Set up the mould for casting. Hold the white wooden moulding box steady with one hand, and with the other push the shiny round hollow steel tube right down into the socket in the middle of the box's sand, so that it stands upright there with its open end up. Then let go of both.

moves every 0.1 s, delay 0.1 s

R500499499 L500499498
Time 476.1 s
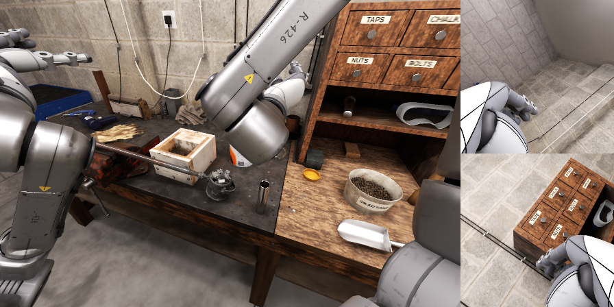C536 R528522362475489596597492524104t509490633i525612635m507613635r489613631e561464304 L420508344524485596596519479104t509510633i525388635m506387635r489387631e400600277

R500497498 L500497499
R500491498e499492502 L500490499e500492499
R501482498e498484502 L501482498e500484499
R501474499e500477501 L501474498e500477500
R500471498e503476498 L501471498e500474502
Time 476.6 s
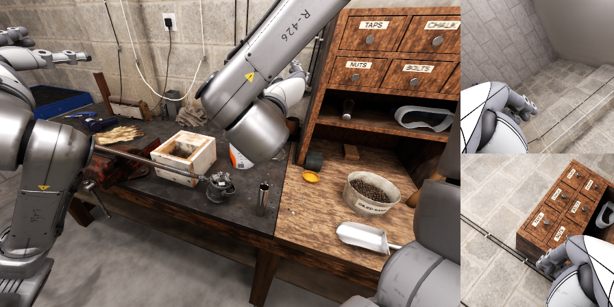C536 R528521362475489596597492524104t509490633i525612635m507613635r489613631e562464303 L420507344524485596596519479104t509510633i525388635m506387635r489387631e400599277

R500473498e502477499 L500472498e500475502
R500476499e499479501 L500477498e500478500
R500478499e498479502 L500479499e500480499
R500479499e497480503 L500479499e500481498
R500481498e495481505 L500481499e500483497
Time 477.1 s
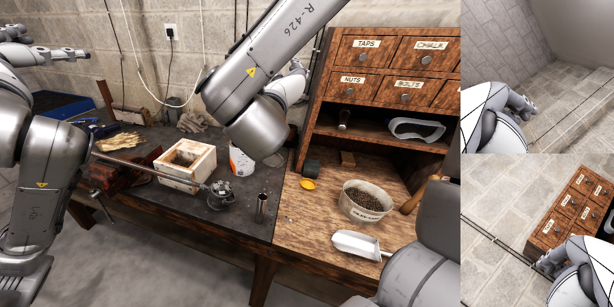C536 R528520362475489596597492524104t509490633i525612635m507613635r489613631e563464302 L420506344524485596596519479104t509510633i525388635m506387635r489387631e400598278

R500488498e493486507 L500488498e499489495
hold
R500499499
hold
hold
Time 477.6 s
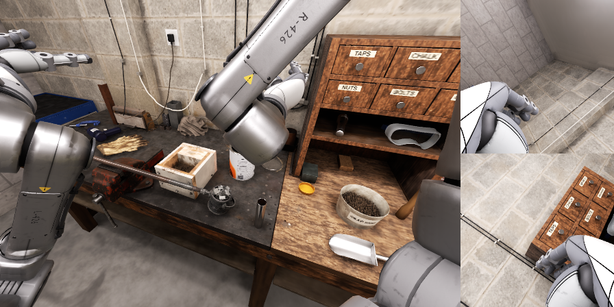C536 R528522362475489596597492524104t509490633i525612635m507613635r489613631e562464304 L420508344524485596596519479104t509510633i525388635m506387635r489387631e400600277

R501499498 L501498498
hold
Rr500491501
Rr499460495
Ri501500500r500434467
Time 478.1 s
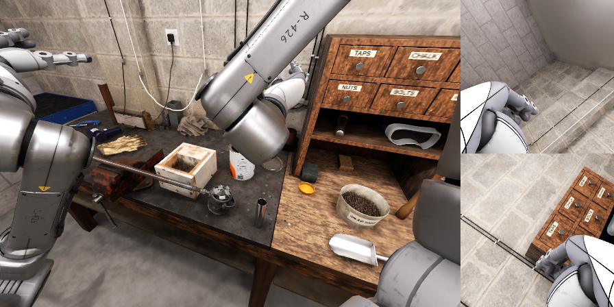C536 R528522362475489596597492524104t509490633i525612635m507613635r489606632e561464304 L420508344524485596596519479104t509510633i525388635m506387635r489387631e400600277

Rr500446446
Rr502475453
Rr501497474
hold
Rr500500495
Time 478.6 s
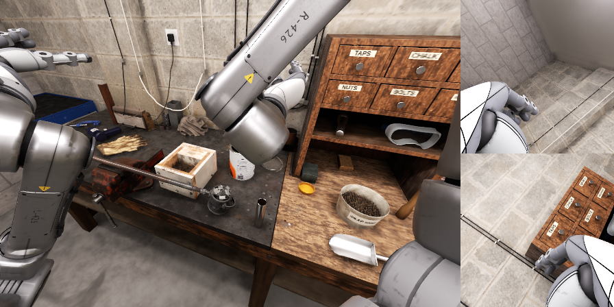C536 R528522362475489596597492524104t509490633i526612635m507613635r489543573e561464304 L420508344524485596596519479104t509510633i525388635m506387635r489387631e400600277

Rr500500498 Lt500497501i500497499m500499500
Lt503477505i501486494m500491499r500497499
Lt510438501i503471483m499476495r498485495
Lt517409482i503465475m499460485r495472488
Lt517416468i503470474m498465482r494466479
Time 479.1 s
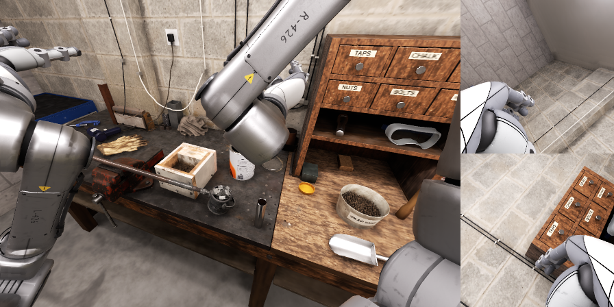C536 R528522362475489596597492524104t509490633i526612635m507613635r489543571e561464304 L420508344524485596596519479084t515468638i527367625m506369632r487376628e400600277

Lt512445466i502485485m499476482r495479485
Li501495494m499487488r497489491
Li499504504m500495495
Lt499504500i492525521m499517513r500508507
Lt497521500i489559532m499576523r502552521
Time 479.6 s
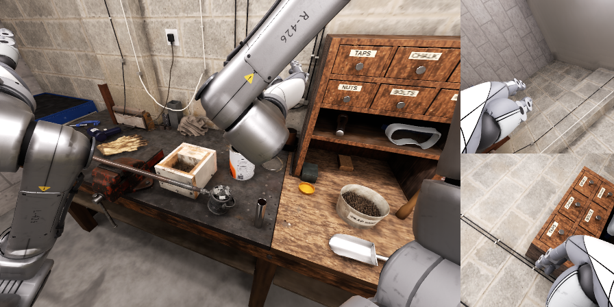C536 R528522362475489596597492524104t509490633i526612635m507613635r489543571e562464304 L420508344524485596596519479037t530396602i528349609m505337612r481347610e400600277

Lt494541492i492586523m501608488r506596499
Lt493549485i498575506m503588455r507591457
Li501541499m502538453r506551447
Li501515497m501507479
Li500505499m501502493
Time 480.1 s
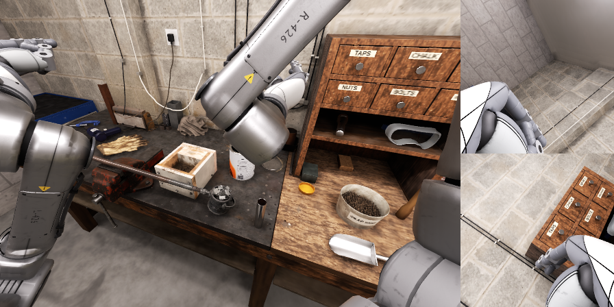C536 R528522362475489596597492524104t509490633i526612635m507613635r489543571e561464304 L420508344524485596596519479000t523449589i518442636m506453587r489457581e400600277

Lt500502499i500505499m500500495r500500494
R500503501496499499500t500501500i500499500m500499500 L501503501499500501500i500505499m500500496r500499495
R499509506490496497500 L503510506497500502500r500499496
R498515510485493495500t500503501i500499500 L506517511494500503500
R498517510484492494500t500501500m500498500e534509505 L508521514492500504500
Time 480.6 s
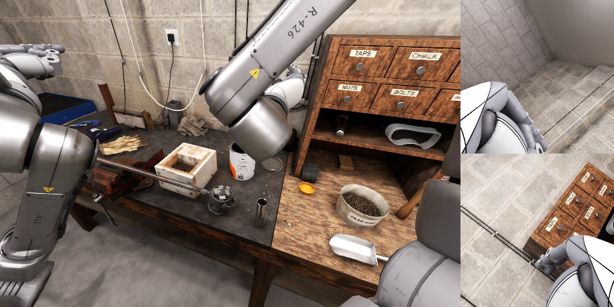C536 R527525364471498596596492528104t509491633i526611635m507612635r489543571e565464303 L421511346524488596596520479000t523452587i519449634m506453581r490456572e400600277

R497518509484491493500t500502500i500498500m501500500e540515509 L509525517490500505500
R496518508485490492500m500498500e542518510 L509529519489500506500
R495518506486489491500t500501500i500498500m500497500e540519510 L509531520489500506500
R495518504487488491500e539521509 L508531520489500506500
R496518503487487490500t500502500i500498500m500498500e538523508 L509531521489500506500
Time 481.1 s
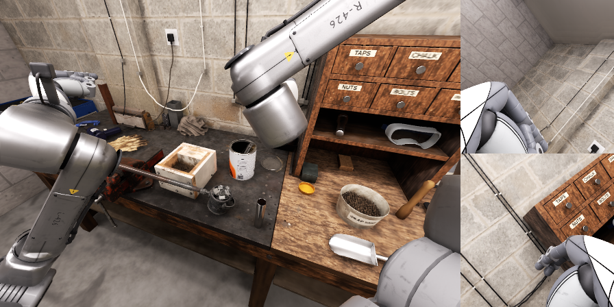C536 R524536369458528587588489546099t509493633i526608635m507609635r489543571e582471307 L425526356524508597594525475000t522452587i519449634m506453581r490456572e400603275

R496519502488487490500e536524506 L509532521488500506500
R497519502489487490500e534526506 L510532521488500506500
R498520501490486489500t500501500i500499500m500498500e533527505 L509532521488500506500
R499520500491486489500t500502500i500498500m500497500e531527504 L509531521489500506500
R499521499491486489500t500506501i500497501e529528504 L509531521489500506500
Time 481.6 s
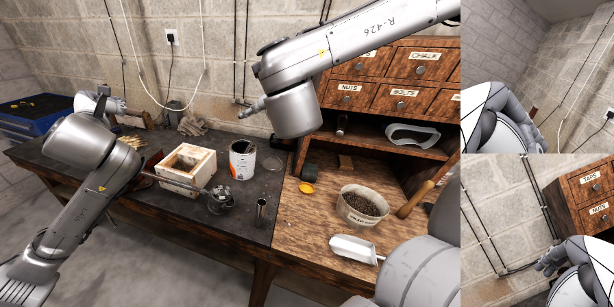C536 R522549370448554566571485569093t510496634i526605635m507606635r489543571e603486310 L430546369521532592591529469000t522452587i519449634m506453581r490456572e402604275

R500521498492486489500t500502500i500498500e527528503 L509531521488500506500
R501521497492485488500t500503500i500498500m500498500e526528501 L509531521488500506500
R503522496493485488500t500509501i500495500m500495500r500500498e525528500 L509531521489500506500
R504523496493485489500t500501500i500499500m500499500r501500500e523527498 L509532521489500506500
R505524496494485489500t500505500i500497500m500497500r500500499e521526498 L509532521488500506500
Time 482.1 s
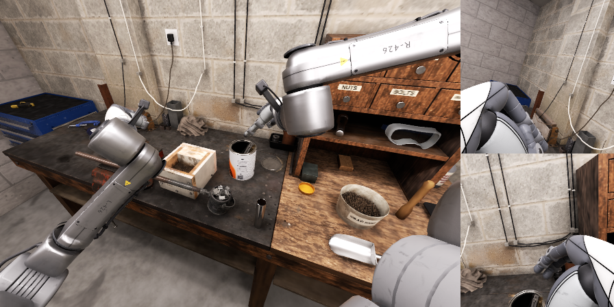C536 R522560369447571546551483584081t511504635i526601636m507602635r489543570e614497310 L434562379517550585588532464000t522452587i519449634m506453581r490456572e404603277

R505525495494485489500t500497499i500501500m500499500r500500501e520524497 L509531521488500506500
R506526493494484489500t500499500i500499500m500499500e517522496 L510531521489500506500
R507527492495484490500m500499500e516520494 L509532521489500506500
R507527491495484490500t500501500i500501500e514519495 L509532521489500506500
R508527490495484491500t500508500i500498500m500496500r500500499e513518494 L509532521489500506500
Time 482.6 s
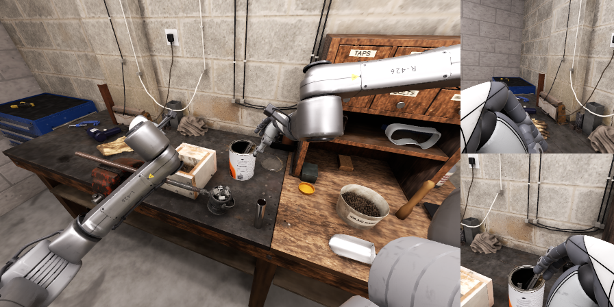C536 R526576365453585523520485597081t511503634i526600636m507600635r489543571e625510307 L440581392509570571584533456000t522452587i519449634m506453581r490456572e411600283

R508528490495483491500t500499500i500499500m500499500r500500501e512517494 L509531521489500506500
R509530489495483492500t500499500i500500499m500499500r500500501e510516495 L509532521488500506500
R509531487495483493500t500507500i500496500m500495500r500500499e509515495 L509532521489499506500
R510532486495482494500t500499500i500499500m500499500r500500499e508513495 L509532520489499506500
R510534485495482494500t500501499i500496500m500498500e507512497 L509531518490500506500
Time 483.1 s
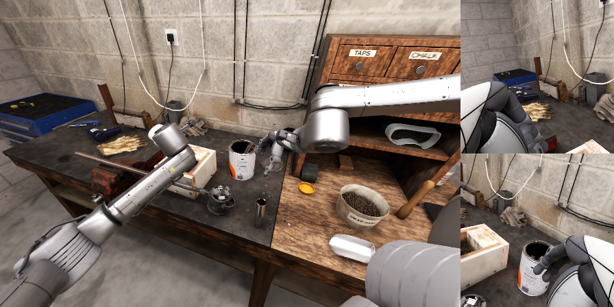C536 R531592359462593502488493599072t512508634i525597635m507595635r489543571e630518304 L444599403500583555581532451000t522452587i519449634m506453581r490456572e421595290

R511536484496482496500t500504500i500496500m500497500 L507528516492500504500
R510536484496484497500t501515499i500492500m500492499r500501497 L506525514495500503500
R509532486497486499500t500501500i500499500m500499500r500500501 L505521511
R506523489497490500500 L503514507
R503511494t499493500 L500506502
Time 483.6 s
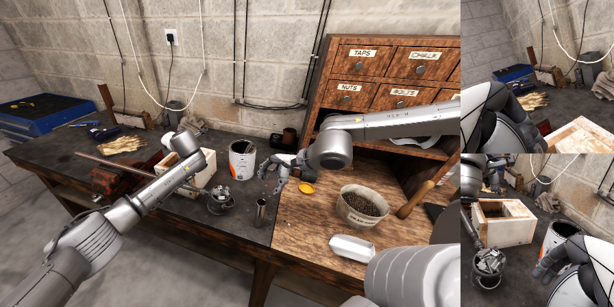C536 R536608352468594488463499593063t512513634i525592635m507592635r489544570e632522303 L447611410496588547579532448000t522452587i519449634m506453581r490456572e429592293

hold
hold
hold
L500499498
hold
R499499497 L500498497
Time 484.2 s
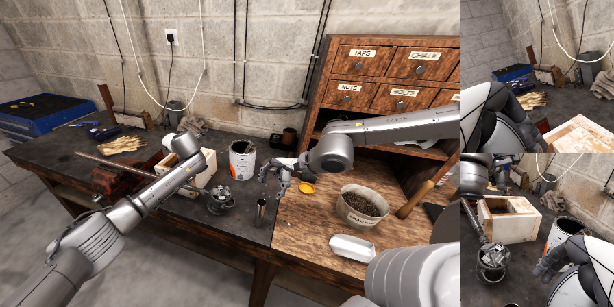C536 R536610352468594486461500592069t512509634i526594635m507594635r489543572e633523303 L447612410496588548579532448000t522452587i519449634m506453581r490456572e430593293

hold
hold
hold
L500499498
R499500498t500502500i500498500m500498500 L500501498500500499500
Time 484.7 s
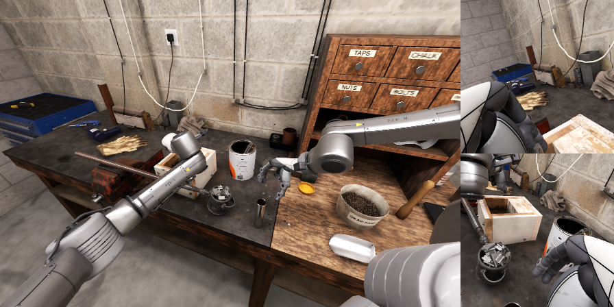C536 R536610351468594486461500592069t512509634i526594635m507594635r489543572e633523303 L447612410496588548579532448000t522452587i519449634m506453581r490456572e430593293

R497506497t500504500r500500499 L500513498498500497500
R496512496t500509500i500495500m500496500r500500498 L499527498496500494500
R494518495t500502500i500497500m500498500r499500500 L500539498495500492500e507508498
R493521495t500503500i500497500m500498500r500500501 L499544498495500492500e507508497
R492521495501500499500t500510499i500494500m500494499r500500499e487504522 L500541498497500495500
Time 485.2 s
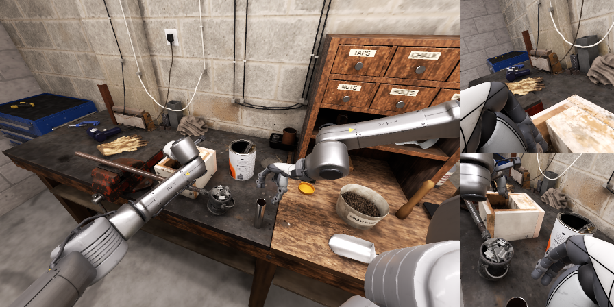C536 R534616350468594486461500592059t513514634i525589635m507590635r489543571e629522309 L447627410505591542582520446000t522452587i519449634m506453581r490456572e432596292

R493521495t500502500i500497500m500497500r501500500e487506521 L500535498
R494519494t500501500 L500526497
R494516495t500505500i500496500m500497500r500500499 L500518497e505502500
R495512496t500499500i500499500m500499500r500500501 L501509499e503495503
R495510498t500501500i500499500m500499500 L501507500e504493504
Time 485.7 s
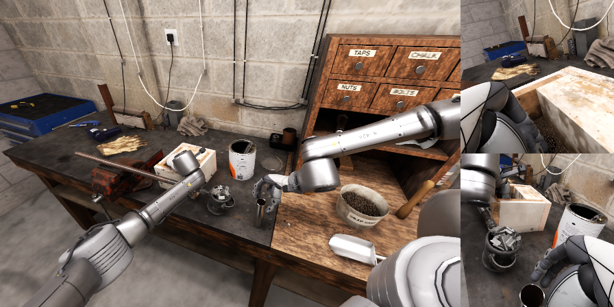C536 R531626349468594487461500592047t514521634i525584635m507585635r490543570e624525316 L448638410507591542582519446000t522452587i519451634m506453581r490456572e434600291

R497506500t500508499i500495500m500495500r500500499 L499507502
Rt500503500i500497500m500497500r499500500 L496507503
R499500499t500503500i500495500m500495500 L494506501
Rt500502500i500495500m500495500r500500501 L492504499499500500500i499496501
L493498495
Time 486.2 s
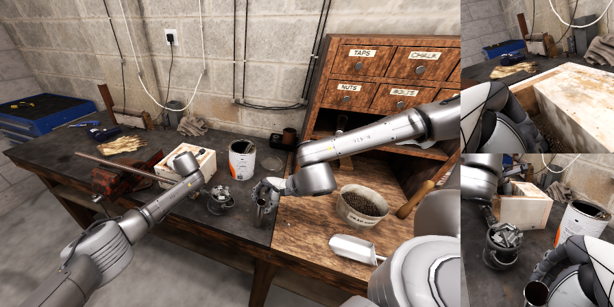C536 R531628348469594487461500592038t514524634i525578635m507579635r489543571e623526318 L447641411507591541582518446000t522452587i519450634m506453581r490456572e435598291

Rt500503500i500496500m500495500 L494497491
Rt500502500i500496500m500495500 L497497489i500498501
Rt500503500i500496500m500495500 L502498489
Rt500503500i500496500m500495500 L505499490
Rt500499500i500495500m500498500 L509500492
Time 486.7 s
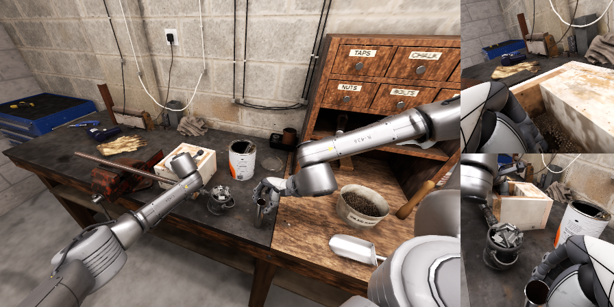C536 R531628348469594487461500592029t515527634i526572635m507572635r489543571e623526318 L447640407507591540582518445000t522452587i519449634m506453581r490456572e431600289

Rt500504499i500499499 L511500496r499501499
Rt501514497i499496499m500495498r500500498 L511499501
Rt502523494i499493497m500491496r500500497 L508499508e515487509
Rt502522494i499490497m500490496r500500497 L503499512i500502499e512481512
Rt502522494i498488497m500489496r500500497 L496498512i500503499r501500501e508480511
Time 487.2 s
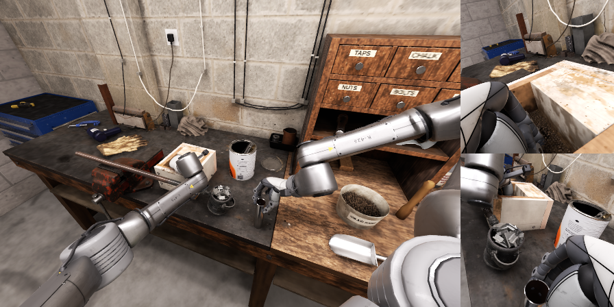C536 R531628348469594487461500592026t515529634i526571635m507571635r489543569e623526318 L451640410507591541582518446000t522452587i519447635m506453581r489457571e435599291

Rt502521494r500500497 L490497508e503485508
R499499499t502521494i498489497r500500497 L487497503e496491503
Rt502522494r500501497 L485498498
Rt502522493r500501497 L487498491i499497501
Rt502522493r500501497 L490499486i499497501
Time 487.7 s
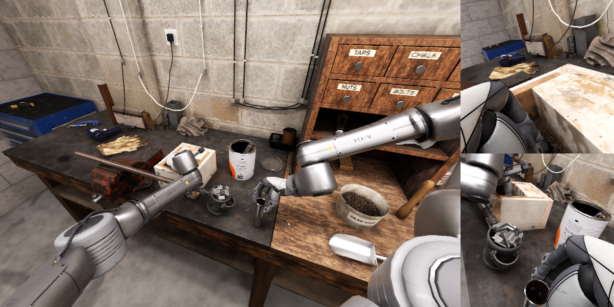C536 R531628348469594487461500592026t515529634i526571635m507571635r489544564e623526318 L445640412507591541582518446000t522452587i519450634m506453580r490457572e430594293

R499499498t502522493 L497500484i499497501
Rt502522494r500501498 L502499484
R500499498t502521494 L507499487i499495502
Rt502521494r500502499 L511500491i499497501
Rt502522493 L514500497r500500499
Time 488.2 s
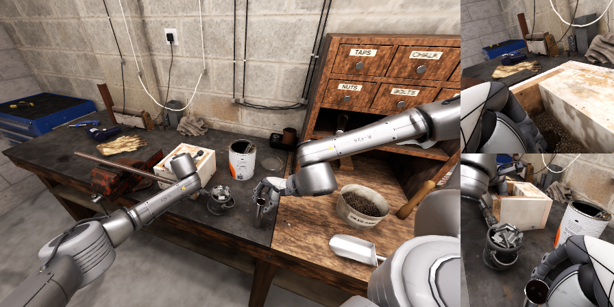C536 R531628348469594487461500592026t515529634i526571635m507571635r489546561e623526317 L448640406507591540582518445000t522452587i518447635m507453580r489457572e427596290

Rt502522493 L512499504i500499500
R499499499t502522494 L508498510i500501500r500499499
Rt502522494 L501499513
Rt502522493 L495499511i501504499
Rt502522493 L491497508i500502499r500500501
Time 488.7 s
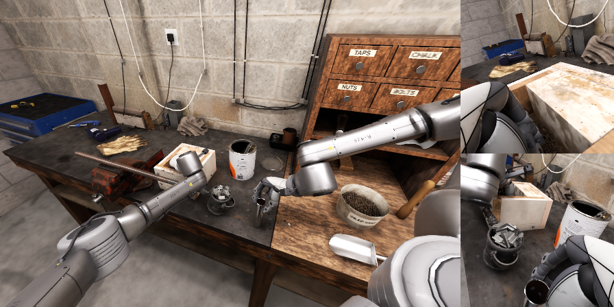C536 R531628348469594487461500592026t515529634i526571635m507571635r489547560e623526318 L450640411507591540582518446000t523452587i518448635m507453580r489456571e434594293

Rt502522493 L490492503i499500500
Rt502522493 L490485497i500498501
Rt501521493 L495471492i500498501e481491500
R499499498t501521493 L501460488i499497501e480487502
Rt501521494 L503451490
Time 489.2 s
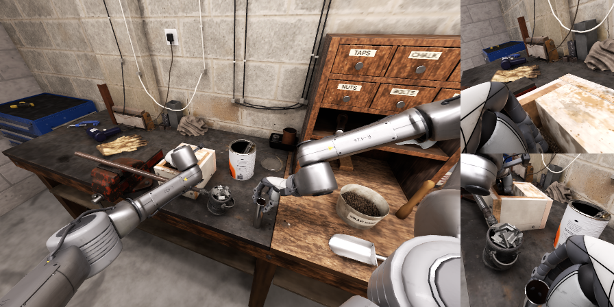C536 R531628348469594487461500592026t515529634i526571635m507571635r489547560e623526318 L447633411507591541582518446000t522452587i519450634m507453580r489456572e430592293

Rt501522494 L502450495
R500499498t501522494 L500466498
Rt501522493
Rt501522493 L499498498
Rt501522493
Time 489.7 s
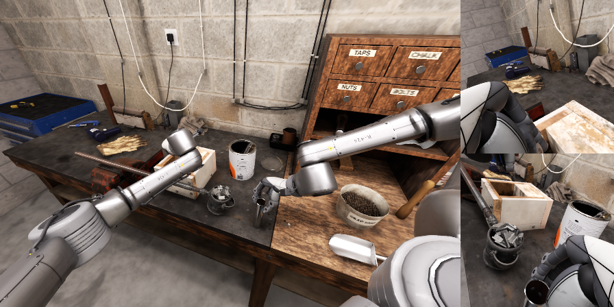C536 R531628348469594487461500592026t515529634i526571635m507571635r489547560e623526318 L448617410507591541582518446000t522452587i519448635m507453580r489456572e425586295

Rt501522493
Rt501522493
Rt501521493 Lt500500502i500497501
Rt501521493 Lt498501516i499482504m500499512r500502505
Rt501522494 L499499498t494517539i500461504m499488534r499500526
Rt501522494 Lt488546543i504452500m499458549r497471553
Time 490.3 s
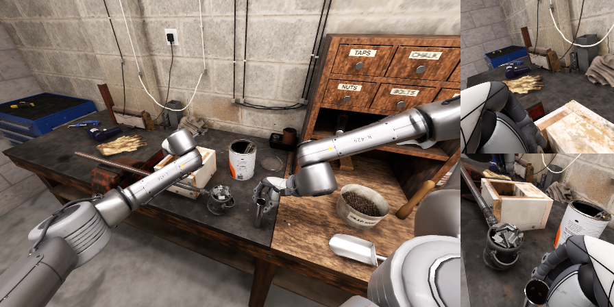C536 R531628348469594487461500592026t515529634i526571635m507571635r489547560e623526318 L448617409507591541582518446000t521452598i518438637m506453589r489458576e425586295

Rt501522494 Lt489551528i506459497m500444540r498441552
Rt501522493 Lt493537507m501456517r499439529
Rt501522493 Lt497518498i503486497m501477502r502464505
Rt501522493 Lm501487499r502483498
Rt501522493 Lr501491499
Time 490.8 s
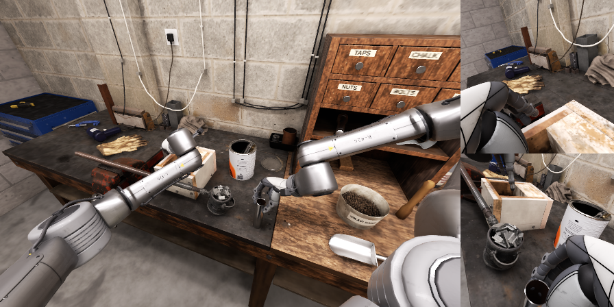C536 R531628348469594487461500592026t515529634i526571635m507571635r489547560e623526318 L448617409507591541582518446102t509509633i524390635m506392635r489393632e425586295

Rt501522493
R499493499t501522493 L493497496502500497500t501496500i501501500m500503500r500502500
R498483500t501522493 L481494491506499491500t500495501i501500500m500503500
R497470500t501522493 L470492487510498487500t500489503i500503501m500504501r500506500e462515480
R495460500t501522493 L464491484512498485500t500498500i500498499m500503500r500501500
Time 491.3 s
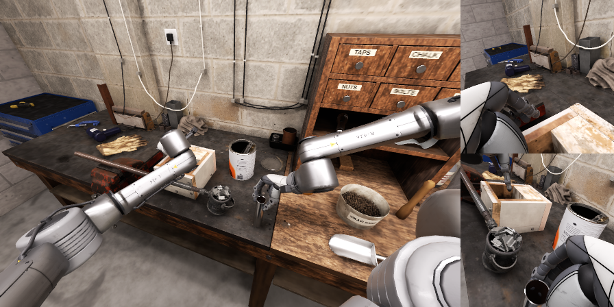C536 R530624348469594487462500592026t515529634i526571635m507571635r489547560e623525316 L443615407513588546584515448098t509506634i525393636m507391635r489391632e420588292

R495452500t501522493 L464491484512498484500t500497499i500501499m500505500r500503500
R496447502t501522493 L464493485512498484500t501497499i500504499m500505500r500504500
R494446505t501521493 L471503491511498486500t501493499i500504498m500507500r500508500
R489447509t501521493 L482520501509499489500t501491500m500509500r500509500
R479455516t501522493 L494532510506499492500t502490500i500504499m500510500r500510500e509517494
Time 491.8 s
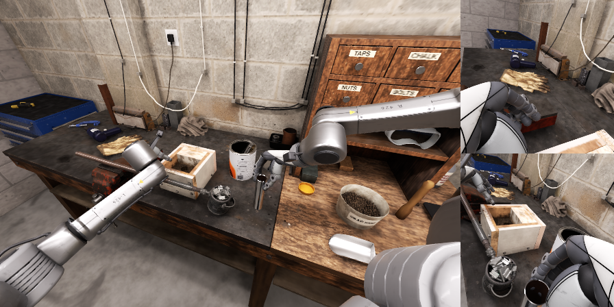C536 R528599351469594488462500592026t515529634i526571635m507571635r489547560e630521306 L428614403532571563588503452081t511496634i524400636m507399635r489399632e402599280

R468470526t501522494 L503535515t501495500i500507500m500510500r500510500e518510504
R460485532t501522494e459480541 L507530515t501496500i500510500m500505500r500505500e521505508
R456494535t501522494e453482543 L507522512t501497500i500511500m500505500r500505500e519503509
R456498534t501522493e452487540 L505513507t501494500i500511500m500505500r500505500e514501507
R456499533t501522493e451493538 Lt501496500i500505500m500505500r500505500
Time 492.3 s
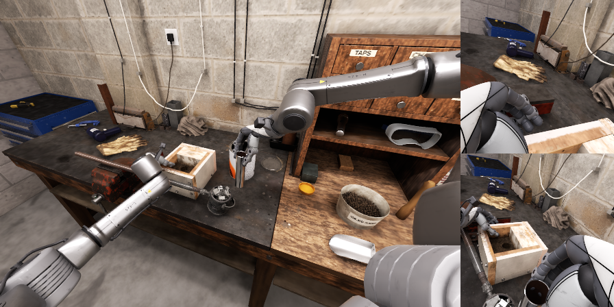C536 R511588365469594486461501592026t515529634i526571635m507571635r489547560e616513318 L430628410535567565588500453060t512488634i524412635m507411635r489410632e409604279

R457498534t501522493e452496535 Lt501496500i500505500m500505500r500505500
R457499534t501522493e452500532 Lt501497500i500505500m500505500r500505500
R457500535t501522493e452504529 Lt501496500m500505500r500505500
R457501535t501522493e453509527 Lt501496500i500505500m500505500r500505500
R457500536t501522493e453512525 Lt501496500i500505500m500505500r500505500
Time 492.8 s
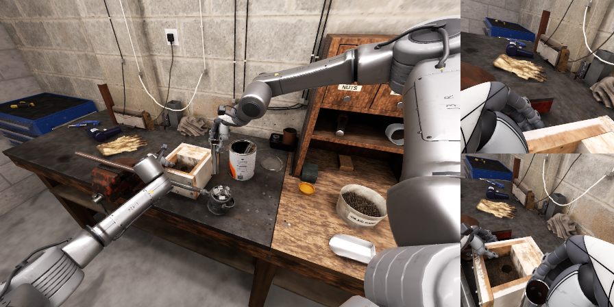C536 R488588384469594486461501592026t515529634i526571635m507571635r489547560e593511335 L430629410535567566588500453045t513481634i524421635m507419635r489419632e411604280

R457500535t501522493e453515523 Lt501496500i500505500m500505500r500506500
R457501534t501522493e452518521 Lt501496500i500505500m500505500r500506500
R458503534t501522493 Lt501496500i500505500m500505500r500506500
R460504533t501522493 Lt501497500i500505500m500505500r500506500
R463505530t501522493 Lt501497500i501500500m500505500r500506500
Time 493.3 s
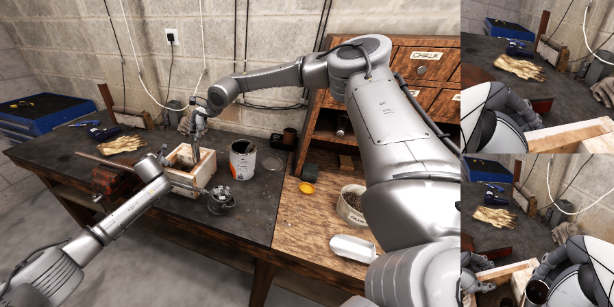C536 R464589403469594486461501592025t515529634i526571635m507571635r489547560e565521347 L430629410535567566588500453030t514475634i525428636m507428635r489429632e411604280

R469505525t501522493 Lt501497500m500505500r500506500
R476504520t501522493 Lt501496501i500499500m500500499r500506500
R485503513t501522493 Lm500499500r500500499
R494501505t501522493 Lt500493499i499506499m500503499r500504499
Rt501522493 Lt501485495i499511497m500507498r500505498
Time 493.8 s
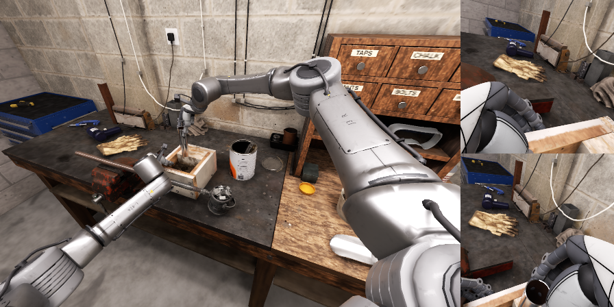C536 R453591413469594486461501592025t515529634i526571635m507571635r489547560e553528350 L431629410535567565588500453028t515472635i525427636m507429635r489431632e411604279

Rt501522493 Lt502479493i499514496m500509497r500505498
Rt501522493 Lt502480493r500506498
Rt501522493 Lt502478493i498513496m499509497r500505498
Rt501522493 Lt502479493r500504499
Rt501522493 Lt502479493
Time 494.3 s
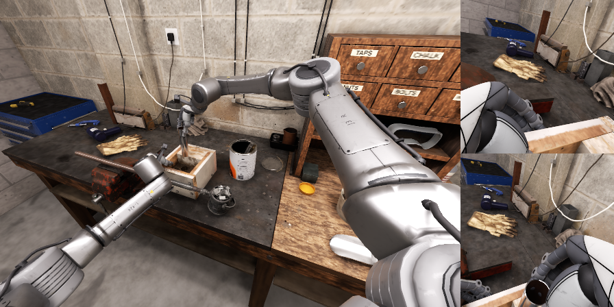C536 R453591413469594487461500592025t515529634i526571635m507571635r489547560e553528350 L430629410535567566588500453024t515470634i524430635m506431635r489432632e411604279

Rt501522493 Lt502479493
Rt501522493 Lt501479493
Rt501522493 Lt501479494
Rt501522493 Lt501479494
R500498497t501522493 Lt501479494
R495500491502500499500t501522493 Lt501479494
R491504485504500499500t501522493 Lt501479493
R491511481508500501500t501522493 Lt501479493
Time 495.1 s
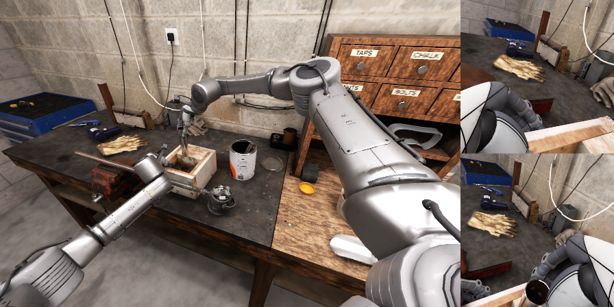C536 R452592411469594489461499592026t515529634i526571635m507571635r489547560e552526349 L430629410535567566588500453024t515470634i524430635m506431635r489432632e411604279

R496517482512501504500t501522493e492482495 Lt501479493r500505498
R501521484513500505500t501522493e487478493 Lt501479494m500509497
R503521486511500504500t501522493e482483494 Lt501479494
R505523487510500503500t501522493e489499499 Lt501479494r500504499
R504523487510500504500t501522493e503518506 Lt501479494
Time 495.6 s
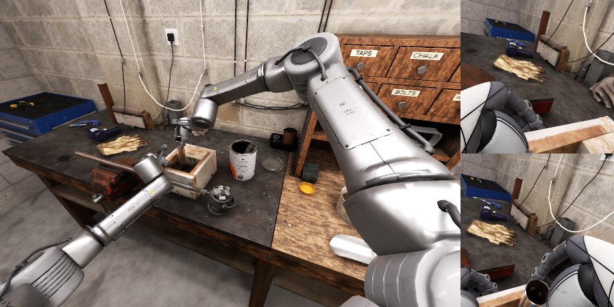C536 R451602405463593506462479590025t515529634i526571635m507571635r489547560e548517346 L430629410535567566588500453024t515471634i524430635m507431635r489432631e411604280

R504520490509500504500t501522493 Lt501479494
R503513494507501503500t501522493 Lt500479494
R502508496t501522493 Lt500479494
R500505496t501522493 Lt500479494
R500504497501500500500t501522493 Lt500479494
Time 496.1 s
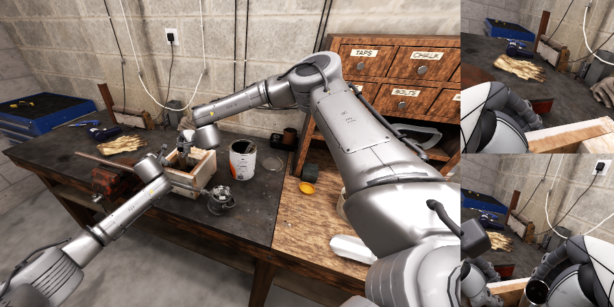C536 R452610402458589516464467587025t515529634i526571635m507571635r489547560e553527349 L430629410535567566588500453024t515471634i524430635m507431635r489432632e411604279

R501503496t501522493 Lt500479494
R502501495t501522493 Lt500479494
R502499495499500500500t501522493 Lt500479494
R501499496497499498500t501522493 Lt500479494
R500498498495496497500t501522493 Lt500479494
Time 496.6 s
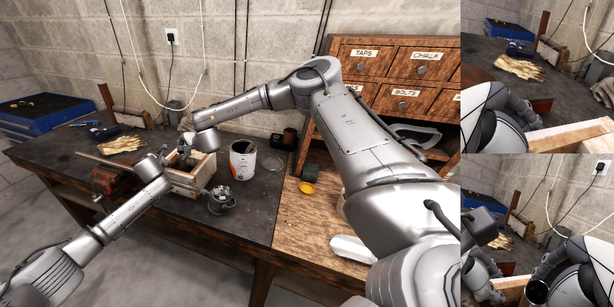C536 R453612401459590516463468587025t515529634i526571635m507571635r489547560e553527350 L430629410535567566588500453024t515471634i524430635m507431635r489432632e411604279

R499497500494494495500t501522493 Lt500479494
R498500501493493495500t501522493e458470488 Lt500479493
R497497504493496496500t501522493 Lt500479493m500510496
R498495506494503498500t501522493i499490497m499490497e445471480 Lt500479493
R498494506494509499500t501522493e469490490 Lt499479494i499513497
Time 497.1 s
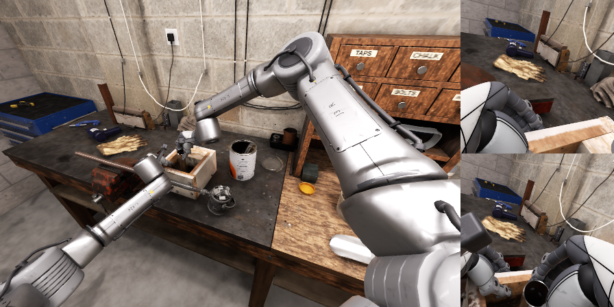C536 R452611403464593503454480587026t515529634i526570635m507571635r489547560e536513343 L430629410535567566588500453024t515470634i524430635m507431635r489432632e411604280

R500499501494513500500t501522493e486502498 Lt499479494
R500500499495511500500t501522493e503512506 Lt499479494
R500502498495503499500t501522493 L502499498t499479493i499512496
R500502499496493497500t501522493 Lt499478493
R501501502497488497500t500522493 Lt499478493
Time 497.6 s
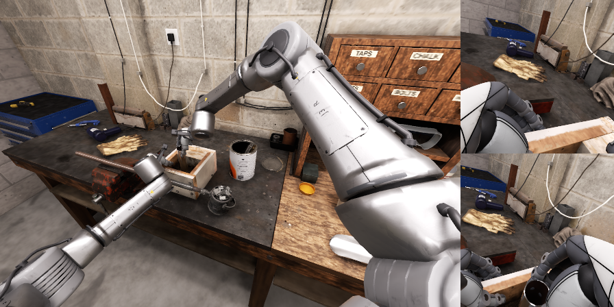C536 R451611406466594499465489593025t515529634i526570635m506571635r489547560e540519346 L431629410535567566588500453024t515471634i525430636m507431635r489432632e412604280

R502501502497489498500t500522493 Lt499479493
R501501501496499500500t500522493 Lt499479494
R500502500496509501500t500522493 L501498497t499479494
R498502498496514500500t500522493 Lt499479494
R499502499496511499500t500522493 Lt499479493
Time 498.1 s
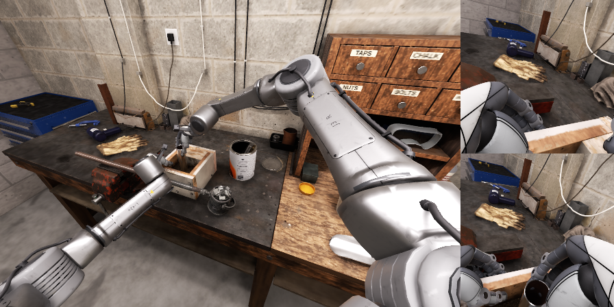C536 R450611407468595493460494591025t515529634i527570635m506571635r489547560e545527349 L430629410535567566588500453024t515471634i525430635m507431635r489432632e411604279

R499503500497501498500t500522493 Lt499479493
R500504502497491498500t500522493 L502498498t499479493
R501505503497487498500t500522493 Lt499479494m499510496
R502505503497489499500t500522493 Lt499479494
R500506500498499500500t500522493 Lt499479494
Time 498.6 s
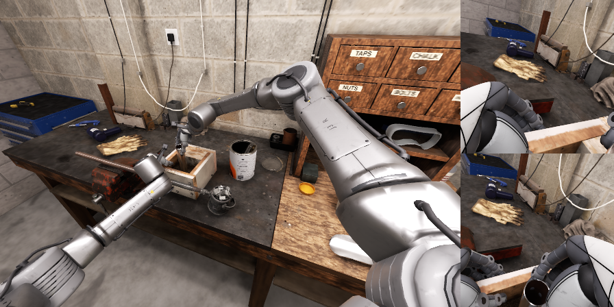C536 R449611409471595488458499591025t515529634i527570635m506571635r489547560e545532351 L430629410534567566588500453024t515471634i525430635m507431635r489432632e411604280

R500506498499508500500t500522493 Lt499479494
R499506498500512499500t500522493 Lt499479494
R500506499500510499500t500522493 L501499498t499479494
Rt500522493 Lt499479494
Rt500522493m500491497 Lt499479494
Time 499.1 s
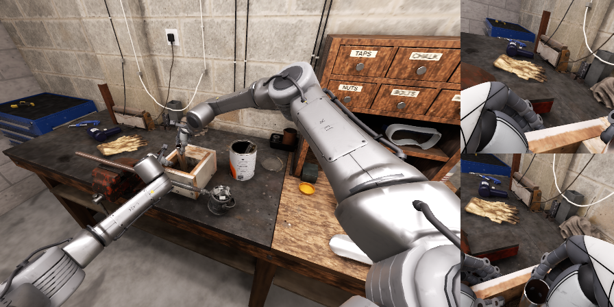C536 R449612411470595489467500594025t515529634i527570635m506570635r489547560e542530350 L430629411535567566588500453024t515471634i525430635m507431635r489432632e412604280

Rt500522493 Lt499479494
Rt500522493 Lt499479494
Rt500522493 Lt499479494
Rt500522493 Lt499479494
Rt500522493 Lt499479494
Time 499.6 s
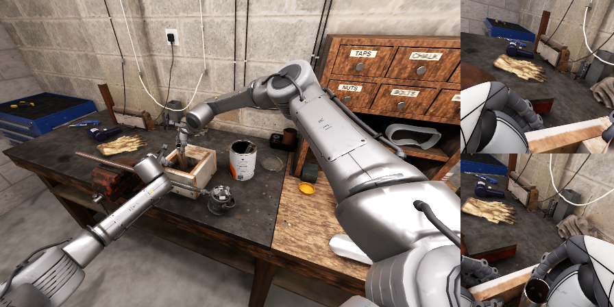C536 R449612411470595489467500595025t515529634i527570635m506570635r489547560e542530350 L430629411535567566588500453024t515471634i525430635m507431635r489432632e411604280

Rt500522493 Lt499479494
Rt500522493 Lt499479494
Rt500522493 Lt498479494
Rt500522493i497489497 Lt498479494
Rt500522493 Lt498479494
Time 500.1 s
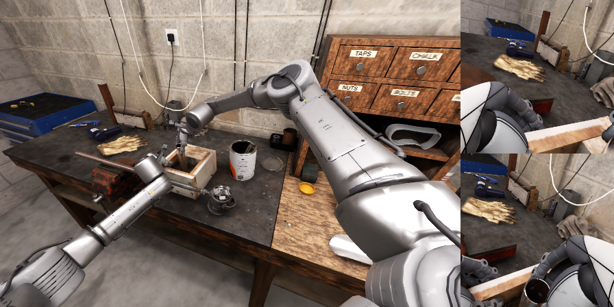C536 R449612411470595489467500595025t515529633i526570635m506570635r489547560e542530350 L430629411535567566588500453024t515471634i525430635m507431635r489432632e411604280

Rt500522493 Lt498479494
Rt500522493 Lt498479494
Rt500522493 Lt498479494
Rt500522494 Lt498479494
Rt500522494 Lt498479494
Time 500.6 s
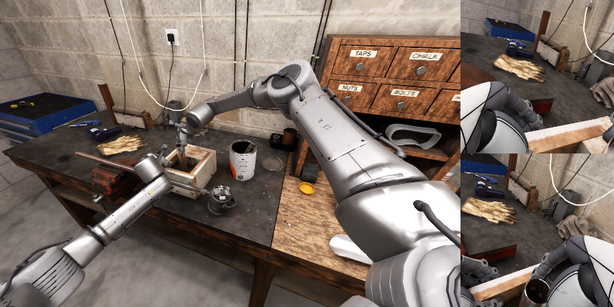C536 R449612411470595490467500595025t515529633i526570635m506570635r489547560e542530350 L430629411535567566588500453024t515471634i525430635m507431635r489432632e411604280

Rt500522494 Lt498479494
Rt500522493 Lt498479494
Rt500523493m500492498 Lt498480494
Rt500523493 Lt498480494m499511496
Rt500522493 Lt498480494
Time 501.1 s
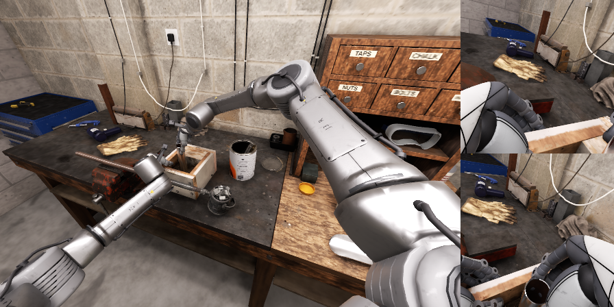C536 R449612411470595489467500595025t515529634i526570635m506570635r489547560e542530350 L430629411535567566588500453024t515471634i525430635m507431635r489432632e411604280

Rt500522493 Lt498479494
Rt500522493 Lt498479493
Rt500522493 Lt498480493
Rt500522493 Lt498480493
Rt500522494 Lt498480494
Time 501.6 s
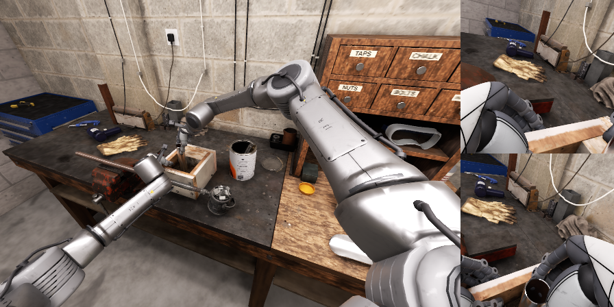C536 R449612411470595490467500595025t515529633i526570635m506571635r489547560e542530350 L430629411535567566588500453024t515471634i525430635m506431635r489432632e411604280

Rt500522494 Lt498480494
Rt500522494 Lt498480494
Rt500522493 Lt498480494
Rt500522493 Lt497480494
Rt500522493 Lt497480494
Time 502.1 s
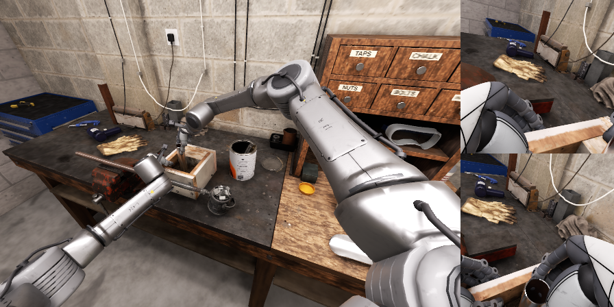C536 R449612411470595490467500595025t515529634i526570635m506570635r489547560e542530350 L430629411535567566588500453024t515471634i525430635m506431635r489432632e411604280

Rt499522493 Lt497480494m500511495
Rt499522493 Lt497480494
Rt499522494 Lt497480494
Rt499522494 Lt497480494
Rt499522493 Lt497480494
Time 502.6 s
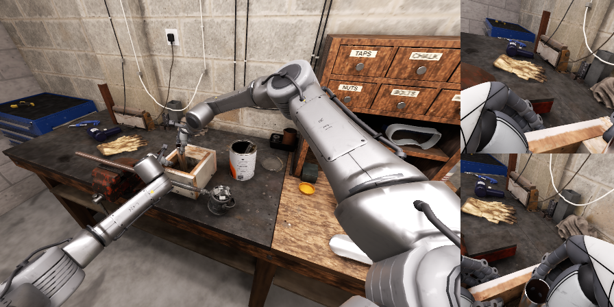C536 R449612411470595490467500595025t515529634i526570635m506570635r489547560e542530350 L430629411535567566588500453024t515471634i525430635m507431635r489432632e411604280

Rt499522493 Lt497480494
Rt499522493 Lt497480494
Rt499522493 Lt497480494
Rt499522494 Lt497480494
Rt499522494 Lt497480494
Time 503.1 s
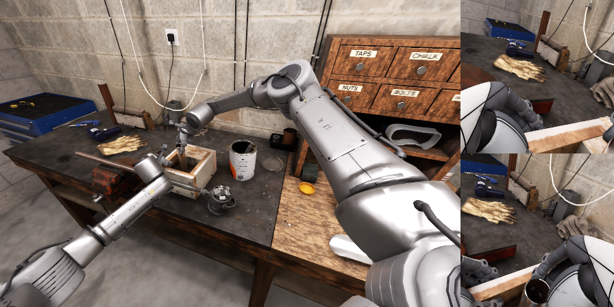C536 R449612411470595490467500595025t515529633i526570635m506570635r489547560e542530350 L430629411535567566588500453024t515471634i525430635m507431635r489432632e411604280

Rt499522494 Lt497480494
Rt499522493 Lt497480494
Rt499522493 Lt497480494
Rt499522493 Lt497480494
Rt499522493 Lt497480494
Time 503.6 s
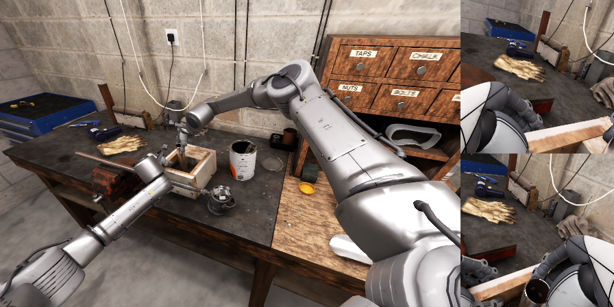C536 R449612411470595490467500595025t515529634i526570635m506570635r489547560e542530350 L430629411535567566588500453024t515471634i525430635m507431635r489432632e411604280

Rt499522494 Lt497480494
Rt499522494 Lt497480494
Rt499522493 Lt497480494
Rt499522493 Lt496480494
Rt498522493 Lt496480494
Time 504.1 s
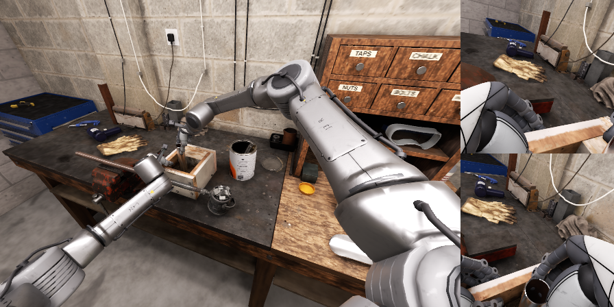C536 R449612411470595490467500595025t515529634i526570635m506570635r489547560e542530350 L430629411535567566588500453024t515471634i525430635m507431635r489432632e411604280

Rt498522494 Lt496480494
Rt498522494 Lt496480494
Rt498522493 Lt496480494
Rt498522493 Lt496480494
Rt498522493 Lt496480494
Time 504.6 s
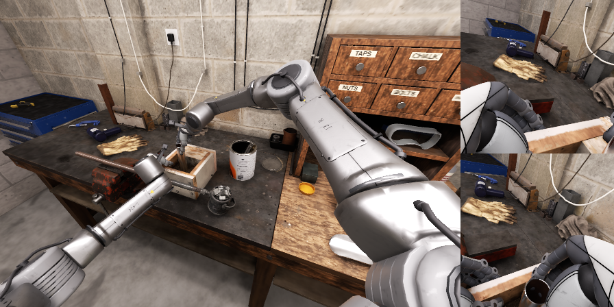C536 R449612411470595490467500595025t515529634i526570635m506570635r489547560e542530350 L430629411535567566588500453024t515471634i525430635m507431635r489432632e411604280

Rt498522493 Lt496480494
Rt498522494 Lt496480494
Rt498522494 Lt496480494
Rt498522494 Lt496480494
Rt498522493 Lt496480494
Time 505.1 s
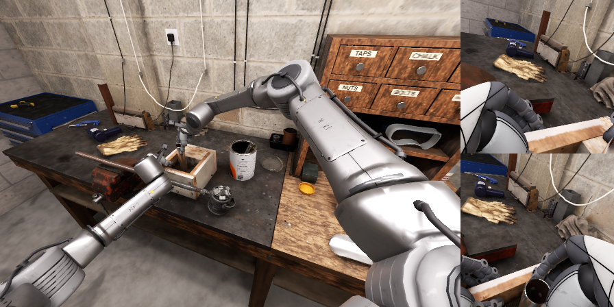C536 R449612411470595490467500595025t515529634i526570635m506570635r489547560e542530350 L430629411535567566588500453024t515471634i525430635m507431635r489432632e411604280

Rt498522493 Lt496480494
Rt498522493 Lt496480494
Rt498522493 Lt496480494
Rt498522494 Lt496480494
Rt498522494 Lt496480494
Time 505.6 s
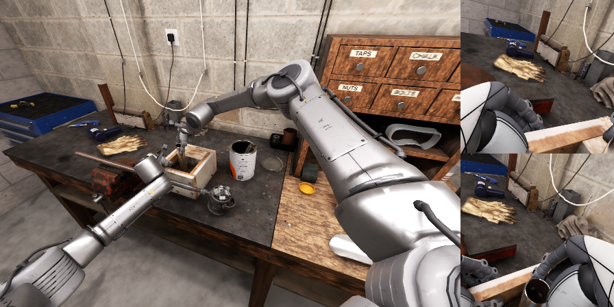C536 R449612411470595490467500595025t515529634i526570635m506570635r489547560e542530350 L430629411535567566588500453024t515471634i525430635m507431635r489432632e411604280

Rt498522494 Lt496480494
Rt498522493 Lt496480494
Rt498522493 Lt496480494
Rt498522493 Lt496480494
Rt497522493 Lt496480494
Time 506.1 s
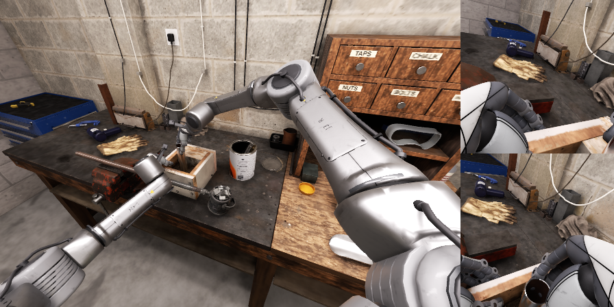C536 R449612411470595490467500595025t515529634i526570635m506570635r489547560e542530350 L430629411535567566588500453024t515471634i525430635m507431635r489432632e411604280

Rt497522494 Lt496480494
Rt497522494 Lt496480494
Rt497522494 Lt496480494m500512495
Rt497522493m501492498 Lt496480494
Rt497522493 Lt496480494
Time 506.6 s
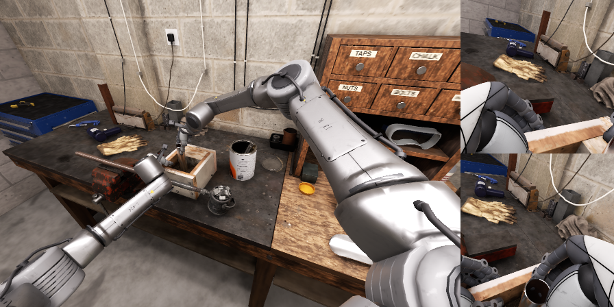C536 R449612411470595490467500595025t515529634i526570635m506570635r489547560e542530350 L430629411535567566588500453024t515471634i525430635m507431635r489432632e411604280

Rt497522493 Lt496480494
Rt497522493 Lt496480494
Rt497522493 Lt496480494
Rt497522493 Lt496480494
Rt497522493 Lt496480494
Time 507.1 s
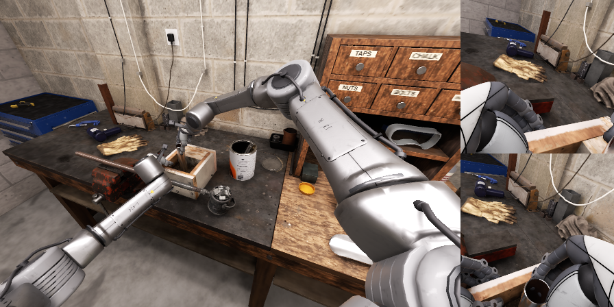C536 R449612411470595490467500595025t515529634i526570635m507571635r489547560e542530350 L430629411535567566588500453024t515471634i525430635m507431635r489432632e411604280

Rt497522493 Lt496480494
Rt497522493 Lt496480494
Rt497522493 Lt496480494
Rt497522493 Lt496480494
Rt497522493 Lt496480494
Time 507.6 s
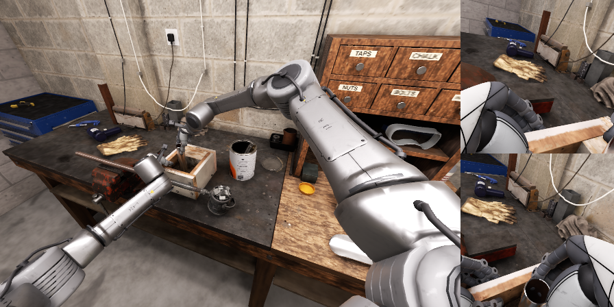C536 R449612411470595490468500595025t515529634i526570635m507571635r489547560e542530350 L430629411535567566588500453024t515471634i525430635m507431635r489432632e411604280

Rt497522493 Lt496480494
Rt497522493 Lt496480494
Rt497522493 Lt496480494
Rt497522493 Lt496480494
Rt497522493 Lt496480494
Rt497522493 Lt496480494
Rt497522493 Lt496480494m499512494
Rt497522493 Lt496480494
Rt497522493 Lt496480494
Rt497522493 Lt496480494
Rt497522494 Lt496480494
Rt497522494 Lt496480494
Rt497522493 Lt496480494
Rt497522493 Lt496480494
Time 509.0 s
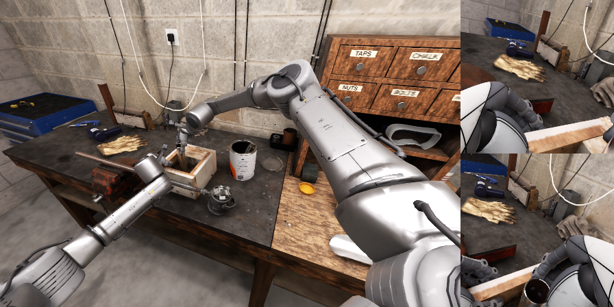C536 R449612411470595490467500595026t515529634i526570635m507571635r489547560e542530350 L430629411535567566588500453024t515471634i525430635m507431635r489432632e411604280

Rt497522493 Lt496480494
Rt497522493 Lt496480494
Rt497522493 Lt496480494
Rt497522493 Lt496480494
Rt497522494m499491497 Lt496480494
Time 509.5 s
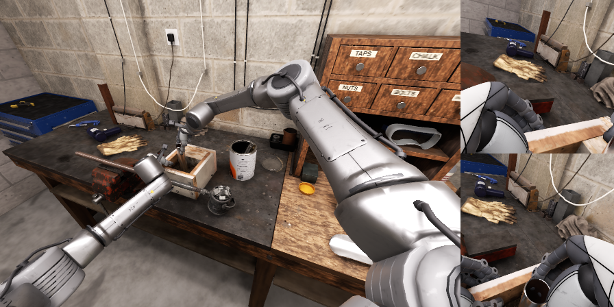C536 R449612411470595490467500595025t515529633i526570635m507571635r489547560e542530350 L430629411535567566588500453024t515471634i525430635m507431635r489432632e411604280

Rt498522494 Lt496480494
Rt498522493 Lt496480494
Rt498522493 Lt496480494
Rt498522493 Lt496480494
Rt497522493 Lt496480494i499513496
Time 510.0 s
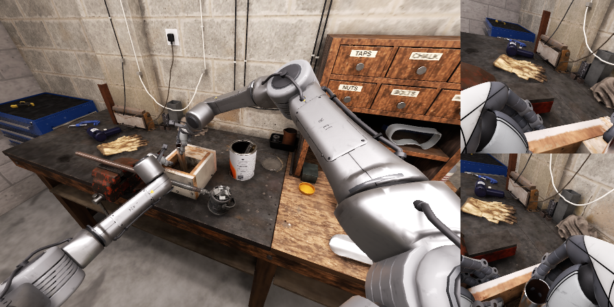C536 R449612411470595490467500595025t515529633i526570635m507570635r489547560e542530350 L430629411535567566588500453024t515471634i525430635m507431635r489432632e411604280

Rt497522494 Lt496480494
Rt497522494 Lt496480494
Rt497522494 Lt496480494
Rt497522493 Lt496480494
Rt497522493m500492498 Lt496480494
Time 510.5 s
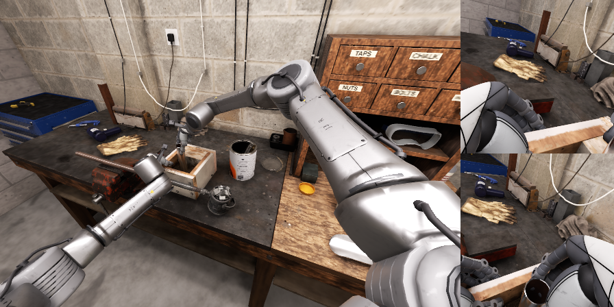C536 R449612411470595490467500595025t515529634i526570635m507570635r489547560e542530350 L430629411535567566588500453024t515471634i526430635m507431635r489433632e411604280

Rt497522493 Lt497480494
Rt497522493 Lt497480494
Rt497522493 Lt497480494
Rt497522493 Lt497480494
Rt497522493 Lt497480494
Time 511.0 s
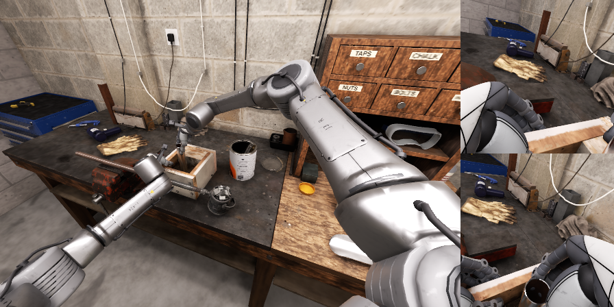C536 R449612411470595490467500595025t515529633i526570635m507571635r489547560e542530350 L430629411535567566588500453024t515471634i526430635m507431635r489433632e411604280

Rt497522493 Lt497480494
Rt497522493 Lt497480494
Rt497522494 Lt497480494
Rt497522494 Lt497480494
Rt497522493 Lt497480494r501504499
Rt497522493 Lt497480494
Rt497522493 Lt497480494
Rt497522493 Lt497480494
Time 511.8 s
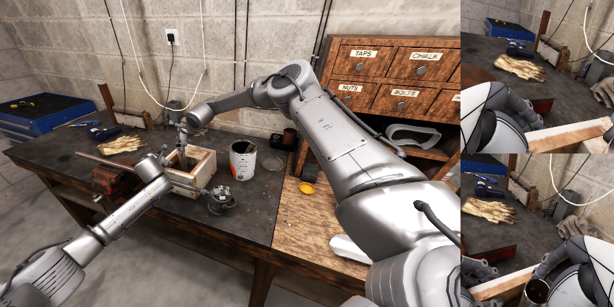C536 R449612411470595490467500595025t515529633i526570635m507570635r489547560e542530350 L430629411535567566588500453024t515471634i526430635m507431635r490433632e411604280

Rt497522493m500492497 Lt497480494
Rt497522493 Lt497480494
Rt497522493 Lt497480495
Rt497522494 Lt497480495
Rt497522494 Lt497480494
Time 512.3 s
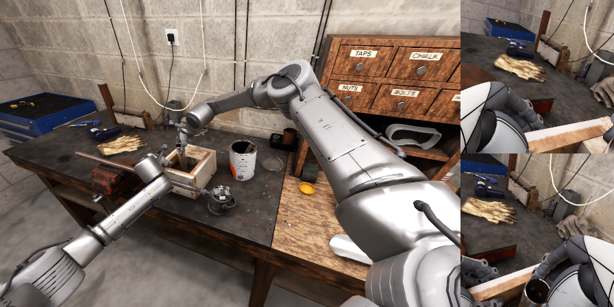C536 R449612411470595490467500595025t515529633i526570635m507570635r489547560e542530350 L430629411535567566588500453024t515471634i526430635m507431635r490433632e411604280

Rt497522494 Lt497480494
Rt497522493m500492498 Lt497480494
Rt497522493 Lt497480494
Rt497522493 Lt497480494
Rt497522494 Lt497480494
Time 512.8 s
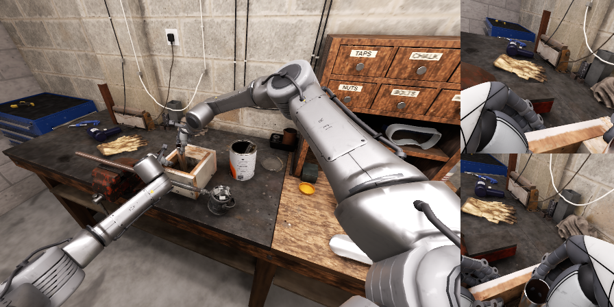C536 R449612411470595490467500595025t515529633i526570635m507570635r489547560e542530350 L430629411535567566588500453024t515471634i526430635m507431635r490433632e411604280

Rt497522494 Lt497480494
Rt497522494 L502498498t497480494i498513496
Rt497522493 Lt497480494
Rt497522493 Lt497480494
Rt497522493 Lt498480494
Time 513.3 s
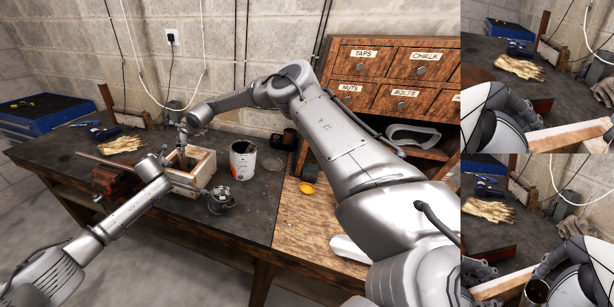C536 R449612411470595490467500595025t515529634i526570635m507570635r489547560e542530350 L430629411535567566588500453024t515471634i525430635m507431635r490433632e411604280

Rt497522494 Lt498480494
Rt497522494 Lt498480494
Rt497522494 Lt498480494
Rt497522493 Lt498480494
Rt497522493 Lt498480494
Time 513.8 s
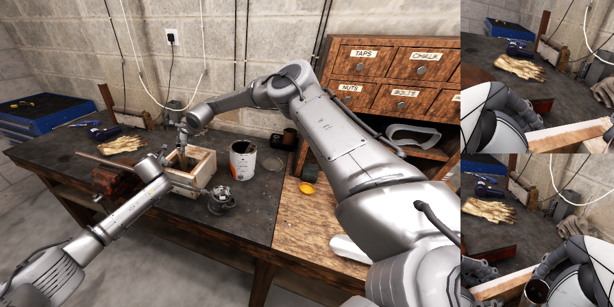C536 R449612411470595490467500595025t515529634i526570635m507570635r489547560e542530350 L430629411535567566588500453024t515471634i525430635m507431635r490433632e411604280

Rt497522493 Lt498480494
Rt497522493 Lt498480494
Rt497522494 Lt498480494
Rt496522494 Lt498480494
Rt496522493 Lt498480494
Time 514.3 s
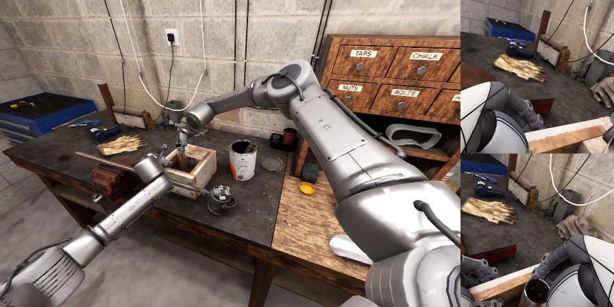C536 R449612411470595490467500595025t515529634i526570635m507570635r489547560e542530350 L430629411535567566588500453024t515471634i525430635m507431635r490433632e411604280

Rt497522493 Lt498480494
Rt496522493 Lt498480494
Rt496522493 Lt498480494
Rt496522493 Lt498480494
Rt496522494 Lt498480494
Rt496522494 Lt498480494
Rt496522493 Lt498480494
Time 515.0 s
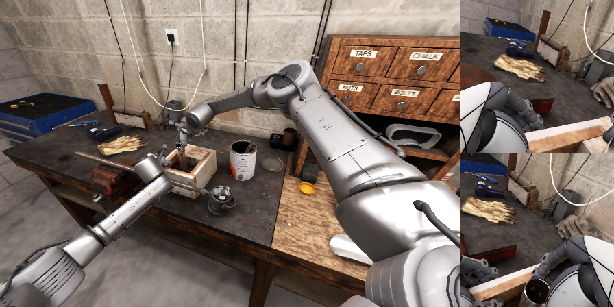C536 R449612411470595490467500595025t515529634i526570635m507570635r489547560e542530350 L430629411535567566588500453024t515471634i525430635m507431635r490433632e411604280

Rt496522493i499490497 Lt498480494
Rt496522493 Lt498480494
Rt496522493 Lt498480494
Rt496522494 Lt498480494
Rt496522494 Lt498480494
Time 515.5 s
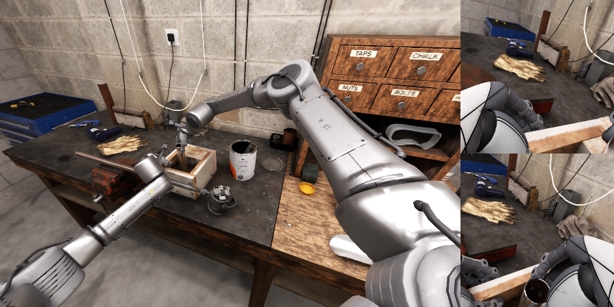C536 R449612411470595490467500595025t515529633i527570635m507570635r489547560e542530350 L430629411535567566588500453024t515471634i525430635m507431635r490433632e411604280

Rt496522494 Lt498480494
Rt496522493 Lt498480495
Rt497522493 Lt498480495
Rt497522493 Lt498480494
Rt497522493 Lt498480494
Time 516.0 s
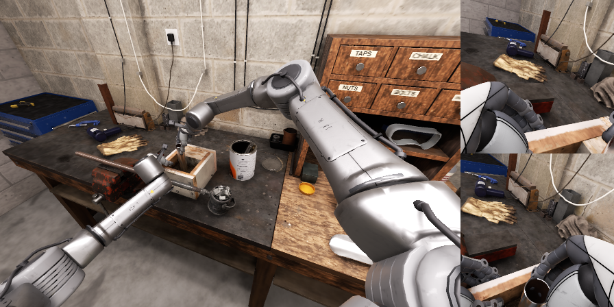C536 R449612411470595489467500595025t515529634i527570635m507570635r489547560e542530350 L430629411535567566588500453024t515471634i525430635m507431635r490433632e411604280

Rt497522494 Lt498480494r499504499
Rt497522494 Lt498480494
R501503498t497522494i498489497 Lt499480494
R501499500498499499500t497522493 Lt499480494
R500496502496498498500t497522493 Lt499480494
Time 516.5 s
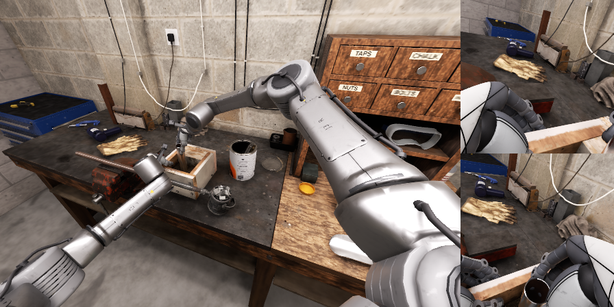C536 R449611411470595489467500594025t515529634i527570635m507571635r489547560e542531350 L430629411535567566588500453024t515471634i525430635m507431635r489433632e411604280

R499495505493497496500t497522493 Lt499480494
R496496506491496495500t497522493 Lt499480494
R495499507489497494500t497521494 Lt499480494
R495501506490498495500t497521494 Lt499480494
R497501503494499497500t497521494 Lt499480494
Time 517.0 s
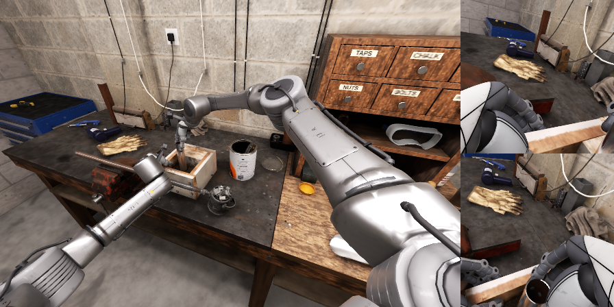C536 R447610414479594473463518591025t515529634i527570635m507571635r489547560e534542350 L430629410535567566588500453024t515471634i525430635m507432635r489433632e411604279

R498501500t497521494 Lt499480494
R500501500t497521494 Lt499480494
R500500501500500500500t497521494 Lt499480494r500504499
R499500501t497521494 Lt499480494
R498500501501499500500t497521493 Lt499480494
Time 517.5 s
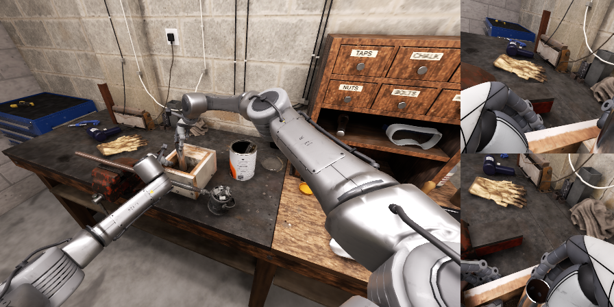C536 R446611415481593470463522590025t515529634i527570635m507571635r489547560e530545349 L430629410535567566588500453024t515471634i525430635m507432635r489433632e411604279

R499499500501495502500t497521493 Lt499480494
R501499498502492503500t497521493i497488496 Lt499480494r501505498
R503500497503491504500t497521494 Lt499480494
R503500494504494503500t497521494 Lt499480494
R504500493505503502500t497521494 Lt499480494r500504499
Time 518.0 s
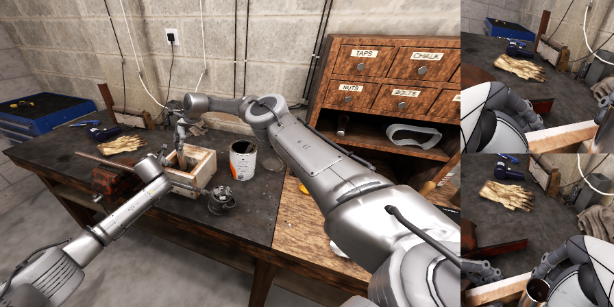C536 R446611416481593469454519587025t515530633i526571635m507571636r489547560e531548350 L430629410535567566588500453024t515471634i525430635m507432635r490433632e411604279

R504500491505511502500t497521494m500491496 Lt499480494
R504501491505514502500t497521494 Lt499480494
R504502491505510502500t497521494 Lt499480494
R504502492505499502500t497521494 Lt499480494m499512495
R504503493504491503500t497521493m500492497 Lt499480494
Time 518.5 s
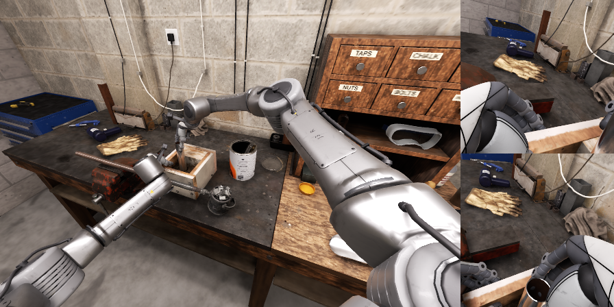C536 R447611414474595480465510593025t515529634i526571635m507571635r489547560e538538351 L430629410535567566588500453024t515471634i525430635m507432635r490433632e411604280

R505504494503488503500t497522494 Lt499480494
R505504494503491503500t497522494 Lt499480494
R504505493503499502500t497522494 Lt499480494
R502505492503507501500t497522494i498489497e495487498 Lt499480494
R502505492502510500500t497522493 Lt499480494
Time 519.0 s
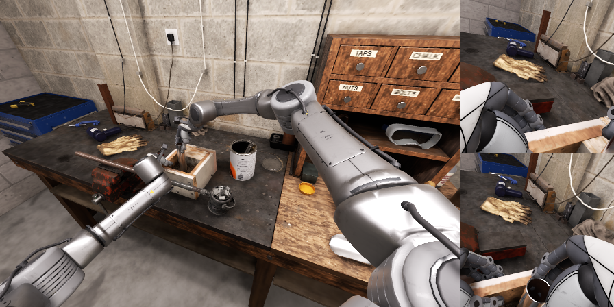C536 R449611412472594484455502589025t515529634i526570635m507570635r489547560e545537351 L430629410535567566588500453024t515471634i525430635m507431635r489433632e411604280

R501506494501509500500t497522493 Lt499480495
R501506496500505500500t497522493 Lt499480495
Rt497522494 Lt499480494
Rt497522494 Lt499480494
Rt497522494 Lt499480494
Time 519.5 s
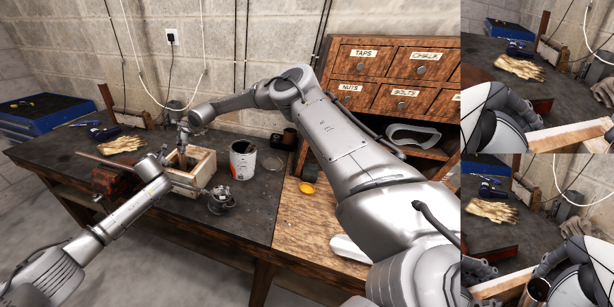C536 R449611411469594488465501594025t515529634i526570635m507570635r489547560e543532350 L430629411535567566588500453024t515471634i525430635m507431635r489433632e411604280

Rt497522494 Lt499480494
Rt497522494 Lt499480494
Rt498522493 Lt499480494
Rt498522493 Lt499480494
Rt498522493 Lt499480494
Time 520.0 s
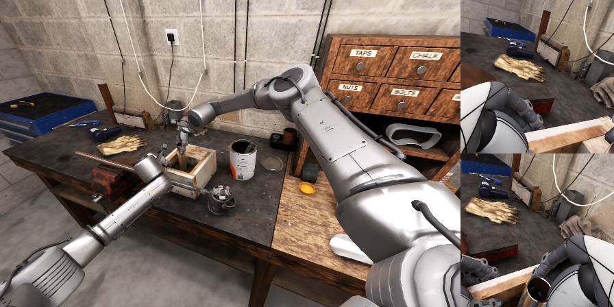C536 R449611411470594488465501593025t515529634i526570635m507570634r489547560e543532350 L430629411535567566588500453024t515471634i525430635m507431635r489433632e411604280

Rt498522494 Lt499480494
Rt498522494 Lt499480494
Rt498522494 Lt499480494
Rt498522493 Lt499480494
Rt498522493 Lt499480494
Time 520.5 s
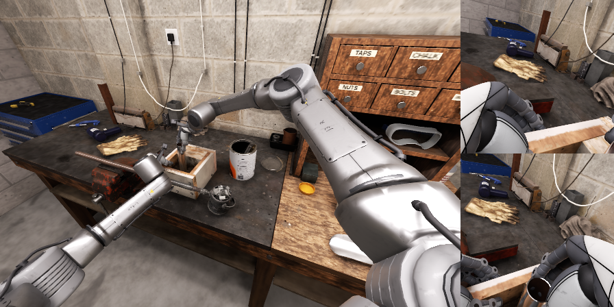C536 R449611411470594488465501593025t515529634i526570635m507570634r489547560e543532350 L430629411535567566588500453024t515471634i525430635m507431635r489433632e411604280

Rt498522493m499492498 Lt499480494
Rt498522494 Lt499480494
Rt498522494 Lt499480494
Rt498522494m500492498 Lt499480494
Rt498522494 Lt499480494
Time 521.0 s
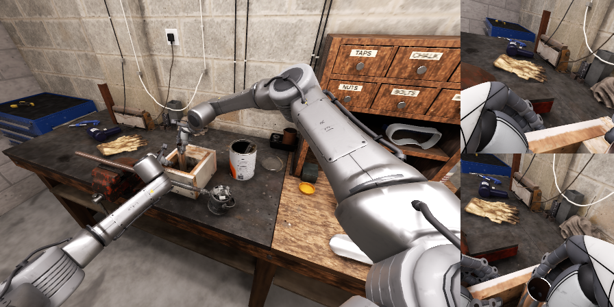C536 R449611411470594488465501593025t515529634i526570635m506570635r489547560e543532350 L430629411535567566588500453024t515471634i525430635m507431635r489433632e411604280

Rt498522494 Lt499480494
Rt498522494 Lt499480494
Rt497522494 Lt499480494
Rt497522494 Lt499480494
Rt497522493 Lt499480494
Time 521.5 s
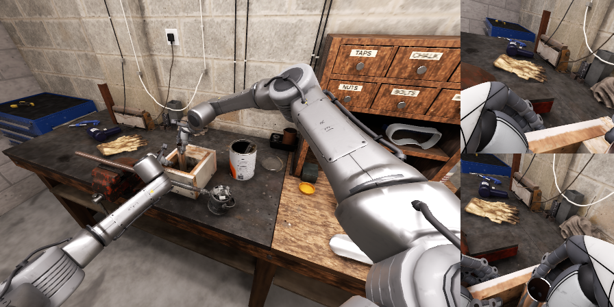C536 R449611411470594488465501593025t515529634i526570635m507570635r489547560e543532350 L430629411535567566588500453024t515471634i525430635m507431635r489433632e411604280

Rt497522493 Lt499480494
Rt497522493 Lt499480494
Rt497522494 Lt499480494
Rt497522494 Lt499480494
Rt497522494 Lt499480494
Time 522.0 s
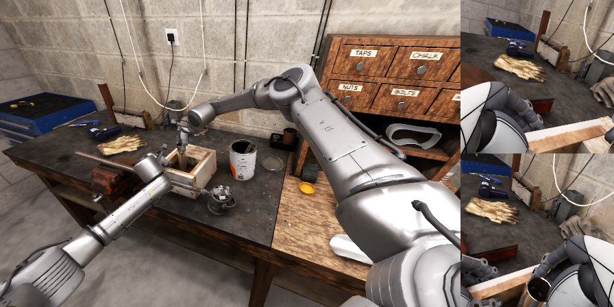C536 R449611411470594488465501593025t515529634i526570635m507570635r489547560e543532350 L430629411535567566588500453024t515471634i525430635m507431635r489433632e411604280

Rt497522494 Lt499480494
Rt497522493 Lt499480494
Rt497522493 Lt499480494
Rt497522493 Lt499480494
Rt497522494 Lt499480494
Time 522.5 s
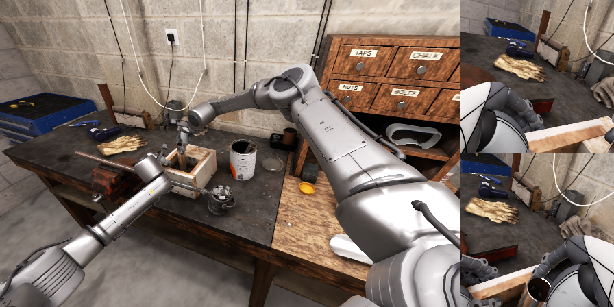C536 R449611411470594488465501593025t515529634i526571635m507570635r489547560e543532350 L430629411535567566588500453024t515471634i525430635m507431635r489433632e411604280

Rt497522494 Lt499480494
Rt497522494 Lt499480494
Rt497522493 Lt499480494
Rt497522493 Lt499480494
Rt497522493 Lt499480494
Rt497522494 Lt499480494
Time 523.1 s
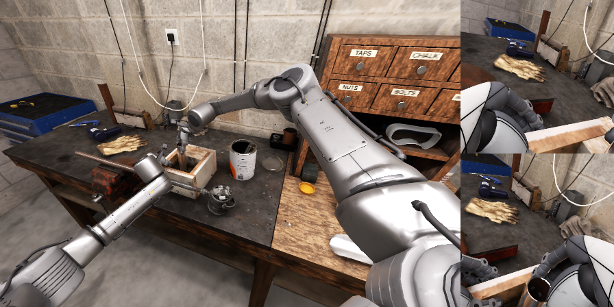C536 R449611411470594488465501593025t515529634i526571635m507570635r489547560e543532350 L430629411535567566588500453024t515471634i525430635m507431635r489433632e411604280

Rt497522494 Lt499480494
Rt497522494 Lt499480494
Rt497522493 Lt499480494
Rt497522493 Lt499480494
Rt497522493 Lt499480494
Rt497522494 Lt499480494
Rt497522494 Lt499480494
Rt497522494 Lt499480494
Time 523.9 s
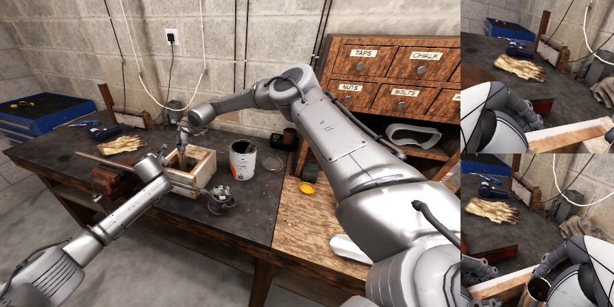C536 R449611411470594488465501593025t515529634i526570635m507570635r489547560e543532350 L430629411535567566588500453024t515471634i525430635m507431635r489433632e411604280

Rt497522493 Lt499480494
R500505497t497522493 Lt499480494
R500503497t497522493 Lt499480494
R500500497t497522494 Lt499480494
R501498497t497521494 Lt499480494
R501497498t497521493 Lt499480494
Rt497522493 Lt499480494
Rt497522493 Lt499480494
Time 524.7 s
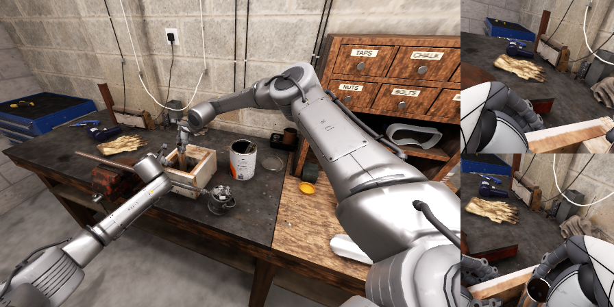C536 R449611411470595488464501593025t515529634i526571635m507571635r489547560e544531350 L430629410535567566588500453024t515471634i525430635m507432635r489433632e411604280

Rt497521493i498488496 Lt499480494
Rt497521493 Lt499480494
Rt497521493 Lt499480494
Rt497521493 Lt499480494
Rt497521493 Lt499480494
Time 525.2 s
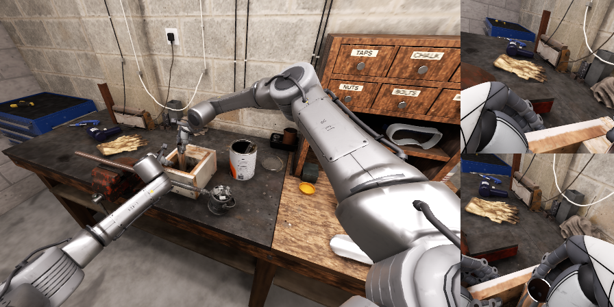C536 R450611411470595487464501593025t515529634i526571635m507571635r489547560e544531350 L430629410535567566588500453024t515471634i525430635m507432635r489433632e411604279

Rt497521493 Lt499480494
Rt497521493 Lt499480494r499505498
Rt497521493 Lt499480494
Rt497521494 Lt499480494
Rt497521494 Lt499480494r500504499
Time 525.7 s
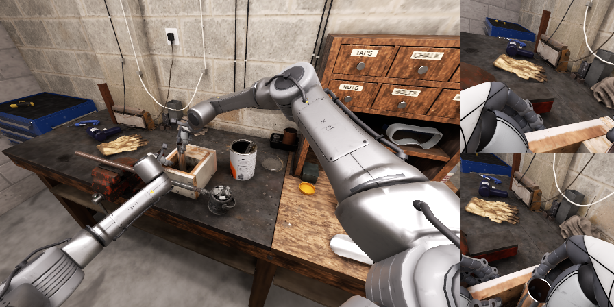C536 R450611411470595487464501593025t515529633i526571635m507571635r489547560e544531350 L430629410535567566588500453024t515471634i525430635m507432635r489433632e411604279

Rt497521494 Lt499480494
Rt497522493 Lt499480494
Rt497522493 Lt499480494
Rt497522493 Lt499480494
Rt496522493 Lt499480494
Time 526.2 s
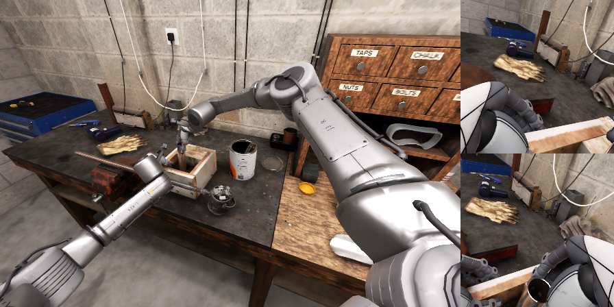C536 R450611411470595487464501593025t515529634i526571635m507571635r489547560e544531350 L430629410535567566588500453024t515471634i525430635m507432635r489433632e411604279

Rt496522493 Lt499480494
Rt496522494 Lt499480494
Rt496522494 Lt499480494
Rt496522494 Lt499480494
Rt496522493 Lt499480494
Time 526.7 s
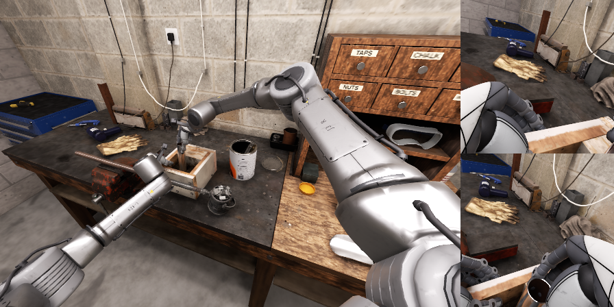C536 R450611411470595487464501593025t515529634i526571635m507571635r489547560e544531350 L430629410535567566588500453024t515471634i525430635m507432635r489433632e411604279

Rt496522493 Lt499480494
Rt496522493 Lt499480494
Rt496522493 Lt499480494
Rt496522493 Lt499480494
Rt496522493 Lt499480494
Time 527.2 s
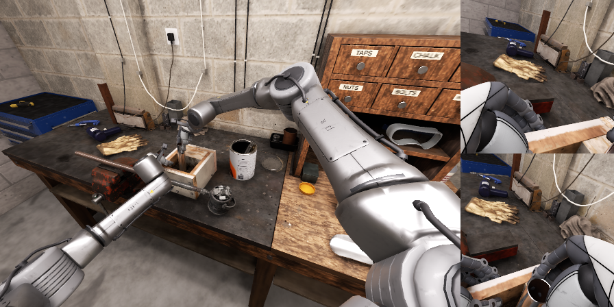C536 R449611411470595487464501593025t515529634i526571635m507571635r489547560e544531350 L430629410535567566588500453024t515471634i525430635m507432635r489433632e411604279

Rt496522493 Lt499480494
Rt496522493 Lt499480494
Rt496522493 Lt499480494
Rt496522493 Lt499480494
Rt496522493 Lt499480494
R502498498502500500500t496522493 Lt499480494
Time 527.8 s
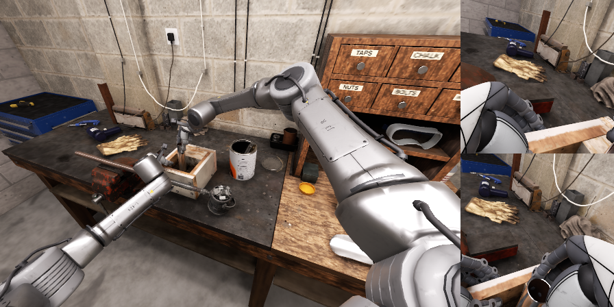C536 R449611411470595487464501593025t515529634i526571635m507571635r489547560e544531350 L430629410535567566588500453024t515471634i525430635m507432635r489433632e411604279

R504498498503500499500t496522493 Lt499480494
R503497497504500498500t496522493 Lt499480494
R502498496505500497500t496522493 Lt499480494
R500498495505500497500t496522493 Lt499480494
R500498497505500497500t496522493 Lt499480494
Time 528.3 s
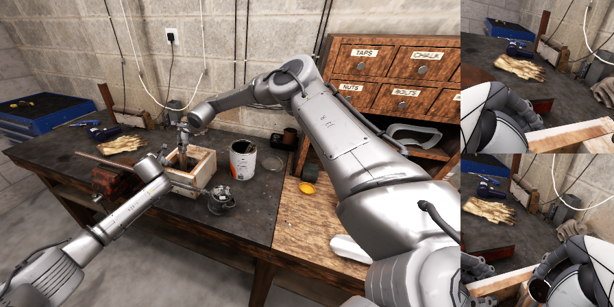C536 R451611411473596494464496593025t515529634i526571635m507571635r489547560e542526348 L430629410535567566588500453024t515471634i525430635m507432635r489433632e411604279

R499498498t496521493 Lt499480494
R498498500502500498500t496521493 Lt499480494
R497498500t496521493 Lt499480494
R497498499t496521494 Lt499480494
R496499497t496521494 Lt499480494
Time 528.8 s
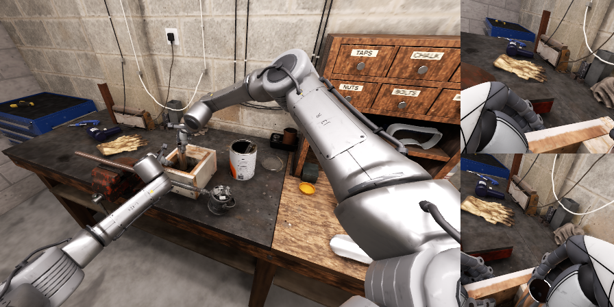C536 R450610412476597497464494593025t515529634i526571635m507571635r489547560e539525348 L430629410535567566588500453024t515471634i525430635m507432635r489433632e411604279

R496499496t496521494 Lt499480494r501505498
R497499495t496522493 Lt499480494
R500498494t496522493i499489497 Lt499480494
R502498494t496522493 Lt499480494r500504499
R504498496t496522493 Lt499480494
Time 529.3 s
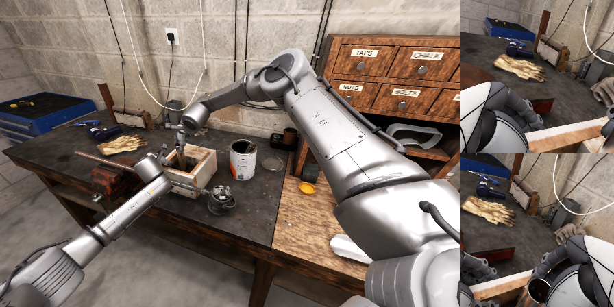C536 R448611410476597497464494593025t515529634i526570635m507571635r489547560e537524347 L430629410535567566588500453024t515471634i525430635m507432635r489433632e411604279

R504498498t496521494m500491497 Lt499480494
Rt496521494 Lt499480494
R501499498t496521494 Lt499480494
Rt496521494 Lt499480494
R501500498t496521494 Lt499480494
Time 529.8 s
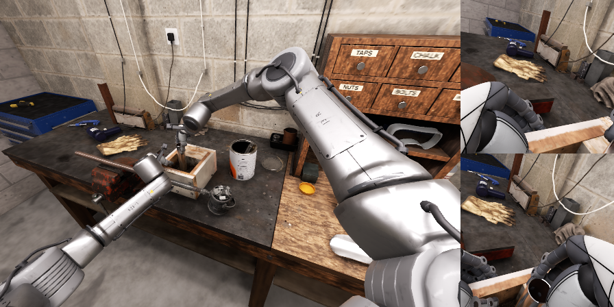C536 R449611410476597497464494593025t515529634i527570635m507571636r489547560e538524347 L430629410535567566588500453024t515471634i525430635m507432635r489433632e411604279

R501500497t496521493 Lt499480494
R501501497t496522493 Lt499480494
Rt496522494 Lt499480494
R500501498t496521494 Lt499480494
Rt496521494 Lt499480494
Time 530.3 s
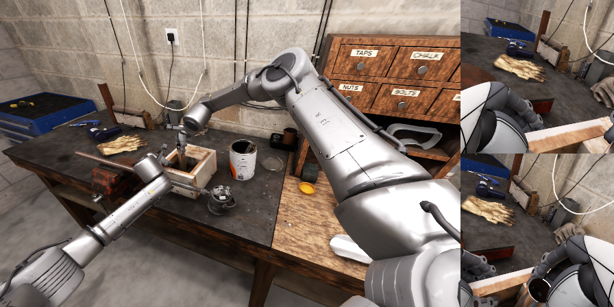C536 R449611410475597497464494593025t515529634i527570635m507571635r489547560e538524348 L430629410535567566588500453024t515471634i525430635m507432635r489433632e411604280

Rt496521493 Lt499480494
Rt496521493 Lt499480494
Rt496521493 Lt499480494
Rt496521494 Lt499480494
Rt496521494 Lt499480494
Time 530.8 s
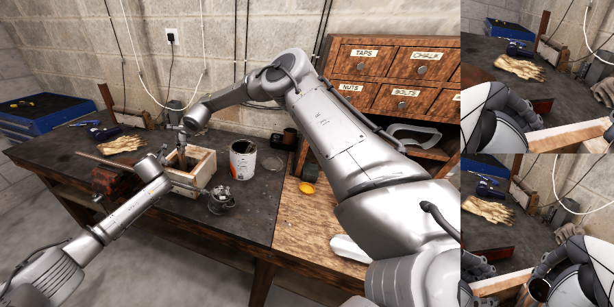C536 R449611411475597497464494593025t515529634i527570635m507571635r489547560e538524348 L430629410535567566588500453024t515471634i525430635m507432635r489433632e411604280

Rt497521494 Lt499480494
Rt497521494 Lt499480494
Rt497521494 Lt499480494
Rt497521494 Lt499480494
Rt497522494 Lt499480494
Rt497522494 Lt499480494
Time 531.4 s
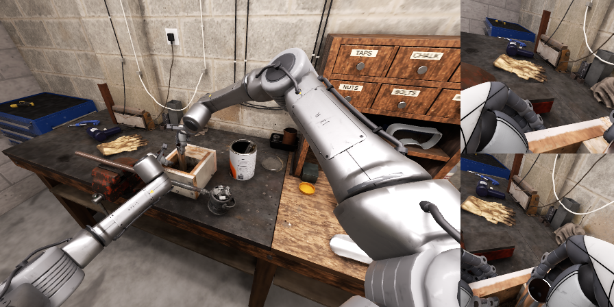C536 R449611411475597497464494593025t515529634i527570635m507570635r489547560e538524348 L430629410535567566588500453024t515471634i525430635m507432635r489433632e411604280

Rt497521493m500491496 Lt499480494
Rt497521493 Lt499480494
Rt497522494i497489497 Lt499480494
Rt497522494 Lt499480494
Rt497522494 Lt499480494
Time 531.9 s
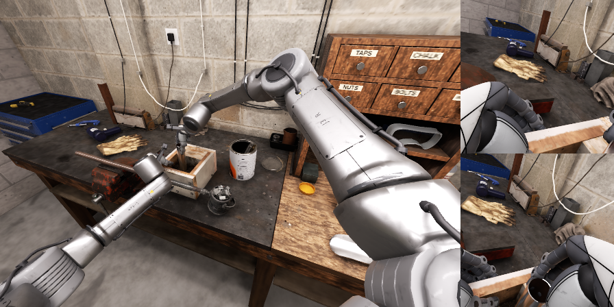C536 R449611410475597497464494593025t515529634i526570635m507570635r489547560e538524348 L430629410535567566588500453024t515471634i525430635m507432635r489433632e411604280

Rt497522493m499492497 Lt499480494
Rt497522493 Lt499480494
Rt497522493 Lt499480494
Rt497522493 Lt499480494
Rt497521494m500491497 Lt499480494
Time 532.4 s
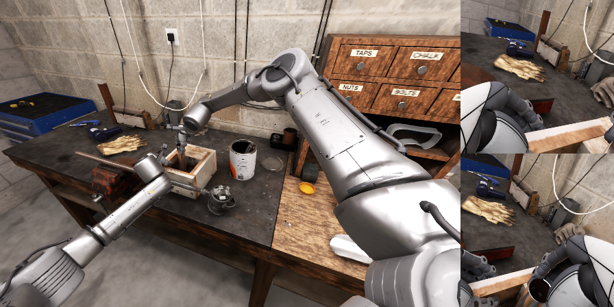C536 R449611410475597497464494593025t515529634i526571635m507570635r489547560e538524348 L430629410535567566588500453024t515471634i525430635m507432635r489433632e411604280

Rt497521494 Lt499480494
Rt497521494 Lt499480494
Rt497521494 Lt499480494
Rt497522493 Lt499480494
Rt497522493 Lt499480494
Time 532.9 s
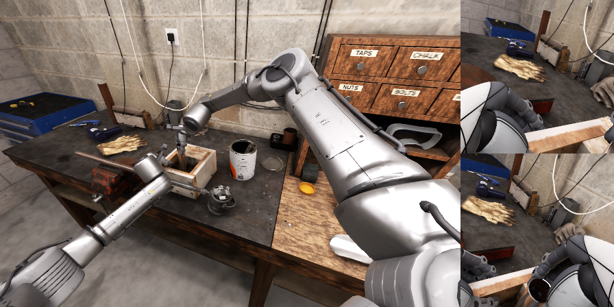C536 R449611410475597497464494593025t515529634i526571635m507570635r489547560e538524348 L430629410535567566588500453024t515471634i525430635m507432635r489433632e411604280

Rt497522493 Lt499480494
Rt497521494 Lt499480494
R501499498t497521494 Lt499480494
R502497498t497521494 Lt499480494
R501496498t497521494 Lt499480494
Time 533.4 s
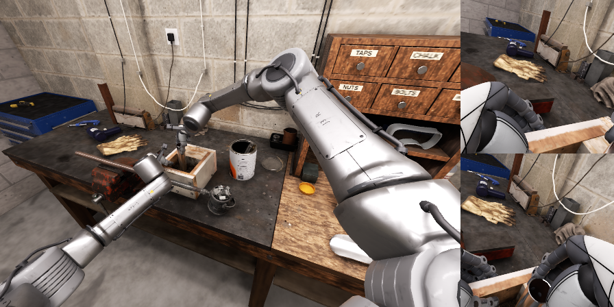C536 R449611410476597497464494593025t515529634i526571635m507571635r489547560e538524348 L430629410535567566588500453024t515471634i525430635m507432635r489433632e411604280

R500497499501500498500t497522494 Lt499480494
R500497499501500497500t497522493 Lt499480494
R500498499501500497500t497522493 Lt499480494
Rt497521493 Lt499480494
Rt497521493 Lt499480494
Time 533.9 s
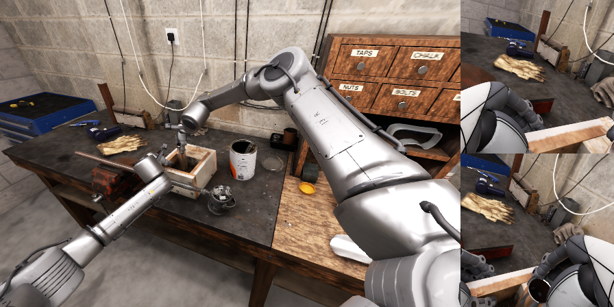C536 R449611411479598498464494593025t515529634i526571635m507571635r489547560e537524347 L430629410535567566588500453024t515471634i525430635m507432635r489433632e411604279

R501498498t497521493 Lt499480494
Rt497521493 Lt499480494
Rt497521493 Lt499480494
Rt497521494 Lt499480494
Rt497521494 Lt499480494
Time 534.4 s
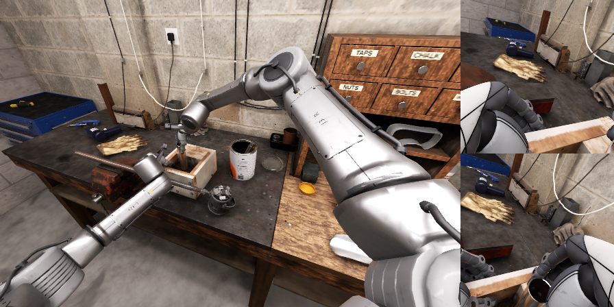C536 R449610411479598498464494593025t515529634i526571635m507571635r489547560e537524347 L430629410535567566588500453024t515471634i525430635m507432635r489433632e411604279

Rt497521494 Lt499480494
Rt497521493 Lt499480494
Rt497521493 Lt499480494
Rt497521493 Lt499480494
Rt497521494 Lt499480494
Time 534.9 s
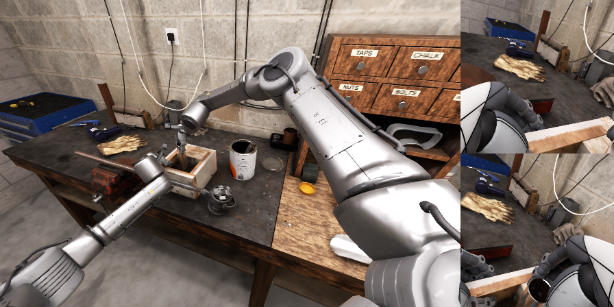C536 R449611411479598498464494593025t515529634i526571635m507571635r489547560e537524347 L430629410535567566588500453024t515471634i525430635m507432635r489433632e411604279

Rt497521494 Lt499480494
Rt497521494 Lt499480494
Rt497521494 Lt499480494
Rt497521493 Lt499480494
Rt497521493 Lt499480494
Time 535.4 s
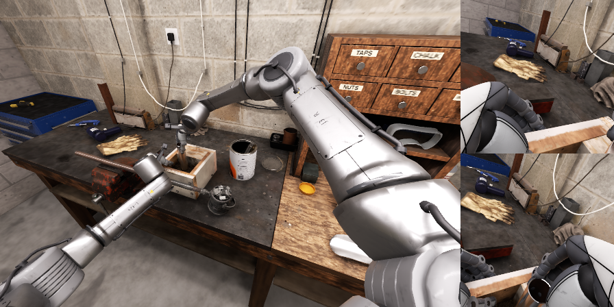C536 R449611411479598498464494593025t515529634i526571635m507571635r489547560e537524347 L430629410535567566588500453024t515471634i525430635m507432635r489433632e411604279

Rt497521494 Lt499480494
Rt497521494 Lt499480494
Rt497521494 Lt499480494
Rt497521494 Lt499480494
Rt497521493 Lt499480494
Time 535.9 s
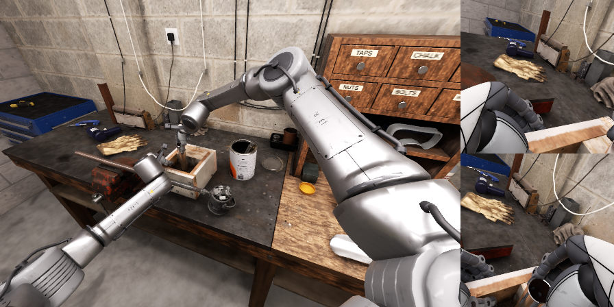C536 R449611411479598498464494593025t515529634i526571635m507571635r489547560e537524347 L430629410535567566588500453024t515471634i525430635m507432635r489433632e411604279

Rt497521493 Lt499480494
Rt497521493 Lt499480494
Rt497521494 Lt499480494
Rt497521494 Lt499480494
Rt497521494 Lt499480494
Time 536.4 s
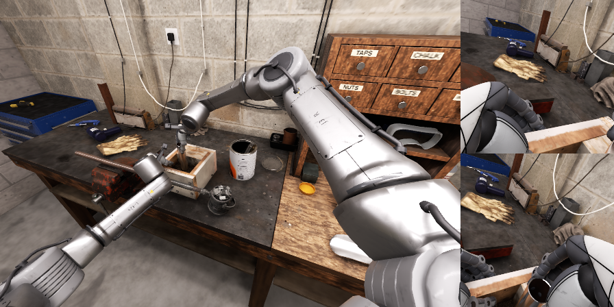C536 R449611411479598498464494593025t515529634i526571635m507571635r489547560e537524347 L430629410535567566588500453024t515471634i525430635m507432635r489433632e411604279

Rt497521494 Lt499480494
Rt497521494 Lt499480494
Rt497521493 Lt499480494
Rt497521493 Lt499480494
Rt497521493 Lt499480494
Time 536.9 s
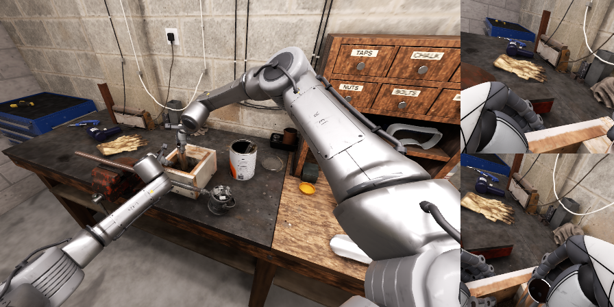C536 R449611411479598498464494593025t515529634i526571635m507571635r489547560e537524347 L430629410535567566588500453024t515471634i525430635m507432635r489433632e411604279

Rt496521494 Lt499480494
Rt496521494 Lt499480494
Rt496521494 Lt499480494
Rt496521494 Lt499480494
Rt496521494 Lt499480494
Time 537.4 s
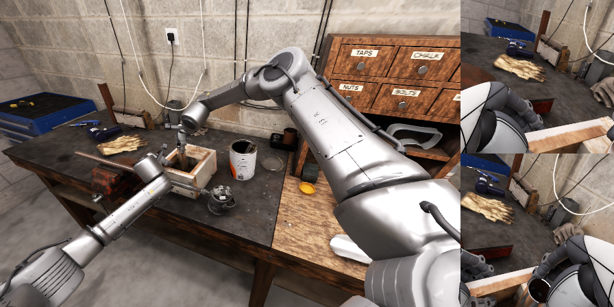C536 R449611411479598498464494593026t515529634i526571635m507570635r489547560e537524347 L430629410535567566588500453024t515471634i525430635m507432635r489433632e411604279

Rt496521493 Lt499480494
Rt496521493 Lt499480494
Rt496521493 Lt499480494
Rt496521494 Lt499480494
Rt496521494 Lt499480494
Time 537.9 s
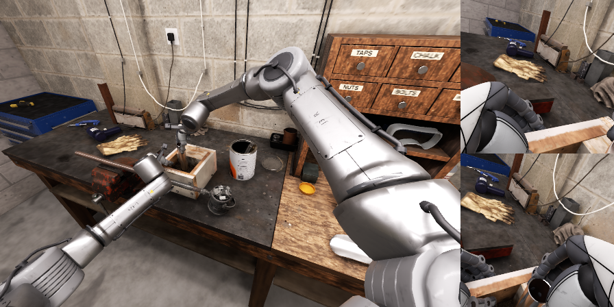C536 R449611411479598498464494593025t515529634i526571635m507570635r489547560e537524347 L430629410535567566588500453024t515471634i525430635m507432635r489433632e411604279

Rt496521494 Lt499480494
Rt496521494 Lt499480494
Rt496521494 Lt499480494
Rt496521493 Lt499480494
Rt496521493 Lt499480494
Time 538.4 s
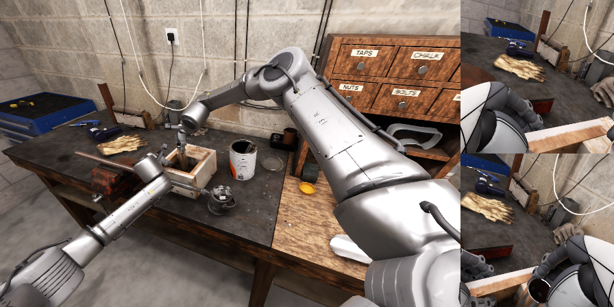C536 R449611411479598498464494593026t515529634i526571635m507570635r489547560e537524347 L430629410535567566588500453024t515471634i525430635m507432635r489433632e411604279

Rt496521493 Lt499480494
Rt496521494 Lt499480494
Rt496521494 Lt499480494
R501498496t496521494 Lt499480494
R500498495t496521494 Lt499480494
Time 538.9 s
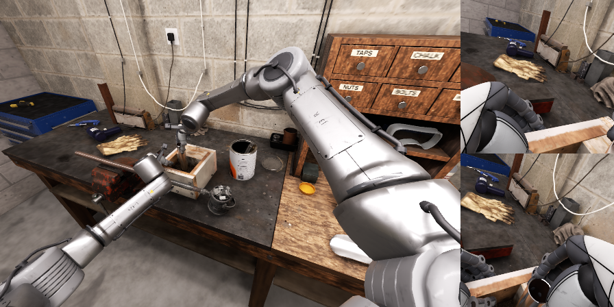C536 R449611411479598498464494593026t515529634i526571635m507570635r489547560e537523347 L430629410535567566588500453024t515471634i525430635m507432635r489433632e411604279

Rt496521494 Lt499480494
Rt496521493 Lt499480494
R500499497t496521493 Lt499480494
Rt496521493 Lt499480494
R501500498t496521494 Lt499480494
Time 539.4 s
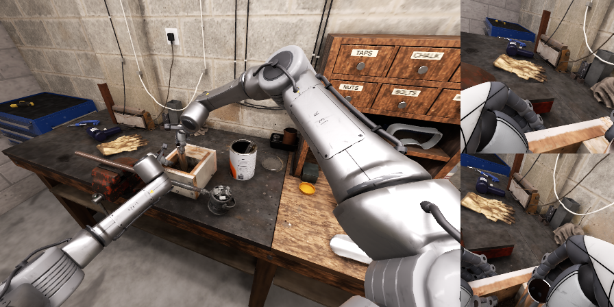C536 R449611410479598498464494593025t515529634i526571635m507570635r489547560e536523347 L430629410535567566588500453024t515471634i525430635m507432635r489433632e411604279

R501501498t496521494 Lt499480494
R501502498t496521494 Lt499480494
R501503497t496521494i499489497 Lt499480494
R501503498t496521494 Lt499480495
Rt496521494 Lt499480495
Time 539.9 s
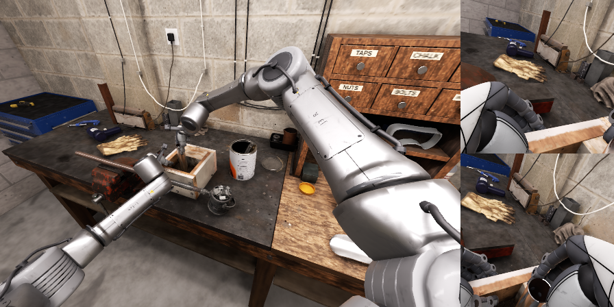C536 R449611410479598498464494593025t515529634i526571635m507570635r489547560e536524347 L430629410535567566588500453024t515471634i525430635m507432635r489433632e411604280

Rt496521494 Lt499480494
Rt496521494 Lt499480494
Rt496521494 Lt499480494
Rt496521494 Lt499480494
Rt496521494 Lt499480494
Rt496521494 Lt499480494
Rt496521494 Lt499480494
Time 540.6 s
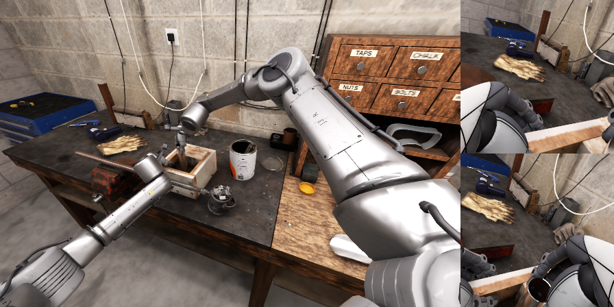C536 R449611411479598498464494593025t515529634i527570635m507570635r489547560e536524347 L430629410535567566588500453024t515471634i525430635m507432635r489433632e411604280

Rt496521494 Lt499480494
Rt496521494 Lt499480494
Rt496521494 Lt499480494
Rt497521494 Lt499480494
Rt497521494 Lt499480494
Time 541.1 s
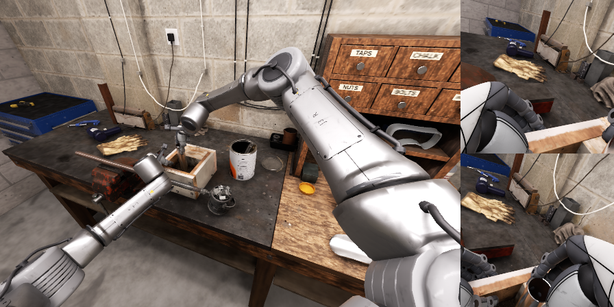C536 R449611411479598498464494593025t515529634i527570635m507570635r489547560e536524347 L430629410535567566588500453024t515471634i525430635m507432635r489433632e411604280

Rt497521494 Lt499480494
Rt497521494 Lt499480494
Rt497521494 Lt499480494
Rt497521494 Lt499480494
Rt497521494 Lt499480494
Rt497521494 Lt499480494
Rt497521494 Lt499480494
Rt497521494 Lt499480494
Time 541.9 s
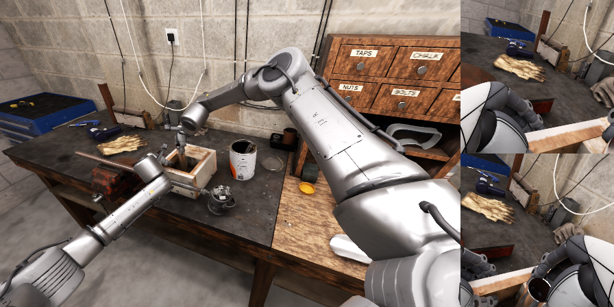C536 R449611411479598498464494593025t515529634i527570635m507570635r489547560e536524347 L430629410535567566588500453024t515471634i525430635m507432635r489433632e411604280

Rt497521494 Lt499480494
Rt497521494 Lt499480494
Rt497521494 Lt499480494
Rt497521494 Lt499480494
Rt497521494 Lt499480494
Rt497521494 Lt499480494
Rt497521494 Lt499480494
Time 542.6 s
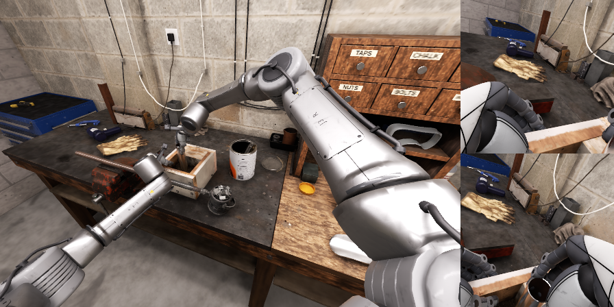C536 R449611411479598498464494593025t515529634i527570635m507570635r489547560e536524347 L430629410535567566588500453024t515471634i525430635m507432635r489433632e411604280

Rt497521494i497488496 Lt499480494
Rt497521494 Lt499480494
Rt497521494 Lt499480494
R502499496501500500500t497521494 Lt499480494
R503496495503501502500t497521494 Lt499480494r499505498
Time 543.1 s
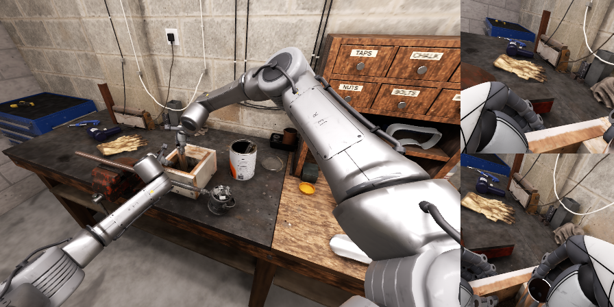C536 R449611410479598498464494593025t515529634i526570635m507570635r489547560e536523347 L430629410535567566588500453024t515471634i525430635m507432635r489433632e411604280

R504496492506501503500t497521494e494487495 Lt499480494
R504497488510500504500t497522494e485479490 Lt499480494m500511495
R506500484511500504500t497522494i499489497e482479488 Lt499479494r500504499
R506501483511500504500t497522494e493491495 Lt499479494
R505501486510500504500t497522494e508505504 Lt499480494m499511495
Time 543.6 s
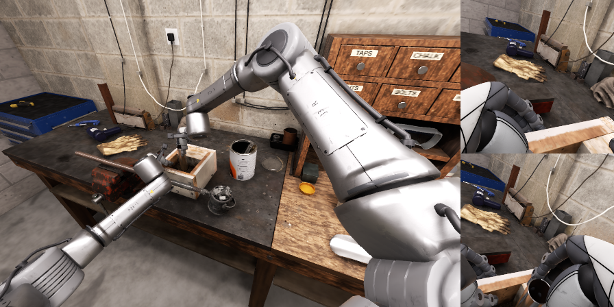C536 R451611406472595513465477591025t515529634i526570635m507570635r489547560e533513343 L431629410535567566588500453024t515471634i525430635m507432635r488433632e412604280

R504500491507500503500t497521493 Lt499480494
R503500493504500501500t497521493 Lt499480494
R502500494t498521493 Lt499480494
R501499495t498521493 Lt499480494
R501498496499500500500t498521494 Lt499480494
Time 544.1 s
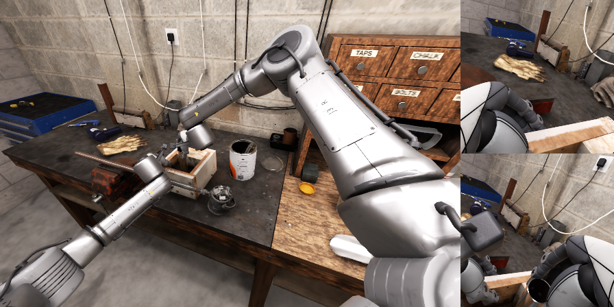C536 R452612403469593519466470589025t515529634i527570635m507570635r489547560e537515344 L430629410535567566588500453024t515471634i525431635m507432635r488433632e411604279

R501498498498500499500t498521494 Lt499480494
R501499500497500498500t498521494e490500498 Lt499480494
R500500501496499497500t498521494e489501498 Lt499480494
R500500502495497497500t498521494 Lt499480494
R500501502494494497500t498521494e489502498 Lt499480494
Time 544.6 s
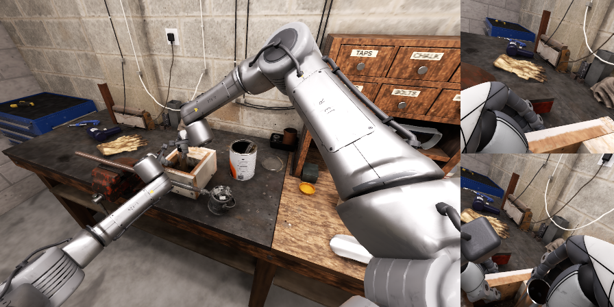C536 R452612404472595513463477590025t515529634i527570635m507570635r489547560e534513343 L430629410535567566588500453024t515471634i525431635m507432635r488433632e411604279

R500500501495493497500t498522494 Lt499480494
R499498504496495498500t498522494e494508502 Lt499480494
R498498504497502500500t498522493e496510503 Lt499480494
R499499502496509500500t498522493e500513505 Lt499480494
R500500499496513500500t498522493e500514506 Lt499480494
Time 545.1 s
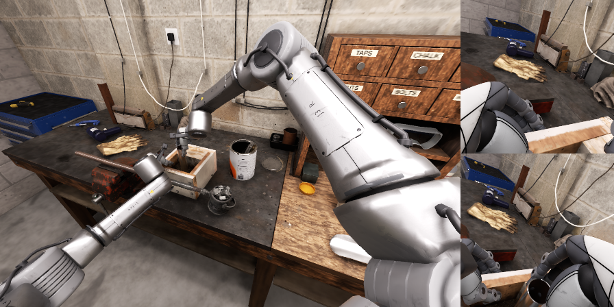C536 R450611407474596506460483590025t515529634i527570635m507570635r489547560e531513342 L430629410535567566588500453024t515471634i525431635m507432635r488433632e411604279

R500500500496511500500t498522493e503516507 Lt499480494
R499501501497502499500t498522493e511523511 Lt499480494
R499502502497494498500t498522493 Lt499480494
R500501502498488498500t498521493 Lt499480494
R501501502498489499500t498521493 Lt499480494
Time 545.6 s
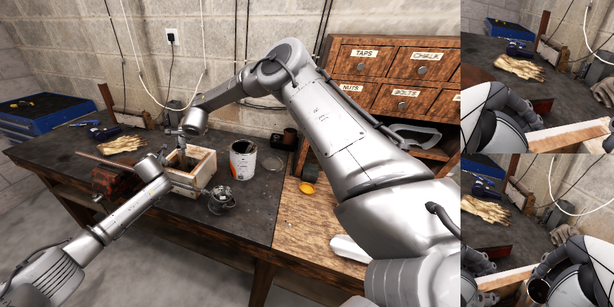C536 R450612408478597501462491592025t515529634i527570635m507570635r489547560e537522347 L430629410535567566588500453024t515471634i525430635m507432635r488433632e411604280

R501501502498497500500t498521494 Lt499480494
R500502501498505500500t498521494 Lt499480494
R499502500499508500500t498521494 Lt499480494
R499502499499507500500t499522494 Lt499480494
R500501498t499522494 Lt499480494
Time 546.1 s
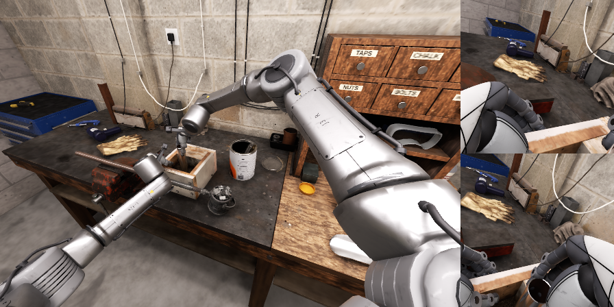C536 R449613410478597499466494594025t515529634i527570635m507570635r489547560e538525348 L430629410535567566588500453024t515471634i525430635m507432635r488433632e412604280

Rt499522494 Lt499480494
Rt499522494 Lt499480494i498513496
Rt499522493 Lt499480494
Rt499522493 Lt499480494r501505498
Rt499522493 Lt499480494
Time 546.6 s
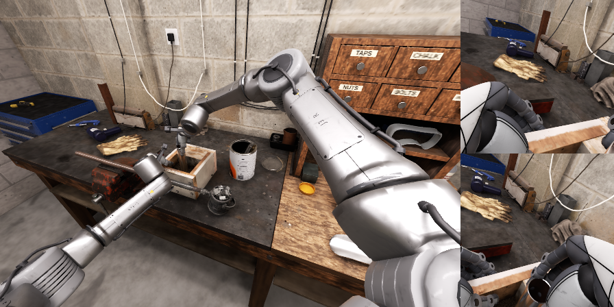C536 R449613410478597498468494594025t515529634i527570635m507570635r489547560e536525347 L430629410535567566588500453024t515471634i525430635m507432635r489433632e411604280

R501500498t500529490i497485495m499488495 Lt499480494
R501498497t501533488i496483494m499486494 Lt499480494r500504499
Rt500520494i498489497m500491497 Lt499480494
R501498497t500503500i500498500m500499500 Lt499480494
R501498498t500499500i501500500m500501500 Lt499480494
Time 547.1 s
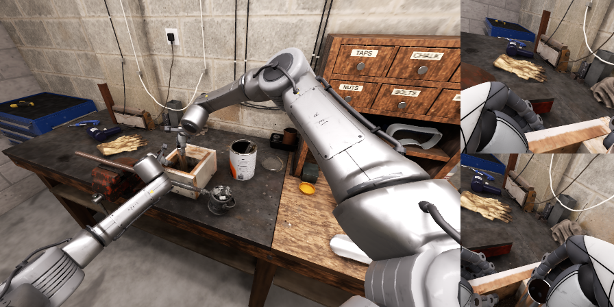C536 R449612410478597498468494594025t515529634i526570635m507570635r489547560e537524347 L430629410535567566588500453024t515471634i525430635m507432635r489433632e411604279

R501498498i500501500m500501500 Lt499480494
Rt500500499m500501500 Lt499480494
Rt500499500i500501500m500501500 Lt499480494
Rt499496500i500504500m500504500 Lt499480494
Rt499494500i499508500m500507500r500498504 Lt499480494
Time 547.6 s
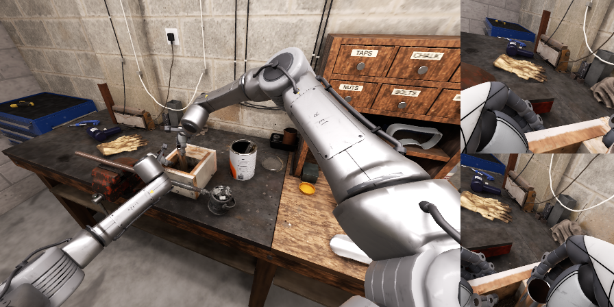C536 R450612410478597498468494594030t515526634i527573636m507573635r489547560e537524347 L430629410535567566588500453024t515471634i525430635m507432635r489433632e411604279

Rt499497500i499506500r500497507 Lt499480494
Rm500503500r500497507 Lt499480494
R501496497501500500500r500499506 Lt499480494
R500488497502500499500i500499500r500500504 Lt499480494
R500482497504499498500 Lt499480494
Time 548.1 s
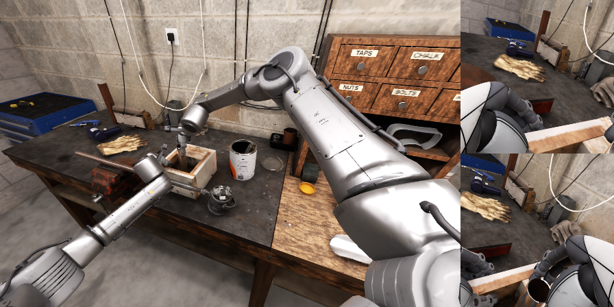C536 R450611410478598500468493594041t514522634i526579636m507579636r489544570e536522346 L430629410535567566588500453024t515471634i525430635m507432635r489433632e411604279

R500480496508498496500 Lt499480494
R500481496511497495500r500500501e489484492 Lt499480494
R499482495512497495500e490488494 Lt499480494
R499486496510498495500e494496497 Lt499480494
R500491497e498502500 Lt499480494
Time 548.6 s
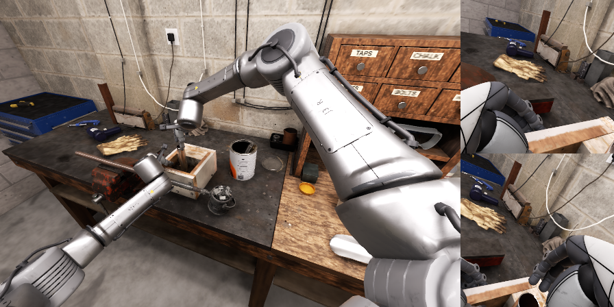C536 R450602410485598515463480591040t514522634i526578636m507579635r489544571e534513343 L430629410535567566588500453024t515471634i525430635m507432635r489433632e412604280

R500495497e500507503 Lt499480494
Re500507503 Lt499480494
Lt499480494
Rt500501500i500498500m500499500 Lt499480494
Rt501505500i500495500m500495500 Lt499480494
Ri500494500m500495500 Lt499480494
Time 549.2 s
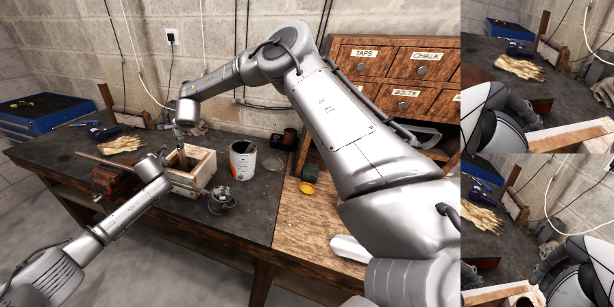C536 R449601410486598516462480590039t514523634i526577636m507578635r489544571e534513343 L430629410535567566588500453024t515471634i525431635m507432635r489433632e411604279

Rt501505500i500494500m500495500 Lt499480494
Rt501504500i500494500m500495500 Lt499480494
Rt501504500i500494500m500495500 Lt499480494
Rt501504500i500494500m500495500 Lt499480494
Rt501504500i500494500m500495500 Lt499480494
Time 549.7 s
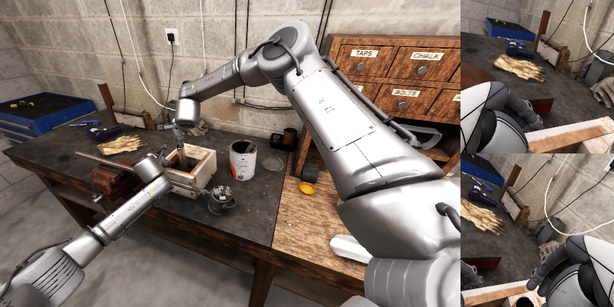C536 R449601410486598516462480590022t515530634i526567636m507570636r489544571e534513343 L430629410535567566588500453024t515471634i525431635m507432635r489433632e411604279

Rt501504500i500494500m500494500 Lt499480494
Rt501504500i500494500m500494500 Lt499480494
Rt501504500i500494499m500494499 Lt499480494
Rt501504500i499494499m500494499 Lt499480494
Rt501504500m500495500 Lt499480494
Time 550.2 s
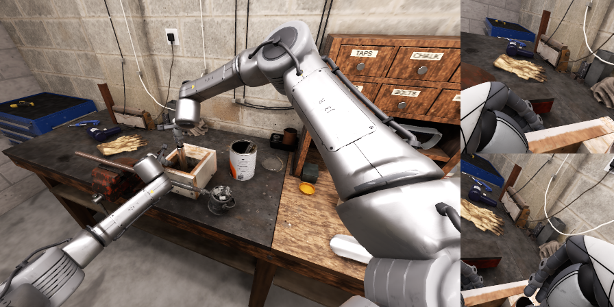C536 R449601410486598516462480590007t516537634i526558635m507561635r489544571e534513343 L430629410535567566588500453024t515471634i525431635m507432635r489433632e411604279

Rt501504500i500498500m500496500 Lt499480494
Rt501504500m500497500 Lt499480494
Rt501504500 Lt499480494
Rt501504500 Lt498480494
Rt501504500 Lt498480494
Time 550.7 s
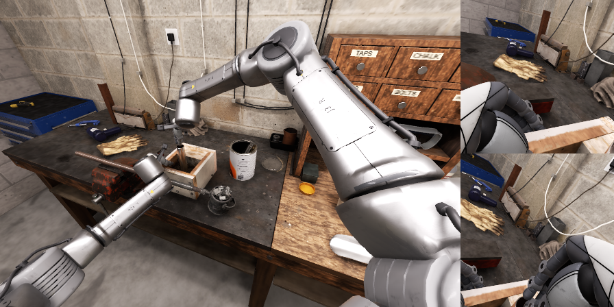C536 R449601410486598516462480590000t517543634i526555635m507555635r489544571e534513343 L430629410535567566588500453024t515471634i525431635m507432635r489433632e411604279

Rt500506498i499496499m500497499r500500499 Lt498480494
Rt502517493i497490497m499491496r500500497 Lt498480494
Rt503524489i496487495m499488494r500500497 Lt498480494i499513496
Rt501515494i497492496m499493496r500500497 Lt498480494
R501503497t500506498i499496498m500499499r500500497 Lt498480494
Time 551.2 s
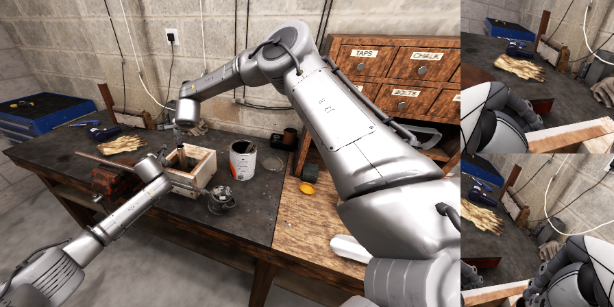C536 R449601410486598516462480590000t518547633i525555636m507551634r489544568e534513343 L430629410535567566588500453024t515471634i525431635m507432635r489433632e411604279

R501508497t500500499i500499499m500502501r500500497 Lt498480494
R501510497m500502501r500500497 Lt498480494
R501508498r500501498 Lt498480494
R501506498t500501500 Lt499480494
R501506497r500501500 Lt499480494
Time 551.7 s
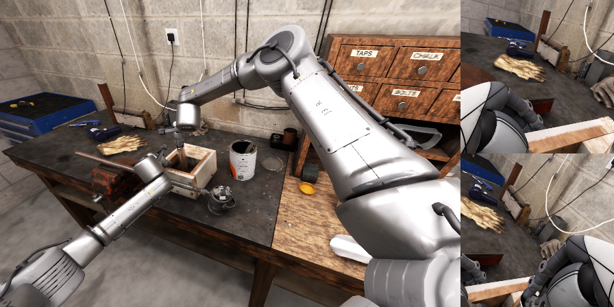C536 R449605410485598516463479590000t518545633i526555635m506553634r489545564e533515344 L430629410535567566588500453024t515471634i525430635m507432635r489433632e411604280

R501509497 Lt499480494
R501511498r500500501 Lt499480495
R500514501 Lt499480495m499512495
R499517504 Lt499480495
R498518501t501505498i499497499m500499499 Lt498480494
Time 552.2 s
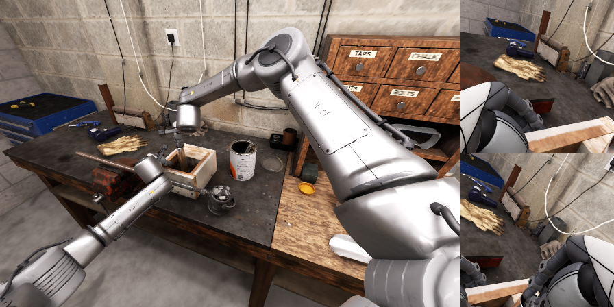C536 R448605411484597517463478590000t518544634i526554635m506553634r489545565e532516345 L430629411535567566588500453024t515471634i525430636m507431635r489433632e411604281

R497519496t503518493i498492497m500493496 Lt498480494r500505498
R500520491t506529486i496486494m499488493r500500499 Lt498480494
R503521489t504532484i495485493m499487492r500501497 Lt498480494
R506521490t504531484m498489493 Lt498481494
R509523493t503529485r500501497 Lt498481494
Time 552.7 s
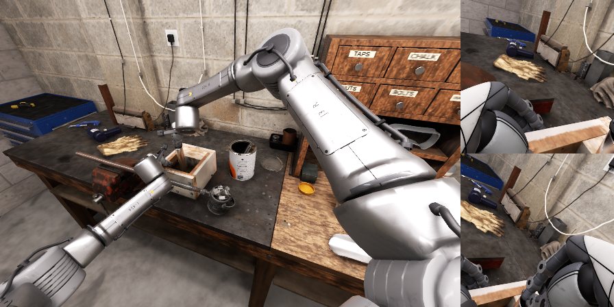C536 R447605410483597517463477590000t518549632i528552634m506549632r489545563e531516345 L430629411535567566588500453024t515471634i525430636m507431635r489433632e411604281

R510524497t503528485i493487494 Lt498480494
R510525501t503527486 Lt498480494
R508526505t505524486i493488494m498491495r500501499 Lt498480494
R504527507t503516491i494492496m498495497r500501497 Lt498480494
R500527505t502508496i495495498m498498499 Lt498480494
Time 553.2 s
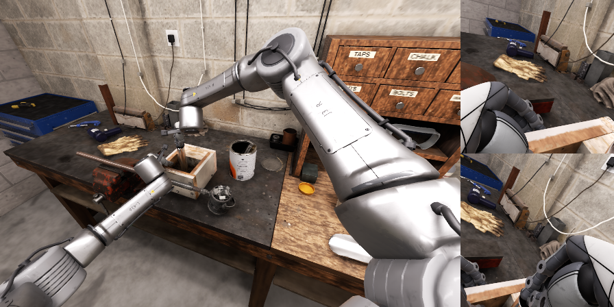C535 R449605412482597517464477590000t519551632i528553634m506549632r489547560e533517346 L430629412535567566588500453024t515471634i525430636m507431635r489433632e412604282

R496528501t500499499i498499500m499502501r499501498 Lt498480494
R496521498t499495501i499500501m501505503r499500500 L501499498t498480494r500504499
R496522495i500502501r500499503 Lt498480494
R497522494t500499500i501504502r500498505 L502499499t498481494
Rm500501501 Lt498481494m499513494r500505498
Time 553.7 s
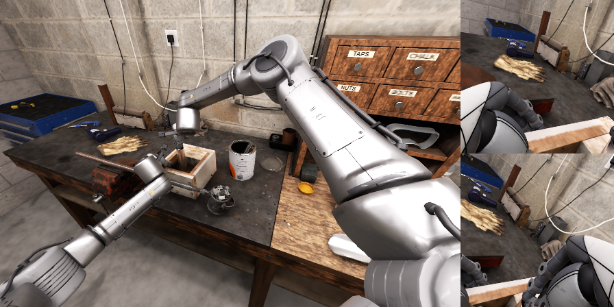C535 R447607412483597517463478590000t517543633i526551634m506553634r489546560e530519346 L429629411534567566588500453024t515471634i525430636m507431635r489432632e411604281

Rt500501499r500499503 Lt498481494
Rt500501499r500500502 Lt498481494
Rt502511496i500500499m500496498r500500502 Lt498481494
Rt505523490i498494496m499490494r500500501 Lt498481494
R499523492t507532484i497489493m499487491r500500498 Lt498481494r500504499
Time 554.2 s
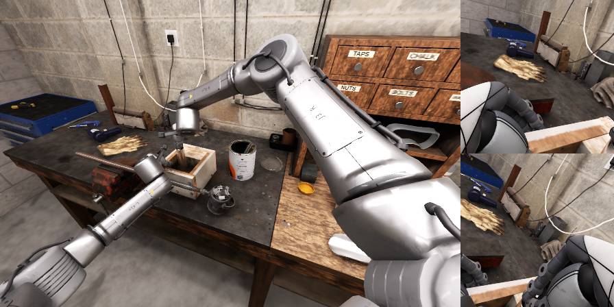C535 R447607412483597518463477590000t518545632i526552634m504550633r489545565e530519346 L429629412534567566588500453024t515471634i525430636m506431635r489432632e411604281

R501524488t506530485i496488494r500501497 Lt498481494
R503525487t506527487i494490496m501494496 Lt498481494
R506526489i493488495r500501498 Lt498481494
R508528493m499493496 Lt498480494
R499500500500500500500i492486494 L499500499500500500500t498480494
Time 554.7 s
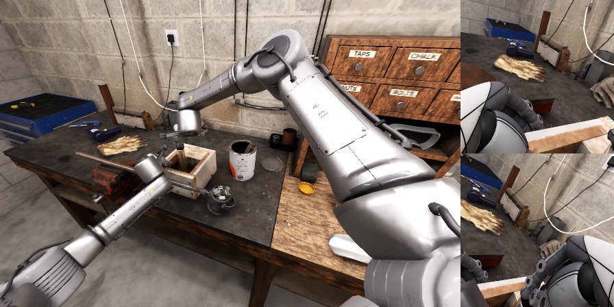C536 R449607410482597518464476590000t520555630i530554635m506548631r489546561e531517345 L430629411535567566588500453024t515471634i525430636m506431635r489432632e411604281

Rt504520488i492485494m499491495r500500499 Lt498480494
R497500500t504519488 Lt498480495r500504499
Ri492486494 Lt498479494m500510495
R501499496t504518488 Lt499478494
Rt503514491i493488495m500498499r500501498 Lt499478494
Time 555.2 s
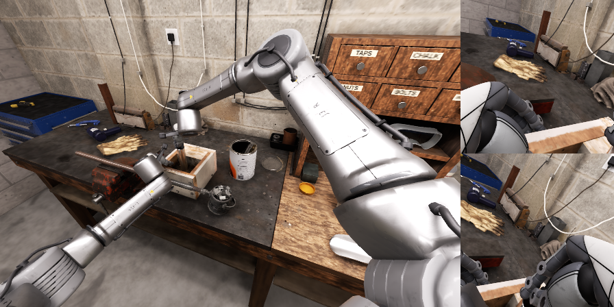C536 R448607410482597518464477590000t520556629i530554635m506543629r489546560e532516344 L430629411535567566588500453024t515472634i525432635m507433634r489434631e412604280

Rt501506495i495492497m500502501 Lt499478494
Rt500498499i497496499m501505503r500501498 Lt499478494
R502499498t498490502i498500500m501508504r500501498 Lt499478494
Ri498501500m501509504r500500501 Lt499478494
Ri499502501m501508504r500499504 Lt499478494
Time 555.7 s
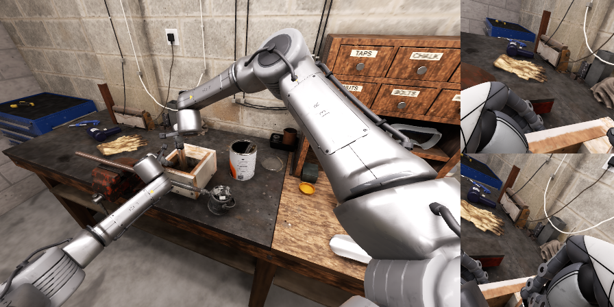C536 R449607409483597518464477590000t519548630i528554636m506546631r489547558e532516344 L430629411535567566588500453024t515472634i525432635m507433634r489434631e411604280

Rt499495501r500498505 Lt499478494
Rr500498504 Lt499478494
Rm500506503r500499503 Lt499478494
R500501499t499495501 Lt499478494
Lt499478494
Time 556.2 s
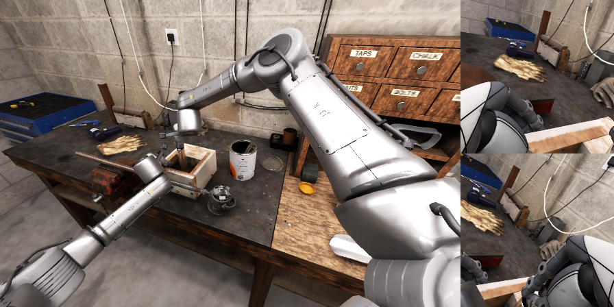C536 R449607409483597518464477590000t519548630i529556636m506548632r489545564e532516344 L430629411535567566588500453024t515472634i525432635m507433634r489434631e411604280

Rr500500501 Lt499478494
Ri500499500 Lt499478494
R501500499499500498500t501505498i499496499m500498499 Lt499478494
R502500501499499496500t504517492i496490496m499491495 Lt499478494
R502501502499499496500t506527486i494485493m499486492r500500498 Lt498478494
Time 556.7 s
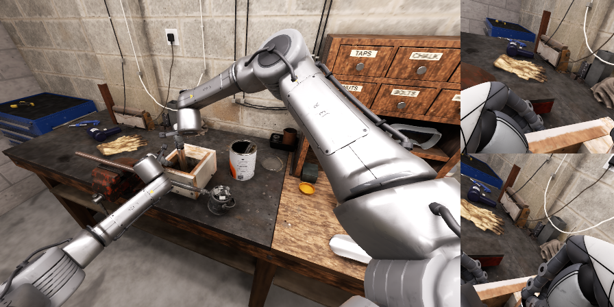C536 R449607410484597517463478590000t518546630i528554636m506552634r489545565e532516344 L430629411535567566588500453024t515472634i525432635m507433634r489434632e411604280

R502504500t504520490i495488494m500490494r500501497 Lt498478494m499510496
R502507499t502510496i496494498m501496498 Lt499478494
R501509500t500500499i497498500m501502501r500501497 Lt499478494
R500511500t499492502i498502501m501505503 Lt498478494
R498513499t499492502i499502500m500506503r500501498 Lt498479494r500504499
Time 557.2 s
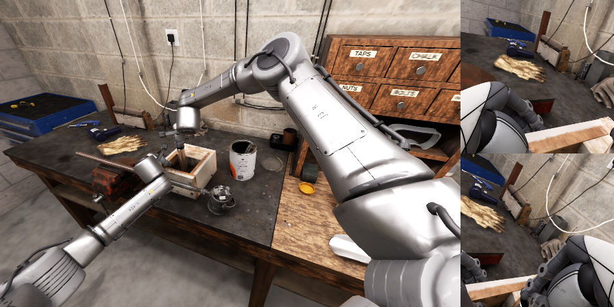C536 R448607411486597517462479590000t519549629i528553635m506547631r489546561e532518345 L430629411535567566588500453024t515472634i525431635m506432635r489433632e411604280

R499515497499500499500r500500501 Lt498479494
R501517495t499495501i501503501m500506503r500499503 Lt498479494
R503518495r500498504 Lt498479494
R505520495 Lt498479494
R506522497t501507498i499497499m500497498r500499502 Lt498479494
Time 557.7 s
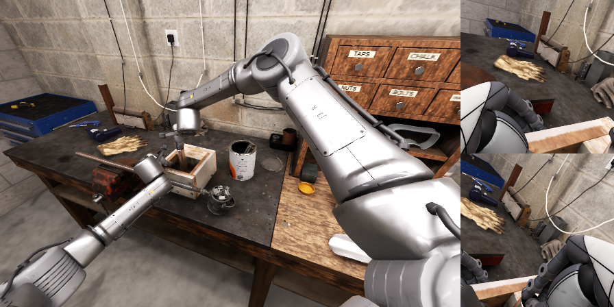C535 R448607411484597517463478590000t518542630i528555636m506553635r489545564e531518345 L429629411534567566589500453024t515472634i525431635m506432635r489433632e411604281

R507524501t504520494i496489496m499491495 L500500499t498479494
R505525503t506529487i493483492m499486491r500501499 Lt498479494
R504527504t505524489r500501497 Lt498479494
R502524504t504521490 Lt498479494
R500520501m499492494r500501497 Lt498479494
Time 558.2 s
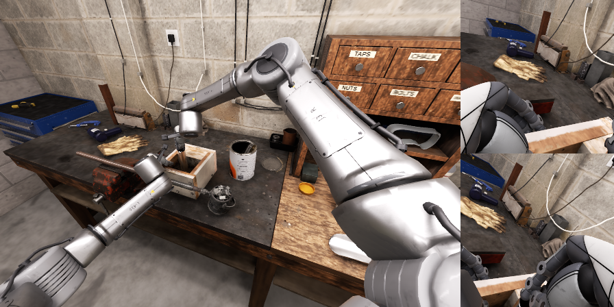C535 R449610412483597517462478590000t520554628i529552635m506547632r489545563e532520346 L430629412535567566588500453024t515472634i525431635m506432635r489434632e412604281

R499522500t504520491 L500500499t498479494
R499524498m499494496e487512500 Lt498479494r500505498
R500525497t503516492i494490496m499497498r500501498e488511500 Lt498479494
R501527496t502508496i495494498m499500501r500501498 Lt498479494m500511495
R502529496t500499499i496497500m499504503r500501498 Lt498479494i498513495
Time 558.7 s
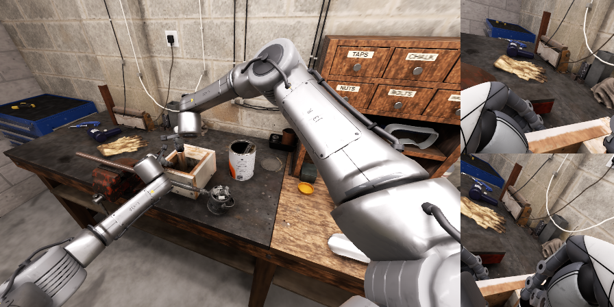C535 R448610412483597517463477590000t520555629i529553635m506545630r489547559e529520347 L429630412534567566589501454024t515472634i525431635m506432635r489433632e411604282

R502531498t498491502i498501501m499507505r500501498 L501500500t498479494
R503532500t498491502i499500500m500505503r500500501 Lt498479494
R502534501t499493501i500501500m501505502r500499503 L500500500t498480494r500505498
R502535501i500502501r500498505 Lt498480494
R499502502500500500500t499495501i501503501r500498504 L499502502t498480494
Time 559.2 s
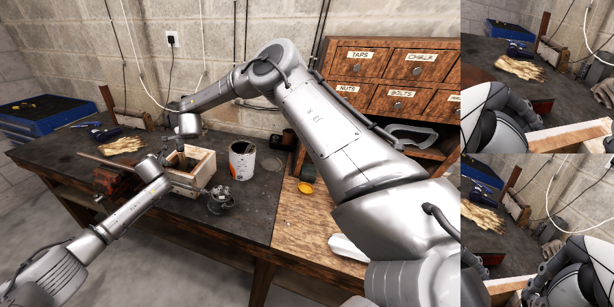C535 R447610413482597518463476590000t519548629i528553635m506550633r489546561e529520347 L429630413534567566589501453024t515471634i525430635m507432635r489433632e412604283

Rt499495501r500499503 Lt498480494
Lt498479494r500503499
Rr500500501 Lt498477494i499510497m500508497
Ri499497499m500503502r500500501 Lt498477494
R502499498i498496499m500503502 L500501499t498477494
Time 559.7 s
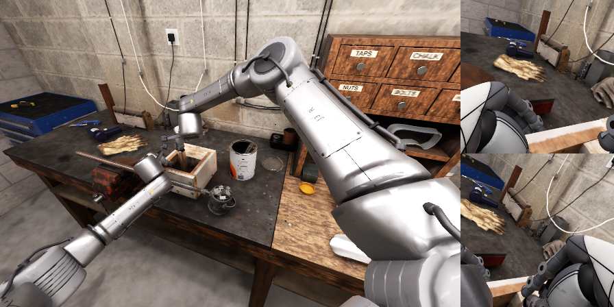C536 R448611411482597518463476590000t518547629i529558637m506549633r489545564e531519345 L430629411535567566588500453024t515474634i525433634m507434634r489435631e412604281

Lt498476493
R502500499i497496499 Lt498476493
Ri497496499 L501501499t498476493
Rm500503502 Lt498477494
Lt498477494
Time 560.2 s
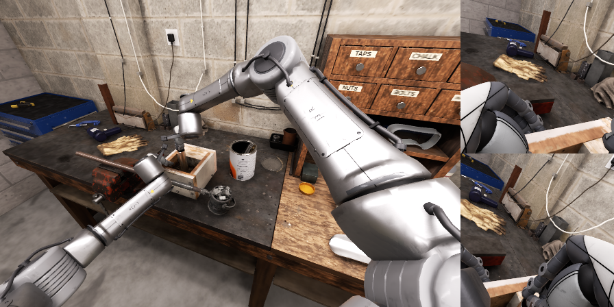C536 R448610411482597518463476590000t518546629i527555636m506550633r489545565e531519345 L430630411535567566588500453024t515473634i525433634m507434634r489435631e412604280

Lt498476493
Rm500503501 Lt498476493
Lt498476493
Lt498477494
Ri499497499 Lt498477494
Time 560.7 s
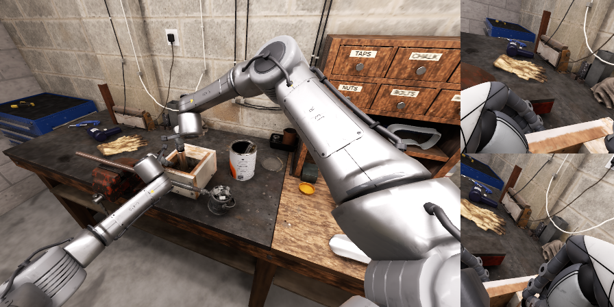C536 R448610411482597518463476590000t518545630i527555636m506550633r489545565e531519345 L430630411535567566588500453024t515473634i525433634m507434634r489435631e412604281

Lt498476493
Lt498476493
Lt498476493
Lt498477494
Lt498477494
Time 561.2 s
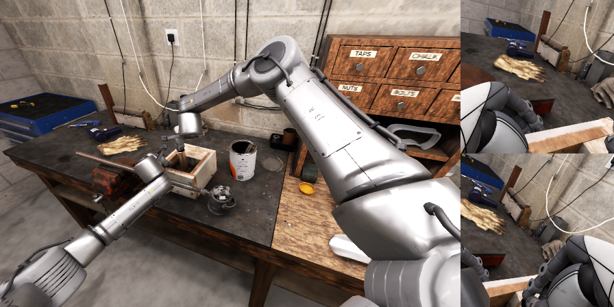C536 R448610411482597518463476590000t518545630i526554636m506550633r489545565e531519345 L430630411535567566588500453024t515473634i525433634m507434634r489435631e412604281

Rt500499501 Lt498476493
Lt498476493
Lt498476493r500501500
R501502499 Lt498476493
R502504498 Lt498477493
R502507498 Lt498476493r500502499
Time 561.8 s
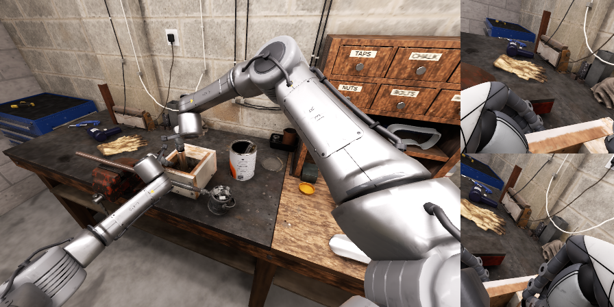C536 R448610411482597518463476590000t518545630i526554636m506550633r489545565e531519345 L430630411535567566588500453024t515473634i525433634m507434634r489435631e412604281

R503509499 Lt498477494
R503512499 Lt498477494
R503514501 Lt498476493
R503516502 Lt499476493
R501516503i499497499m500502502 Lt498476493
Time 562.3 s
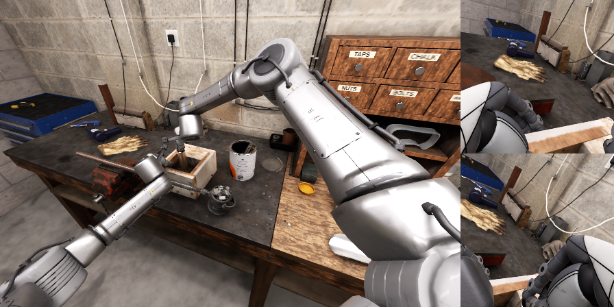C535 R448611412481596519463475590000t518544630i526554636m506549632r489545565e530520346 L429630412534567566589500454024t515473634i525432635m507433634r489434631e412604282

R500517502 Lt498476493r500502500
R499519500 Lt498477493
R499520497 Lt498477493m499509496
R500521495 Lt498477493r500503499
R501522495 Lt498477494
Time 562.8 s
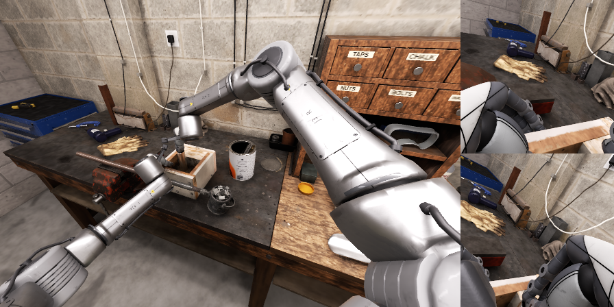C535 R447612413480596519463475590000t518543631i526552635m506548633r489545565e529521347 L429630412534567566589500454024t515472634i525432635m507433634r489434632e412604282

R503523496 Lt498477494
R504521497 Lt498477493
R504516499 L500501500t498477493
R504508501 Lt498477493i499510497
R503509502 Lt498477493
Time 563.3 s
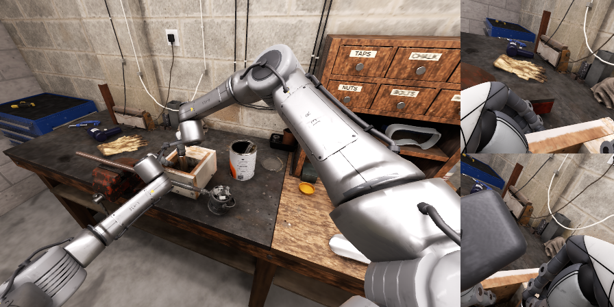C536 R448616411481596518463476590000t518544630i527555636m506550634r489545565e530523346 L430630412535567566588500453024t515473634i525433634m507434634r489435631e412604281

R502510503 Lt498477494
R500511503 Lt498477493
R499513502 L500501500t498476493
R498514499 Lt498476493
R499515497 Lt498476493
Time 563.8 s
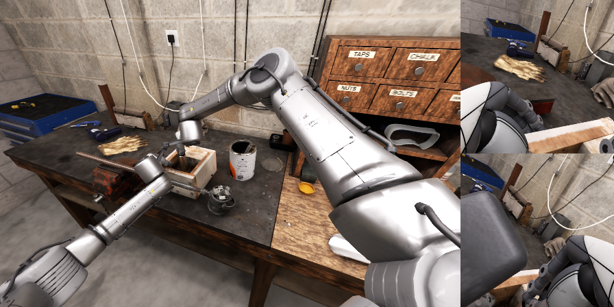C535 R447617413481596519463475590000t518543631i526552635m506547632r489545565e528524347 L429630412534567566589500454024t515473634i525432635m507433634r489434631e412604282

R500516495 Lt498476493
R501517495 Lt498476493
R503518496 L501501500t498476493
R503520498 Lt498476493
R502521499 Lt498476493
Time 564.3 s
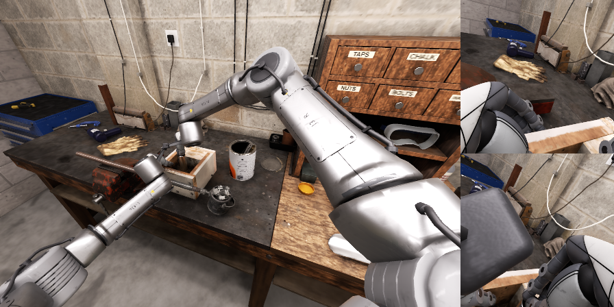C535 R448617412480596519463475590000t518544631i526554636m506550634r489545565e529524347 L429630412534567566589500454024t515473634i525432635m507433634r489434631e412604282

R501522500 Lt498477493
L500501501t498477493
Lt498477493
Lt498477493
Lt498477493
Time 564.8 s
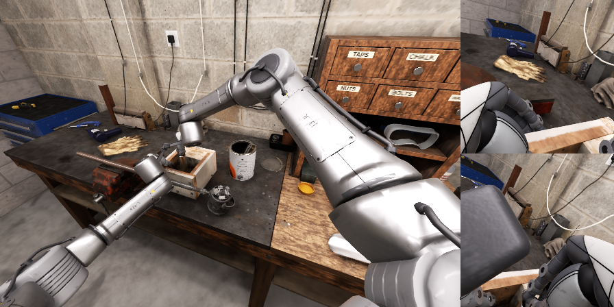C535 R447617413480596519463474589000t518543631i526553635m506549633r489545565e529524348 L429630413534567566589500454024t515472634i525432635m507433634r489434631e412604283

Lt498477493
Lt498477493
Lt498477493
Lt498477493
Lt498477493
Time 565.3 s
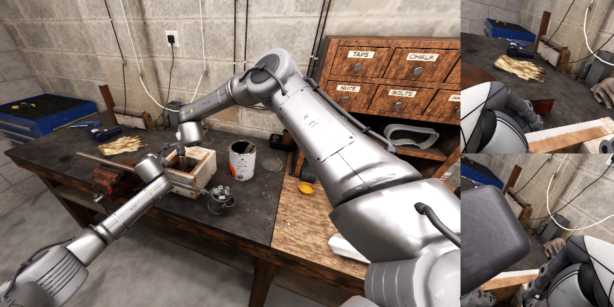C535 R447617413480596519463474589000t518543631i526553635m506549633r489545565e529525348 L429630413534567566589500454024t515472634i525432635m507433634r489434631e412604283

Lt498477493
Lt498477493
Lt498477493
Lt498477493
Lt498477493m500508497
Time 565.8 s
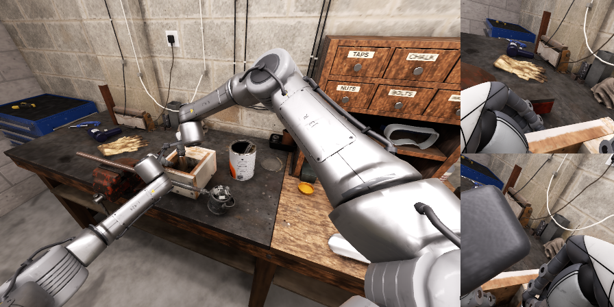C535 R447617413480596519463474589000t518543631i526553635m506549633r489545565e529525348 L429630413534567566589500454024t515472634i525432635m507433634r489434631e412604283

Lt498477493
Lt498477493
Lt498477493
Lt498477493
Lt498477493
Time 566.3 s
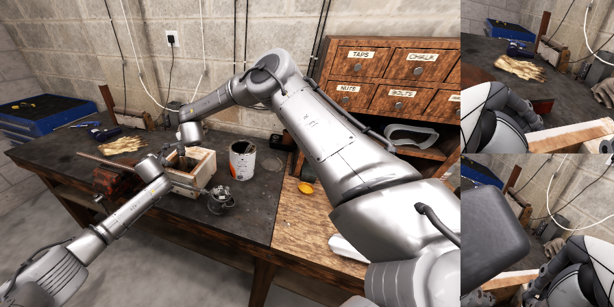C535 R447617413480596519463474589000t518543631i526553635m506549633r489545565e529525348 L429630413534567566589500454024t515472634i525432635m507433634r489434631e412604283

Lt498477493
Lt498477493
Lt498477493
Lt498477493
Lt498477493
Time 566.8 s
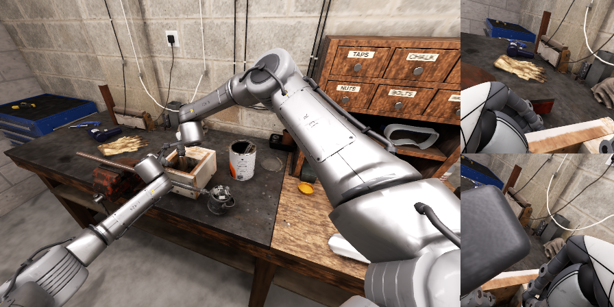C535 R447617413480596519463474589000t518543631i526553635m506549633r489545565e529525348 L429630413534567566589500454024t515472634i525432635m507433634r489434631e412604283

Lt498477493
Lt498477493
Lt498477493
Lt498477493
Lt498477493
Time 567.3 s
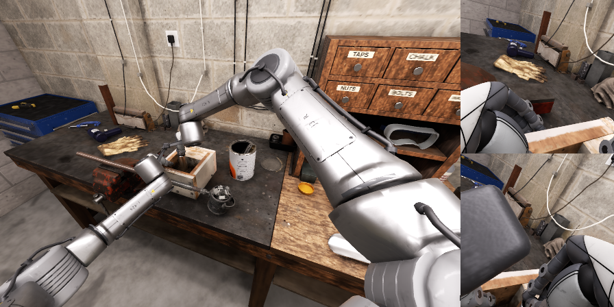C535 R447617413480596519463474589000t518543631i526553635m506549633r489545565e529525348 L429630413534567566589500454024t515472634i525432635m507433634r489434631e412604283

Lt498477493
Lt498477493
Lt498476493
Lt498476493
Lt498476493
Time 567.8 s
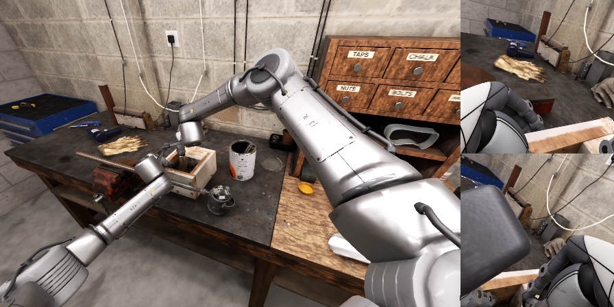C535 R447617413480596519463474589000t518543631i526553635m506549633r489545565e529524348 L429630413534567566589500454024t515472634i525432635m507433634r489434631e412604283

Lt498477493
Lt498477493
Lt498476493
Lt498476493
Lt498476493
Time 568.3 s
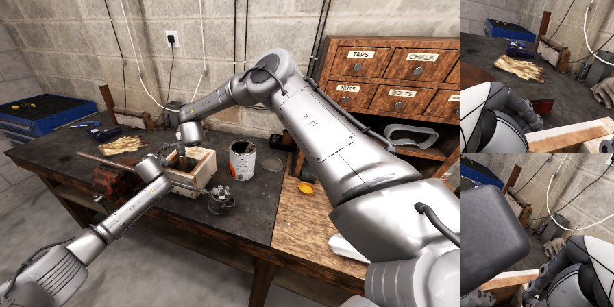C535 R447617413480596519463474589000t518543631i526553635m506549633r489545565e529525348 L429630413534567566589500454024t515472634i525432635m507433634r489434631e412604283

Lt498476493
Lt498476493
Lt498476493
Lt498476493
Lt498476493
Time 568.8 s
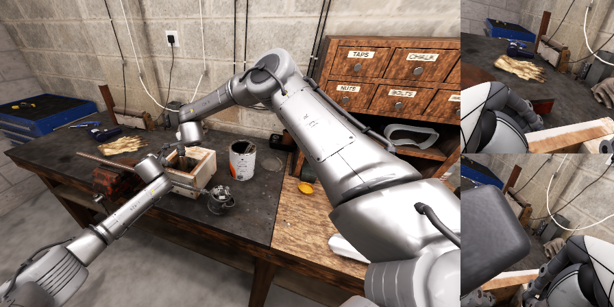C535 R447617413480596519463474589000t518543631i526553635m506548633r489545565e529525348 L429630413534567566589500454024t515472634i525432635m507433634r489434631e412604283

Lt499476493
Lt499476493
Lt499476493
Lt499476493
Lt499476493
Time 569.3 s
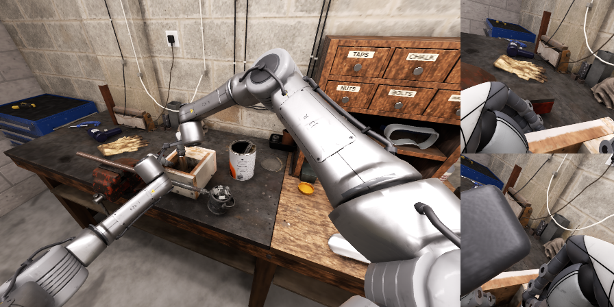C535 R447617413480596519463474589000t518543631i526553635m506548633r489545565e529525348 L429630413534567566589500454024t515472634i525432635m507433634r489434631e412604283

Lt499476493
Lt499476493
Lt499476493r501503499
Lt499476493
Lt499476493
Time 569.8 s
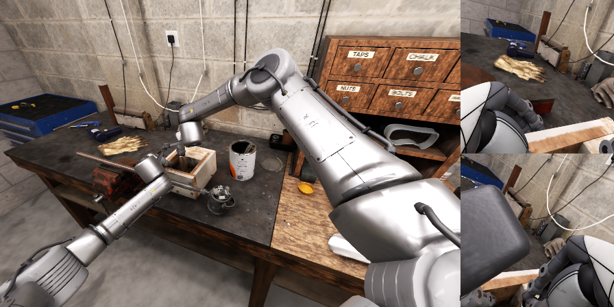C535 R447617413480596519463474589000t518543631i526553635m506548633r489545565e529525348 L429630413534567566589500454024t515472634i525432635m507433634r489434631e412604283

Lt499476493
Lt499476493
Lt499476493
Lt499476493
Lt499476493
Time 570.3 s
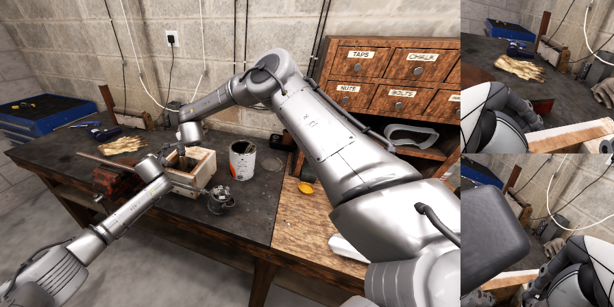C535 R447617413480596519463474589000t518543631i526553635m506548633r489545565e529525348 L429630413534567566589500454024t515472634i525432635m507433634r490434631e412604283

Lt499476493
Lt499476493m499508497
Lt499476493
Lt499476493
Lt499476493
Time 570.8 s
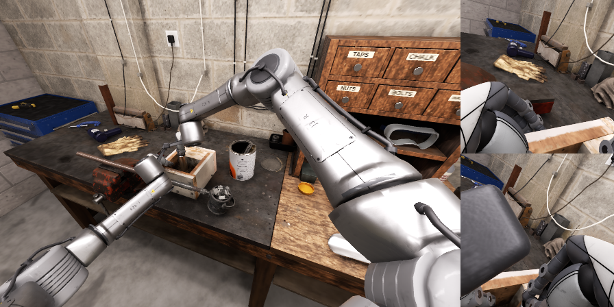C535 R447617413480596519463474589000t518543631i526553635m506548633r489545565e529525348 L429630413534567566589500454024t515472634i525432635m506433634r490434631e412604283

Lt499476493
Lt499476493
Lt499476493
Lt499476493
Lt499476493
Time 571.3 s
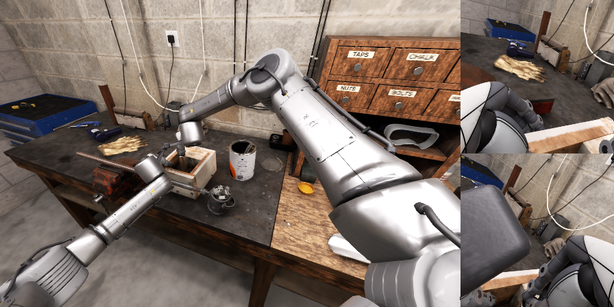C535 R447617413480596519463474589000t518543631i526553635m506548633r489545565e529525348 L429630413534567566589500454024t515472634i525432635m506433634r490434631e412604283

Lt499476493i499510497
Lt499476493
Lt499476493
Lt499476493
Lt499476493
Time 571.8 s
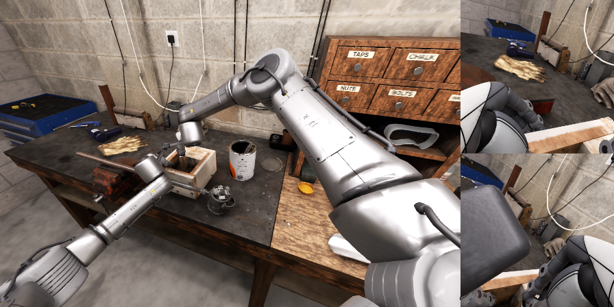C535 R447617413480596519463474589000t518543631i526553635m506548633r489545565e529524348 L429630413534567566589500454024t515472634i525432635m506433634r490434631e412604283

Lt499476493
Lt499476493
Lt499476493
Lt499476493
Lt499476493
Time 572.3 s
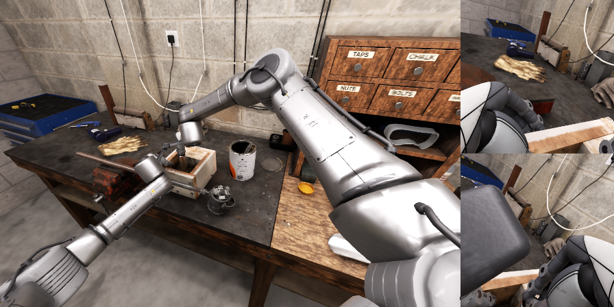C535 R447617413480596519463474589000t518543631i526553635m506548633r489545565e529524348 L429630413534567566589500454024t515472634i525432635m506433634r490434631e412604283

Lt499476493
Lt499476493
Lt500476493
Lt500476493
Lt500476493r499503499
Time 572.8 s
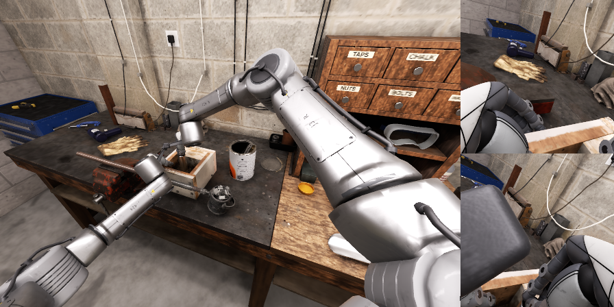C535 R447617413480596519463474589000t518543631i526553635m506548633r489545565e529524348 L429630413534567566589500454024t515472634i525432635m506433634r490434631e412604283

Lt500476493
Lt500476493
Lt500476493
Lt500476493
Lt500476493
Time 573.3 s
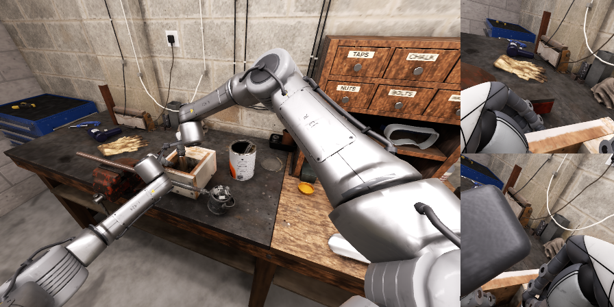C535 R447617413480596519463474589000t518543631i526553635m506548633r489545565e529524348 L429630413534567566589500454024t515472634i525432635m506433634r489434631e412604283

Lt500476493
Lt500476493
Lt500476493
Lt500476493
Lt500476493
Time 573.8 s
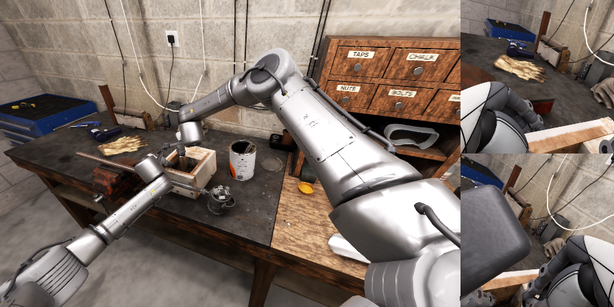C535 R447617413480596519463474589000t518543631i526553635m506548633r489545565e529524348 L429630413534567566589500454024t515472634i525432635m506433634r489434631e412604283

Lt500476493
Lt499476493
Lt499476493
Lt499476493
Lt499476493
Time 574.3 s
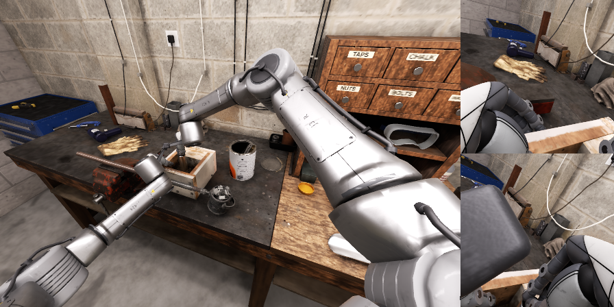C535 R447617413480596519463474589000t518543631i526553635m506548633r489545565e529524348 L429630413534567566589500454024t515472634i525432635m506433634r489434631e412604283

Lt499476493
Lt499476493
Lt499476493
Lt499476493
Lt499476493
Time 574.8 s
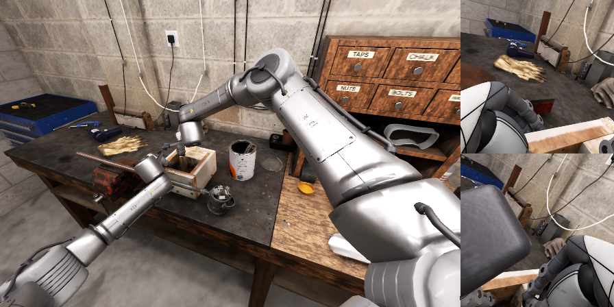C535 R447617413480596519463474589000t518543631i526553635m506548633r489545565e529524348 L429630413534567566589500454024t515472634i525432635m506433634r489434631e412604283

Lt499476493
Lt499476493
Lt499476493
Lt499476493
Lt499476493
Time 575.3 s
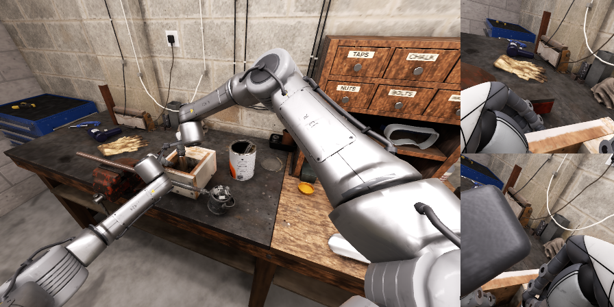C535 R447617413480596519463474589000t518543631i526553635m506548633r489545565e529524348 L429630413534567566589500454024t515472634i525432635m506433634r489434631e412604283

Lt499476493
Lt499476493
Lt499476493
Lt499476493
Lt499476493
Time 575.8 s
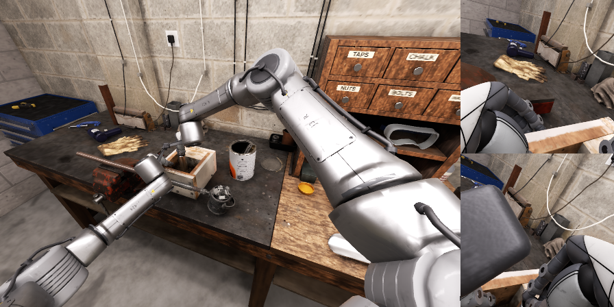C535 R447617413480596519463474589000t518543631i526553635m506548633r489545565e529524348 L429630413534567566589500454024t515472634i525432635m506433634r489434631e412604283

Lt499476493
Lt499476493
Lt499476493
Lt499476492
Lt499476492
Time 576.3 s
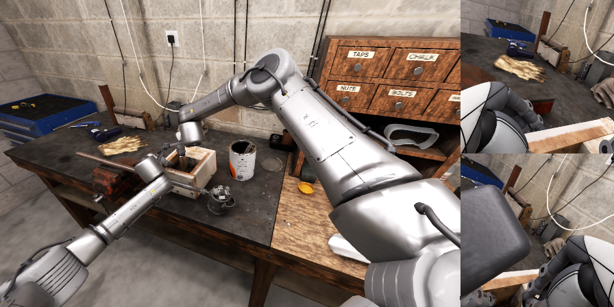C535 R447617413480596519463474589000t518543631i526553635m506548633r489545565e529525348 L429630413534567566589500454024t515472634i525432635m506433634r489434631e412604283

Lt499476493
Lt499476493
Lt499476493
Lt499476493
Lt499476493
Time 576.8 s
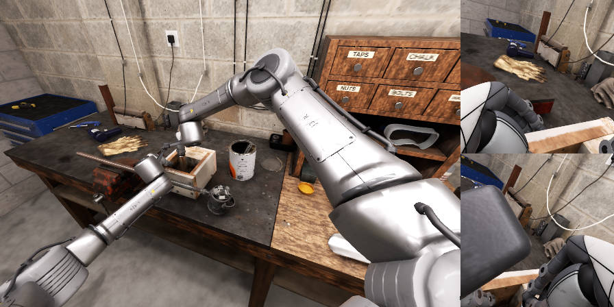C535 R447617413480596519463474589000t518543631i526553635m506548633r489545565e529525348 L429630413534567566589500454024t515472634i525432635m506433634r489434631e412604283

Lt499476493
Lt499476493
Lt499476492
Lt499476492r501503499
R502516499 Lt499476493
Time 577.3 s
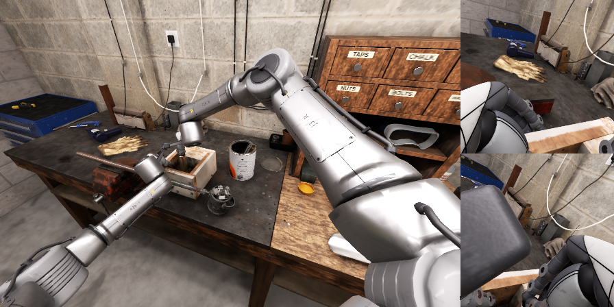C535 R447617413480596519463474589000t518543631i526553635m506548633r489545565e529524348 L429630413534567566589500454024t515472634i525432635m506433634r489434631e412604283

R503507498 Lt499476493
R503496498e498494498 Lt499488497i499505499m500504499r500501500
R502483498501500498500e500487496 L500501500t500499500i500499500m500499500r499500500
R502468498502500500500t500499501i499498499m500503501r500499501e504480495 Lt500499500r499499500
R504456496503500501500t499495501i501506502m500507501r500499503 Lt500499500i500498500m500498500r500498500
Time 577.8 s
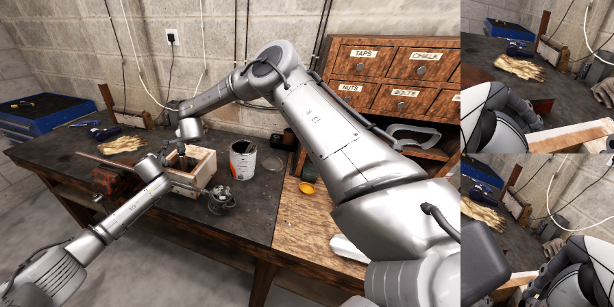C536 R449612411482596519463475589000t518543631i526553635m506551634r489545565e530521345 L430630411535567566588500453027t514475634i525431635m506433634r489434631e412604280

R512453493504500501500t499492501i500508501m501510501r500499505 Lt500499499r500498500
R524457489504500501500t498489502i500511500m501513501r500499505 Lt500500499i500498500m500498500r500498500
R535465486504500501500t499496501i500508500m501507500 Lt499504499i500495500m500495500r500495500
R543473485503500501500t499496501i500507499m500506500 Lt499506500i500491501m500490501r500489500
R544480485503500501500m500504500 L499495496t500502500i500495500m500494500r500491500
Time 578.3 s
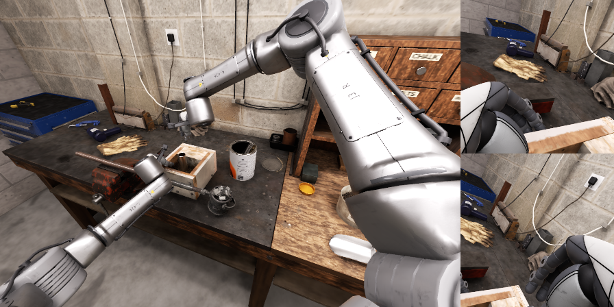C536 R462590407479594526464467587016t516534633i526566636m507565635r489543571e547502340 L430630411535567566588500453037t514479634i525425635m506426635r489427631e412605280

R541484486502500501500t499495500i499506499m500507500 L497487492t500502500i500495500m500494500r500492500
R533487487502500501500t499493500i500508500m500508500 L493477486t500501500i500497500m500496500
R525490489t498491500i500510500m500510500 L490469482t499504500i500494500m500493501r500494500
R515494492501500500500t498490501i500511500m500511500 L488463478t500502500i500497500m500497500r500497500e476492492
R507497496t498489501i500511500m500511500 L487459475t499505500i500495500m500495500r500495500e473489491
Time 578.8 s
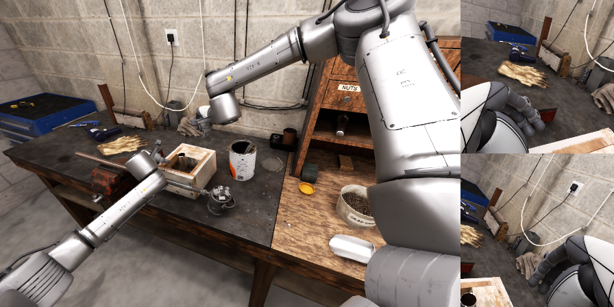C536 R476584402477593530464464586036t514524633i526576635m507577635r489543571e563498337 L427620405534567566589500454048t513482634i525418635m506417635r489417631e406604277

R501499498t498489500i500511500m500511500 L487459476t500502500i500497500m500498500r500497500e475488492
Rt499493500 L488463478t499505500i500495500m500495500r500495500e479488493
L490469481t500502500i500498500m500498500r500498500
L492475484t499505500i500495500m500495500r500495500
L495483489t499507500i500493500m500493500r500493500
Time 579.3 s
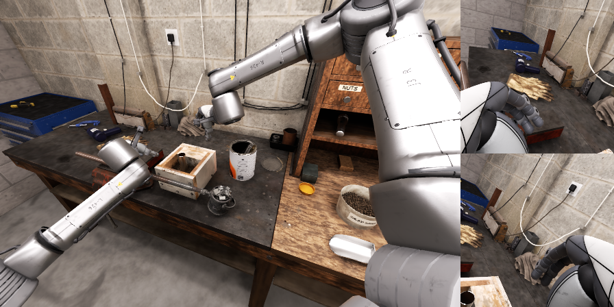C536 R477584402477593530464463586061t512512634i526589635m507589635r489543571e565498337 L421602395534567566589500454058t513486634i525413635m507413635r489412631e394599272

Lt498510500i500490500m500490500r500490500
L500497498t499509500i500491500m500491500r500491500
L500499499t499505500
hold
hold
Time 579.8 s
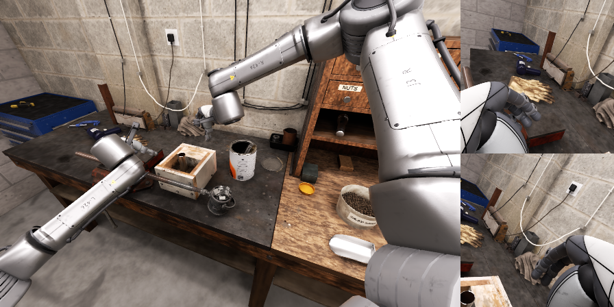C536 R477584402477593530464463586061t512512634i526589635m507589635r489543571e565498337 L420599393535567566588500453081t511498634i525400635m507400635r489400631e392598271

hold
R500499499
hold
hold
hold
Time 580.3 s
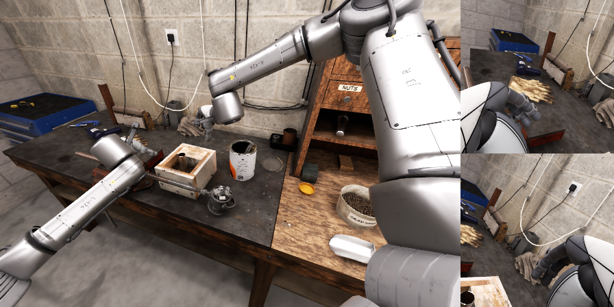C536 R477584402477593530464463586061t512512634i526589635m507589635r489543571e565498337 L420599393535567566588500453081t511498634i525400635m507400635r489400631e392598272

hold
hold
hold
hold
hold
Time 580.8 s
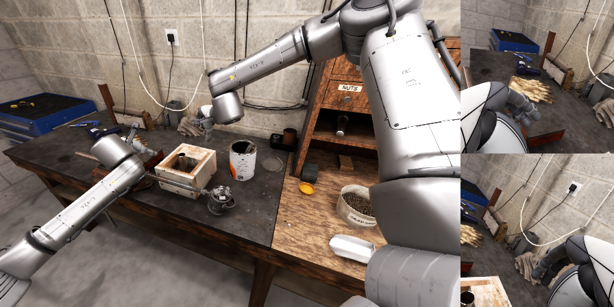C536 R477584402477593530464463586061t512512634i526589635m507589635r489543571e565498337 L420599393535567566588500453081t511498634i525400635m507400635r489400631e392598272

hold
hold
hold
hold
hold
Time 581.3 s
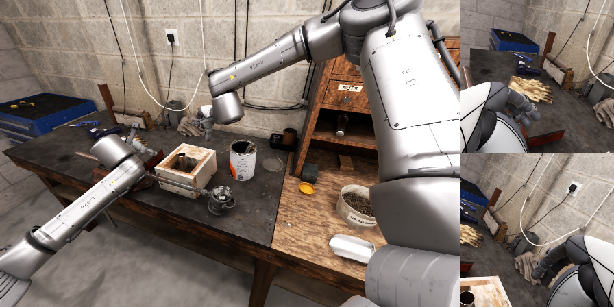C536 R477584402477593530464463586061t512512634i526589635m507589635r489543571e565498337 L420599393535567566588500453081t511498634i525400635m507400635r489400631e392598272

done
